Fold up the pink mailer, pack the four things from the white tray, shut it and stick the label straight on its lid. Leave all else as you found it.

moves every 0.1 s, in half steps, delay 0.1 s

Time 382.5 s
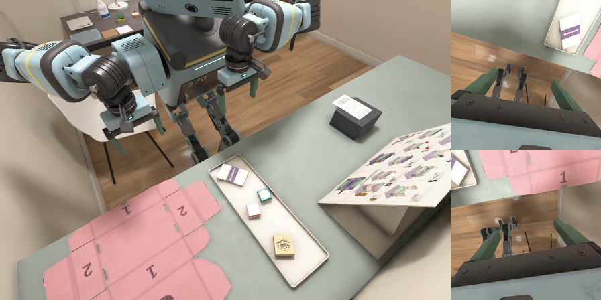C552 R434621356500600500419500441110e362572385 L504618389500600501419500442110e559576441

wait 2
R499500497
R496500494501502496500
R493502491502504494500
R489502488502506494500e486516504
R486502485503506492500e485518505
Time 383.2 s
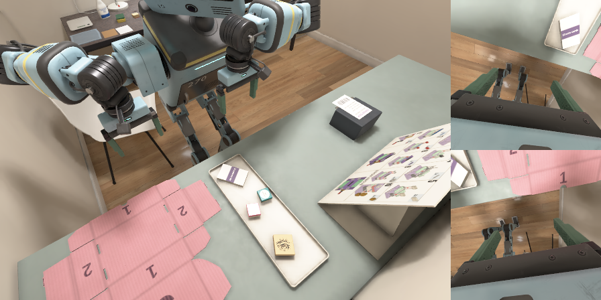C552 R433621355502600501418502442110e361574385 L504618389500600501419500442110e559576441

R485504484503508491500e482526504
R483508481504508489500e478534503
R483510477505508487500e478540501
R485512476505508485500e481544500
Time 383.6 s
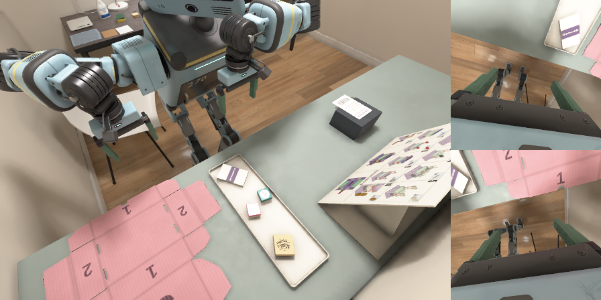C552 R430622351510599503416510447110e357579385 L504618389500600500419500442110e559576441

R488516474508508484500e482548498
R490520475508506484500e485552495
R494524475509504482500e488558492
R501528475510504482500e494560487
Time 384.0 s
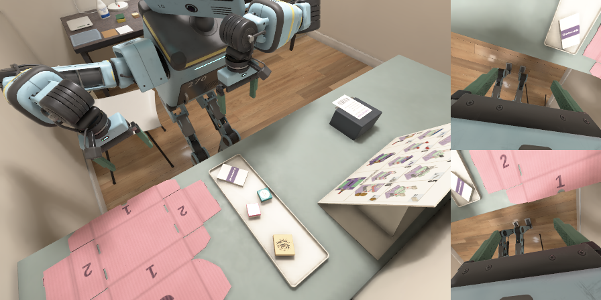C552 R427625346523597507415523453110e353590385 L504618389500600500419500442110e559576441

R507532475510502482500e502560482
R516534474510498484500e508562477
R524536475510496484500
R533536478509494486500e524558468 Le500500500
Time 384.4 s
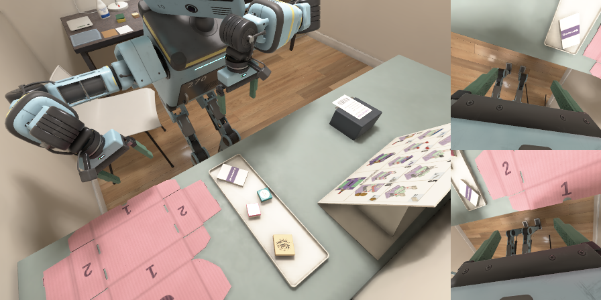C552 R428632340536592515419538456110e353604381 L504618389500600501419500442110e559576441

R543534479509492486500e532554463
R554532479508488488500e543546458
R560532481507486492500e550538456
R565528485502482494500e553530457
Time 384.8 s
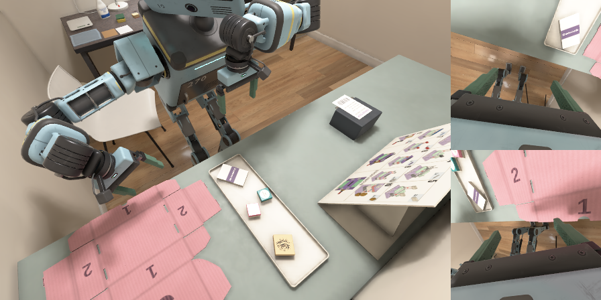C552 R437639335544587524426550454110e360615373 L504618389500600501419500442110e559576441

R567526486499480496500e558518457
R569522486496478499500e562512458
R569516486495476502500e565502460
R568512488492476504500e564490463
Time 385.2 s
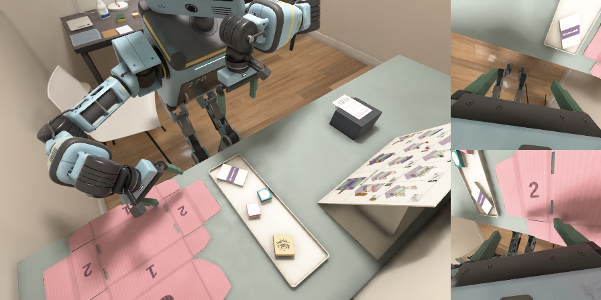C552 R452645332542585531436552444110e373620363 L504618389500600501419500442110e559576441

R565508489490476505500e565482466
R561502490489476507500e564474470
R555496488486478510500e563468473
R550492486483480511500e561468479
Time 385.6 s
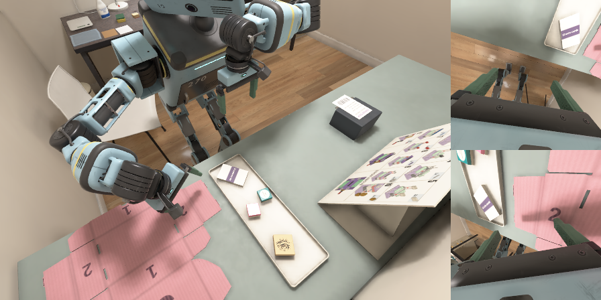C552 R466647329533589533446546430110e388617355 L504618389500600501419500442110e559576441

R543490486483482511500e555462483
R538486484483482511500e551460488
R531484484483484513500e548458491
R528480482483486513500e544456495
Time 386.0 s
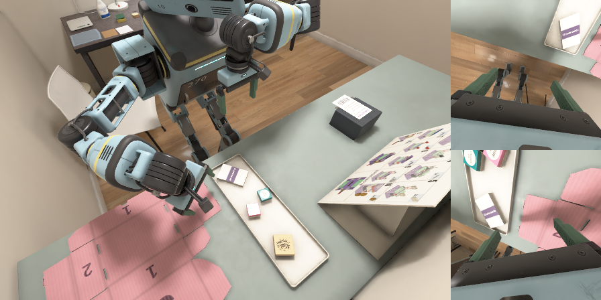C552 R476645326520595526454532417110e401609351 L504618389500600501419500442110e559576441

R521480482485488512500e537458496
R517476483486490510500e531458503
R512480485486490510500e529464502
R509482486487492508500e523474502
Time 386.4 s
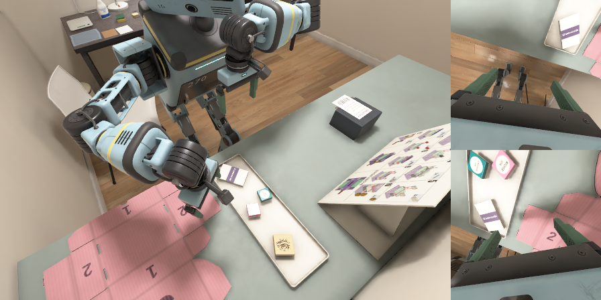C552 R481640322510598516460518410110e410599351 L504618389500600501419500442110e559576441

R507482487489494507500e518478502
R504486489492496506500e514482503
R503492492494498504500e512484502
R501494496e504494501
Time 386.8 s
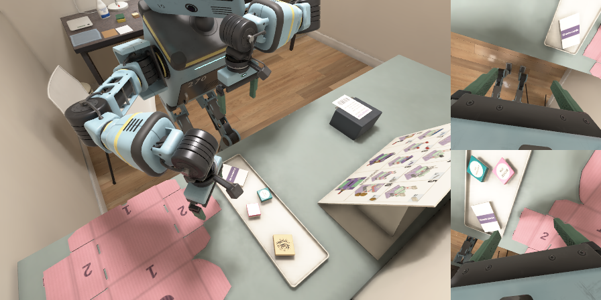C552 R483637319504600508464509407110e414594351 L504618389500600501419500442110e559576441

R501496498497500501500e502496501
hold
hold
hold
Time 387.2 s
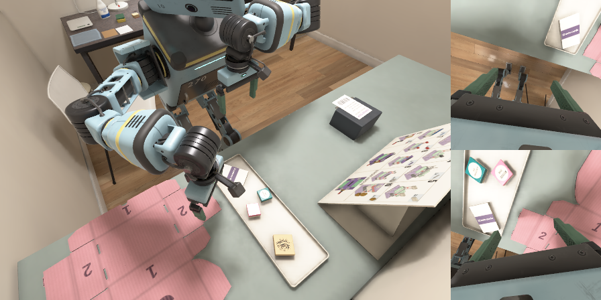C552 R483636319502600506464506407110e415593351 L504618389500600501419500442110e559576441

B501500498
B504500489
B509499477
B514498464
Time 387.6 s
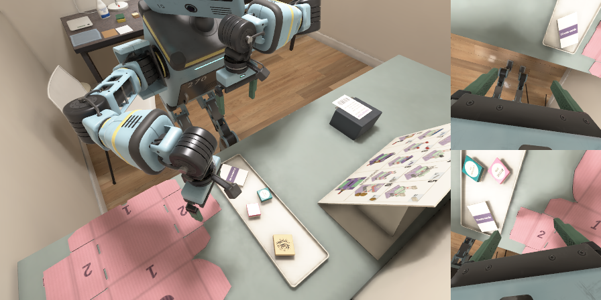C552 R480636318502600506462506408110e413593351 L502618387500600500417500444110e559576439

B518498452
B521497442
B524496435
R500500500 B526496430
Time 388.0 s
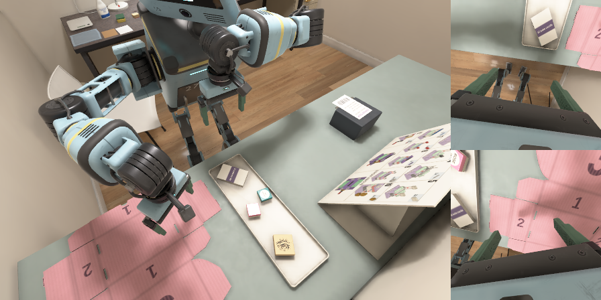C552 R457636308503600505448506415110e398593352 L490618374500600501410500457110e555576419

B527496427
B528496425
B527496426
B526496430
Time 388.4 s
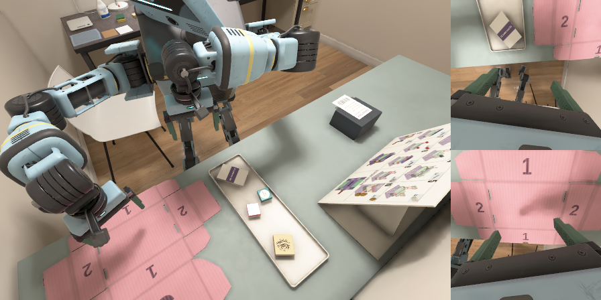C552 R423636302504600504430506429110e375593358 L469618358500600501402500479110e543576388

B523496437
B520497445
B517498454
B513499465
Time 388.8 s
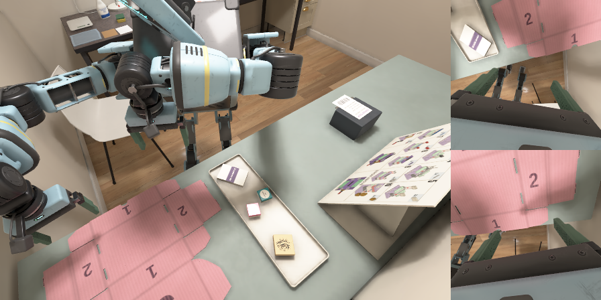C552 R393636302505600504418506443110e356593367 L449618349500600501400500497110e526576364

B508499478
B503500491
hold
hold
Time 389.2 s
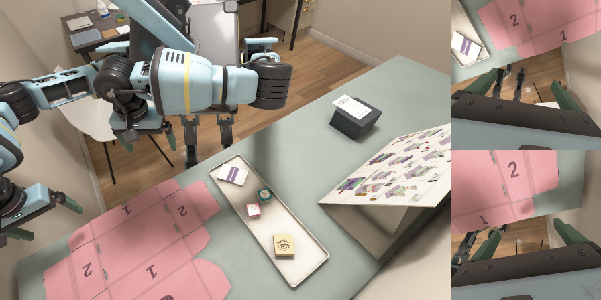C552 R384636304505600503415506448110e350593371 L443618347500600501400500503110e519576356

hold
hold
R500516494500498500460 L503534491499480502460
R501532485500498500460 L509568482499460504460
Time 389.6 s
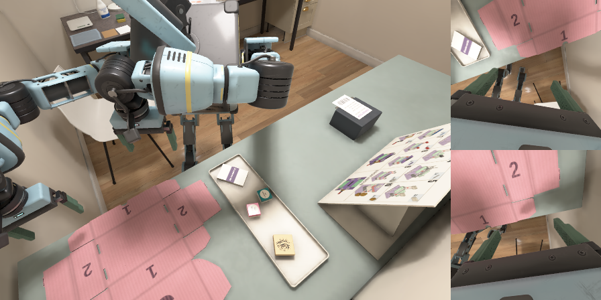C552 R385636304505600503415506447110e350593371 L444619347500600500400500501110e519576356

R502540484500498500460 L512582477498452506460
R501540485500498500468 L512580479498452506465
R500540487 L509580482498454506500e520526490
R500540489 L508580484498460506500
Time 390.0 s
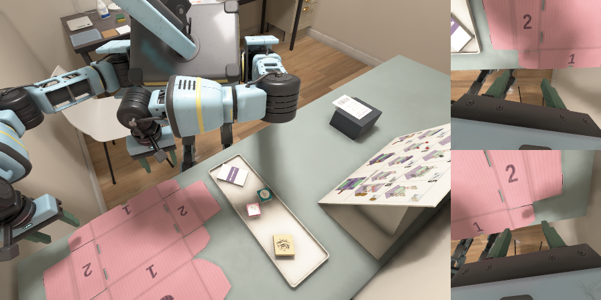C552 R385645300505600503416506446060e351596369 L446637343496600499406496466060e524583353

R500540494 L507580486499468504500
R501540496 L506578489499478502500
R500536500500498500500 L502560494499488502500
R498530499e497510501 L501538498
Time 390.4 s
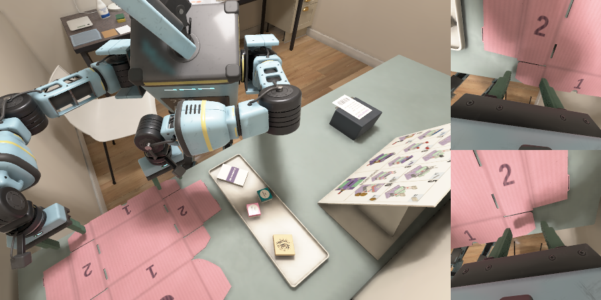C552 R385654299505600503416506446060e352600368 L447654340495600497416494446059e527590350

R498524499e500504500 L500526500e496506499
R500520500 L500520500
R500512500
L499506502
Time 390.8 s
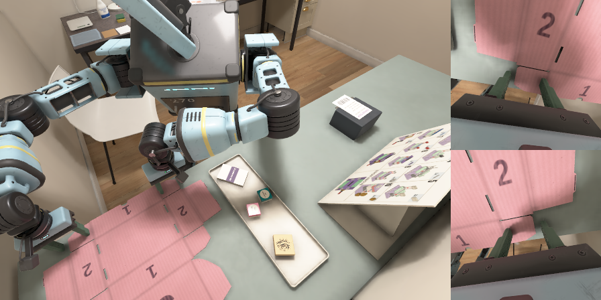C552 R385658299505600503416506445060e352602368 L447659340494600496416493445059e527593350

hold
hold
R512506508 L489504496
R521504514 L480504491
R519504511 L481502489
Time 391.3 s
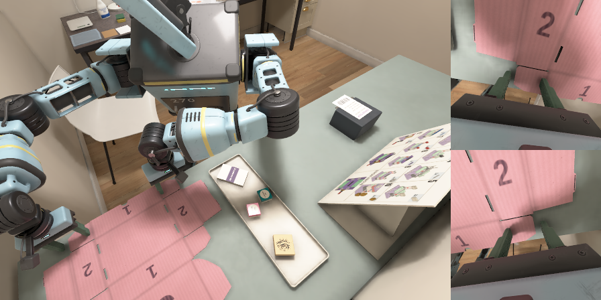C552 R386658299505600503416505446060e351602368 L447659340495600497416494446060e526593350

R511502506 L486502491
R507498505 L491496495
R509490505 L491488495
R511480506 L492480493
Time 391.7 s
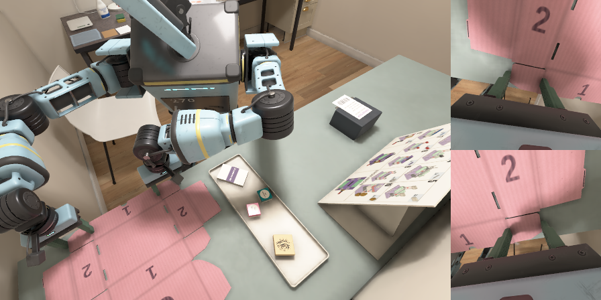C552 R387658301504600503416505446061e351602368 L445659339496600498416495446061e523594350

R514474507 L490474492
R518470509 L486466491
R524466511 L481462489
R529466514 L476464485
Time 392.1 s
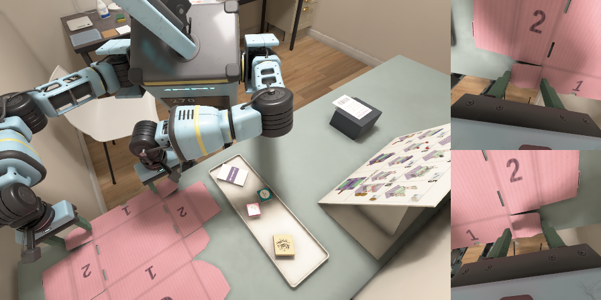C552 R388653301504600502416504446062e351600368 L444654338496600498416495446061e522591350

R528474516 L476472485
R508498503e502492501 L495494496
R483524488504500495500 L518520510
R474548482505500491500 L528544516495500507500
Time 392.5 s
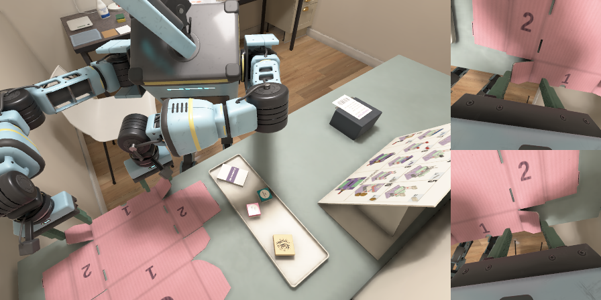C552 R391647303504600502416504446060e352597369 L441648337495600497416495446060e520589351

R478556486507500487500 L524554515492500510500e544516495
R486536491505500491500 L514536509495500509500
L505512504
R500500500
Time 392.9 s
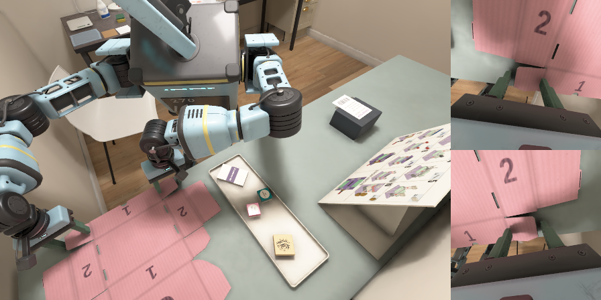C552 R386657300510599506417512446060e352602368 L446657339490599493417488446059e528592350

hold
R500498500 L498498499
R509492503 L490496492
R518484509 L483490488
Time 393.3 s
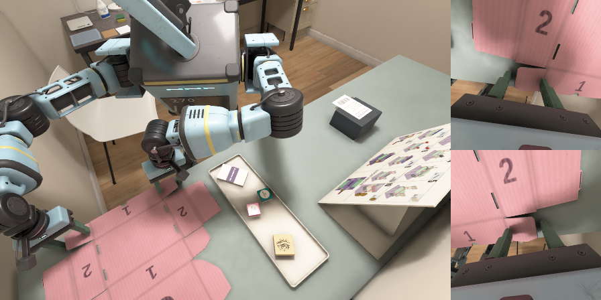C552 R386657300510599506417512446060e352602368 L446657339490599493417488446059e528593350

R518480510501500498500 L485482488499500502500
R514476509503500497500 L486474491497502503500
R521472514507500492500 L479466486493500508500
R528466516510500484500 L473460482491500514500
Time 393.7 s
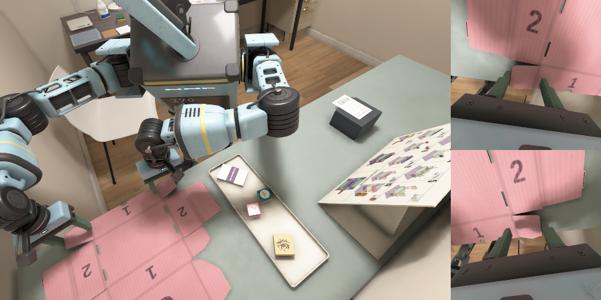C552 R389652301511599507417513446061e352601368 L443653337489599493417487447060e526592350

R533464520513500481500 L468460478490500518500
R536466524513500481480 L464464475487500519480
R540478525513500481500 L463476474486500521500e499494502
R540492525513500481478e501502498 L462490476486500521470
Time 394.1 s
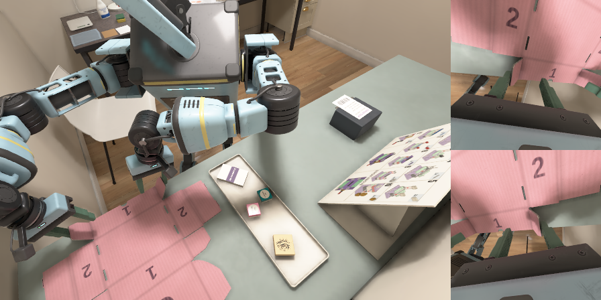C552 R396644306523596515419528448052e352600367 L436645333477596485419473448059e526590351

R536508524513500481500 L464508476487500519500
R534520523511500481500 L466522477489500519500
R527532518510500482500 L471532481490500518500
R521536514509500486500 L478534486492500512500
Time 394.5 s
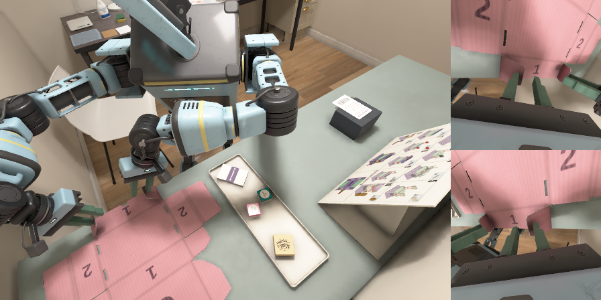C552 R404645311536590524424543451030e352602367 L428646328463590477424456451029e525592350

R514536509 L486536491495500507500
R509534505 L494534494
R504522501 L497522497
hold
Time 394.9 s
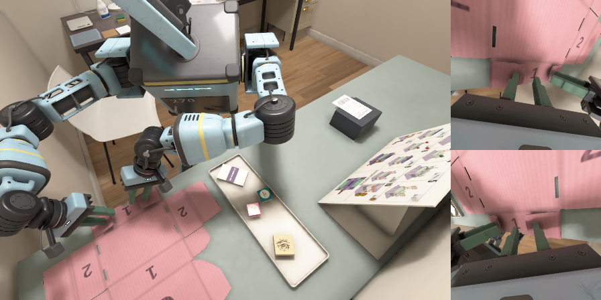C552 R408652313542587527427550453030e351607367 L425653325458587473427450453029e525598349

R500506500
hold
R500502500500500500507 L500500500501500498506
R499486497495500507500 L504484501505500493500
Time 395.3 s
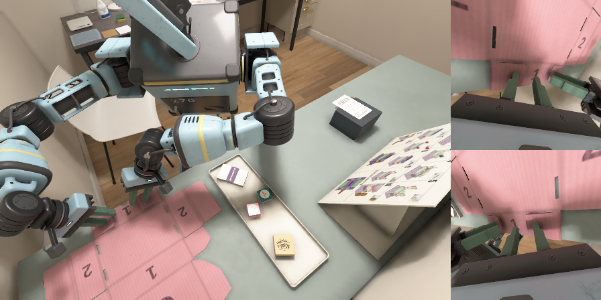C552 R408653313542587527427550453029e351608367 L425654325458587473427450453030e524598349

R494468494487502512500 L511466506508500484500e485466507
R478460484464510513500 L522456514506496466500e463444514
R459464473435518509500 L539464527501490449500e441434522
R441486462413520501500 L555484537492488438500e437438527
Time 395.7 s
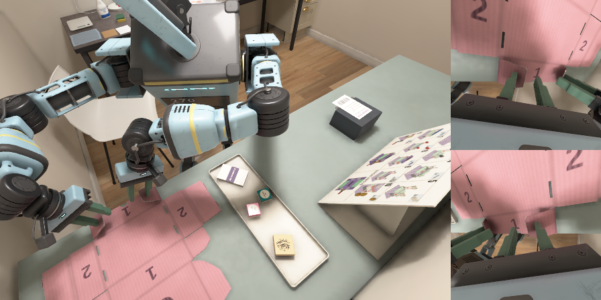C552 R405647311535593507421534449036e348603371 L429647327475594476420466450035e520591350

R439500457408516495500 L561500537487490436500e437454527
R463502472440508496500 L543506524492494457500e462496510
Le491536490
Le504554482
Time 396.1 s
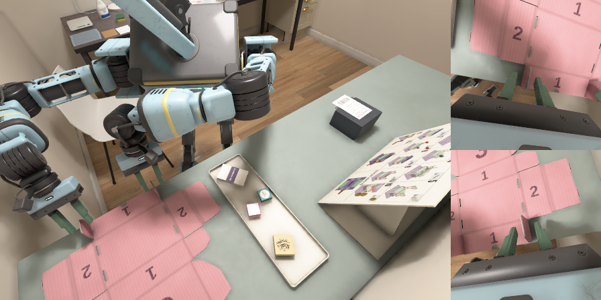C552 R395646304535583456416507446036e331606390 L438647334512594469416493446035e509583355

R501502498500500500500 Le503554484
R497502501 L500502500e503558486
R497502501496500499486e499502502 L500502500499500497486e497556490
R501514498474500491500e478516537 L503514499490500486500e479532499
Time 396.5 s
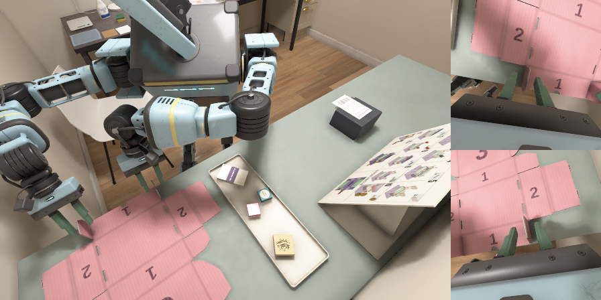C552 R395646304535582456416507446036e331606390 L439647333512595470416493446034e510595351

R499530497446502479500e463534569 L500528500478498473500
R498530506447500477478 L497528503478498473478
R500516506471498487500 L497516501488500485500
R504508501 L503508499
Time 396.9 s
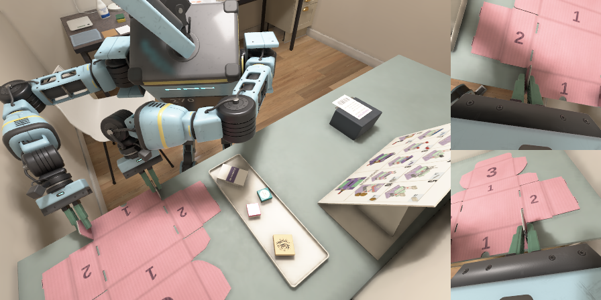C552 R395651304544560433416500446003e325612401 L438651333526587458416499446003e502599353

L504508499
R499506496506502502500 L505508498506500502500
R500506494513502507500 L506508496513500507500e515490495
R501504490526502518500 L506504494527500514500e531490492
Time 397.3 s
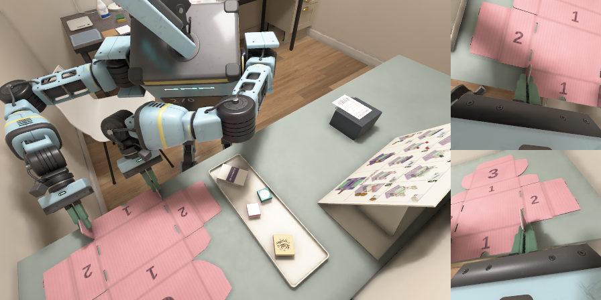C552 R395651304543561433416500446002e325612402 L439651333525588459416499446002e502599353

R503500484544502531500 L510502489548500528500e553514483
R504500482560502540500 L511500487562500539500
R503500486565502544500 L510502491569502544500
R501502492565502544500 L506506494570502542500
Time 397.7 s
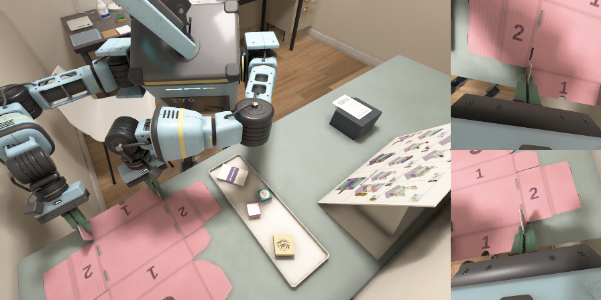C552 R397649302527587460416501445003e333606387 L440649331504600491416499445002e512601350

R498506495565502544500 L505510498570502542500
R497508497563502544500e623464410 L504514501566502541500
R494512498557502542500 L501518503559502538500
R494514500552502538500 L501520504554502534500
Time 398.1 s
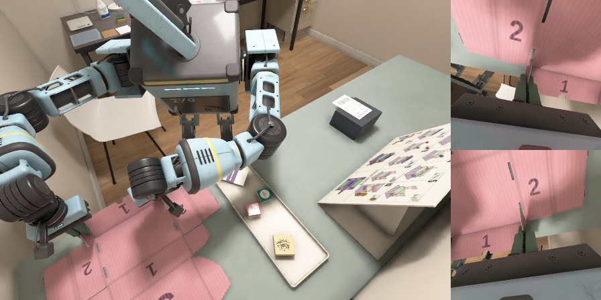C552 R398648300503600498416501445002e355598366 L441648329478592532416499445002e519613348

R494514500539502529500 L501522504542502526500
R496514499523500519500 L501520503527502514500
R494514500514500514500 L498520506516502508500
R494514500513500511500 L497520508514502507500
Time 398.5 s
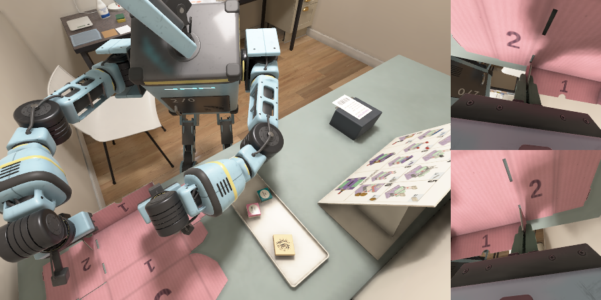C552 R399649300482594529416501446002e377598355 L442649328461572558416499445002e518621349

R494514498513500511500 L499520504514502507500
R497514497511500510500 L501520503514502507500
R496516499513500511500 L501520503513502507500
R495522502516500510500 L499520504513504507500
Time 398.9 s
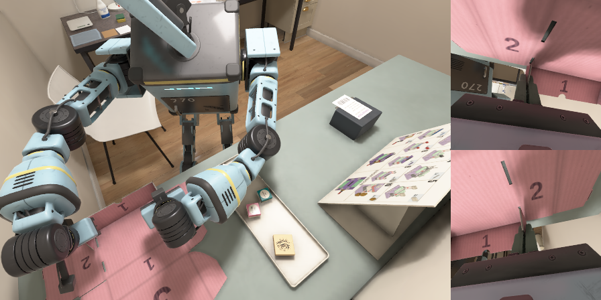C552 R399650300476589539416501446002e388600352 L442649328457563565417499445002e517624350

R496516501512500508500 L499520504513504505500
R494512494499498504500e514480503 L499518504501502498500
R491508495485498495500 L495514507487500489500
R490506499479500488500 L495512509480502484500
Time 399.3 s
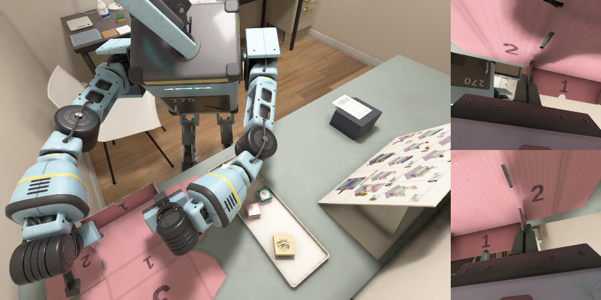C552 R399650300473586543416500446002e399601351 L442650328455558568416499445002e515625350

R490506499479500488500 L495512507480502484500
R490506499479498488500 L495512507481502487500e515486495
R492506499479498488500 L495510507481502487500
R489506500472498484500 L495510509475502481500
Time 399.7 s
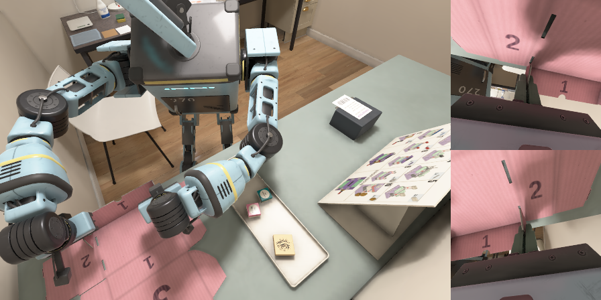C552 R398649301482594530416501446002e382591355 L441649330461571558416499445002e518622349

R486506504461498478500e393464555 L492510510464502475500
R485506505457498476500 L492508512459502473500
R489506502472500484500 L495510507474502482500
L500512500492502493500
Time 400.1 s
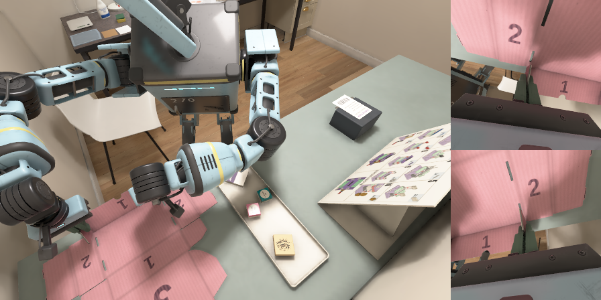C552 R396648304498600504416501446002e362584366 L439648332475589537416499446002e519615348

hold
hold
R499504497497508503500 L515506488499510497500
R504502501497516503500 L527502478499518497500
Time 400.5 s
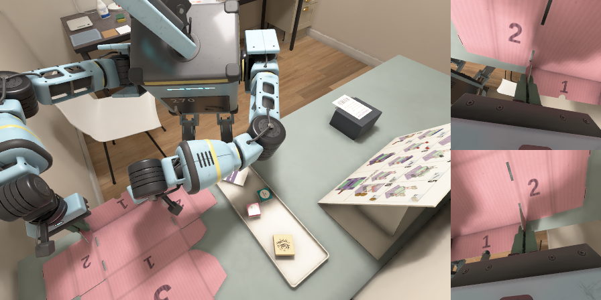C552 R396648304499600504415502447002e359584367 L439648332476590537416499446002e519614348

R511502506499524504500 L538500471501524498500
R516502510499528502500 L546500467501530498500
R519502511499532502500 L549500462501532498500
R523502512499534502500 L551500459501534498500
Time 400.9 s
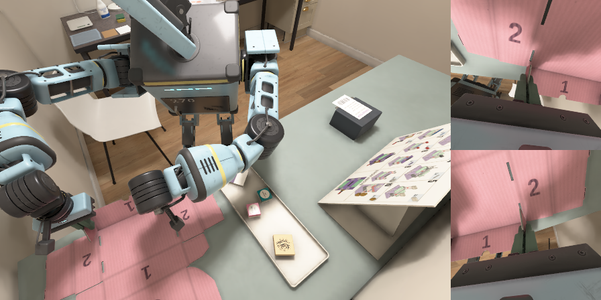C552 R399648305500600503408501460002e359583368 L446648326482590540408500460002e518613348

R529502513499534502500e506500496 L553500457500536500500
R533502514499534504500e508500494 L553500457501536498500
R534502512499532504500 L551500457501534498500
R532502511501530503500 L546502461503530499500
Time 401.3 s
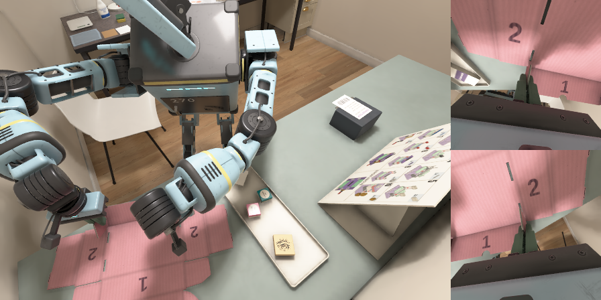C552 R407648308500600503401501486002e360583367 L458648316494590543401500487002e513609349

R530502511499528502500 L539502467503526499500
R524502509499522502528 L533502473500522500528
R513502505499514502500 L521500484
L508500494500504500500
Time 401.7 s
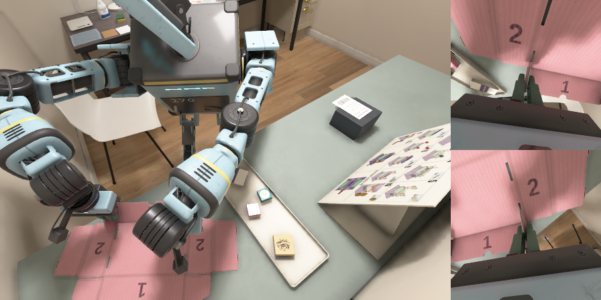C552 R413648311501600503400501504013e362582366 L465649309501590544400500504014e503605352

hold
hold
hold
R496496458498498499500 L505500463482496504500
R490494422497496497530 L512498430464494506530
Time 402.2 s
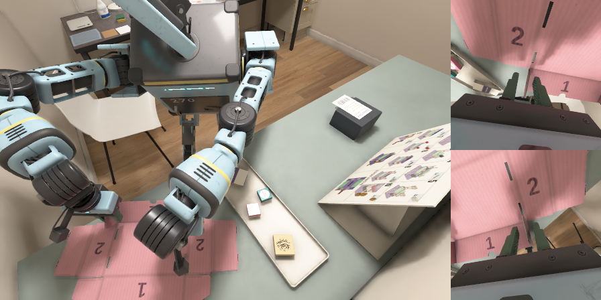C552 R414648311501600503400500505030e363582366 L466649309502590544400500505030e502605352

R481498429499496496500 L525500437464494504500
R470502453499496497500 L531504460473496503500
R465502466497496497500 L535504474477498505500
R451504476497498497500e488506504 L547506483477498505500
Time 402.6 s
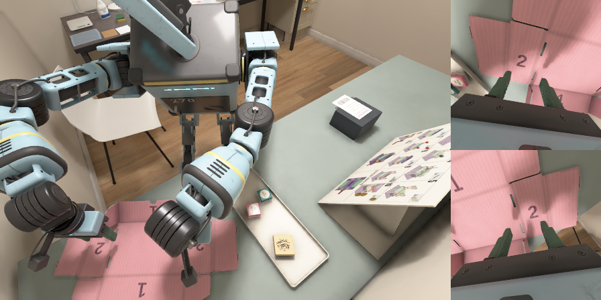C552 R409648297503600502400503503060e368587361 L470649297497598521400497501060e514603349

R431508484497498497500e473506511 L565510489478496503500e617502499
R420516493e460512518 L578516496480496503500e619504506
R411526498499498497500e455520520 L582524504484498503500e610512514
R425528501e462518516 L568528505490498503500e583514512
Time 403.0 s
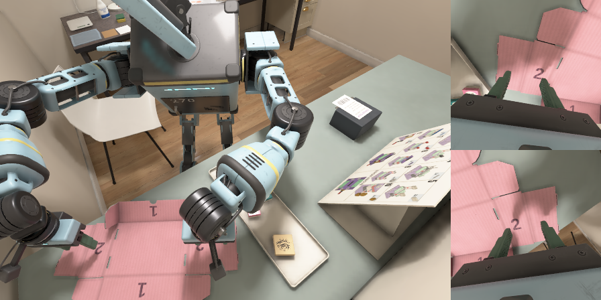C552 R395650293505600500400505501060e363589363 L483651294494600504400494499060e538604349

R463516502 L533514503e538508507
hold
R500498500
L500500500
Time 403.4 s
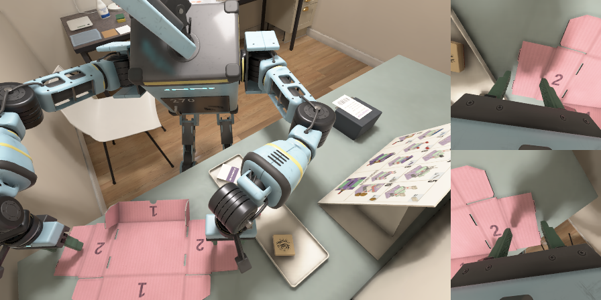C552 R386653293506600500400506500060e358591366 L492654295493600500400493499060e549606351

R500506500 L499506497
R499518502 L496518492498502499500
R497526501500498500500 L496524492
R497526501 L499524496501500498500
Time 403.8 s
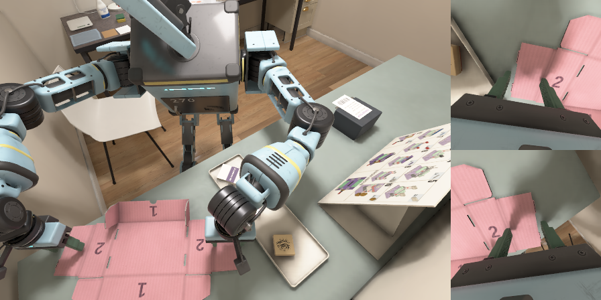C552 R386656293506600500400506500060e358592366 L492657294493600499400493500060e548607351

R500518500 L501516498
L498508499
R501506498
hold
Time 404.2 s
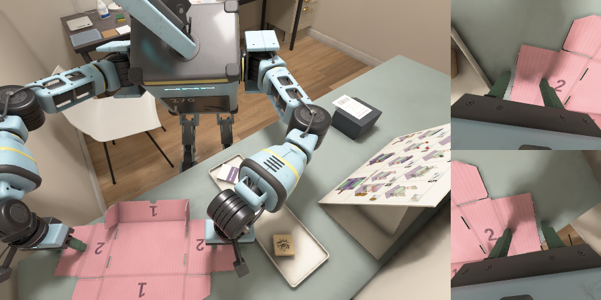C552 R385658293506600500400506499060e357593365 L492659293494600500400494499060e547608350

hold
R511504500 L489506500
R520502498 L481504500
R518502498 L478502501
R509500499
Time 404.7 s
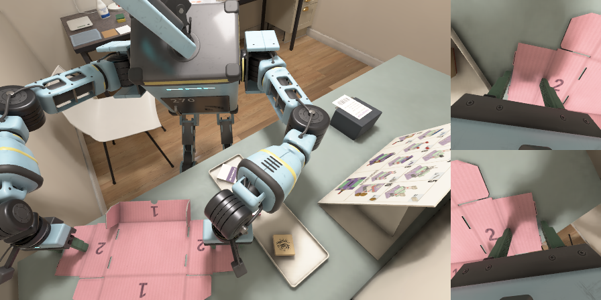C552 R387658293506600500400506499060e358593365 L491659293495600500400495499061e546608350

R506496500 L489496500
R506488500 L489490500
R509480499 L489482502
R513474500 L487474502
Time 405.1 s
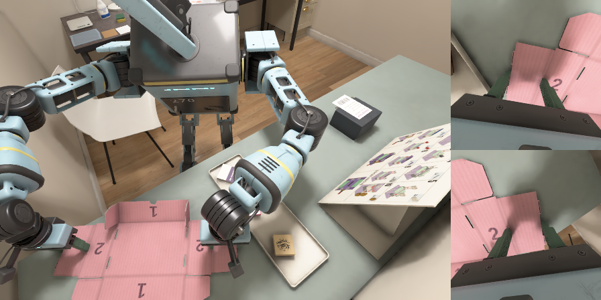C552 R387657293505600500400505499062e358593365 L490658293495600500400495499061e545608350

R517470500 L482468502
R523466500 L476466502
R530466500e513478500 L470468502
R530472500 L470472500
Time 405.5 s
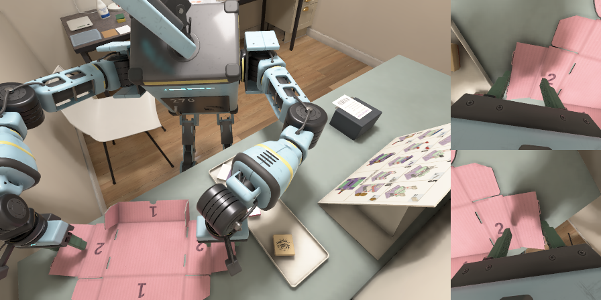C552 R389651293505600500400505500062e359590365 L488652293495600500400495499062e543605350

R508494501 L491492501
R481520500499500496500 L519520500
R470544500499500491500 L530544500500500511500e546520508
R472552501500500487500 L528550499499500515500e548528509
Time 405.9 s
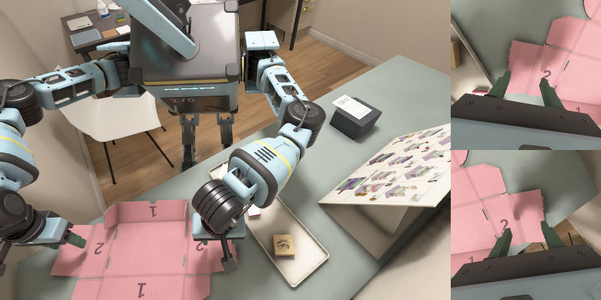C552 R390649293506600500400506499060e359589365 L488650293495600500400495499060e543604350

R483536500501500490500 L516534502
hold
L500500500
hold
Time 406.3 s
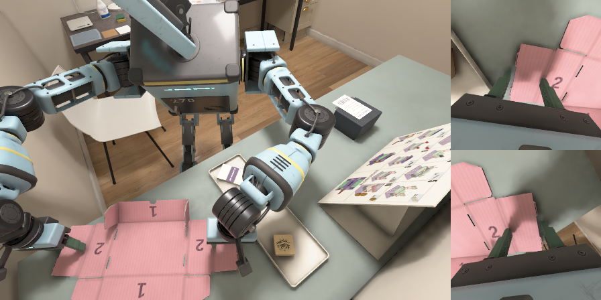C552 R386657293512599500401512499060e356594366 L491657293488599499401488500060e550608351

hold
hold
R507504498 L490504499
R515504499 L481504500501500503500
R517490500499500497500 L483488500
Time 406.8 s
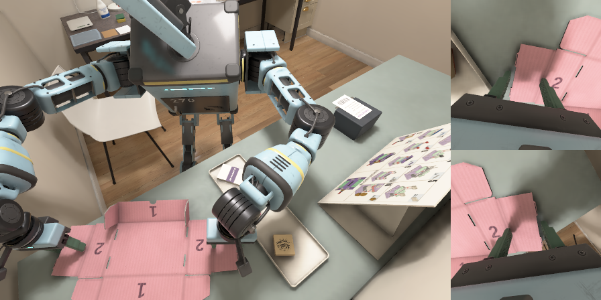C552 R386657293512599500401512500060e356594366 L491658293488599499401488499060e549608351

R517472500499500496500 L485470499501500504500
R525462501499500491500 L477460500499502510500
R532464501501500485500 L470464500499502515500
R530472500502498482500 L470472500500500519500
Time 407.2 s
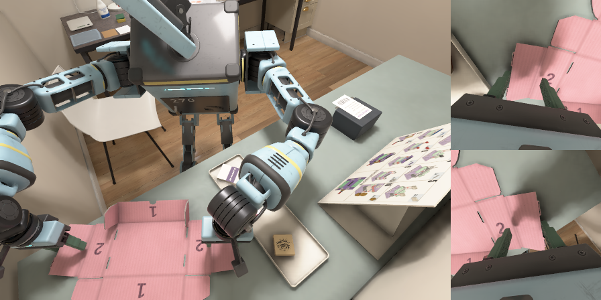C552 R389652293514599499401514500062e357592366 L488653293485599500401485499062e547607350

R523484500501498479482 L475480499499500521482
R515494499500500477500e489504507 L485492499498500523500
R511500500499500478460e487510506 L489498500499500521460
R502500501500500489460e490510503 L499502502500500511460
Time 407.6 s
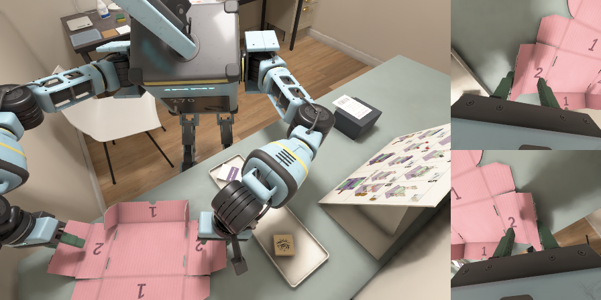C552 R393648293528596500404528500044e356593367 L484648293472596499404472500044e549608351

R496500501500500500470 L504500499500500500470
R496500501 L504500499
R496502501501500503500
L507500498
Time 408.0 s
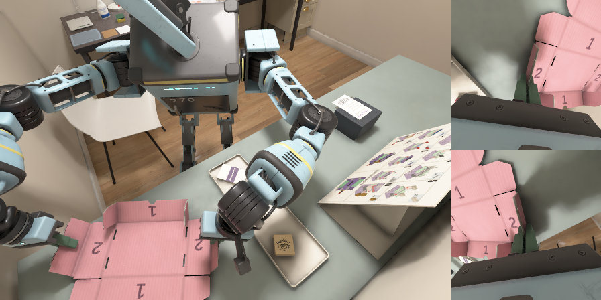C552 R393647293532595500405532499002e354594367 L483648293468595500405468500002e551608351

hold
R494498500 L507498498499500496500
R496486501501500504500 L504484499
R500468500499500508500 L501468498499500491500
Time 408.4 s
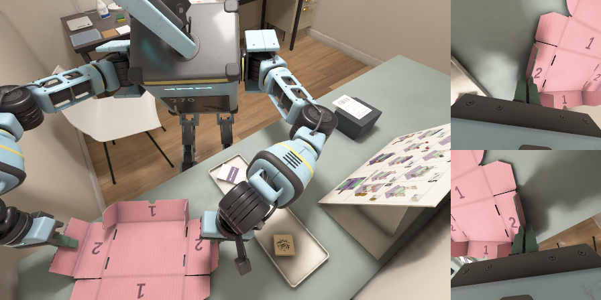C552 R393647293532595500405532500002e355594367 L483648293467595500405467500002e551608351

R511452500500500513500 L490452499500500487500
R523444500499500515500 L477444500501498485500
R540448500499500515500e538460490 L460446500499500485500
R555454500500500517500e550460486 L445454500500500483500e418452496
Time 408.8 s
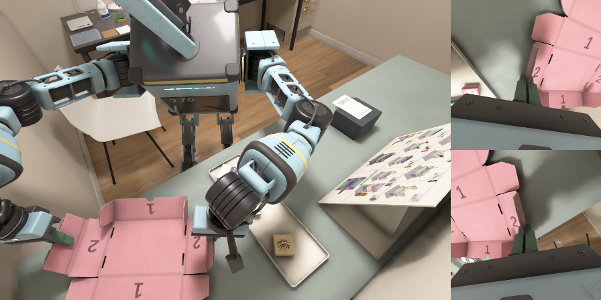C552 R396638293525597500403525500002e358589366 L481639293475597500403475500002e545602350

R566466500499500521500e557466482 L434466500500500481500
R573476498499500521500e566470481 L428478500499500478500
R572492500499500521500e566478481 L428494500500500477500
R559502500499500521500e561486484 L439502499499500478500
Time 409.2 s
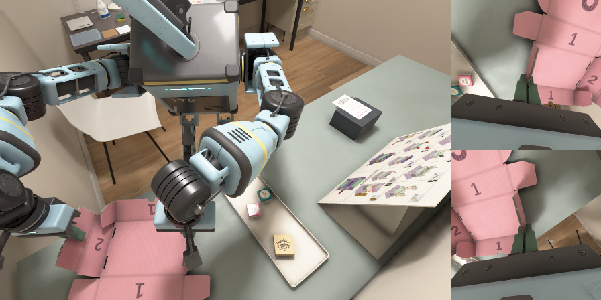C552 R409631293510600500400510500002e371581362 L468632293490599500401490500002e524593350

R522500499 L474500501
R487496500499500502500 L512496502
R483496500 L520494498499500502500
hold
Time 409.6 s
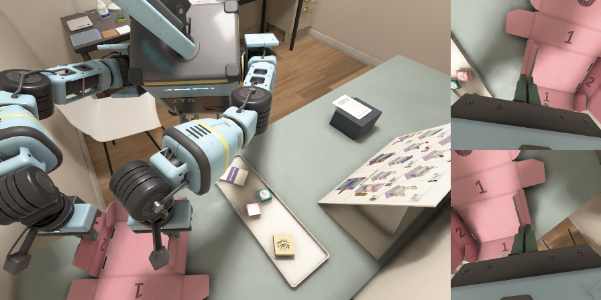C552 R414631293500600500400500499002e377579361 L463631293500600500400500500002e511592352

hold
hold
R509498512 L506500513500498500500
R517500525500498500500 L513500528
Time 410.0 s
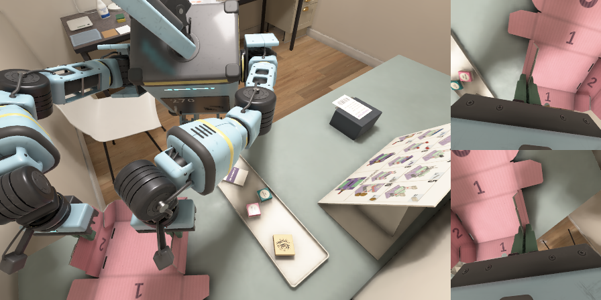C552 R413631293500600500400500500002e377579361 L463631293500600500400500500002e512592352

R523500536 L522500540500496500500
R526502541501496498500 L525502549
R528504546501496498500 L527504554499496502500
R532506547500496500500e487484512 L529506555499496502500e573500503
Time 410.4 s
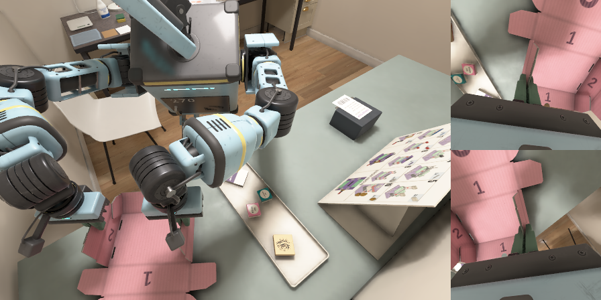C552 R417631299499600500400499498002e373577363 L467631300500600500400500498002e526592350

R532508547e492484512 L527510554502496501500
R529512544503496499500e490492509 L526512552502496501500
R523514538e492496506 L521514543
R513510528501498496540 L520510533501498504540
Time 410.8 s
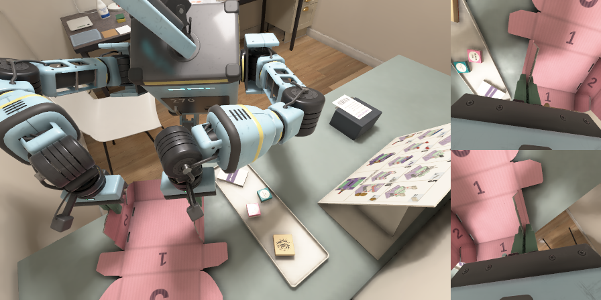C552 R424633311499600500400499495002e371574365 L474633313500600500400500495002e540593351

R489506513501500479540 L529506519499498521540
R461504501503500461535 L544502507497500537540
R441498498505500451500 L558496504498500548527
R437492497503500450500 L563490503497500550500
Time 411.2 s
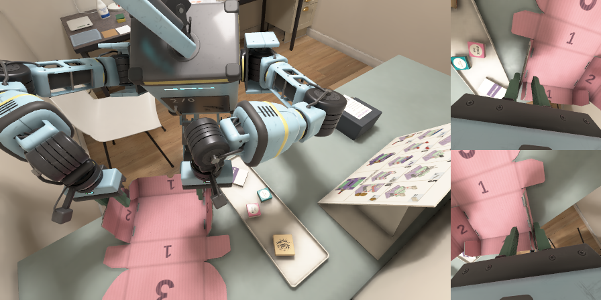C552 R422634314514599501401514494039e361578369 L481635318485599499401485494032e556598354

R458492498501500468500 L544492503497500531500
hold
hold
R499502497502500501500
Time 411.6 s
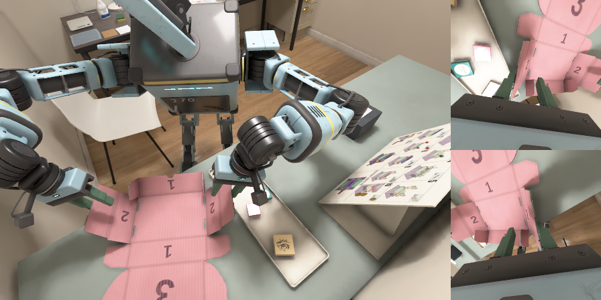C552 R413632314537593501407537494046e348586375 L490633319462593497408462494044e572605361

L500500500500500500500
hold
hold
hold
R489480460502498511514e540478476 L504484459504500489515
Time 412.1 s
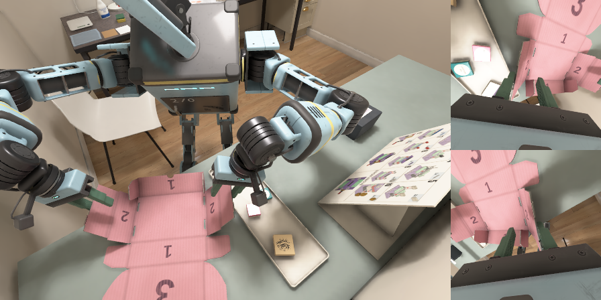C552 R413633314537593502407537494046e348586375 L490633318463593497408462494044e572605361

R479464421504498525500e583468451 L509468420509502476500
R488480409504498529500e604482439 L504482410508502471500
R500506415504498529500e615498439 L500508417508500471500
R511530427503498529500 L496532428508500473500
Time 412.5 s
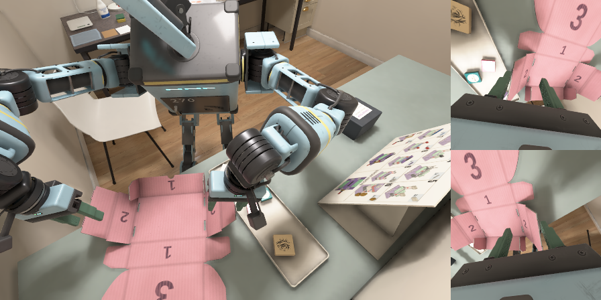C552 R411628300524597505403524494060e363582366 L491629305476597502403476494059e558598355

R518558443502498524500 L492560444506500477500
R520590462502498518500 L488588462503500484500
R517612483 L485610482e478544490
R511598498 L487596495499500497500
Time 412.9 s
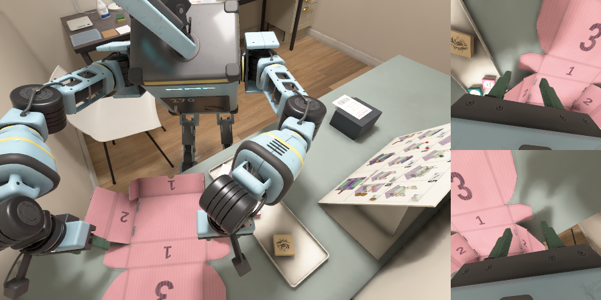C552 R414641288507599508401508493060e383589356 L489642293492599507401492493059e540600349

R506550502e496512499 L494548500
Re499496502 L497510501498500499500
hold
hold
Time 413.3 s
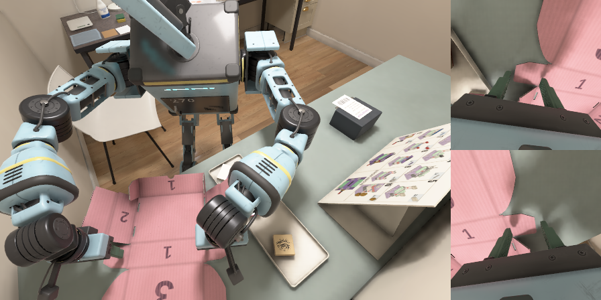C552 R415653287506600508400507493060e383593354 L487654292493600506400493493059e540605349

R500502500
hold
R500512500499502502500 L501508496
R498524499 L501520490500502500500
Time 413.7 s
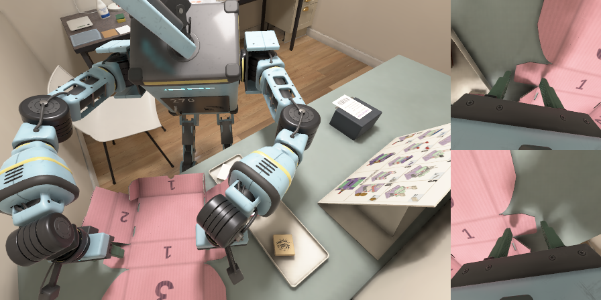C552 R415654288506600508400507493060e383594354 L487654292493600506400493493059e540606349

R498528499500502500500 L501526492
R498522499 L499522496500502500500
R500512500 L500512500
hold
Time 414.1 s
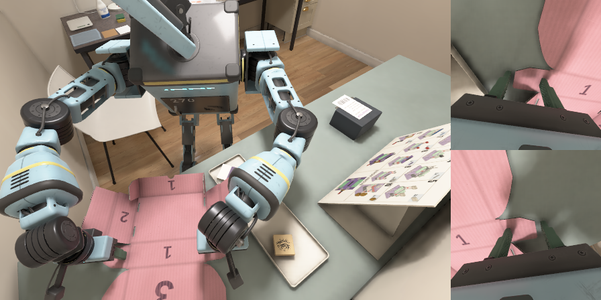C552 R415658287506600507400506494059e382596354 L487659291493600507400493494059e538608349

hold
R511506500 L490506499
R521504501 L482502498
R519504500 L481502500
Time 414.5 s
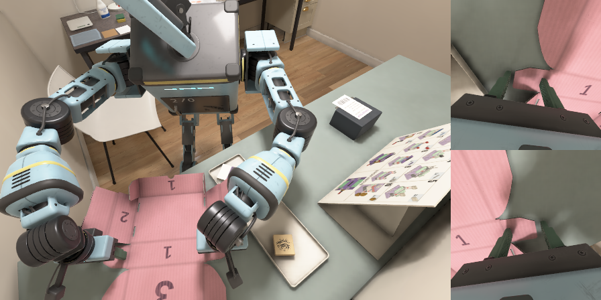C552 R416658287505600507400506494059e383596354 L487659291494600506400494494060e538608349

R510504501 L487500500
R508498501 L492496499
R508492501 L492488499
R510482501 L489480500
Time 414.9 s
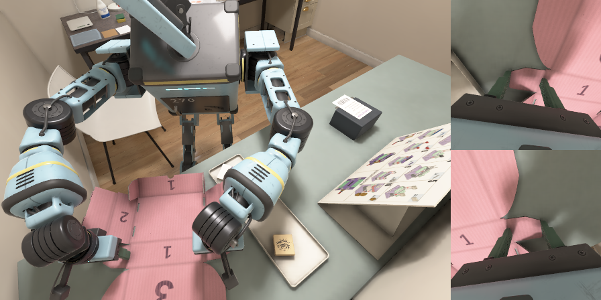C552 R418658287505600507400506495060e384596354 L485659291494600507400495494060e536608348

R512474502 L487474502
R518468502 L482468502
R523464502 L477464500
R532464501 L470466500
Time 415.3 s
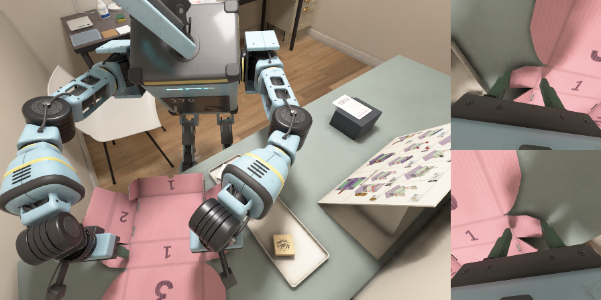C552 R418653288505600507400505495061e385594354 L484653291494600507400495494061e534605348

R532472501e520484503 L470472500
R508494501e501492503 L493494502
R479522499e480506503 L521522501
R467546497501500490500 L534546501501500509500
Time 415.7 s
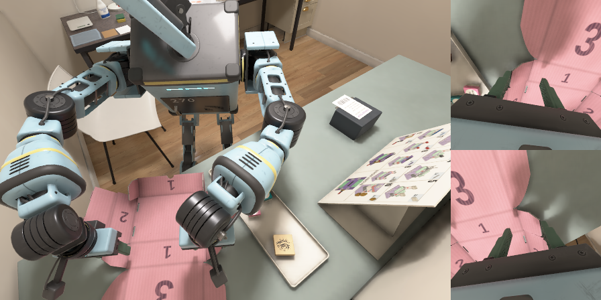C552 R422647288505600507400505495060e388591354 L481647291494600506400495494060e531602348

R471556498500500487500 L529554502500500513500
R483536500501500492500 L517536500499500510500
R494510500 L506512500
hold
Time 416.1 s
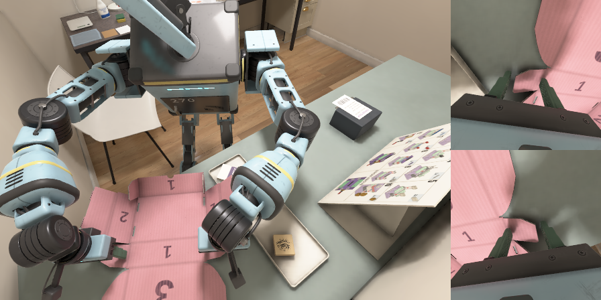C552 R416657287511599508401511495060e381596354 L487657291488599506401488494059e540609349

hold
R513496500 L489496500
R523490502499498497500 L478490503500498500500
R520482503 L478482503
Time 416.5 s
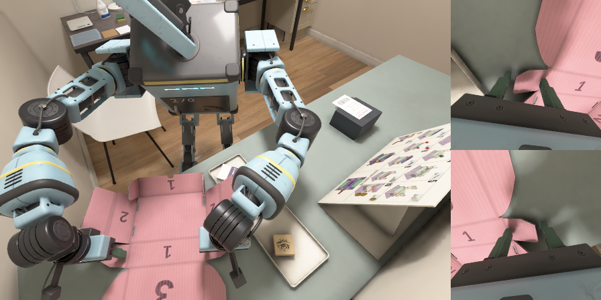C552 R417657287511599508401512495060e382596354 L486657291487599506401487494059e540609349

R515476501499500496500 L483474500501500504500e488482498
R525468502501500490500 L475466499500500511500
R534462501502498484500 L467462497498500516500
R542462502502498477500 L461462497499500521500
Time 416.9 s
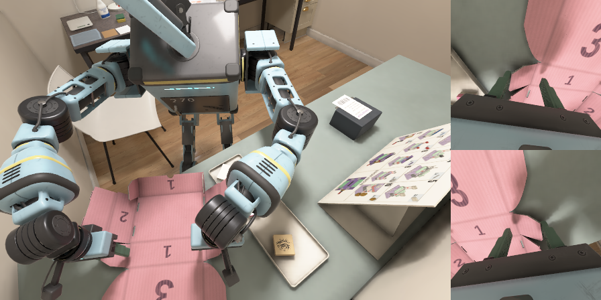C552 R421651288515599507401516494060e382594354 L482651291484599506401484493060e538606349

R545466503502500477480 L456464497498500523480
R545478503502500477500 L453476496498500525500
R545490503502500475476e499502502 L455490497498500525478
R544508503502500477500e496514499 L457510495498500523500
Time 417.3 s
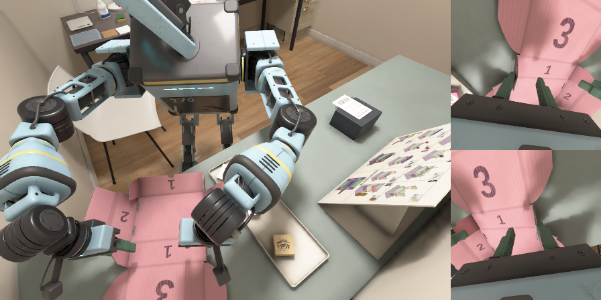C552 R430644288531595509405532493040e383594354 L473644291468595505405468494040e536605348

R542522502502500477500e492526497 L459522496498500523500
R533534503503500480500 L465532498500500519500
R525534501501500485500 L475534498499500515500
R516536502 L484536498499500508500
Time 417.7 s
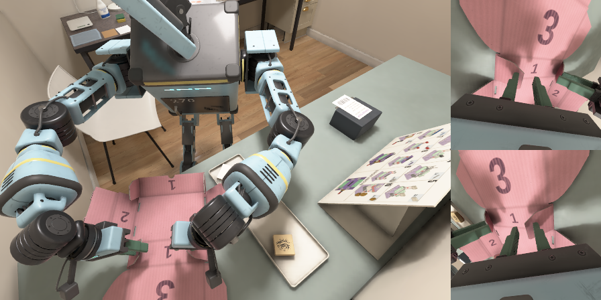C552 R439648289546588510412547494030e382599354 L464648290453588504412453494029e536612348

R508534501499500497500 L492534499e501514503
R504522499 L496522501
L500508500
R500508500
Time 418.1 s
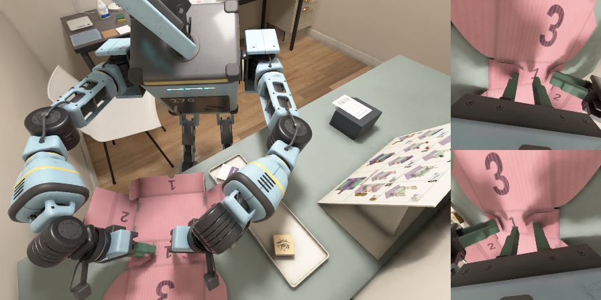C552 R441653289549586510414550494030e381602353 L461654290450586504414450494029e536615348

hold
R500504500502500501506 L500500500501500498507
R501488498501500509500 L504484499501500492500
R492472497500500519500 L515470499502500482500
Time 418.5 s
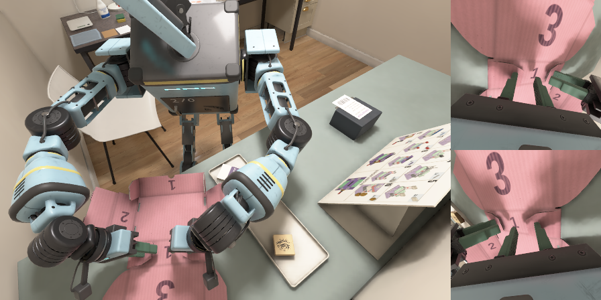C552 R442653289549587510413549494035e382602353 L461653290451587504413451494036e536615348

R475458498499500532500 L532458501504502470500
R452462498504500544500 L549464505509502457500
R433480497508498549500 L566484506515502452500
R427502495510498550486 L572504507517502453486
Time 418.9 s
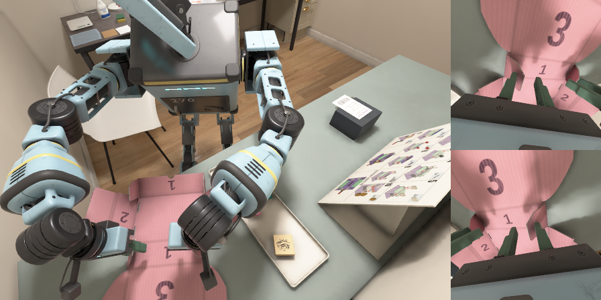C552 R434646289524596512403525494036e389595353 L470646290475596508403475494036e529606348

R453520496512498538500 L547522504517502464500
R485530501513498524465 L516532502514502478471
R499528502508500513500 L501528503511502487500
R500516500 L499516502
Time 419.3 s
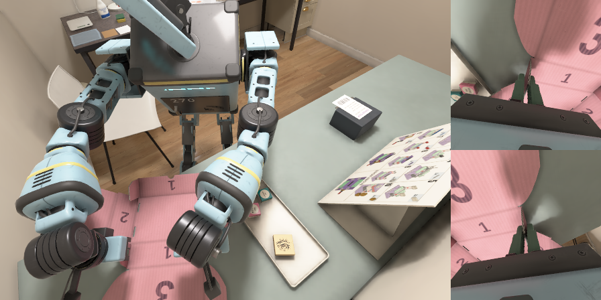C552 R426650288501598520400503494008e404598351 L478650291496598519400497494008e514603349

R496512501
L503512499
R496512499495500502500 L503512499495498496500
R496512501489500502500 L503510499489498496500
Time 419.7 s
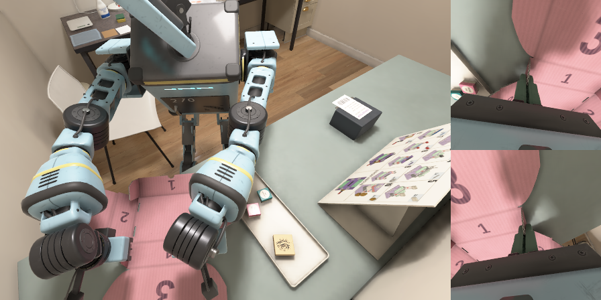C552 R427650288499598520400501494002e406599351 L477651291498598520400500494002e508603351

R496512501484498503500e433464510 L504510501484498497500
R495512502478498503500e427454514 L503510503477500494500e585494494
R494510504470498502500 L502508505470500494500
R494510506467498503500 L502506505467500492500
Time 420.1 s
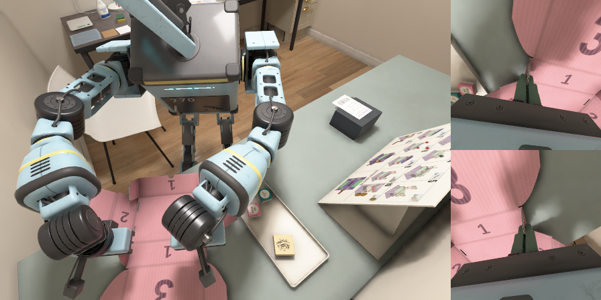C552 R427649290499600506400499494002e393591353 L477650292501600506400501494002e523603348

R494508506467498503500 L504506508467500492500
R493508508463498504500 L504506508463500491500
R492510512454496505500 L504506512455502488500
R491508514447496505500e437474533 L504506514449502488500e550482509
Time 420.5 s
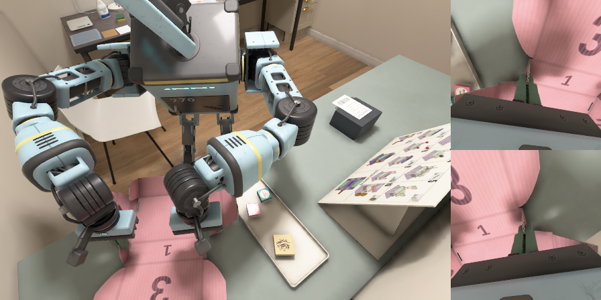C552 R427648292498597478400496494003e379582359 L477649294505598479400504494002e537600349

R490508516447494507500e447482530 L505506517447504488500e539482510
R490512518449494507500 L505510517448506486500e525486507
R491514520449492507500 L505512517448506486500
R493514521452492509500 L506512519452506485500
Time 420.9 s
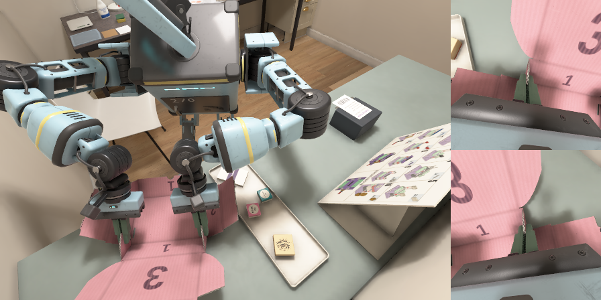C552 R427647295497579439400493495003e367577366 L477648298510580441401507493002e545596351

R493514508487498506500e488516498 L506512506486504491500
R494512494528502504500e499520491 L507510492528500499527
R493512485552504504500e515512486 L508510484549496505500
R495512483554504502500e531512479 L504506482551496505500
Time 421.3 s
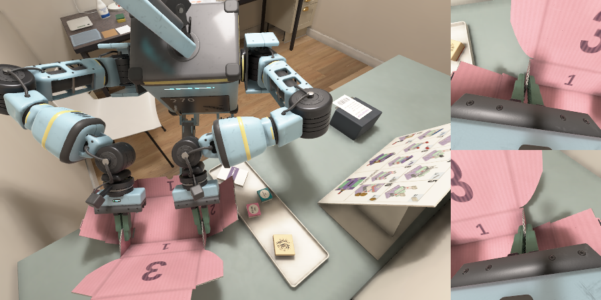C552 R426647295497578438400492495002e364579366 L478649298511579440401509493015e546596351

R499512491536502500500e522510485 L499500491534498506500
L496500499
hold
hold
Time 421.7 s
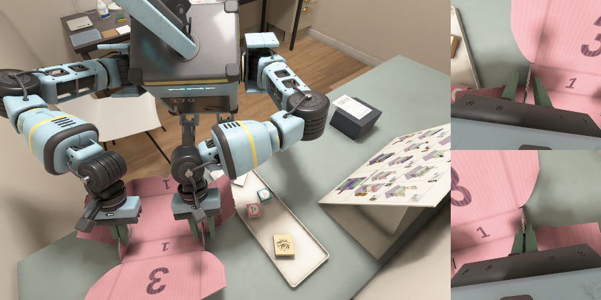C552 R426647294496589455401492494002e369581363 L477649297509590457400507494030e544597351

R499510502503500499500
hold
L501502498
L503502497
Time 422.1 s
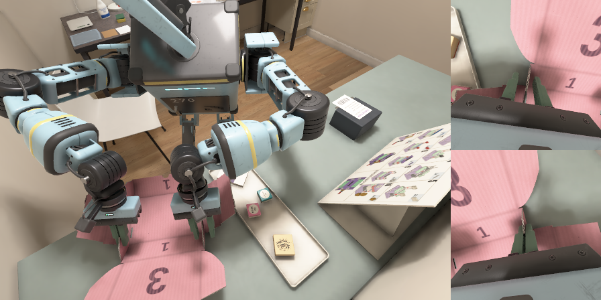C552 R426647294496589455400492494002e368581363 L477649297509590456400507494030e544597351

L503502497501500498500
hold
hold
hold
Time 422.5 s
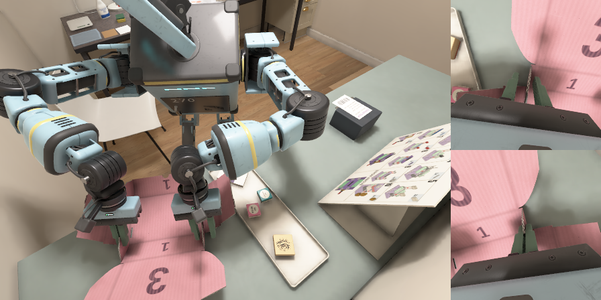C552 R426647294496589455400492494002e368581363 L478649296510590457400508494030e544597351

L492462523501508498500
L481424546501516492510
L474422561500534481500e493442513
L466442564501552473500
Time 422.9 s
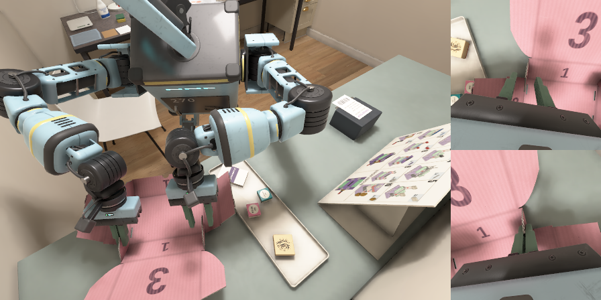C552 R426647294496589455400492494002e368581363 L475638303509589456401512503040e544592351

L463458568500566464500
L459472573501574460500
L457492578501576460500e474468508
L459514585501574462500
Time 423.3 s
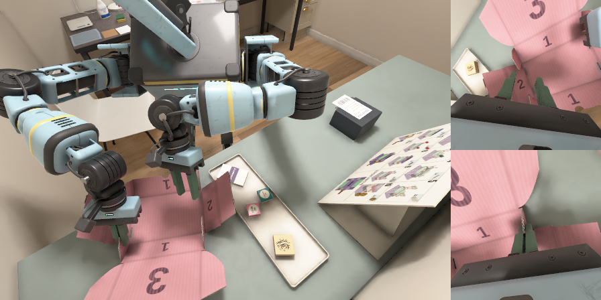C552 R426647294496589455400492494002e368581363 L467630319509587451422537550040e540583354

L461534590501570462500
L465550592500566464500
L470566585499564466500
L479572571501558468500e460510494
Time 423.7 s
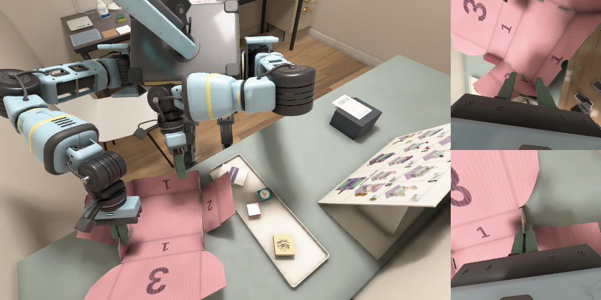C552 R426647294496589455400492494002e368581363 L460639339506584446471553580040e533580354

L490546541502534482500
L495516513502512494500
hold
hold
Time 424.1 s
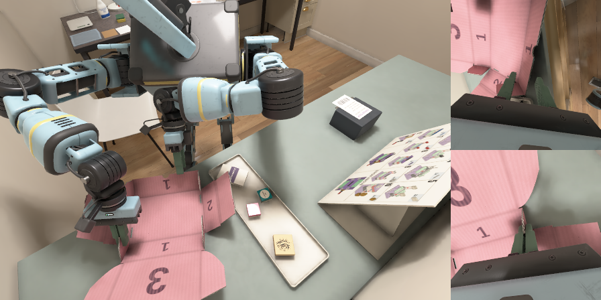C552 R426647294496589455400492494002e368581363 L458647347503584445496555584040e527581353

hold
hold
hold
L498498499
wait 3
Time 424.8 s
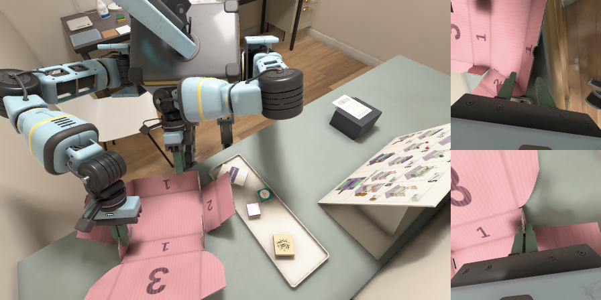C552 R426647294496589455400492494002e368581363 L457646347503584446495554584040e527581353

L485518488500494500500
L472534477500488500500
L481530470500490500500
L498516465500496500474
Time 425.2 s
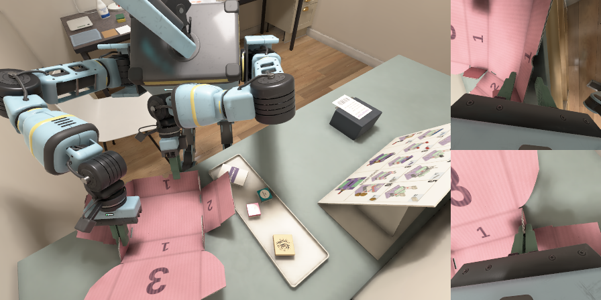C552 R426647294496589455400492494002e369581363 L454651344506584446491554583040e523584352

L504504472
L503496480502500501467
R501510504 L502494488506500502500
L501498492510500501500
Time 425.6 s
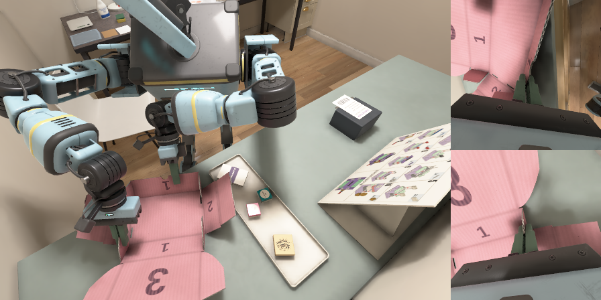C552 R426647293496589455400493494002e368581363 L454651338507584447490554584003e523586352

L502500494516500503500
R499510502504498499500 L501500492524500504500
R496512494517494500500 L502502488538498505500
R492514487532490501528 L502502482550498507500
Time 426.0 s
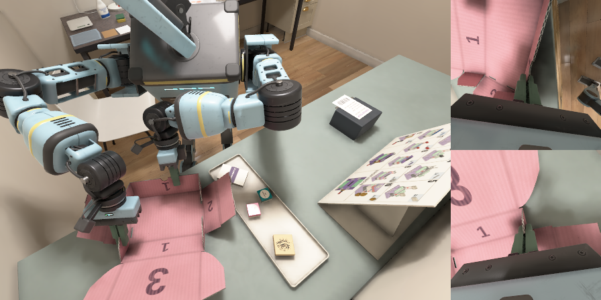C552 R426647293497590457400493493002e368581363 L454651337505592461490539591002e527588351

R492514487534494501500 L505504480557498507500e522534493
R500500489527496501500 L504506482554498509500
R502458501518482502500 L503508491534500506500
R499422508511466504540
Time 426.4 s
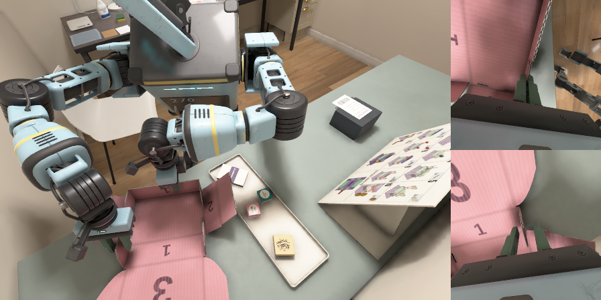C552 R425649291498597476401495488030e374585360 L454650334501600495488505599002e530594349

R499422510507446505540e499474510
R500450506508428507536e503488503
R499478502511414510500e508504496
R501494498513406511500e514516490
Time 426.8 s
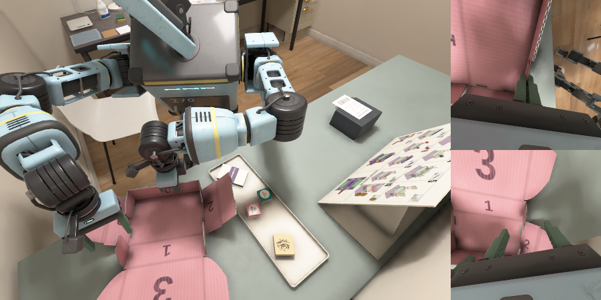C552 R424634293502599484418493443079e374581361 L455650333500600499488501599002e530596349

R499500497513404511500
R498500499513404511500e524514487
R501500498514402509500
R501500498512410508500
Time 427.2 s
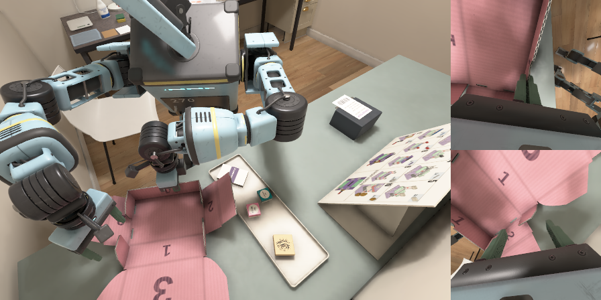C552 R424633293502600495477496403080e378584358 L455650333500600499488501599002e530595349

R500502500506444506500
R500500500501480503500
hold
hold
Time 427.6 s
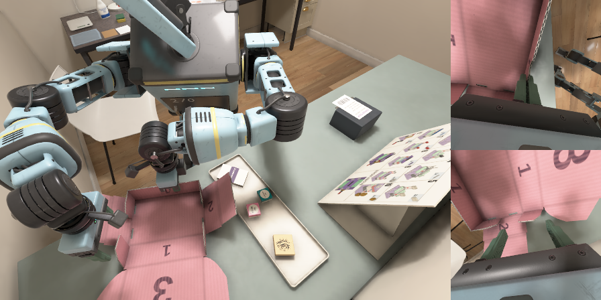C552 R424633293500600500512500401080e382586356 L455650333500600499488501599002e530595349

R501532492e503508497
R503564486
R505576487
R504568489
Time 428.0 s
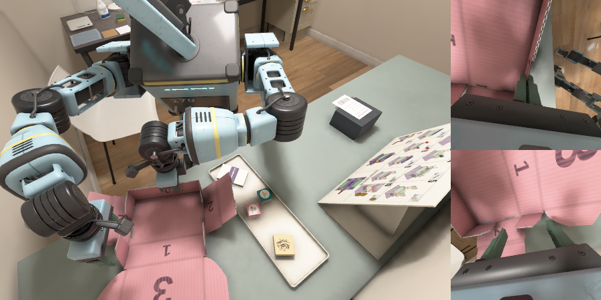C552 R425642291500600500512500401080e383589356 L455650333500600499488501599002e530596349

R502542501
R499512510
R497492516
R498484523
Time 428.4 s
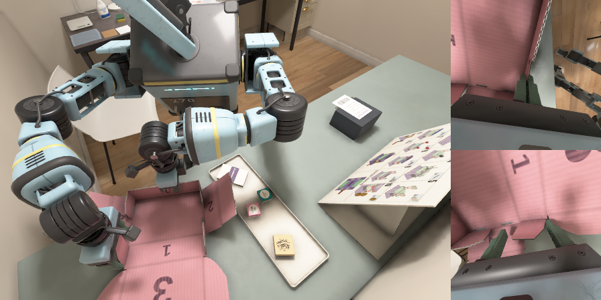C552 R425649292500600500512500401080e381594355 L455650333500600499488501599002e530596349

R497478533504500499500e477480511
R494476540510500501491e481478512
R495482545512500502500e481486510
R495492545512500502500e483494507
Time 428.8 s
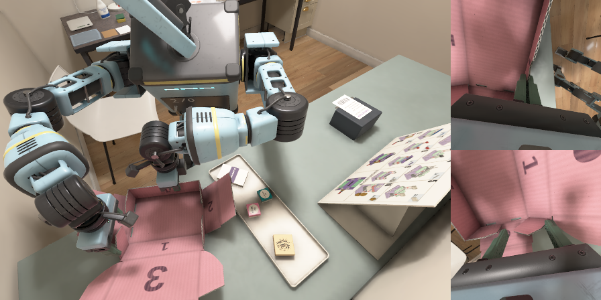C552 R424643298500600502511502401073e377590357 L455650334500600500490500599002e531596349

R495502543e477492511
R494508540
R495514538503498499500
R496518530498500499500
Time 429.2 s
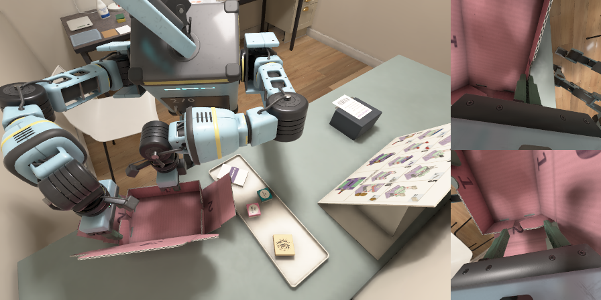C552 R423642307499600504511504401072e371587360 L455650334499600500490500599002e531596349

R497524520496500499500
R497526514496500499500 L501508498500496500527
R497524508 L502502494
R497522503504500501500 L505494491
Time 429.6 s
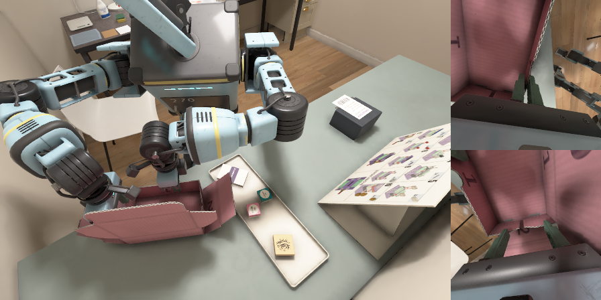C552 R423643311501600498512498401071e365587363 L455651334500600500489500599015e531596349

hold
hold
L498500499
hold
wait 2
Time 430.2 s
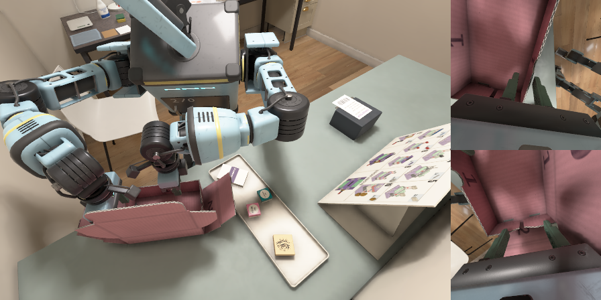C552 R423643311501600498512498401071e365587363 L455649333499600500488500599029e531595349

L508460496501494503490
L522422493504484508500e526462509
L543418488507466517500
L562436482510450525500
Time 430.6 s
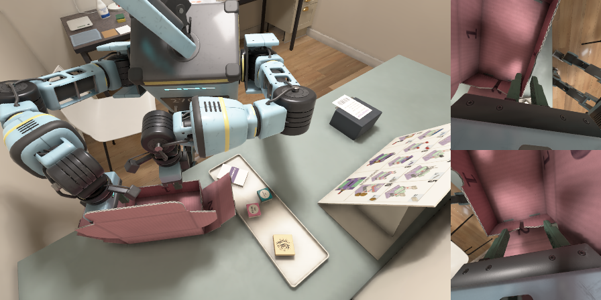C552 R423643311501600498512498401071e365587363 L459639332495600501479498598019e534591350

L578450477512438532500
L587460476513430534500e626508539
L590468473513426536500
L588474472513426536500
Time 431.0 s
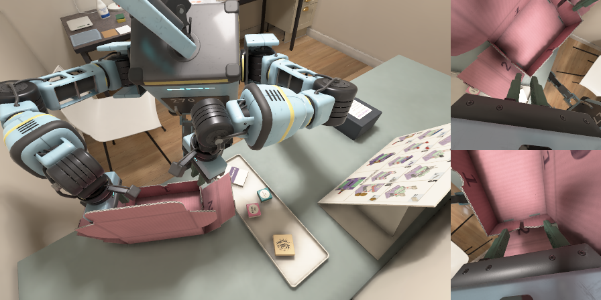C552 R423643311501600498512498401071e365587363 L474629328474596502443483580019e558591356

L585486471514426537500
L579498469514426537500
L573514467513430534500e582528567
L563528467512434532500
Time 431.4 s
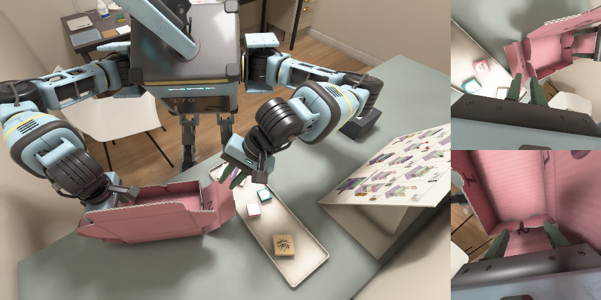C552 R423643311501600498512498401071e365587363 L495625321448584487417453529019e582598369

L544552465509440529500
L527568467508452524500
L512548479505472515500
L503516492
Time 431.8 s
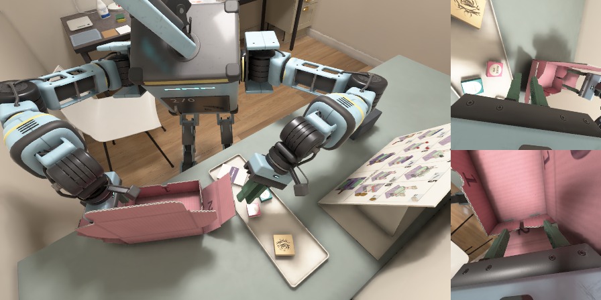C552 R423643311501600498512498401071e365587363 L503637314441575470424436492019e593605380

hold
hold
L486518497501502498500
L468530495498504499514
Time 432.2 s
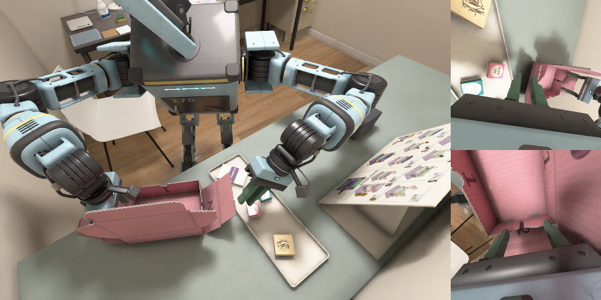C552 R423643311501600498512498401071e365587363 L503637314441574468424435491019e594606381

L452514491493498502500
L439488491485490505522
L429480492484486503500e473482469
L422488491485486501513e456478457
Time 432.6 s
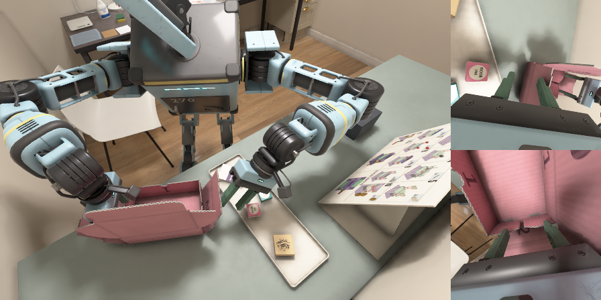C552 R423643311501600499512498401071e365587363 L492639313441571461426433493047e590607376

L413504488484486498500
L411518487484486497500
L437526492485486484500
R499522502 L467528497485486471503
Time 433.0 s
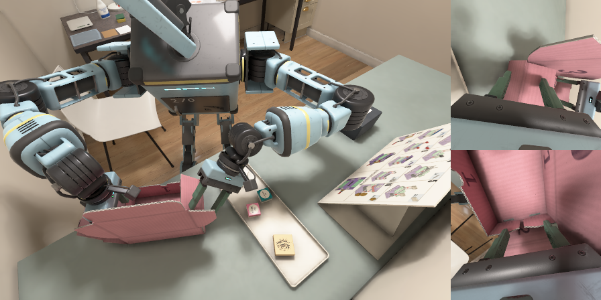C552 R422643311501600499512499401071e365587363 L474640311448567447424435493059e578605365

L488528498486486463500
L497530497486488455506e436474466
L505532498487490447500e430464469
L510532497490492444500e423466471
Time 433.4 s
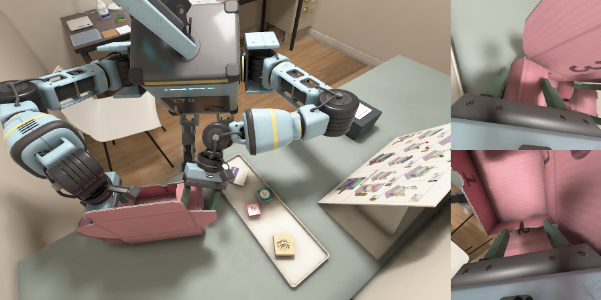C552 R423643311501600499512498401071e365587363 L471646311473571435409459492068e565602357

L505536498497496442500e414474474
Re501504498 L499540497503498444472e411480477
L504530499505500463500
L516514502503500486460
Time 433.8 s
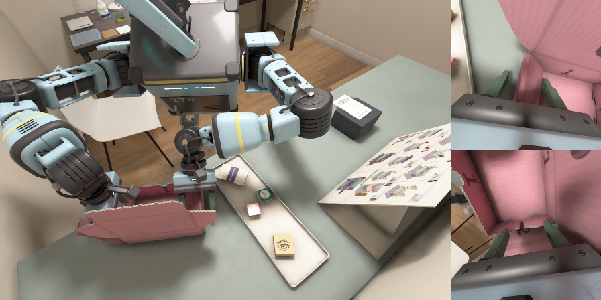C552 R423643311501600499512498401071e365587363 L472653311505574433400498490060e546596351

L517500500501500498460
L511496500500500500469
hold
L506502496
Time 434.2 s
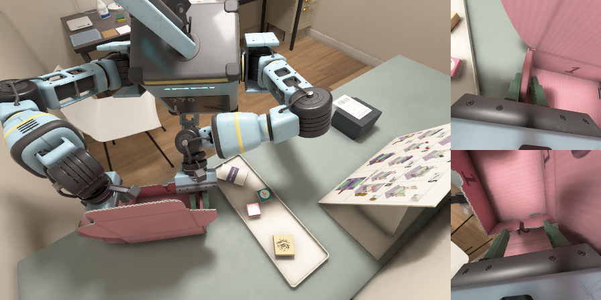C552 R423643311501600499512498401071e365587363 L475653311506574433400500491016e546595351

hold
hold
L499514497
L501528498502498501497
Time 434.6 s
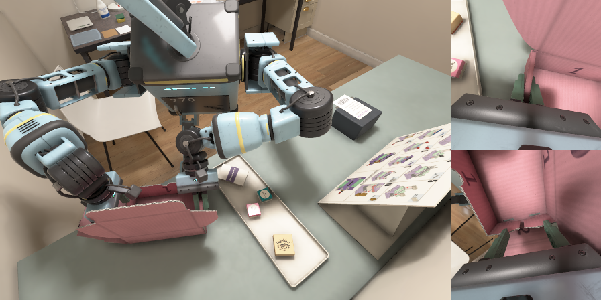C552 R423643311501600499511498401071e365587363 L475653311507574433400501491009e547595351

L501538498502498501505
L501544496
L501544496
L501538496
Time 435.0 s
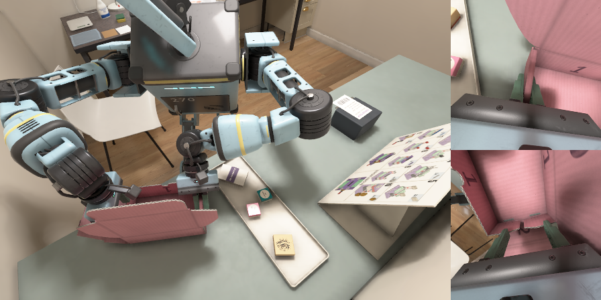C552 R423643311501600499511499401071e365587363 L475655311507575434400500490009e547597351

L501520496e497502497
L501504496
L499500496
hold
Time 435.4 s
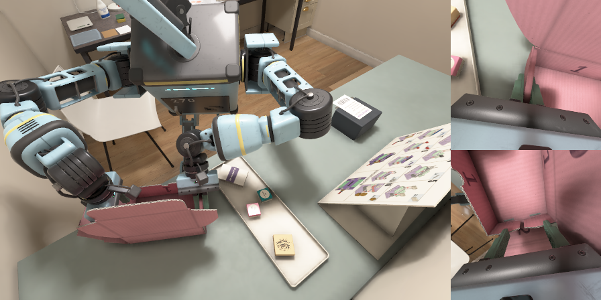C552 R423643311501600499511499401071e365587363 L475656311507576435400501490009e547596351

hold
R489486513505510498460 L499498496
R482452526509522493460
R481434523510540482460 L501498496
R479442516515556476470e463488527 L504500495498502499500
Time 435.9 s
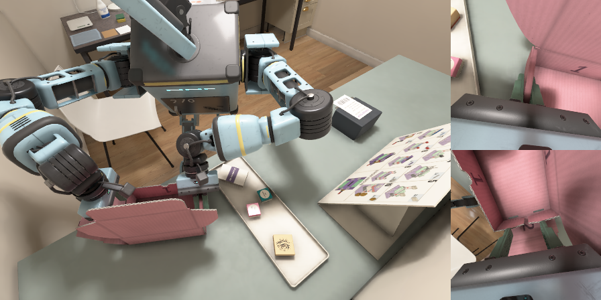C552 R421639314504600502503502400050e362586365 L475655311507575434400500490009e547596351

R481454506519568471500e460494528 L511502487
R486462497520576469500e461502526 L521502478500504500500
R488472485518580466500e462508525 L527502471500508500500
R483478475518582466500 L531502466498508499500
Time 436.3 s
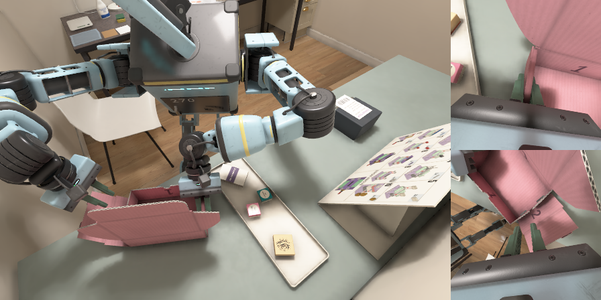C552 R417627316527596507457518411020e354584371 L477655308506575434400500492009e549596352

R471488462518582466500 L530500464498508499500
R460502452518580466500 L527500467498508499500
R455518452518576468500e459526532 L521500476
R458532457514570471500e461526533 L514502484498502499500
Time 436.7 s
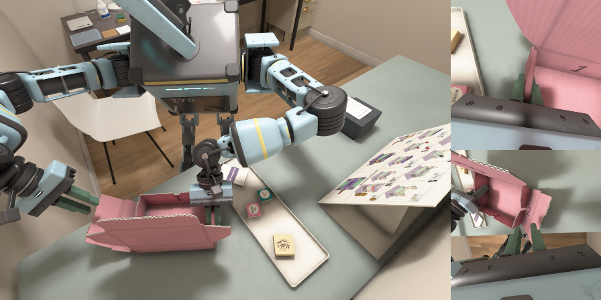C552 R411625308552585495423545455020e345589376 L484655301501575433400500499009e557597354

R469556461511558474500e469536523 L508502490498502499500
R480572467510546478500e478536513
R490552480507526487500e489522507 L501502498
Re497506503
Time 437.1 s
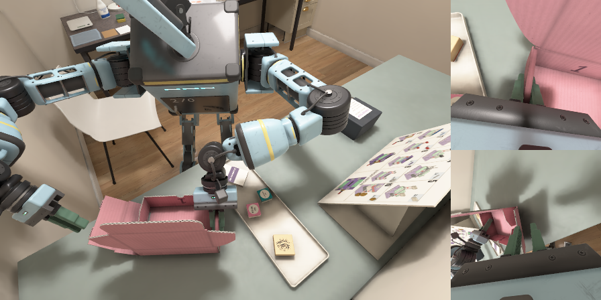C552 R404635299562575478423563497020e338596381 L486655299500575434400500500009e558597355

R500500500
hold
hold
hold
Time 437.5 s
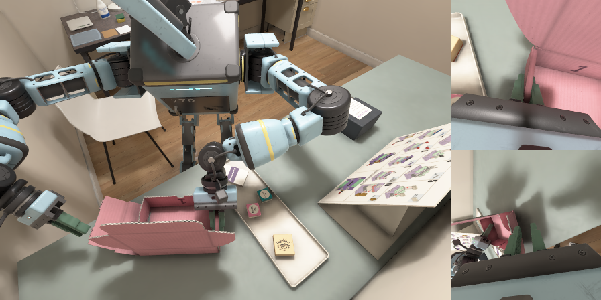C552 R404638298563574476424564500020e338597382 L486655299500575433400500500009e558597355

R520520498
R540534495498502499513
R553512495492506497500
R558478499487510493518
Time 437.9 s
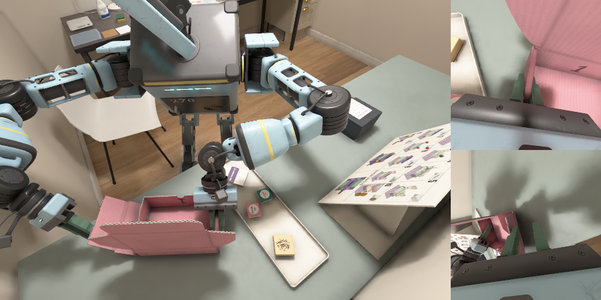C552 R409642298563574474424565500033e339598380 L486655299500575434400500500009e558597355

R568470501483514494500
R579484498484514498514e519464490
R592500499483514500500
R594512499482514502500
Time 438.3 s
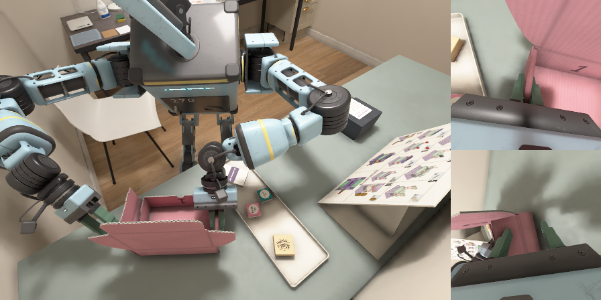C552 R425637298561568460425567500060e341593379 L486655299500574433400500500009e558597355

R567524503483514513500
R534526501482512526500
R512530502483512536500e546466478
R501530498482512545508e537498473
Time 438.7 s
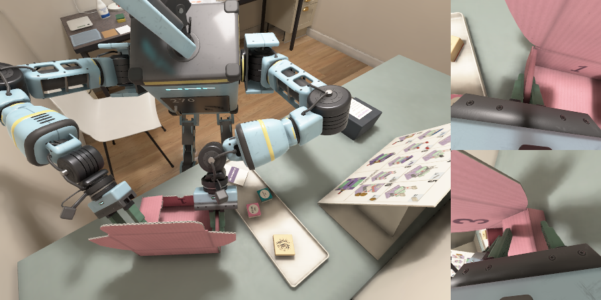C552 R437642298548569445417556499060e352581373 L486655299501575434400500500009e558597355

R493528495480510550500e535518468
R489530496481508555506e546512466
R494534498488506557500e563506461
R503538499497502556470e574504460
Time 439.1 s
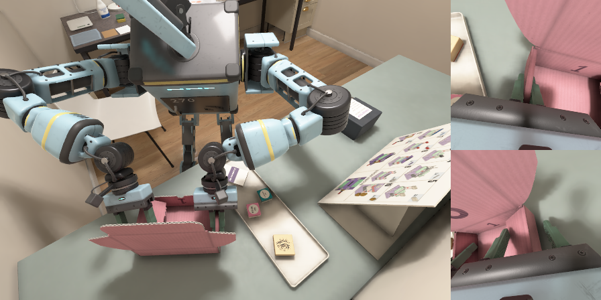C552 R437648298516573433402521499070e361582367 L486655299501575434400501500009e558597355

R494528500500500536500e546500478
R481512500502502513460
R479498499501502503460
R488496498500500500466
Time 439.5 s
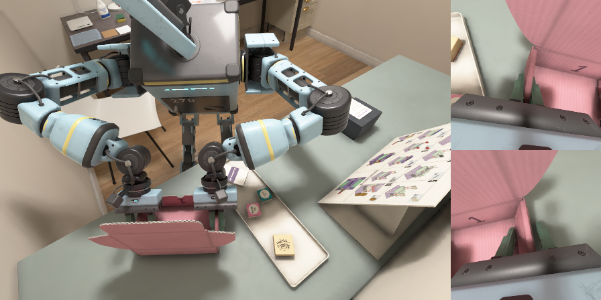C552 R435653298500574433400500500035e370583362 L485655299500574433400500500009e558597355

hold
R494500498
R500500500
hold
R500500500500502500497
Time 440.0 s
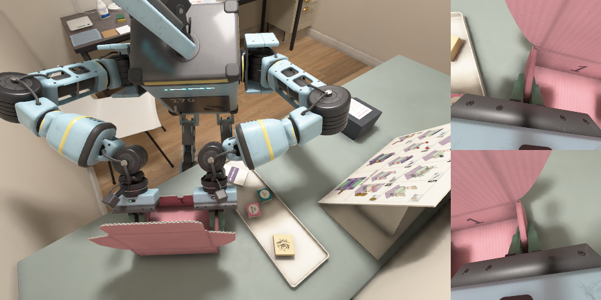C552 R434652298501574433400500499009e368582363 L485655299500575434400500500009e558597355

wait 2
R500514500
R500528500
R500540500
R499548502501500503505
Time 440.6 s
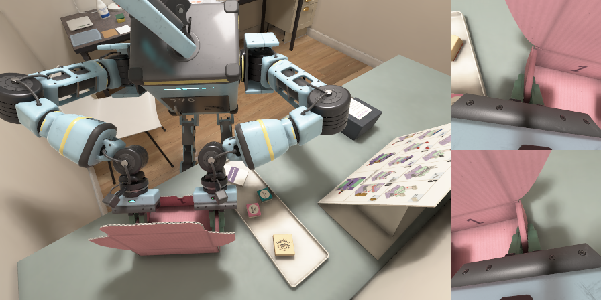C552 R434653298501574432400501499009e368583362 L486655299500575434400500500009e558597355

R497546501501502503500
R497542501
R497520501
R497504501497502501500e504496499
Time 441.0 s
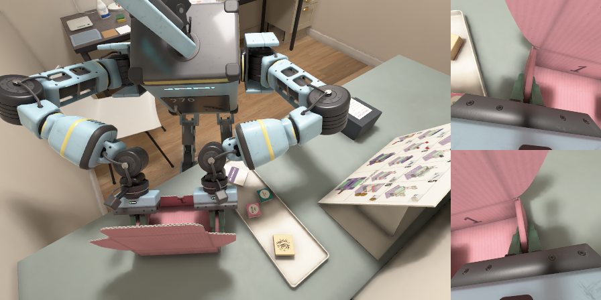C552 R434655298501575434400500499010e368584362 L486655299501576435400500499009e558597355

R498500499
R500500500
hold
L500502500500500500500
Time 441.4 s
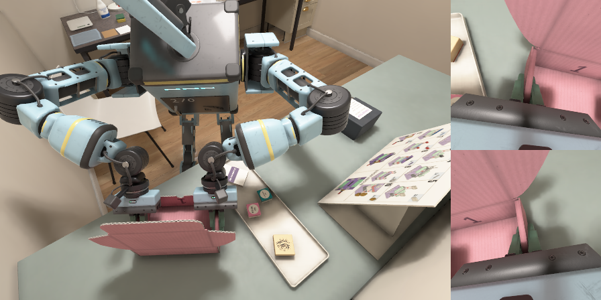C552 R434654298501574433400500500009e369583362 L485655299500574433400500500009e558597355

R500502500499500502521 L501500498500500500521
R500498500 L501498496
R501492498 L502494494
R501492498 L500492494
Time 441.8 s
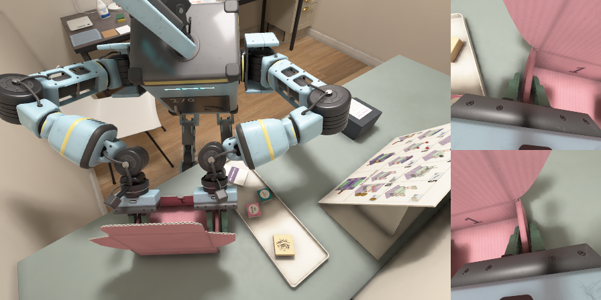C552 R434654298500575433400500500025e369583362 L486655298500575433400500500030e559597355

R499488502 L500486500
R499472510 L500456519500502500500e507472509
R498454516 L502422537501508496500e517450519
R496448522503500499500e483480517 L507414551505520491500e530446528
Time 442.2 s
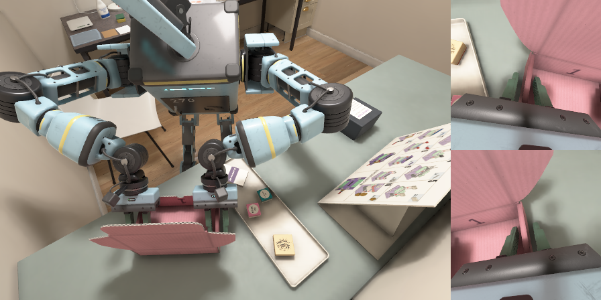C552 R434652298500574433400499500030e368581363 L486652298500574433400500500030e559594356

R493450521504502499500e476492515 L511428559511536487500e540454536
R488452517506500500500 L516444563516552480500
R482454515511500500500 L518458568518566474540
R476456515513500498500e474492520 L519472571519572471540
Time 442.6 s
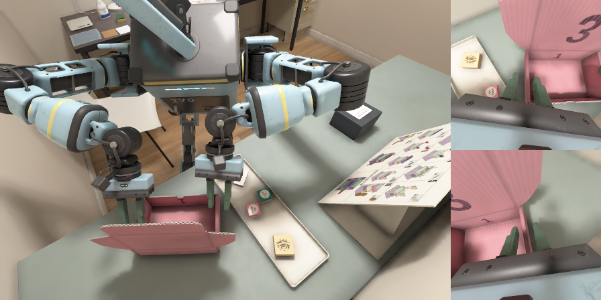C552 R432639303500576435400500500030e364578367 L488633312491579440404509527030e568584363

R468462512515500499500e471508515 L520486569521574471540
R459468507516500502500e471508515 L517498565521574471500
R454474503516500502500 L516510563521574471500
R453476502515502499500e471508517 L516514561521574471500
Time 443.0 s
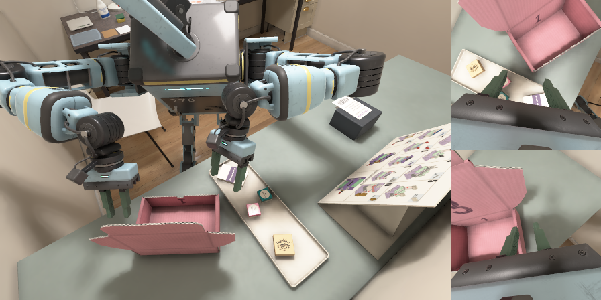C552 R426631306500583444400500499030e357578371 L492629327481590460436520574078e577582370

R451478502515502499500e469518515 L515518559521574471500
R445484500513500500500 L514526552519574471500
R444488497510500501500 L512538545519574471500
R444488497508500501500 L508554537521574471500e471514473
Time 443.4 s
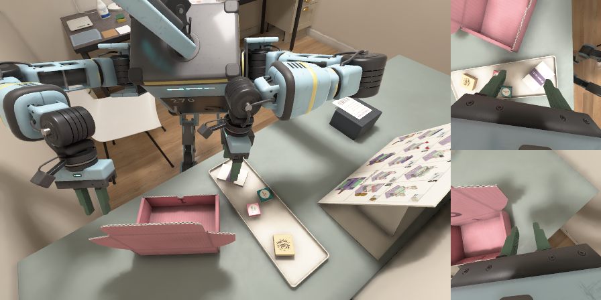C552 R415626306501588453400501500030e351580375 L496633340485598484490515598078e578584370

R448490496506500500500 L508560526518568473500e466512471
R467494497 L504540514510542482500
R488498498502500501500
L502502501501502498500
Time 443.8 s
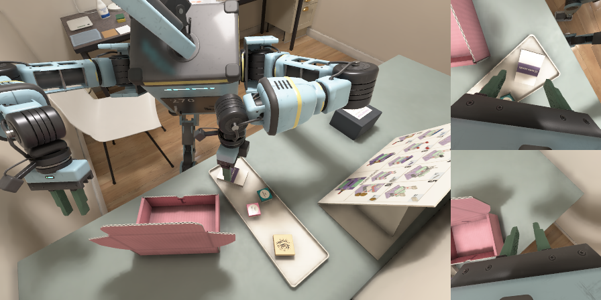C552 R404624305501590457400500499030e346582379 L497644346500600500537500593078e573587365

L503500499500500500500
hold
L498502499
L497522503500502500500
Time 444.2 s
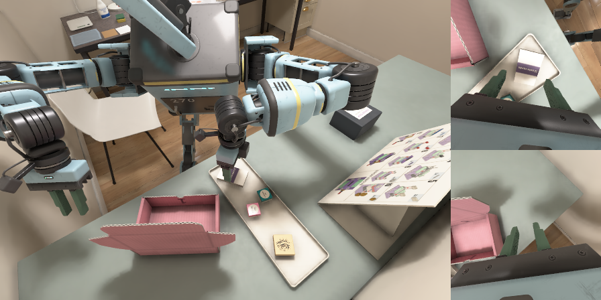C552 R404623305500591458400500499030e346582379 L498644346500600500538500592078e572587365

L496542505
L496552505500502500500
L497550503
L499538504500502500500
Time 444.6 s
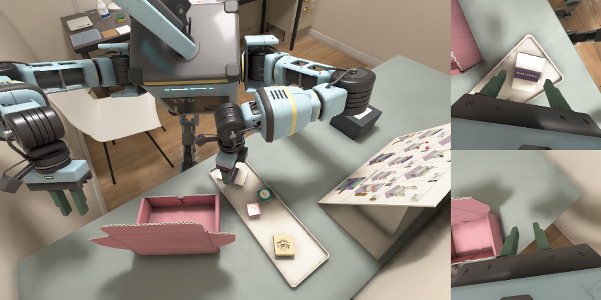C552 R404623305500591458400500499030e346582379 L497652346500600500539500592078e572591363

L499522502
L500510500
hold
hold
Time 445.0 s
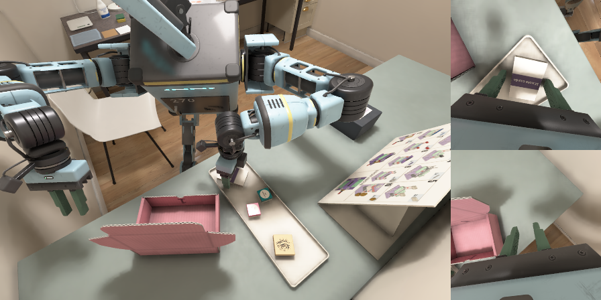C552 R404623305500591458400500499030e346582379 L497657347500600500540500592078e572594362

L500500500500500500476
hold
hold
hold
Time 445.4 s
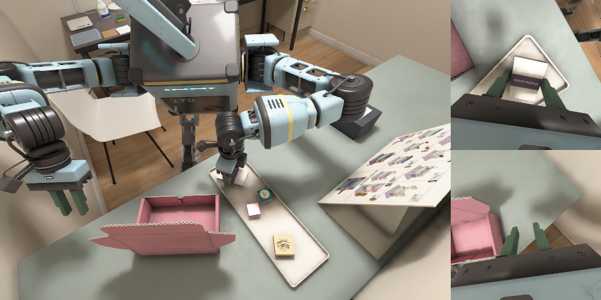C552 R404623305500591458400500499030e346582379 L497658347500600500540500592057e572594362

hold
L500500500499500502496
L500496500
L500474500500500500500
L500448500e497466508
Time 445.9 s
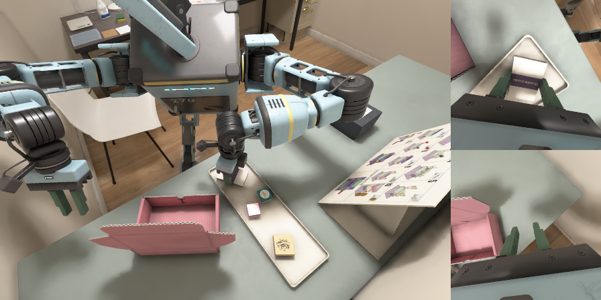C552 R404623305500591458400500499030e346582379 L497657347500600500540500592057e572594363

L500436500
L500440500
L500466500
L500490500
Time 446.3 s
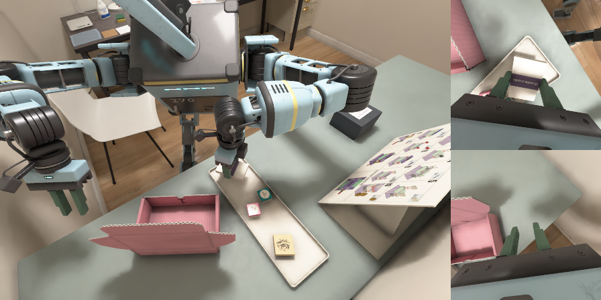C552 R404623305500591458400500499030e346582379 L497645347500600500540500592057e572588364

hold
hold
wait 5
L475478498500474500500
L449458488500448500500
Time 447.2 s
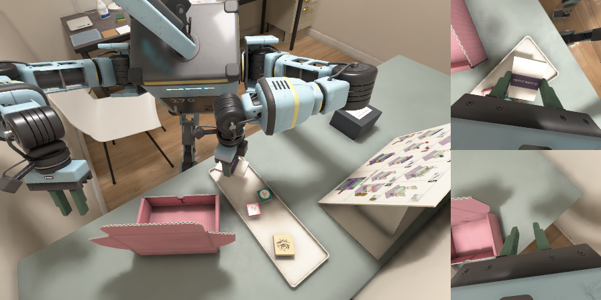C552 R404623305500591458400500499030e346582379 L497644347500600500540500592057e572587365

L434460472500452500500e434464477
L428476453500468500500e427474474
L425488435499482502500e420492469
L423496424499490502500e411502468
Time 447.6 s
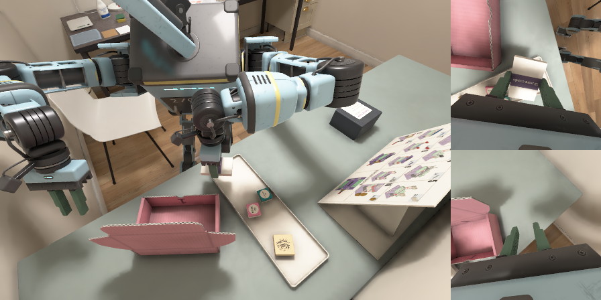C552 R404623305500591458400500499030e346582379 L483636341501600500509500600057e558581360

L421498419500494500500
L421498419498496499500
L422502421497496501500
L427508425497496501500
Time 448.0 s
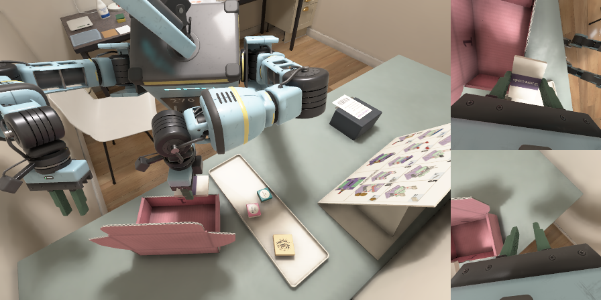C552 R404623305500591458400500499030e346582379 L466635324501600501503499600057e537582353

L443528439
L460554456498498499500e440530496
L479582476
L493596489
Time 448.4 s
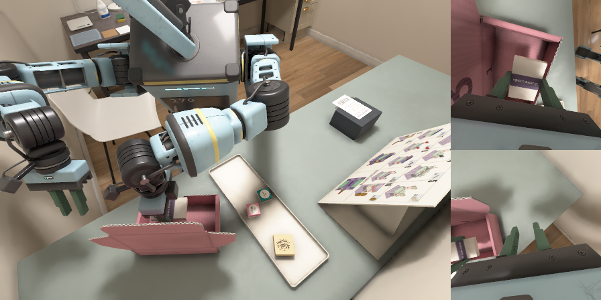C552 R404624305500591458400500499030e346582379 L453642311501600500500500600057e519588351

L501576496
L503542499
L499516502
hold
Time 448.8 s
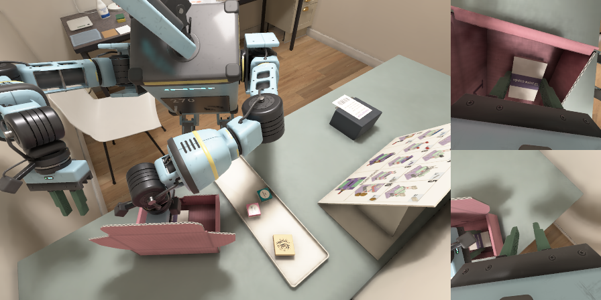C552 R404623305500591458400500499030e346582379 L452657310500600500500500600057e518596350

L500500500
hold
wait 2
L500500500500500500510
L500500500500500500509
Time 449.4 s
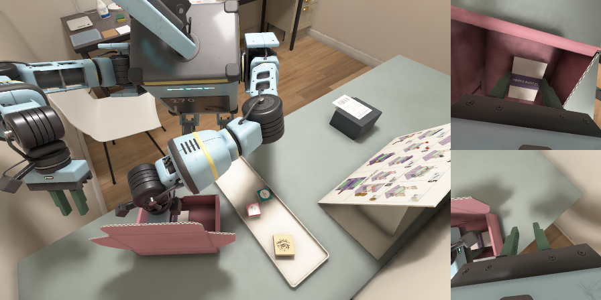C552 R404623305500591458400500499030e346582379 L452658310500600500500500600057e518597350

hold
hold
L500474500
L500428500e497458509
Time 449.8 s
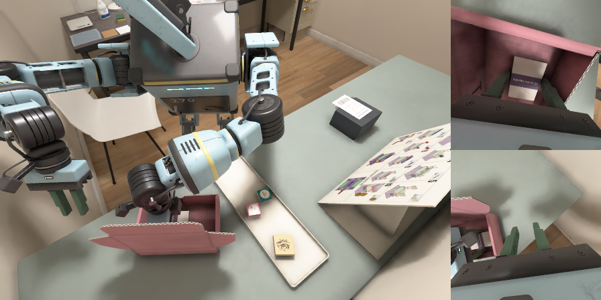C552 R404623305500591458400500499030e346582379 L452658310500600500500500600066e518597350

L508402503499500502491e505446510
L519404507e518448510
L542430513501498503500
L567462522501494503500
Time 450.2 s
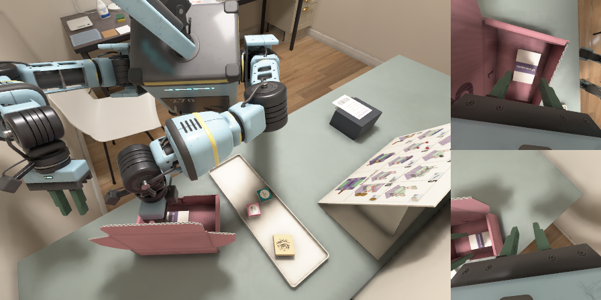C552 R404623305500590457400500499030e346582379 L454640310500600499500501600057e520587352

L589486525501494504500
L602496530500494506500e624494516
L608504532500494506500e623498525
L608504532501494504500e618502533
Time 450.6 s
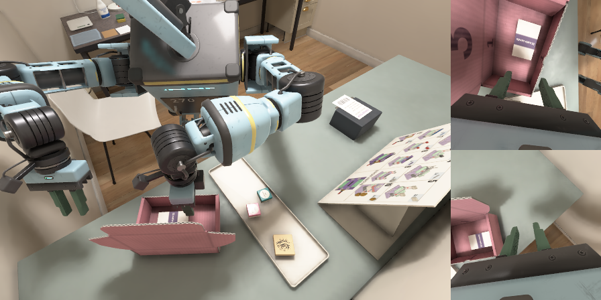C552 R404624305500591458400500499030e346582379 L472635315496600499495501600057e542584354

L608504532501492504500e611508540
L608506532501492504500e610510550
L608510532500492506500e605516557
L604512531499488510500e602524564
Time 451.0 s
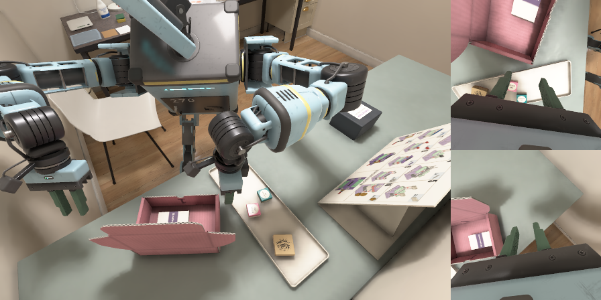C552 R404624305500591458400500499030e346582379 L496636322492600498490501599057e567585362

L598524524498480516500e602538572
L592540516498470525500e598550582
L569538510496472522500
L532518505
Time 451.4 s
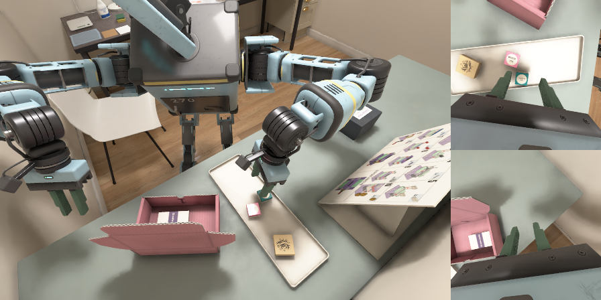C552 R404623305500591457400500499030e346582379 L517641328480598494474501597057e590593378

L504504499499498502500
hold
hold
hold
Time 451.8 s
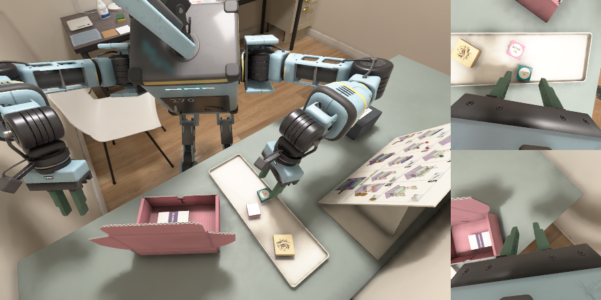C552 R404624305500591458400500499030e346582379 L521643328475597492469500595057e594596383

L501522498500498500500
L497544497500496500500
L495554496
L495550496500498500500
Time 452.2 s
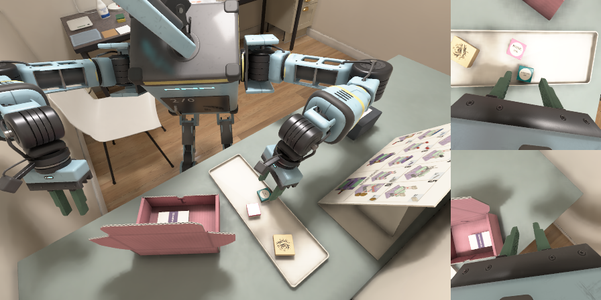C552 R404623305500591458400500499030e346582379 L521648328475597491467500595057e594598382

L496538499
L498522499
L498510499
hold
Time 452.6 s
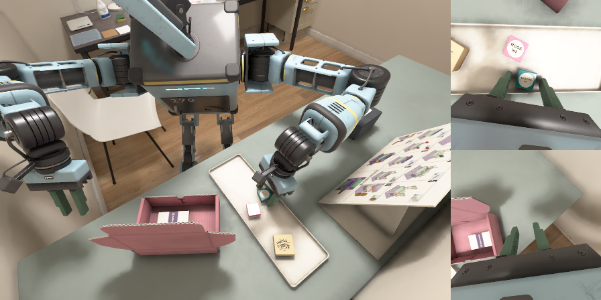C552 R404623305500591458400500499030e346582379 L520656327475597491467500594057e594601381

L500500500
L500498500500500500475
hold
L500500500
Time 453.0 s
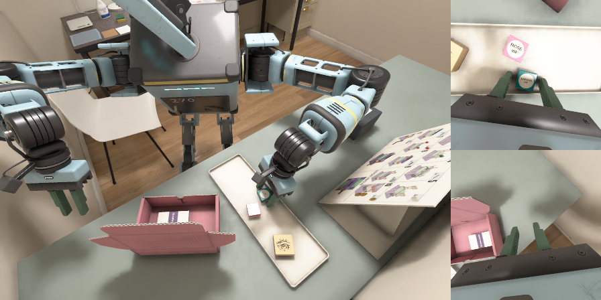C552 R404623305500591458400500499030e346582379 L520657327475597491467500594049e594601381

hold
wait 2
L502496501500500500496
L504474501e501486504
L506450502e500474506
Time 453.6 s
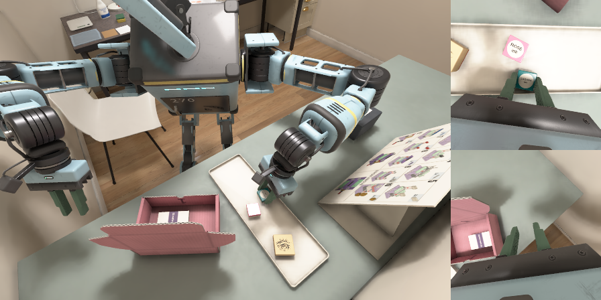C552 R404623305500591458400500499030e346582379 L521656327475597491467500594035e594601381

L508438503
L508442503
L504464501
hold
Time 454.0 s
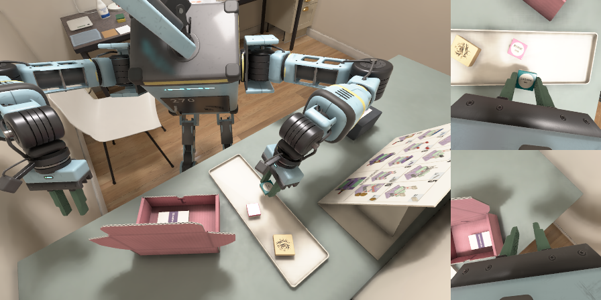C552 R404623305500591458400500499030e346582379 L522645328475597491467500594035e594596383

hold
hold
L492492499500470500500
L482484498500440500500
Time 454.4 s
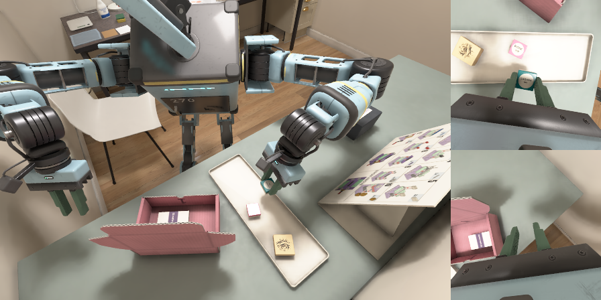C552 R404624305500591458400500499030e346582379 L522643328476597491464500593035e594596383

L477482498500430500500e486474491
L477484498500432500500e483472488
L477484498500432500500e480472484
L475482498501432503500e475472481
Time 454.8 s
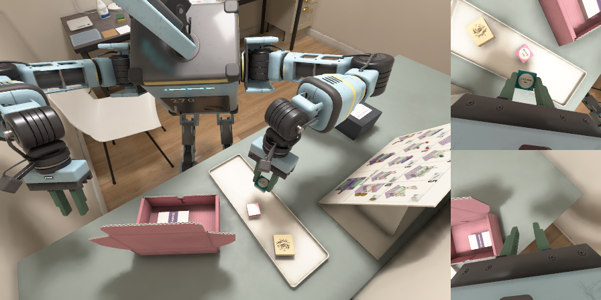C552 R404624305500591458400500499030e346582379 L517639327484597480422501563035e591591381

L464484494501438503500e462470470
L451488489500448500500e450468461
L431490480500462500500
L415494472500472500500
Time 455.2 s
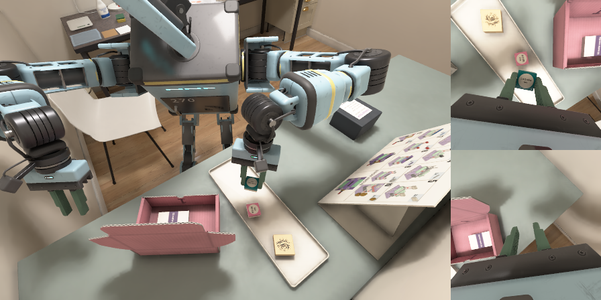C552 R404624305500591458400500499030e346582379 L508636325494597475403500525035e583584374

L404496466500478500500
L400496464499482502500e403478451
L404500466499484502500
L410508468498484499500
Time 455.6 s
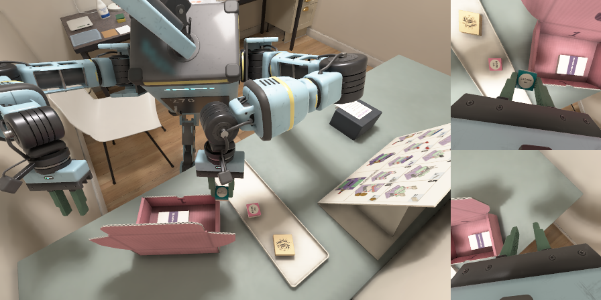C552 R404623305500591458400500499030e346582379 L487635318498597475400500509035e563579362

L430530471498488499500
L452552474499492502500
R502500501 L476578479499496502500e471538479
L493592483e483538483
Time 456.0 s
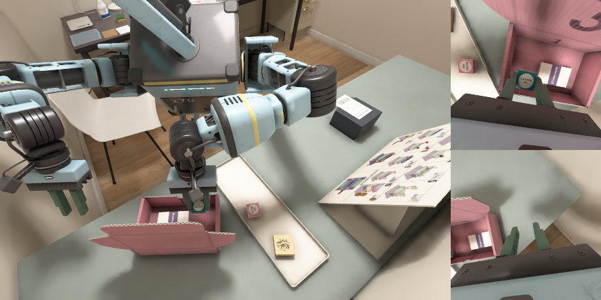C552 R404624305500591458400500499030e346582379 L474641313500597474400500500035e546582355

L499572491e493530489
L501538498e500520494
L502514501
L502504501
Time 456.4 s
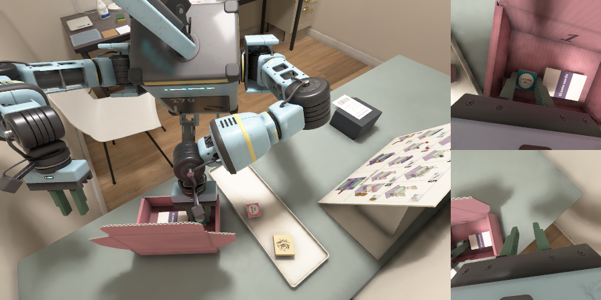C552 R404623305500591457400500499030e346582379 L473657311500597474400500500035e543588352

hold
L500500500
L500500500500500500510
L500500500500500500509
hold
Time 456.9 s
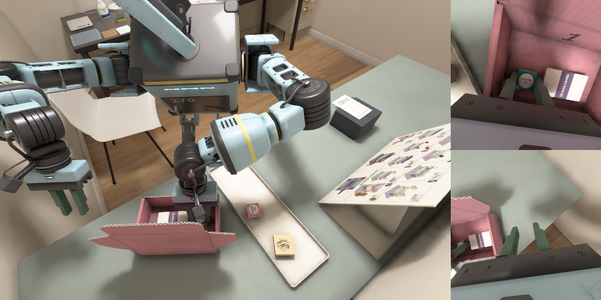C552 R404624305500591458400500499030e346581379 L473657311500597474400500500037e544589352

hold
L499492502
L500452506
L502412511500500500513
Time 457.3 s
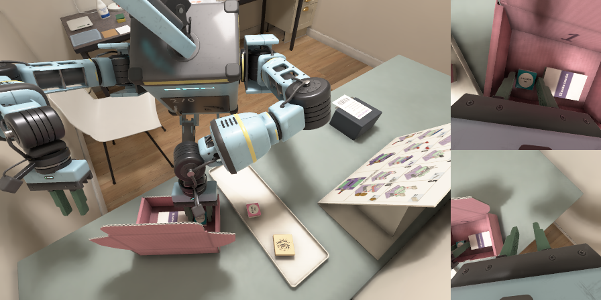C552 R404624305500591458400500499030e346582379 L473655311500597474400500500044e544589352

L510404514500504500500e516452521
L524420515500512500500e530458523
L551448512500528500500
L575474510500540500500
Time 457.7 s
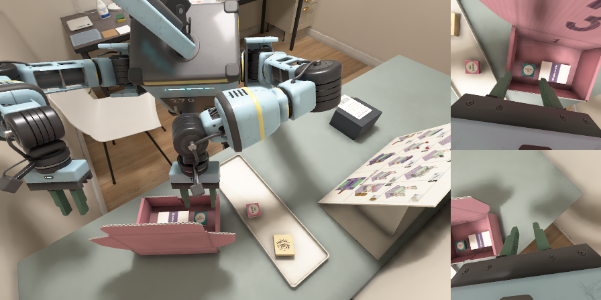C552 R404624305500591458400500499030e346582379 L475638314499597474400500504057e548580356

L592496509501548498500
L598508510501556498500
L588512508502560501500e589532542
L572514507502562501500
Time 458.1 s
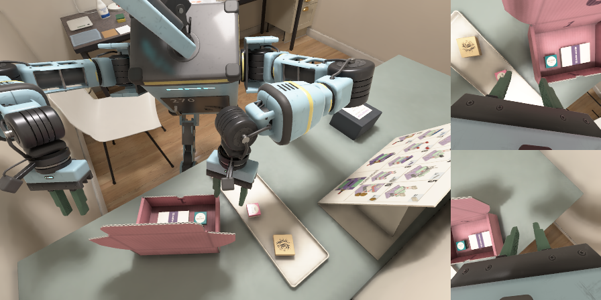C552 R404624305500591458400500499030e346582379 L494635316490597476408500539057e569584364

L552516504501566498500
L535518502499568497500
L527520501499570497500
L525520502501572498500e513524505
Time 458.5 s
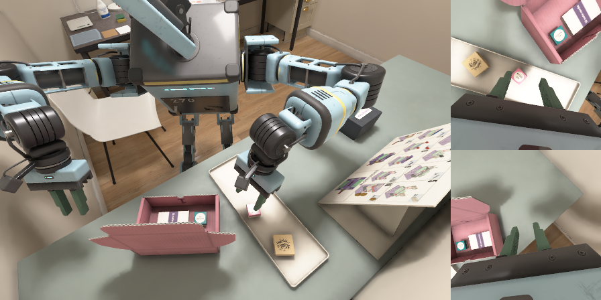C552 R404623305500591458400500499030e346582379 L507639317479597485443500582057e581591370

L523520500500572500500e508516503
L522518499500566500500
L515512501500540500500
L504502499500514500500
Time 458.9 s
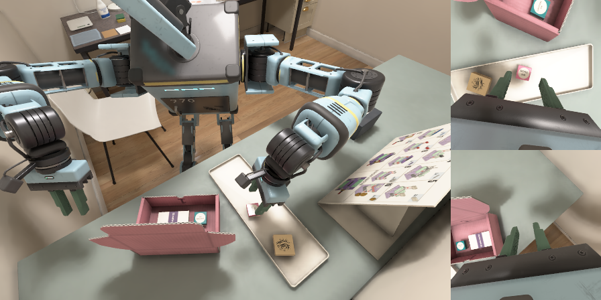C552 R404624305500591458400500499030e346582379 L512643317474597497489500599057e583596371

hold
hold
L496524499500496500500
L493546495500494500500
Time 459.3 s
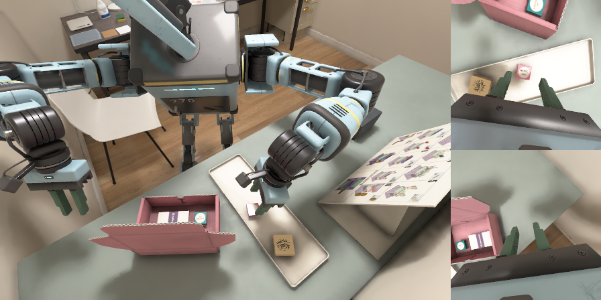C552 R404623305500591458400500499030e346582379 L512643317474597498492500600057e583596370

L493556495500494500500
L491550497498494499500
L494538498
L496524499
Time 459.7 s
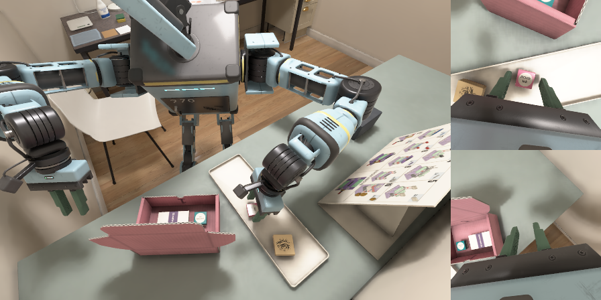C552 R404624305500591458400500499030e346582379 L510655316474597496487500599057e583601369

hold
L500502500
L500500500500500500475
hold
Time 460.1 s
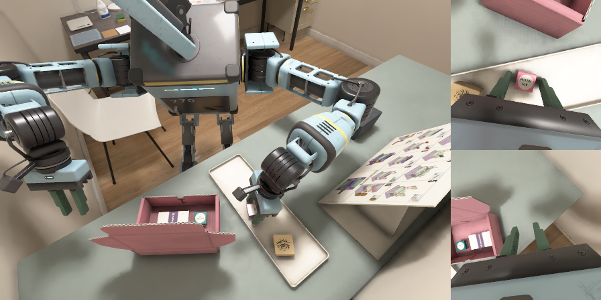C552 R404623305500591458400500499030e346582379 L510657316474597496487500599057e582602369

hold
hold
hold
L500500500500500500496
L500496500e498490499
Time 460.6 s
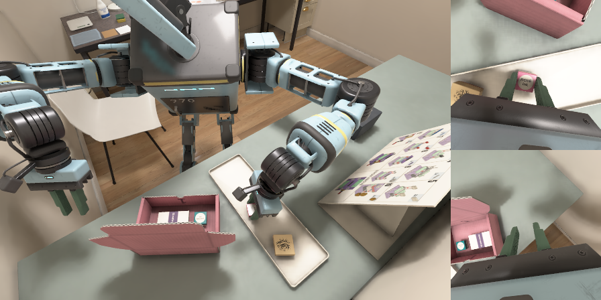C552 R404623305500591458400500499030e346582379 L510657316474597496487500599035e582602369

L504474501
L508448501
L508438501
L508442501
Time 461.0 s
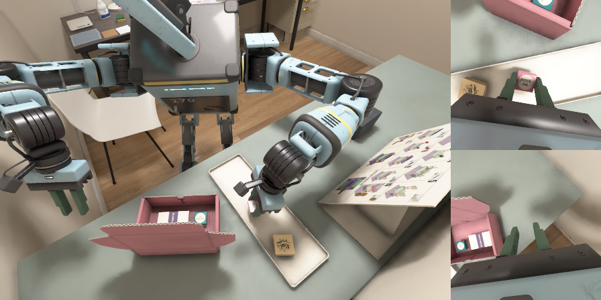C552 R404623305500591458400500499030e346582379 L511651316474597496487500599035e583599370

L504464501
hold
L500500500
hold
L500500500500494500500
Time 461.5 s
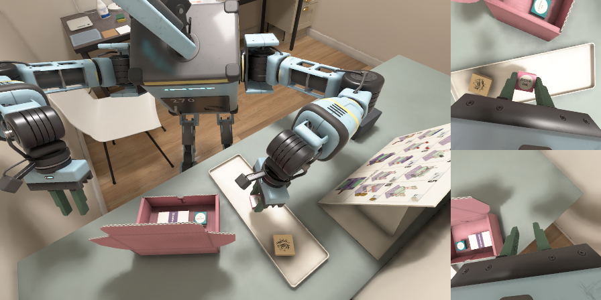C552 R404624305500591458400500499030e346582379 L512643316475597496487500599035e583597370

L492494499500468500500e497486501
L484486498500442500500e497476503
L478482501500430500500e494478500
L478484501499428502500e487476495
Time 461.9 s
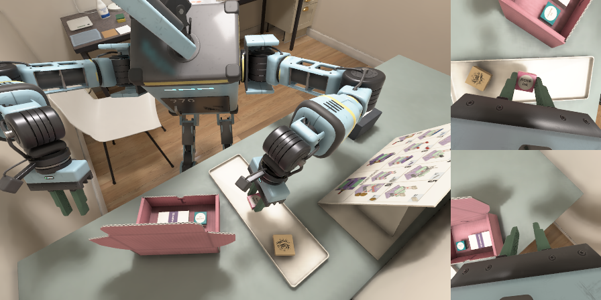C552 R404624305500591458400500499030e346582379 L511642316476597492471500596035e583594371

L479486499499428502500e483472494
L480486497500428500500e476472489
L475484498500430500500e469472485
L466486494501436503500e459472479
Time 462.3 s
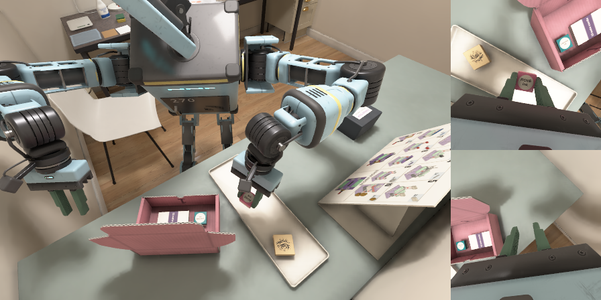C552 R404624305500591458400500499030e346582379 L506639316485597479421501561035e579588369

L448488486499448502500
L428492476500460500500
L409494470500472500500
L398496464500480500500e394484458
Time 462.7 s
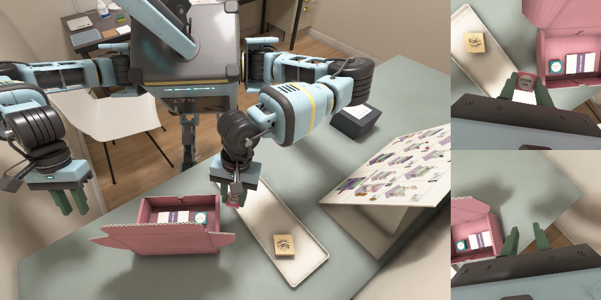C552 R404623305500591458400500499030e346582379 L494636313494597475403500525035e566583363

L394498462500482500500
L394498462499482502500
L398500464499484502500
L404506466497484501500
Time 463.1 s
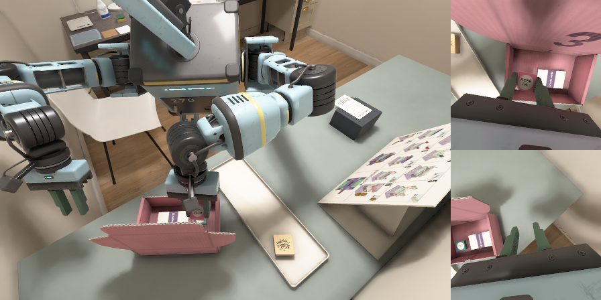C552 R404623305500591458400500499030e346582379 L472635305498597475401500510035e542582354

L422528470498488499500e403518491
L444552472498492499500e428528493
L473580475e462546488
L492594480499498502500e486554486
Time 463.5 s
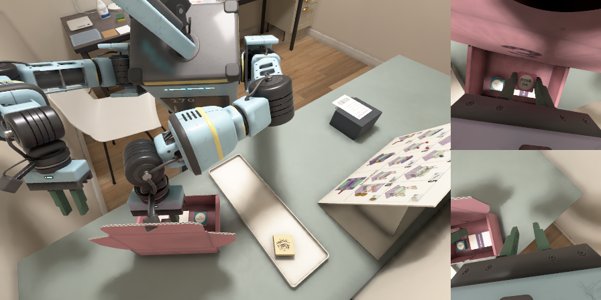C552 R404623305500591458400500499030e346582379 L455639299500597474400501501035e520586352

L500574487e498536493
L501540496
L500514500
hold
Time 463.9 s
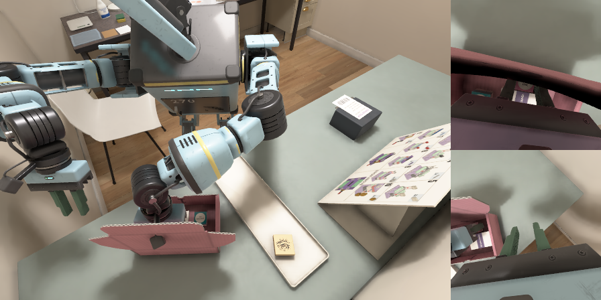C552 R404624305500591458400500499030e346582379 L453657295500597474400500499035e518594350

hold
hold
L499500502500500500510
L499500502500500500509
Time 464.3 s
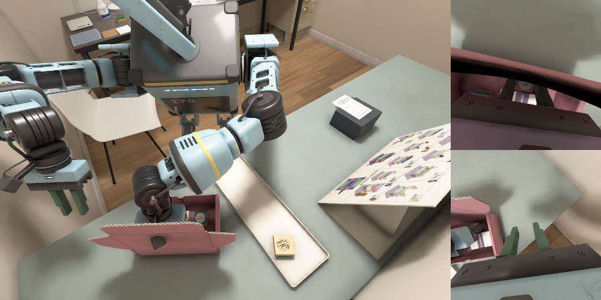C552 R404623305500591458400500499030e346582379 L453657296500597474400500500035e518594350

hold
hold
L501474503
L501430509
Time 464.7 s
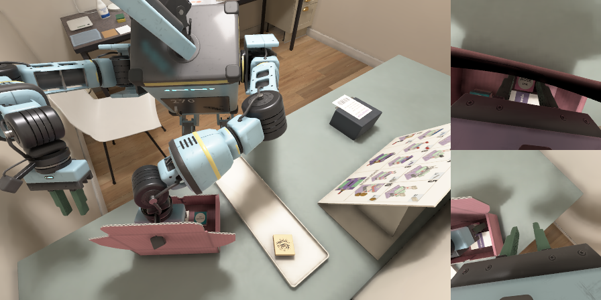C552 R404624305500591458400500499030e346582379 L453657296500597474400500500044e518594350

L506406513500498500526
L516410514500496500500e517450512
L536430513500490500500e528454510
L562456509500482500500e552468508
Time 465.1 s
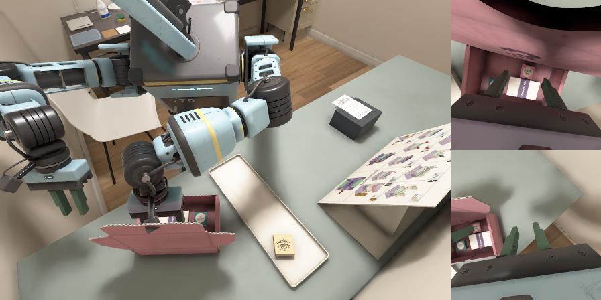C552 R404623305500590457400500499030e346582379 L456638298501596474400500497070e521586352

L586484509502476501500e572482507
L601496508502474501500e581484510
L607502508500472500500
L607504508500470500500
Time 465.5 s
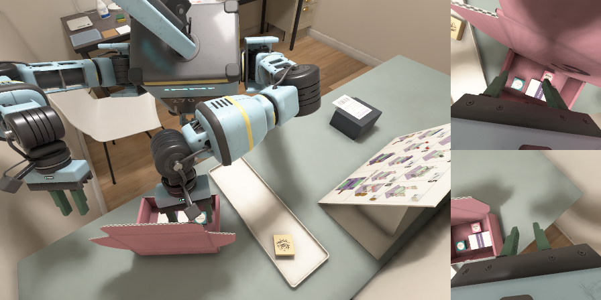C552 R404624305500591458400500499030e346582379 L475634300505597475402500479070e536580354

L607506508501470498500
L608506507501470498500e576498525
L608504507500470500500e571496527
L605504508502470501500e570500531
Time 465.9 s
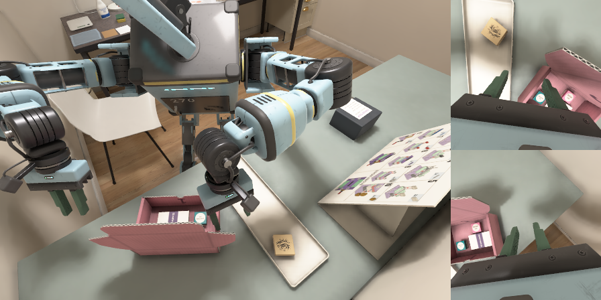C552 R404624305500591458400500499030e346582379 L499635302511596476410500457070e554580358

L596506504502466501500
L580508497500458500500
L559512485501450498500
L538516477501440498500
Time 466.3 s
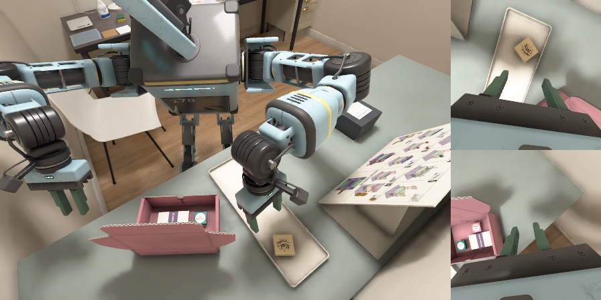C552 R404623305500591458400500499030e346582379 L518637302517597481426500433070e567581364

L523518472500434500500e467504480
L518520468500432500500e459506477
L516518467500432500500e457512476
L516520467500432500500
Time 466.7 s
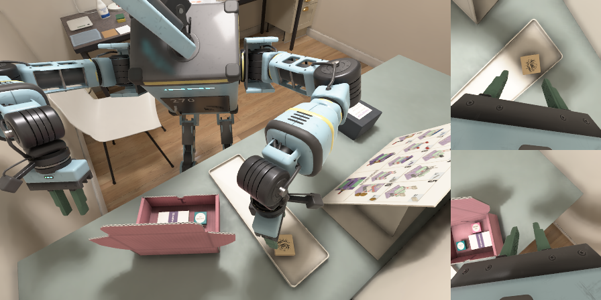C552 R404623305500591457400500499030e346582379 L524641295524597492467500405070e561582360

L512514477498446499500
L506506489498474499500
hold
hold
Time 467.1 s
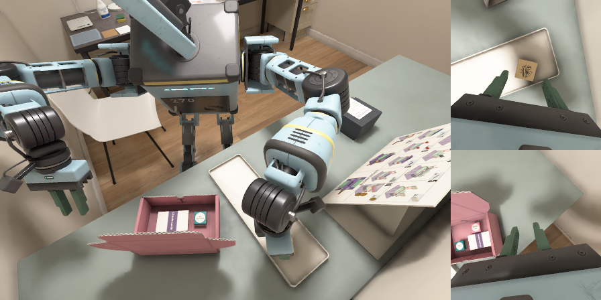C552 R404623305500591458400500499030e346582379 L526643291526597500498500400070e554586356

hold
hold
hold
L504506501501534498492
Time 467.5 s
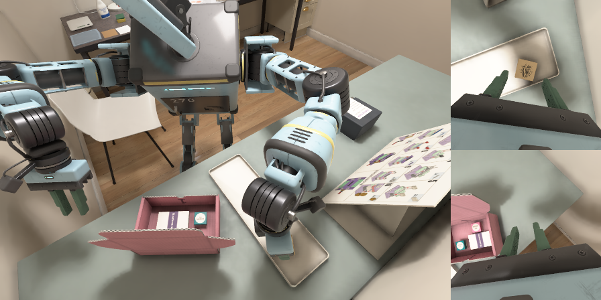C552 R404623305500591458400500499030e346582379 L526643291525597499498500400070e554586356

L506510502501570498500
L508512503501582498500e544498520
L508508503501582498500e543496522
L508508503501582498500e545502522
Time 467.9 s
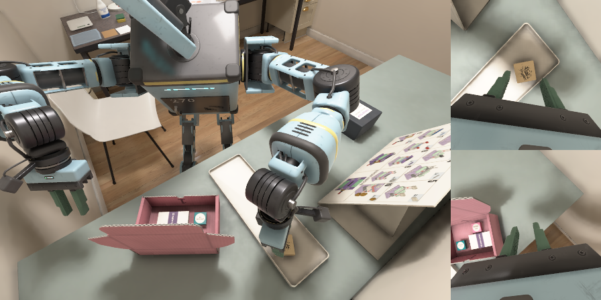C552 R404624305500591458400500499030e346582379 L527645292523597487451500413062e561586359

L506508502500582500500e547508523
L506510502502582501500e545514522
L508512503502582501500e541516521
L508514503500578500500
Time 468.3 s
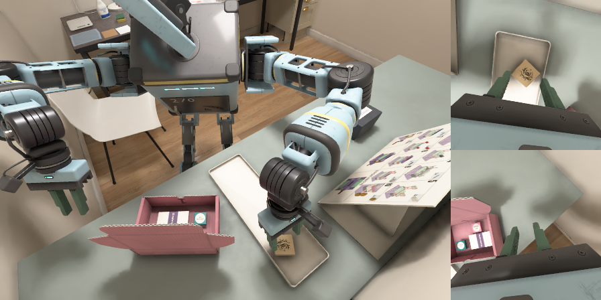C552 R404623305500591458400500499030e346581379 L528647292511597477409500458062e571587364

L506516502500570500500
L503530499501548498500
L502544494501524498500
L502538494500508500500
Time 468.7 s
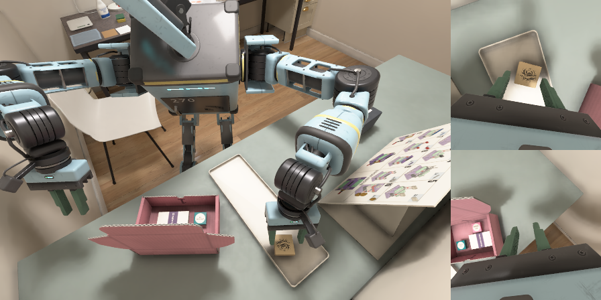C552 R404623305500591458400500499030e346582379 L529652292500597474400501501062e577592367

L501524496500502500484
L501510498
L500504500
hold
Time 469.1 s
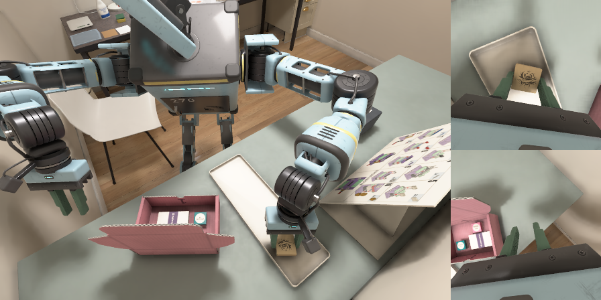C552 R404623305500591458400500499030e346582379 L529657292500597474400501503049e577595366

hold
L500502500500500500496
L500498500
L501476504e501484504
L500448506e503474510
L499436508e499468508
L499440508e501474509
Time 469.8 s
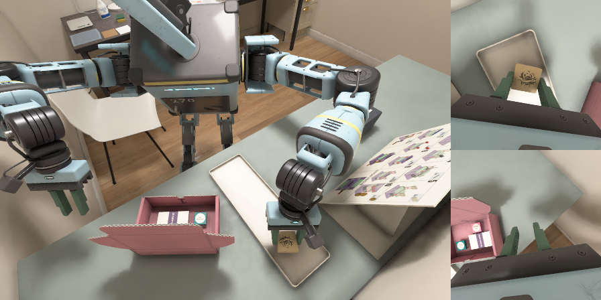C552 R404623305500591458400500499030e346582379 L529650292500597474400500503049e578592367

L498464506
hold
hold
hold
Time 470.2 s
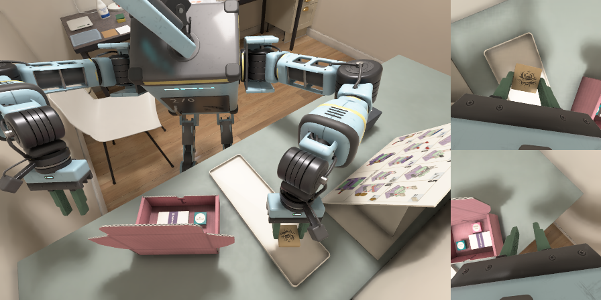C552 R404624305500591458400500499030e346581379 L529643293500597474400501503049e578589368

L470480523500498500500
L437462546
L416462540e470470489
L407474524e451472476
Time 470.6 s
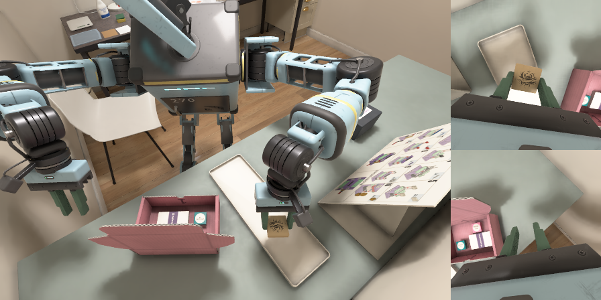C552 R404623305500591458400500499030e346581379 L521638299500597474400501502049e577586368

L397488508e434478466
L394494499e424484462
L391498495499498502500e418492462
L391498495e416492468
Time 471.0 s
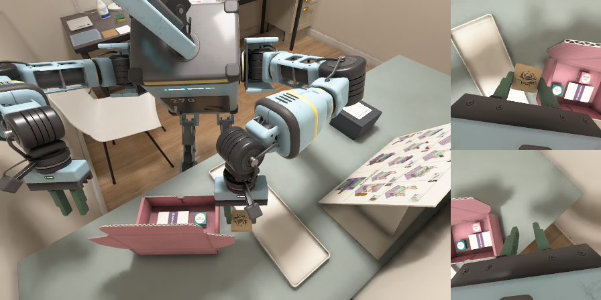C552 R404623305500591458400500499030e346582379 L501636301500597475400501502049e563581362

L396502495e413496471
L403506493e414504474
L425528490e431516478
L449554488e452528481
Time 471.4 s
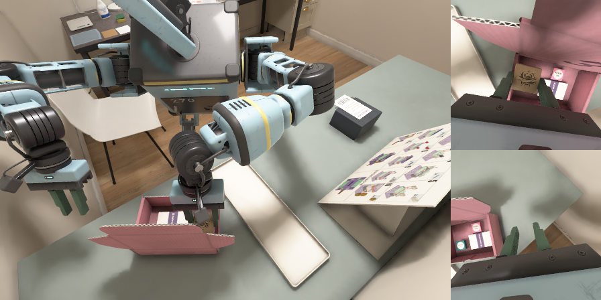C552 R404623305500591458400500499030e346582379 L476637300500597474400501502049e544581355

L473580486e471540481
L490592486e486544485
L499570491
L503540497
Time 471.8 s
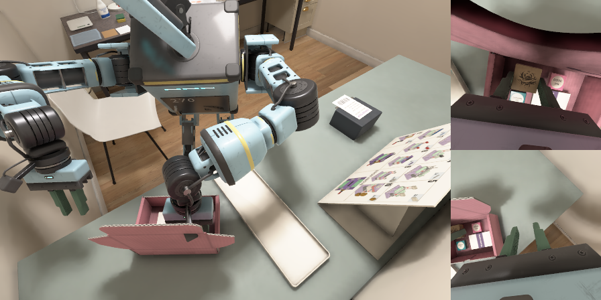C552 R404623305500591458400500499030e346581379 L471654297500597474400500501049e536588351

L502514501
L500504500
hold
hold
L500502500500500500510
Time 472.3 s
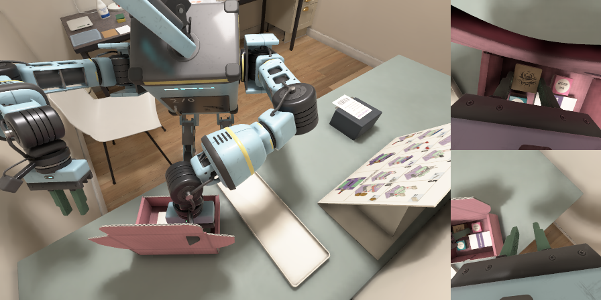C552 R404623305500591458400500499030e346582379 L471657297500597474400500501049e536591351

L500502500500500500509
hold
hold
R503492497501490503500 L501474503
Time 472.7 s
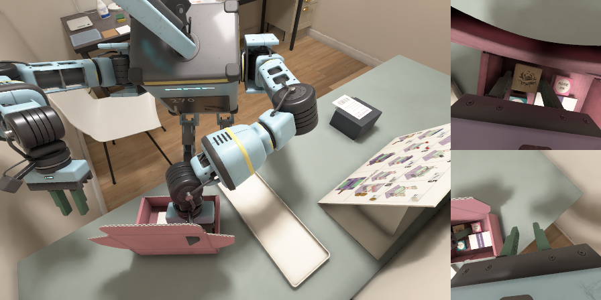C552 R404624305500591458400500499030e346582379 L471658297500597474400500501058e536591351

R512478491503470503500 L501432509
R519468488505454504500 L502404513500504500500e507450515
R520466486507448505500 L504402514500510500500e510448519
R520466486506450506500 L510410514502522501474
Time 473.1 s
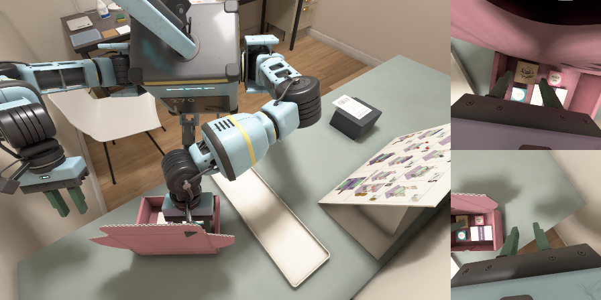C552 R406619304507591460402498479030e347581378 L471645299500597474400500503058e538585352

R520468486504450506500 L519424513503538499500
R522470487505450504500 L528436512501552498500
R521474484505450504500 L533446510501562498500
R523480483504450506500e537494475 L533448510503568499500e544496514
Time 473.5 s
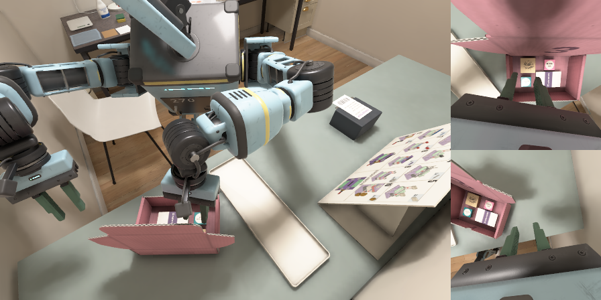C552 R411612301517593469417496444030e352581374 L475628302493597475404501529032e544579356

R526488482506448506500e542494472 L535450510503570499500e537496515
R526494480506448506500e549498471 L535454502500570500500
R529502478504450506500 L534464489500568500500
R529504478504450506500 L533474473501568498500
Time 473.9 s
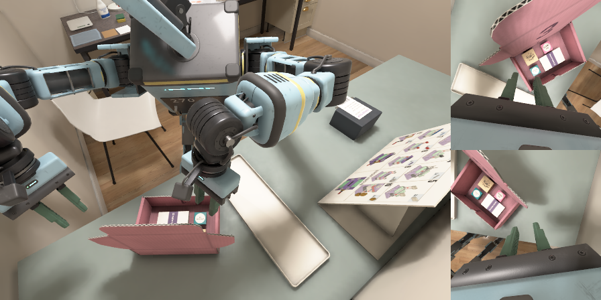C552 R416609297524595481445497416030e362580367 L482617303482597483432500573032e553579358

R529506478505450504500 L534484457501570498500
R529504478505452504500 L533490450501566498500
R526504480504456506500 L529494449501560498500
R522504485502462505500 L525496454501554498500
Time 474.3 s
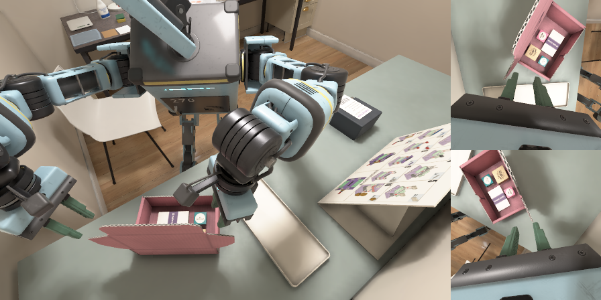C552 R423610292526596494480499402030e375582360 L490612295476597494476500597032e549582356

R512502491501478503500 L516498474500532500500
L505500493498510499500
R500498500
R500498500500500500500 L500498500
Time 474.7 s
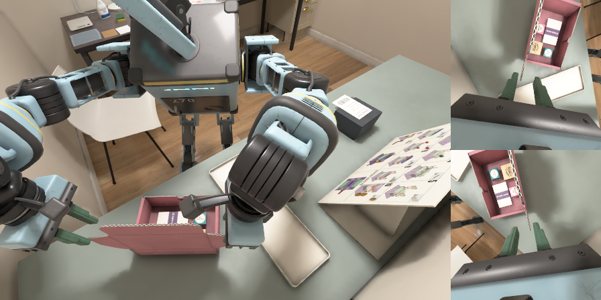C552 R426611289524597500498500400030e385582357 L493612288476597501502499600032e540583353

hold
hold
R505526493504498501500 L497500490504502499500
R509548486506498500486 L493504485508504501497
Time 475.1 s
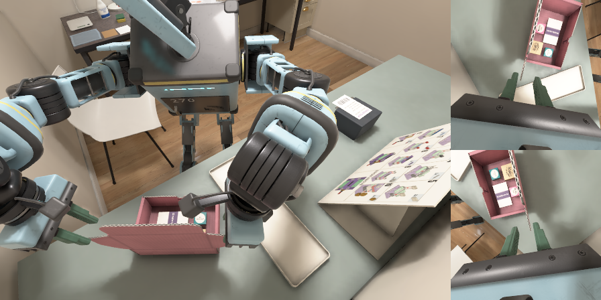C552 R426610289524597500498500400030e385582357 L493611288476597500501500600032e540583353

R507544487 L489526488506502500500
R501520496503500499470 L491546495501500498486
R501506503500506500500 L496536501
R502500505499512502500e485492505 L499518502500498500484
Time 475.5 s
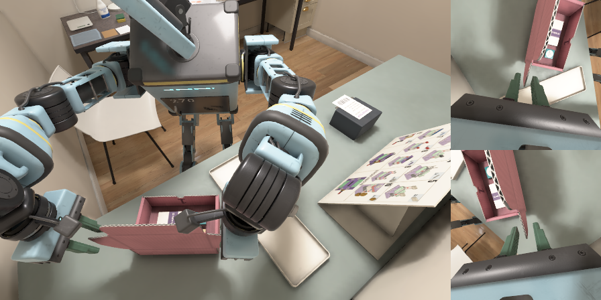C552 R427618287524597503499504400030e388586355 L491616286476597505503496600016e533586352

R500500506500518500500 L499506502500494500500e512496502
R500500506500526500500 L499504504500488500500
R504500514497548501500e452486517 L499502504500484500500
R507500522495570502500e437478527 L499502504500482500500
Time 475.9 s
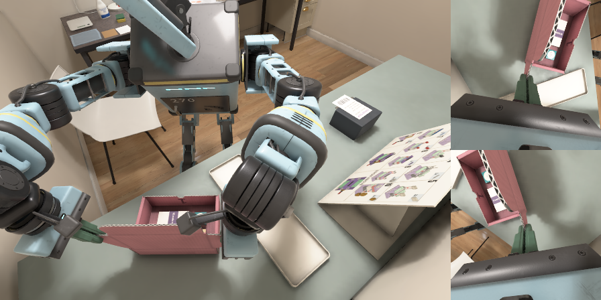C552 R427618289524597500485504401002e384585356 L491619287476597503498496600002e537586352

R510502527491580501500e441474528 L496502511498462499500e541490510
R514502526487582500500e454472528 L493502521498436499500e556482516
R518504528484580497500e465470528 L491502526496424499500e555480519
R520506526481578493500e474470525 L488502528494422500500e543476522
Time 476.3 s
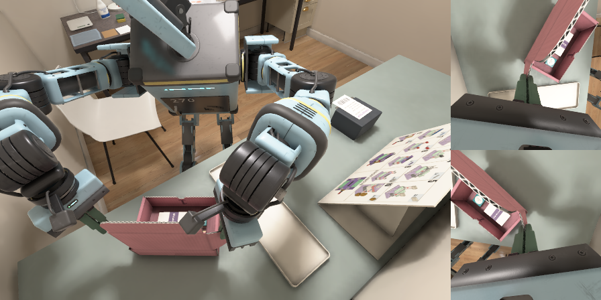C552 R429618295518597483434499425002e372580362 L491619289477597494469499595002e546584354

R521508524477576492500e486470522 L485502531493422502500e531474520
R523510525474574491500e496470518 L483504530492426506500e521472518
R524514523472570488500 L482506527488428509500
R522516523471562487500e504498499 L480506527486428510500
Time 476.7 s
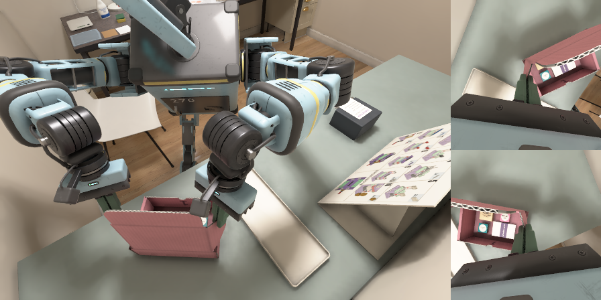C552 R433620301506592462403496474002e368573367 L488620295485595474422505562002e555578359

R515522522467542490500e494520492 L478508526481430512500
R509526522464522494500e484530492 L478510526478432515500e492482506
R505532523463510495500e482532491 L480514527473442516500e495506496
R503538522458504498500 L486520527466460513500e506516494
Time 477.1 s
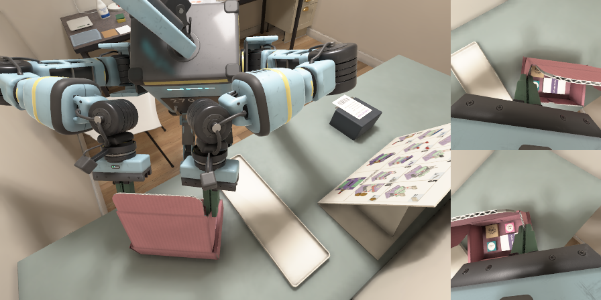C552 R436623306497579439400502508002e367575367 L484622301497588453401503513002e555573362

R503544522457500502500 L494528530458480511500e511514498
R503548520456498504500 L498534529454494505500e509510499
R504540514468500501500 L499538525453498500500e496512492
R502524505487500500500 L499538521454500498500e486520485
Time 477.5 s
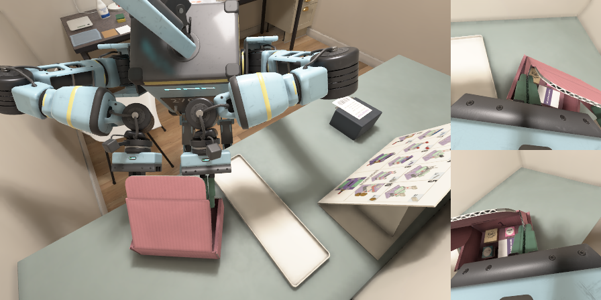C552 R437630312496552415401506508002e365580365 L483627308501568427400495494002e557576361

L497530516462502499500e481524483
L495514507e482512490
hold
L496502499498500499500
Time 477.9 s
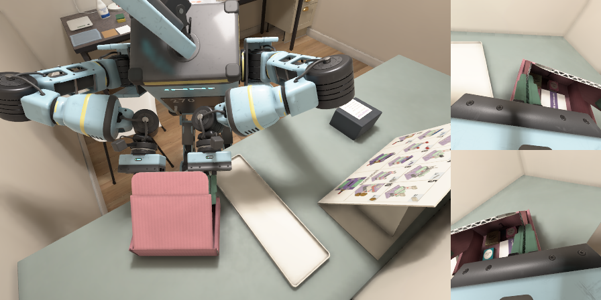C552 R437633312496546411401507508002e366582364 L483633311500548412400493496002e555579359

hold
hold
R499498497501498503514
R496498501
R495490515
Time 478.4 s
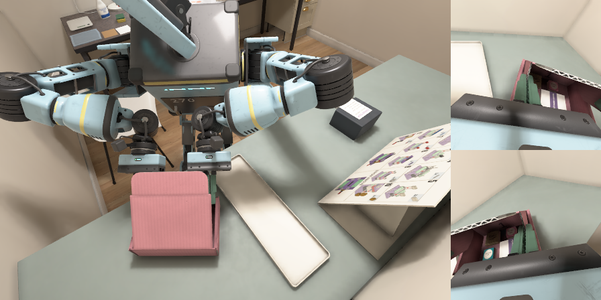C552 R437633312496546411401507508010e366582364 L482633312500547412400493496002e554579359

R496482530
R490476533
R482472526502498501500
R470464500510486508500e442494539
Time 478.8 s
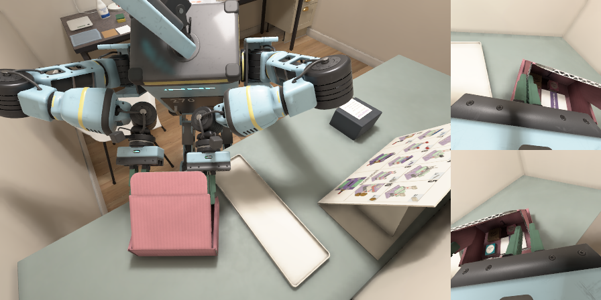C552 R435629318496546411400506507016e364581366 L482633312500547412400493496002e554579359

R461456473517470517500e414506556
R469456468522456523500e425498560
R487458476525448526500
R502458488527446526500
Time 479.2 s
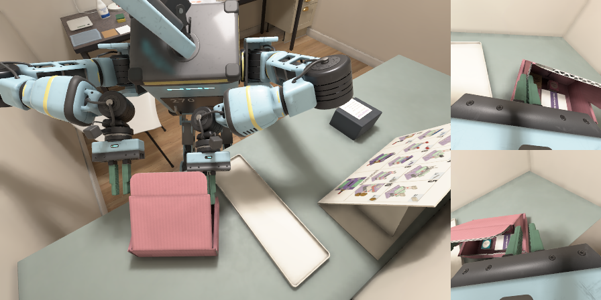C552 R428621315509556418401496487016e349580377 L482633311501547412400494496002e554579359

R511460500527444526500
R516462508528442529540e506498496
R528468512529438532540e524514468
R541476517533432533540e549506452
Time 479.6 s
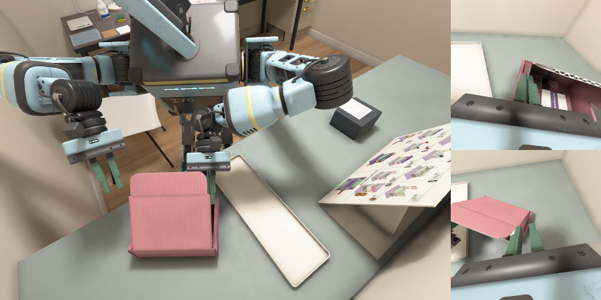C552 R430611314526574438418484446018e347577381 L482633311501547412400494496002e554579358

R560484517534428535540
R577492517536426536538
R590500515536426536500
R591502513534428535500
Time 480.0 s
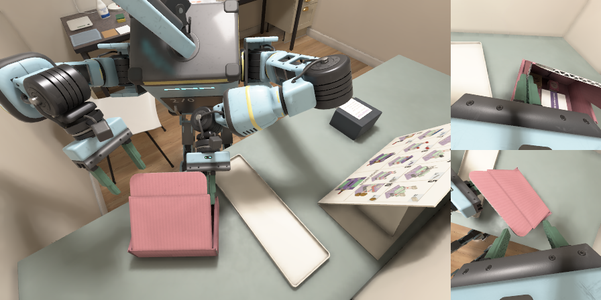C552 R442607318528593476462487408076e363576368 L482633311501547412400494496002e554579358

R562502509521452524500
R525502502507482509500
hold
hold
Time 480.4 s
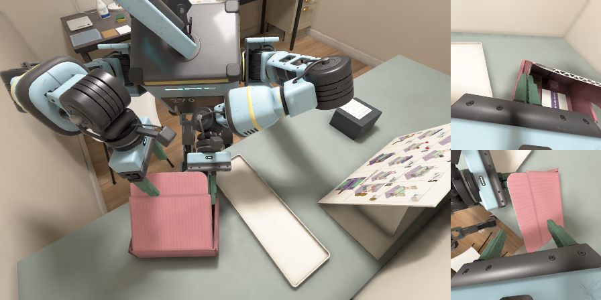C552 R456607320515599500499500400085e386575360 L483633311501547412400494496002e554579358

hold
hold
hold
R501500498
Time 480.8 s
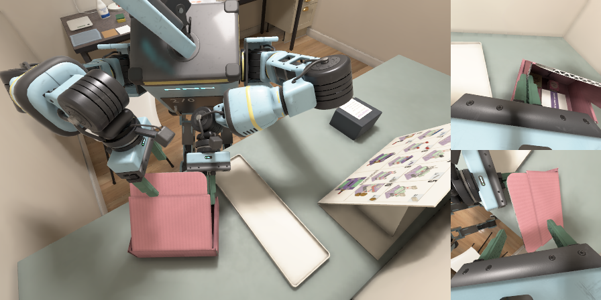C552 R456607319516599500498500400085e386575360 L482633311501547412400494496002e554579358

hold
hold
hold
R497526497e492506499
R493552495e485518495
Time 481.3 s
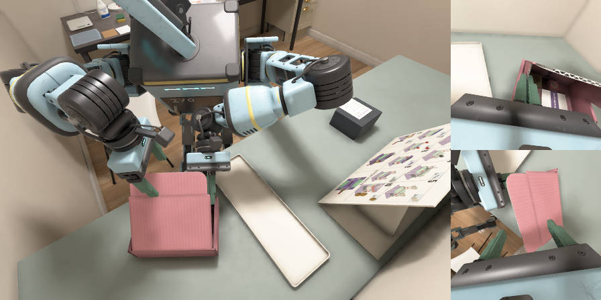C552 R456607319516599500498500400085e386575360 L482633311501547412400494496002e554579358

R492564493500498500500e482528491
R494560494e484528492
R497542501
R499522510 L502500501500500500514
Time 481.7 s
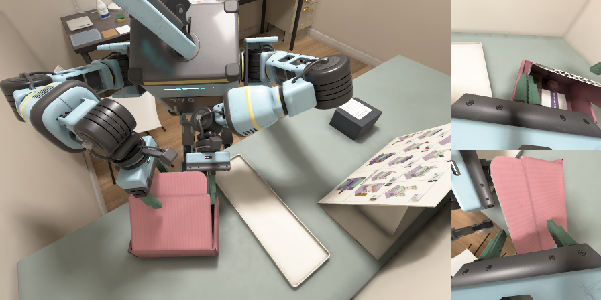C552 R454621318515599500499500400085e382580359 L482633311501547412400494496002e554579358

L504500499
R501502503 L508498503
L507490517
L504482531
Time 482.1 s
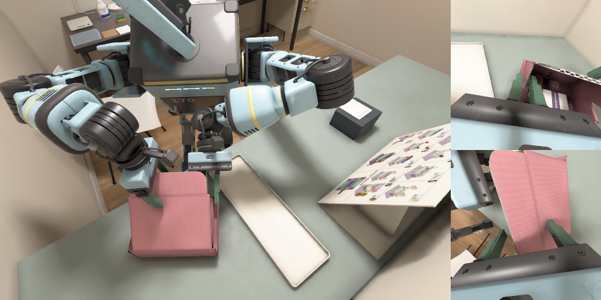C552 R454622319516599500499500400085e381581359 L483633312501547412400494496016e555579359

L504478531
L512474521502500501500
L527466490516504503500e554496528
R499502502 L540462459532506505540e577512534
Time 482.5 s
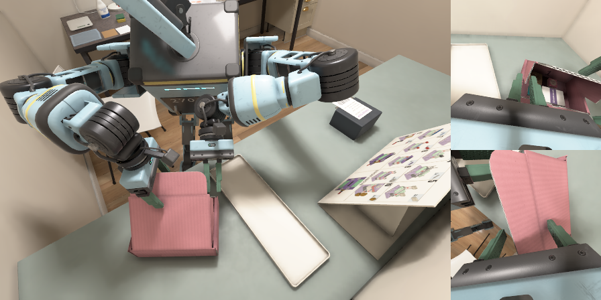C552 R454622319516599500499500400085e381581359 L485629317500548412400494496016e557576361

R501512509 L530470441546508508540
R501522515 L506482434556512509539
R498528516 L487494436557512512500
R498528516 L479506439555512511500
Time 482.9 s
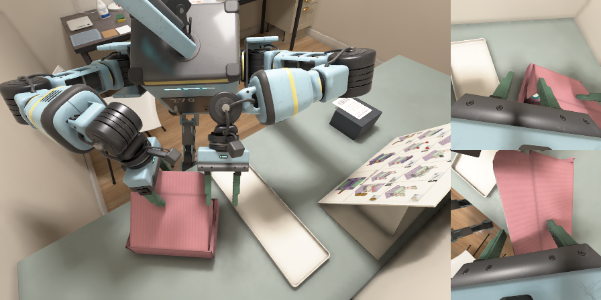C552 R455625322515599499499499400085e380582359 L490622304491577436401488500057e568578366

R499528515 L475514446552512510500
R500526513 L473518450545510510500
R499526510 L472520454542508508540
R499524508e493502502 L468524459534508506500
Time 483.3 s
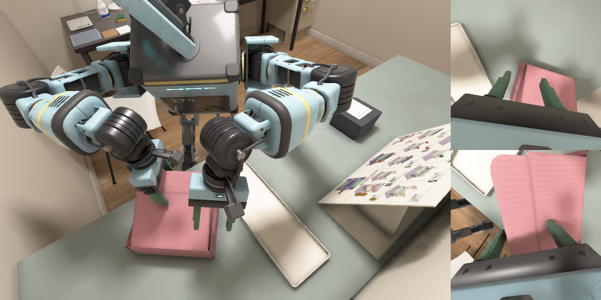C552 R455630325516599499499499400085e377584358 L484625293481593470402480502067e557583358

R498520506e496502501 L462528463528506506500
R500514506 L461530465524504504500
R499514504 L458542470520504503500
R499510502 L452556474516502503500
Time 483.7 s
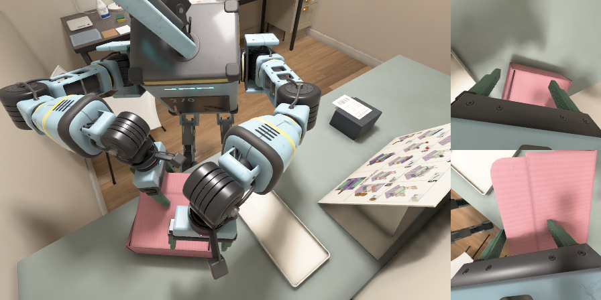C552 R454634326516599499499500400085e376585358 L475631285476597492403476502100e537590351

R499508502 L454570479512500502500
L459586490506500500500
L468582499502500501500
L487544508
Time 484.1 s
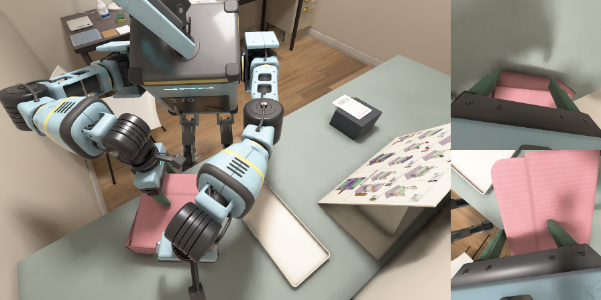C552 R454635326516599499499500400085e376586358 L465648282475597501403475501100e518600349

L498510512e527494497
Le519488500
hold
hold
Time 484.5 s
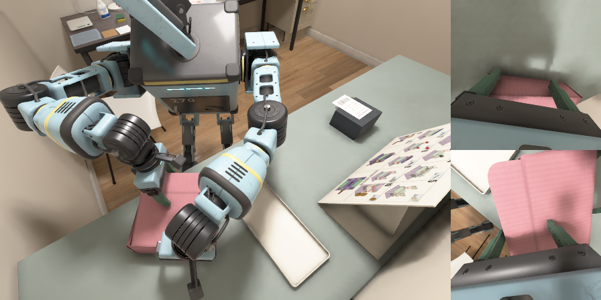C552 R454636326515599500499500400085e376586358 L464651284474597500403474501100e520601349

R501500498506504500500 L494500504500506500500
R499500496511508500500 L490500509500510500500
R498506493496508499500
R499512491478506501500 L497500501
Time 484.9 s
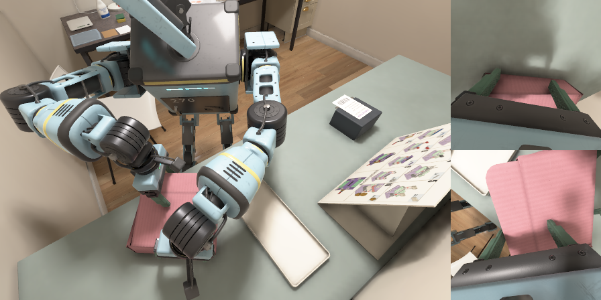C552 R454635326516599503495503400085e377587358 L463651285474597501404474506100e520601349

R497512490467506503500
R497510490463506502500e483480513
R498504489466506501500e485478514
R497498484468504501500
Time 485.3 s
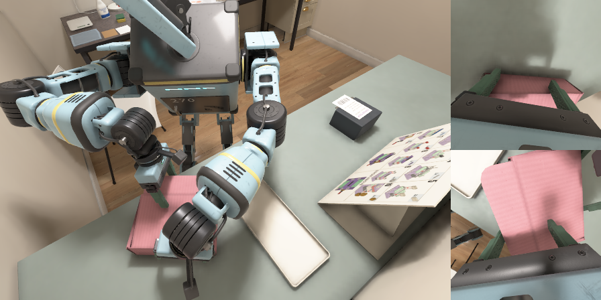C552 R454638325514597479491480402086e374584360 L463651285474597501404474505100e520601349

R496494475472504501500
R496494469478506501500
R495494460485506501500
R496496452489504500507
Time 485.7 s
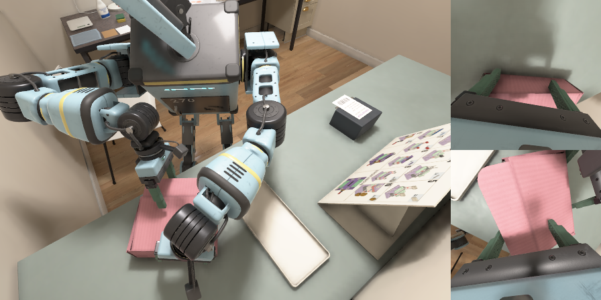C552 R454637322513593465490466407088e372581361 L464651284474597500403474504100e520601349

R497500448500502500500
R498504453513500498506
R497512461522500499500
R496520469522500497500
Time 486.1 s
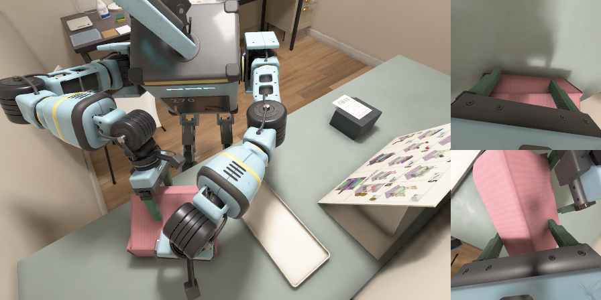C552 R453635313513593465490466406088e374582360 L463651284474597500403474504100e520601349

R498522482518500498500
R498518495
hold
hold
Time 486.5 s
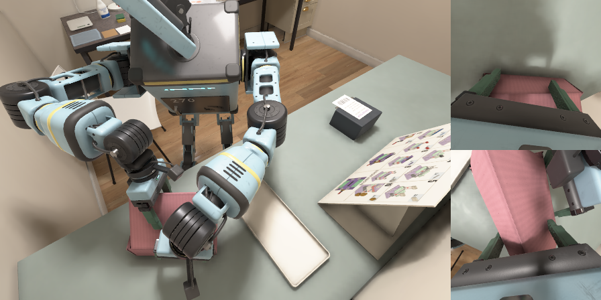C552 R453636310513595470491472405086e376585359 L463651285474597501403474504100e520601349

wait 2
R501516498515496499500e508508494
R501520496523492500500e516514491
R502522501528492499500e519520488
R501522509530494498500
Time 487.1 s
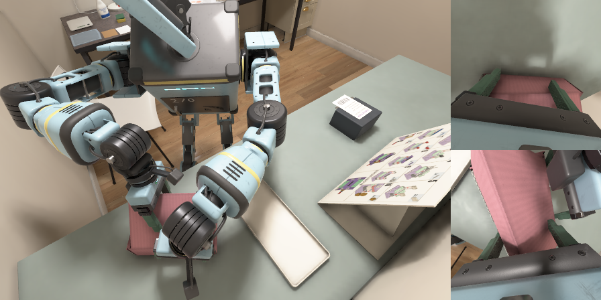C552 R453636308514596477494477403087e378585358 L463651285474597501404474505100e520601349

R500524513535496498500
R500526511532498499500
R499526508526498499490
R499520504515498499515
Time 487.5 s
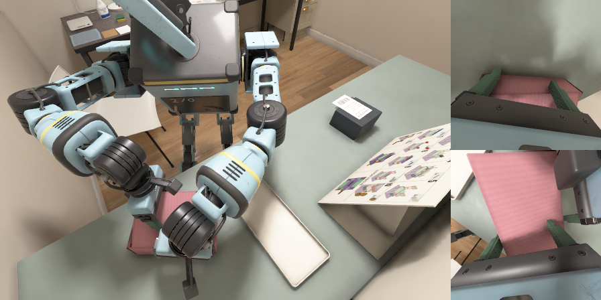C552 R453638310515599494497495400084e381588356 L463651285474597501404474505100e520601349

R500522511515498499500
R499526515517498500500
R499520510
R500516506511498500500
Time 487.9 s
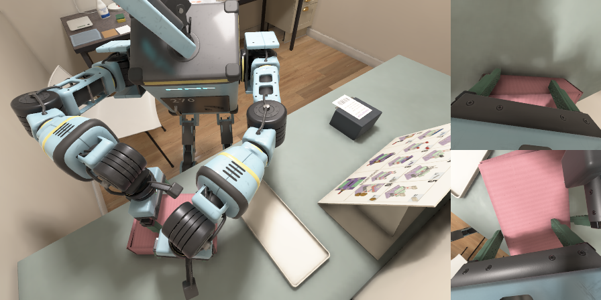C552 R453641312515599501498501400100e382590355 L463651285474597501404474505100e520601349

R501518504
R501520504
R501518504
hold
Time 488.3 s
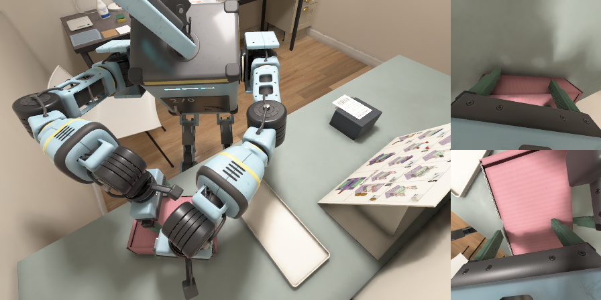C552 R453642312516599502499502400100e382591355 L463651286474597501404474505100e520601349

hold
R477488498505504498460 L519456494498506495460
R451462493505510493460e461486514 L539412491493514491460
R424454488501516490460e436482526 L554402504488520487460
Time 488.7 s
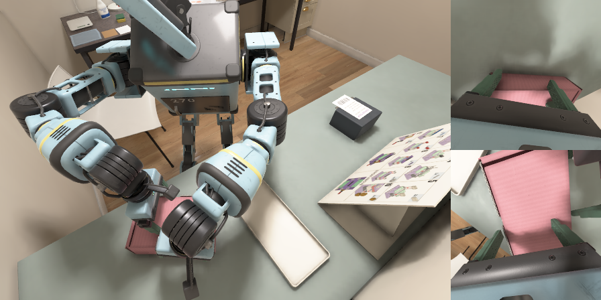C552 R452641312516599502498502400100e380591356 L465648285476597501403476507095e520600349

R405466485498520489460e421492531 L567424522487522483460
R400480482496522488460e418504534 L580452533487522483470
R403486480496520488460e423512536 L583476542486522485500
R401488480495520490470e428512540 L590490551486522485500
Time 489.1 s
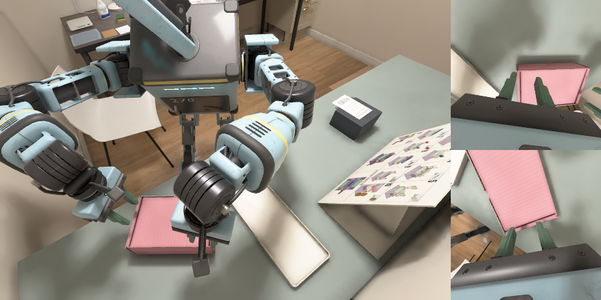C552 R430633308525597497482501402035e364589362 L481630290488599493404490527036e534588351

R395486480495522490500e431510545 L597492560487524483500
R390484480496522488500e437508546 L601492563487524483500
R391484478494522487500 L603492562487524483500
R422490485496516492500 L604494560486524480500
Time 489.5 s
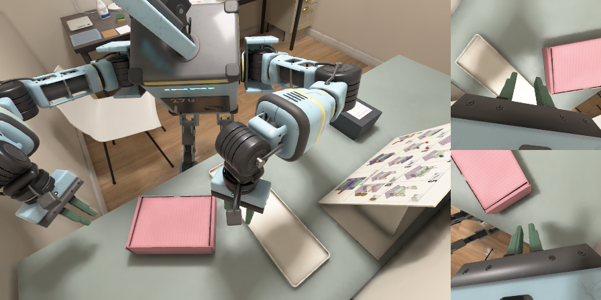C552 R410630304532594489468500405013e349592372 L500628301497599484409504542036e560584359

R468498495499506497500 L604494560486524480500
L603494562487526483500e593504573
L605494563487526483500e588510580
L603494562486524480500e584516587
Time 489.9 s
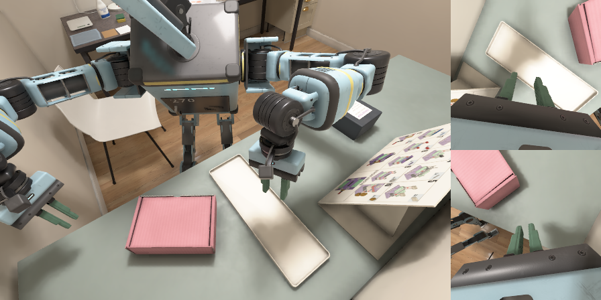C552 R399629302534593485461500408013e344594376 L525626316507595471422523558036e582584374

L601494561486524480500e577532589
L601494561487524483500e575554594
L604494560487524483500
L604494560485524482500
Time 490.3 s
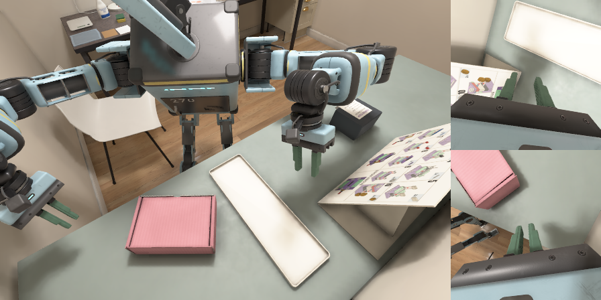C552 R399629302534593485461500408013e344594376 L548625329513590458438540568036e600592394

L603492562485524482500
L603492562487524483500
L604494560488522481500
L603494562486524480500e504562639
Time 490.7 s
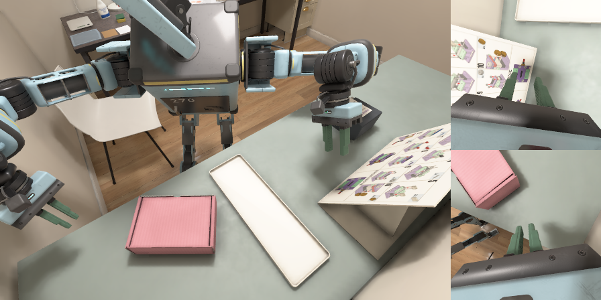C552 R399629302534593485461500408013e344593376 L571623343515583446458555572036e610606421

L603494562485524482500e487560644
L603494562485524482500e473564635
R500500500 L601494561485524482500e461554626
L571494544490518486500e468526584
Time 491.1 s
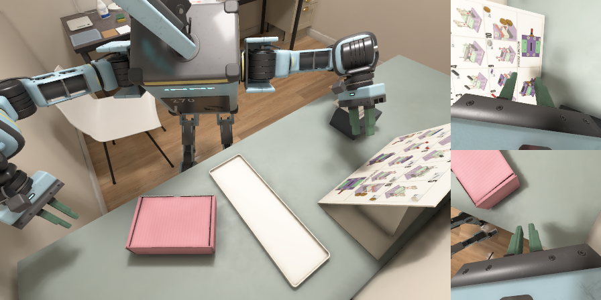C552 R399629302534593485461500408013e344594376 L593622356515573434479568571036e608620451

L529498519
hold
hold
hold
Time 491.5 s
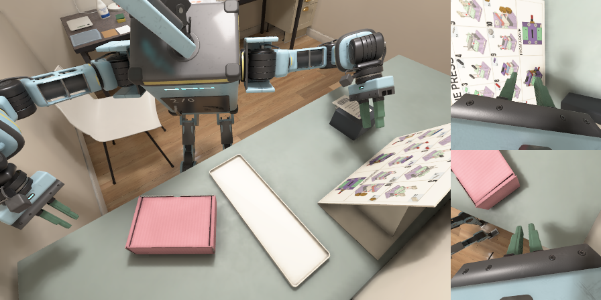C552 R399629302534593485461500408013e344593376 L600621360514571431486571569036e604623463

L502500501 B499498506
B497492519
B495484536
B493477550
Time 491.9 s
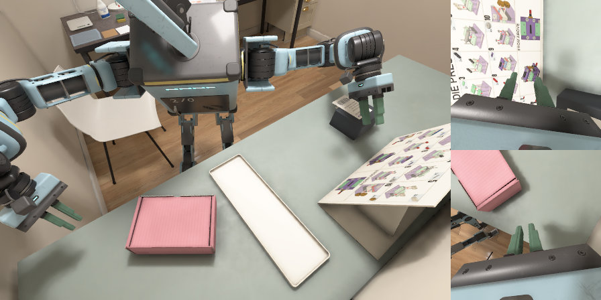C552 R404629300535593487465500406013e345593374 L602622366517571432484570569036e603623466

B492472560
B492470566
B492470567
B493472563
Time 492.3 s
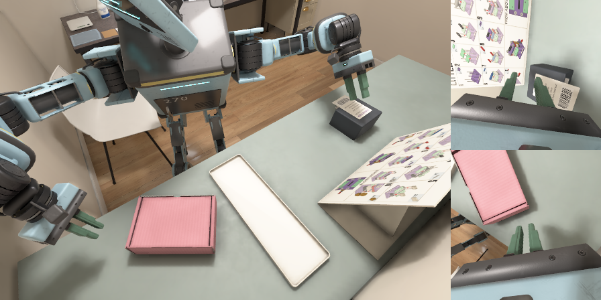C552 R420629295537593493483500401013e349593357 L603621396529571436471571565036e587623493

B494476554
B495482541
B496489526
hold
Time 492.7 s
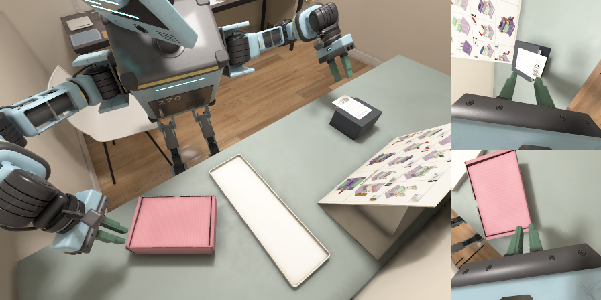C552 R435629292537593499498500400013e356593342 L600621420539571441462571560036e567623516

hold
hold
hold
hold
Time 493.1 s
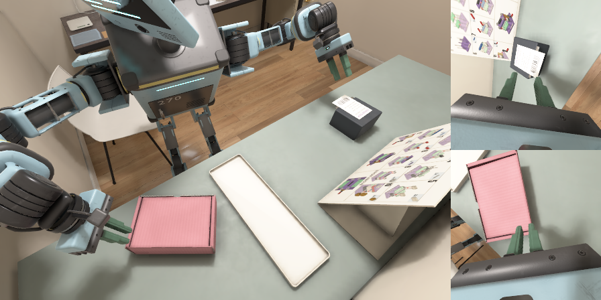C552 R436629292537593499499500400013e357593340 L600621421539571441461571559036e565623518

hold
hold
L499506497
L491530488500498500500
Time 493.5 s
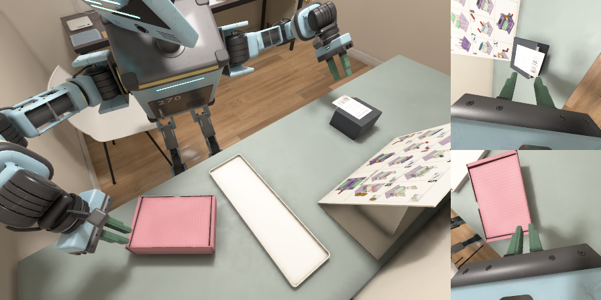C552 R436629292537593499499500400013e357593340 L600621421539571441461571559036e565623518

L488556481496496499500
L497562480488498492500e470522523
L507554481479500486500e460538528
L514548479478500486500
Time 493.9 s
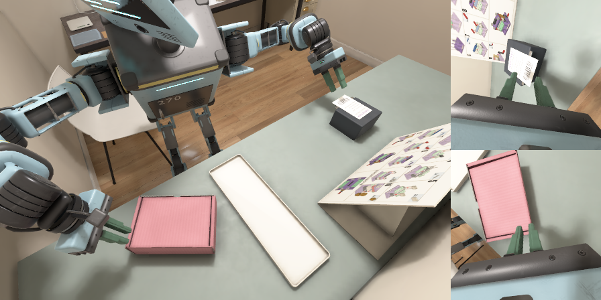C552 R436629292537593499499500400013e357593340 L599632417543566438463575554036e562625521

L517542476481500487488
L512526479488500492500
L507510487497500497468
L504498495
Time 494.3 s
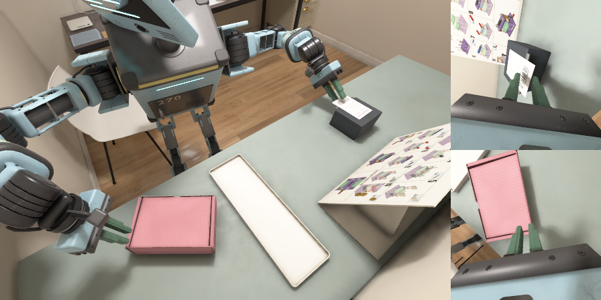C552 R436629292537593499499500400013e357593340 L602640413547554431469584545017e557630523

L503492499500500500500
L502500501
L499502502
hold
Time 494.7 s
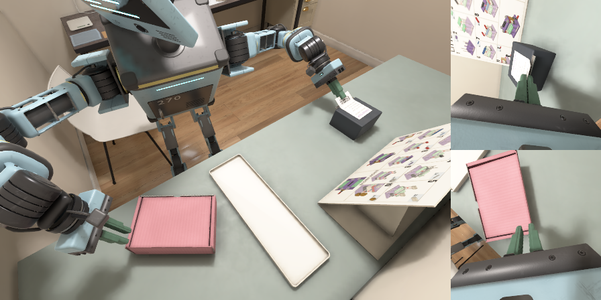C552 R436629292537593499499500400013e357593340 L602637412548552430471585543000e558630523

L499504504
L501494503507500505500e512496491
L502482501510500508500e522488485
L504462495512500508500e537476475
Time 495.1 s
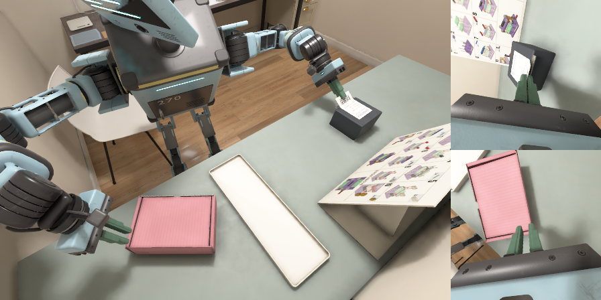C552 R436629292537593499499500400013e357593340 L602636412547555431469583546000e559629522

L507452492514500509500e545468463
L508444488514500509500e550470456
L507444487514500509500
L506444489512500508500
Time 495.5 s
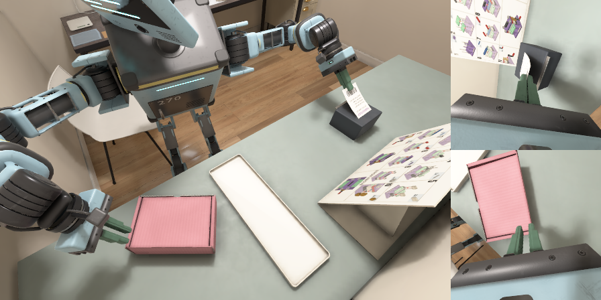C552 R436629292537593499499500400013e357593340 L604626410543565437464576554000e568624515

L505446491510500508500
L504468495
hold
hold
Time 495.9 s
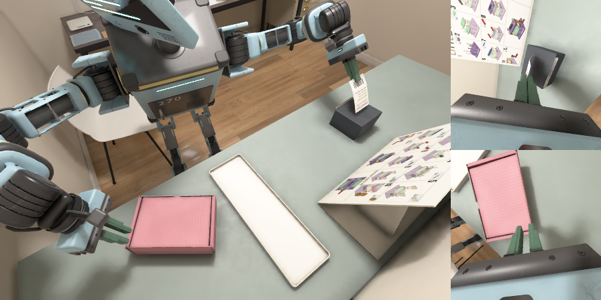C552 R436629292537593499499500400013e357594340 L605617408540571441460571559000e575618506

L500500500500500500500
hold
L496500494
L468496465500504500500
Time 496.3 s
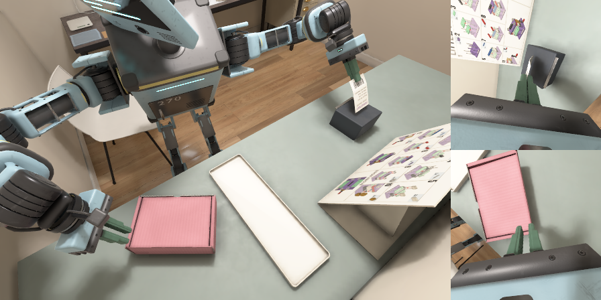C552 R436629292537593499499500400013e357594340 L605617408540571441460571558000e576618506

L438492435500508500500
L423492419500510500500
L421494417500512500500
L424492420500512500500
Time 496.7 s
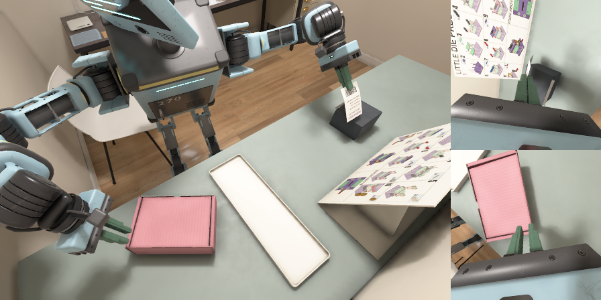C552 R436629292537593499499500400013e357594340 L591615394536571439464571561000e581613498

L424492422500512500500
L423492419500512500500e523462413
L423492419500512500500e517456411
L423492419498510499500
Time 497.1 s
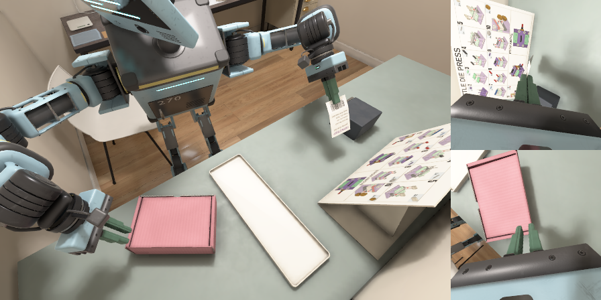C552 R436629292537593499499500400013e357593340 L574614377531571436470570564000e587605479

L422492421498510499500
L421494423499512502500
L418496426499512502500
L413500433500512500500e483466405
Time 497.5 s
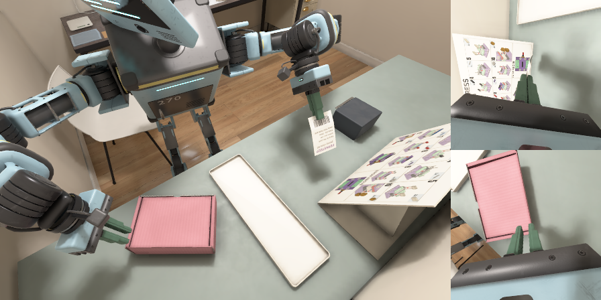C552 R436629292537593499499500400013e357593340 L557612360525571434475571566000e588596458

L410502438500512500500e477468409
L406502441500512500500e473474410
L406506443500512500500e466478409
L406504443498512499500e459480411
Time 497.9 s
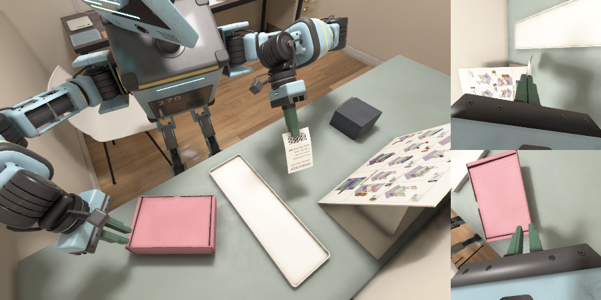C552 R436629292537593499499500400013e357593340 L536613346519571432481570568000e583590437

L404506442498512499500e454482414
L404506442500512500500e449486416
L406506443500512500500e443486420
L406506443500512500500
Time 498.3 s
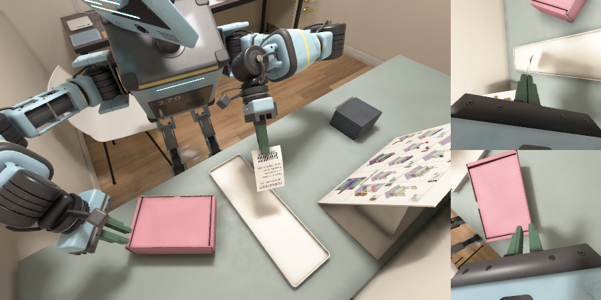C552 R436629292537593499499500400013e357593340 L515614334513571431487570570000e573585417

L405504445499512502500
L405506445499512502500
L406506443498512499500
L406506443498512499500e423496443
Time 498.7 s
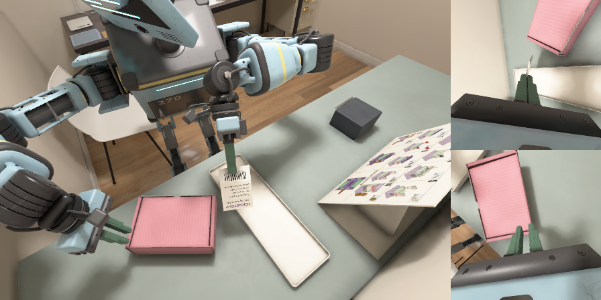C552 R436629292537593499499500400013e357593340 L494616321507571430493570571000e559584401

L406504443500512500500e421496448
L404504447500510500500e417504452
L403508451498510499500e415506457
L401514461498508499500e413508463
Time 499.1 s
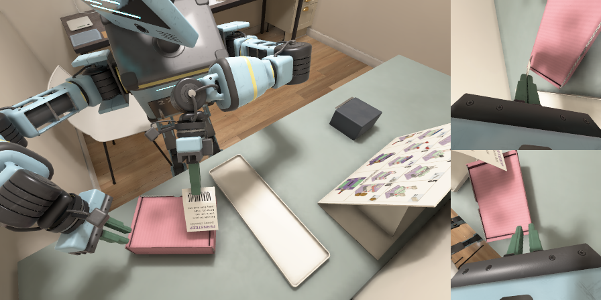C552 R436629292537593499499500400013e357593340 L476617311502571430498570571000e541584389

L407514475499506502500e419504471
L442510490e450502484
L482502498e485504495
hold
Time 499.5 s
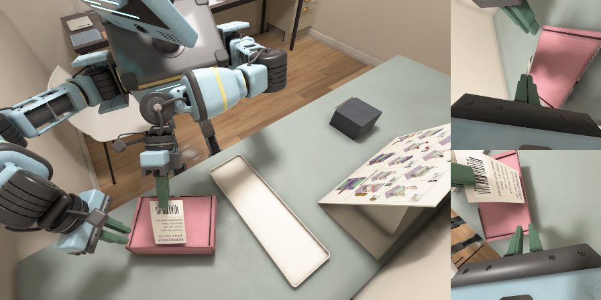C552 R435629292537593499499500400013e357593340 L457619305499571430501570571000e525585383

hold
hold
hold
L495510507
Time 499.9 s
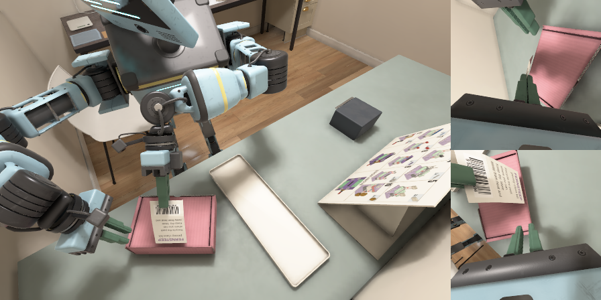C552 R436629292537593499499500400013e357593340 L457619305499571429501571571000e525586383

L490522516
L493528525
R504500501501500498500 L498530529
R521506505502498488500 L500534530
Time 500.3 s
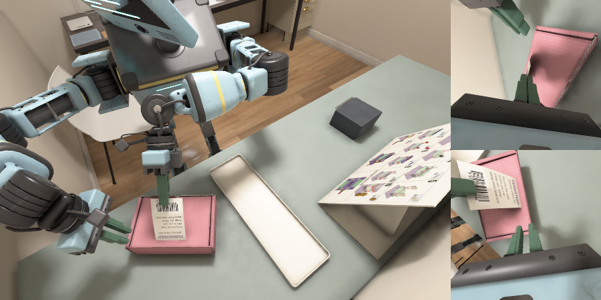C552 R436629292537593499499500400013e357593340 L456624309498571429501571571000e525587383

R542512508504498478500 L501538526
R550516509505498474500 L502538520
R554518511505498474500 L501536515
R554518511505498474500 L500532513e503508499
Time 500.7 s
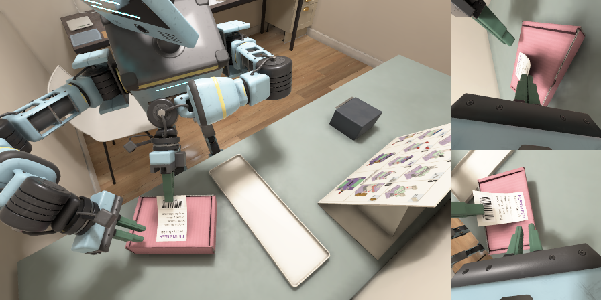C552 R445631294551586502500503400013e357597339 L456632314499571429501571571000e528591382

R554518511504498476500e509522493 L500526506
R554526511502498484500e513518494 L499518504
R552532508501498490500e522516491 L499512502
R534534506e518518492
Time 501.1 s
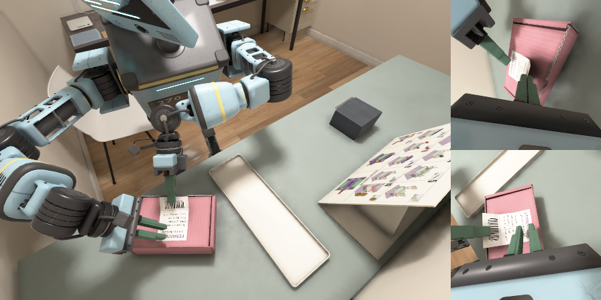C552 R456636296563577505502505400013e359603338 L456637316498571429501571571000e529592382

R510532501e503514499
R499518502e501508498
L500498500498500499500
L500504500
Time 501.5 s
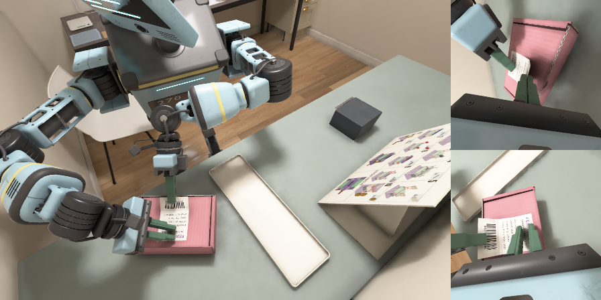C552 R459640297565576505503505400013e361605337 L456638316499571429501571571000e529593382

hold
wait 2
L501500498
hold
hold
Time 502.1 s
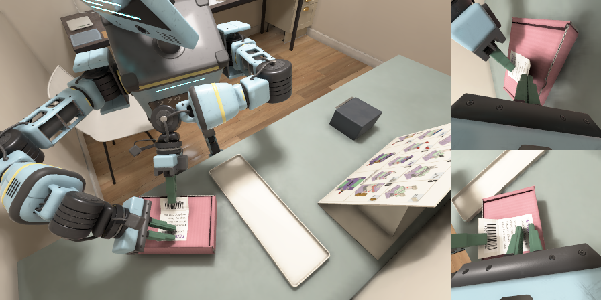C552 R459640297565576505503505400013e360605337 L456638316499570429501571570000e529593382

L501500498500500500514
hold
hold
hold
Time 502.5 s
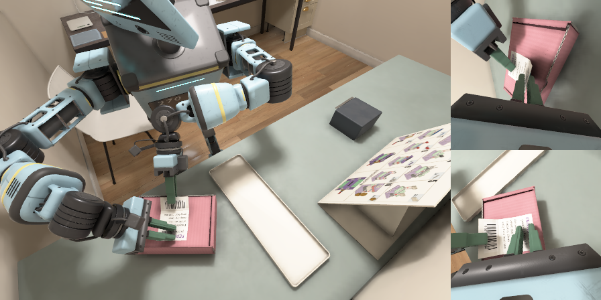C552 R459640297565576505503505400013e360605337 L456637316499570429501571570013e529593382

L499494502
L500484511
L514470520504500499540
L539458529511500500540
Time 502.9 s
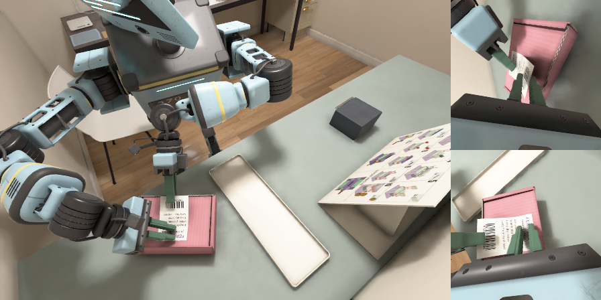C552 R459640297565576505503505400013e360605337 L456636317499570429501571570014e529592382

L565456525517500500532
L584462515522500499500e561476532
L597470507525500501500e562482535
L603472503525500501500e559488536
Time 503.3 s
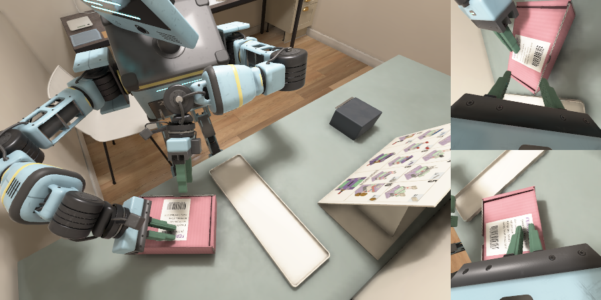C552 R459640297565576505503505400013e360605337 L469627322499578437502563578060e540587388

R497506501 L604472501526500499500
R498494506 L604468501526500499500
R499488527 L578478500521500501500
R501488562 L536490500
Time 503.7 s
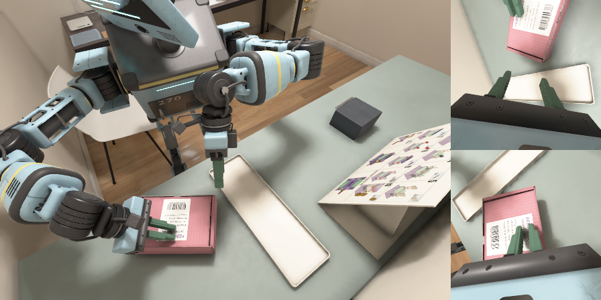C552 R459640297565576506503505400013e360605337 L492620322499589454502546589060e552585395

R500502566 L506498500503500499500
R497518537
R499522510
R500514500
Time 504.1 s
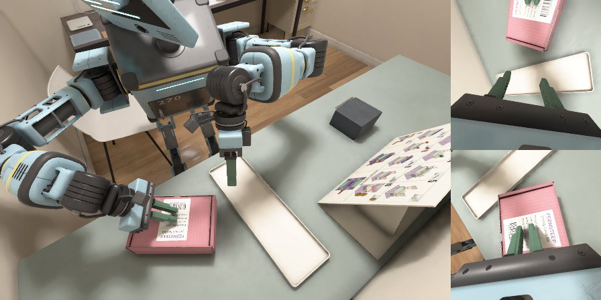C552 R459640308564576505502505400013e355605339 L496619322499591458502542591060e553585396

R501504503
R500492506 L500502500
R501486515
R501488528
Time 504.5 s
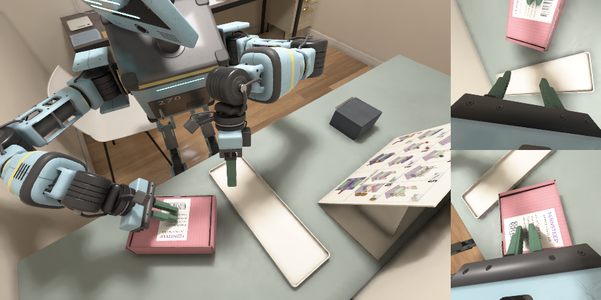C552 R459640309564576506503505400013e355605339 L496619322499591458502542591060e553585396

R501504528
R501520515e492498504
R500522506e497500501
R499512502
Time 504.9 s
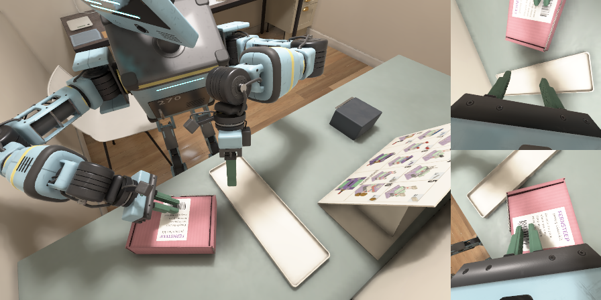C552 R459640314564576506502505400013e353604340 L496619322499591458502542591060e553585396

hold
hold
hold
R499498502
R494480500501500504540
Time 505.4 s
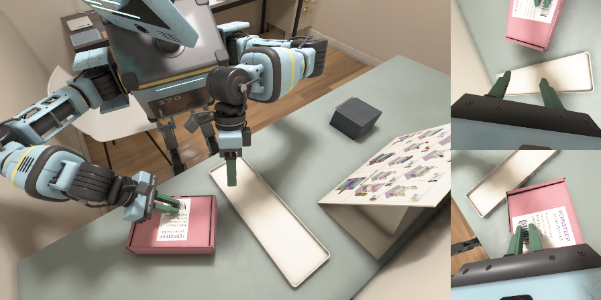C552 R460640314565576505502505400013e353604340 L496619322499591458502542591060e553585396

R472452490495502513540
R443434482492504527540
R420434476488504538533e498438512
R409442470486506546500
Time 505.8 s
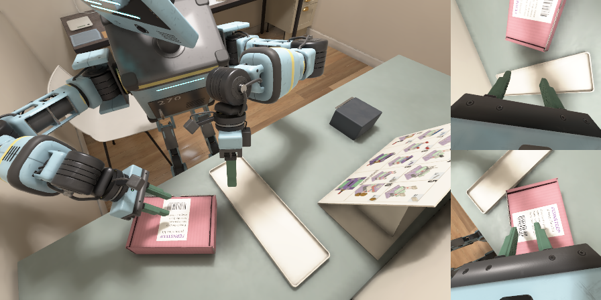C552 R453632312556583502501502400041e352598341 L496619322499591458502542591060e553585396

R403446468484506552500
R401446467483506553500
R399446466483508553500e511448512
R407452469484508550500e511452512
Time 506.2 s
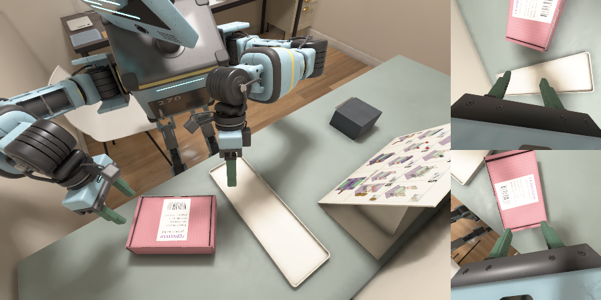C552 R433620306523597490498490401060e353586344 L496619322499591458502542591060e553585396

R443470482491504531500
R479490493
hold
hold
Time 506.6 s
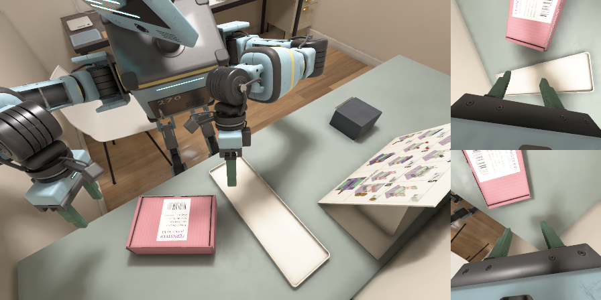C552 R420613302501598483498483402060e354580346 L496619322499591458502542591060e553585396

hold
hold
hold
hold
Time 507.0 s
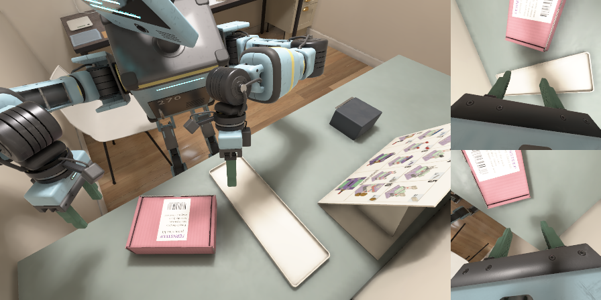C552 R420613301500598482498482402060e354580346 L496619322499591458502542591060e553585396

hold
hold
hold
hold
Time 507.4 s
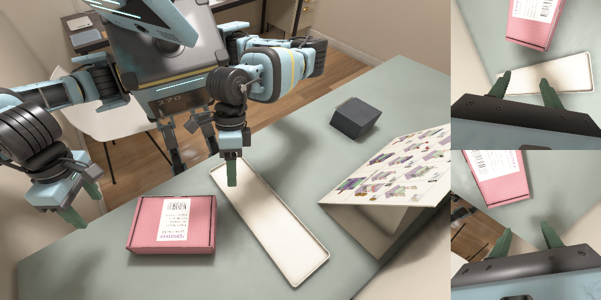C552 R420613301500598482498482402060e354580346 L496619322499591458502542591060e553585396

done
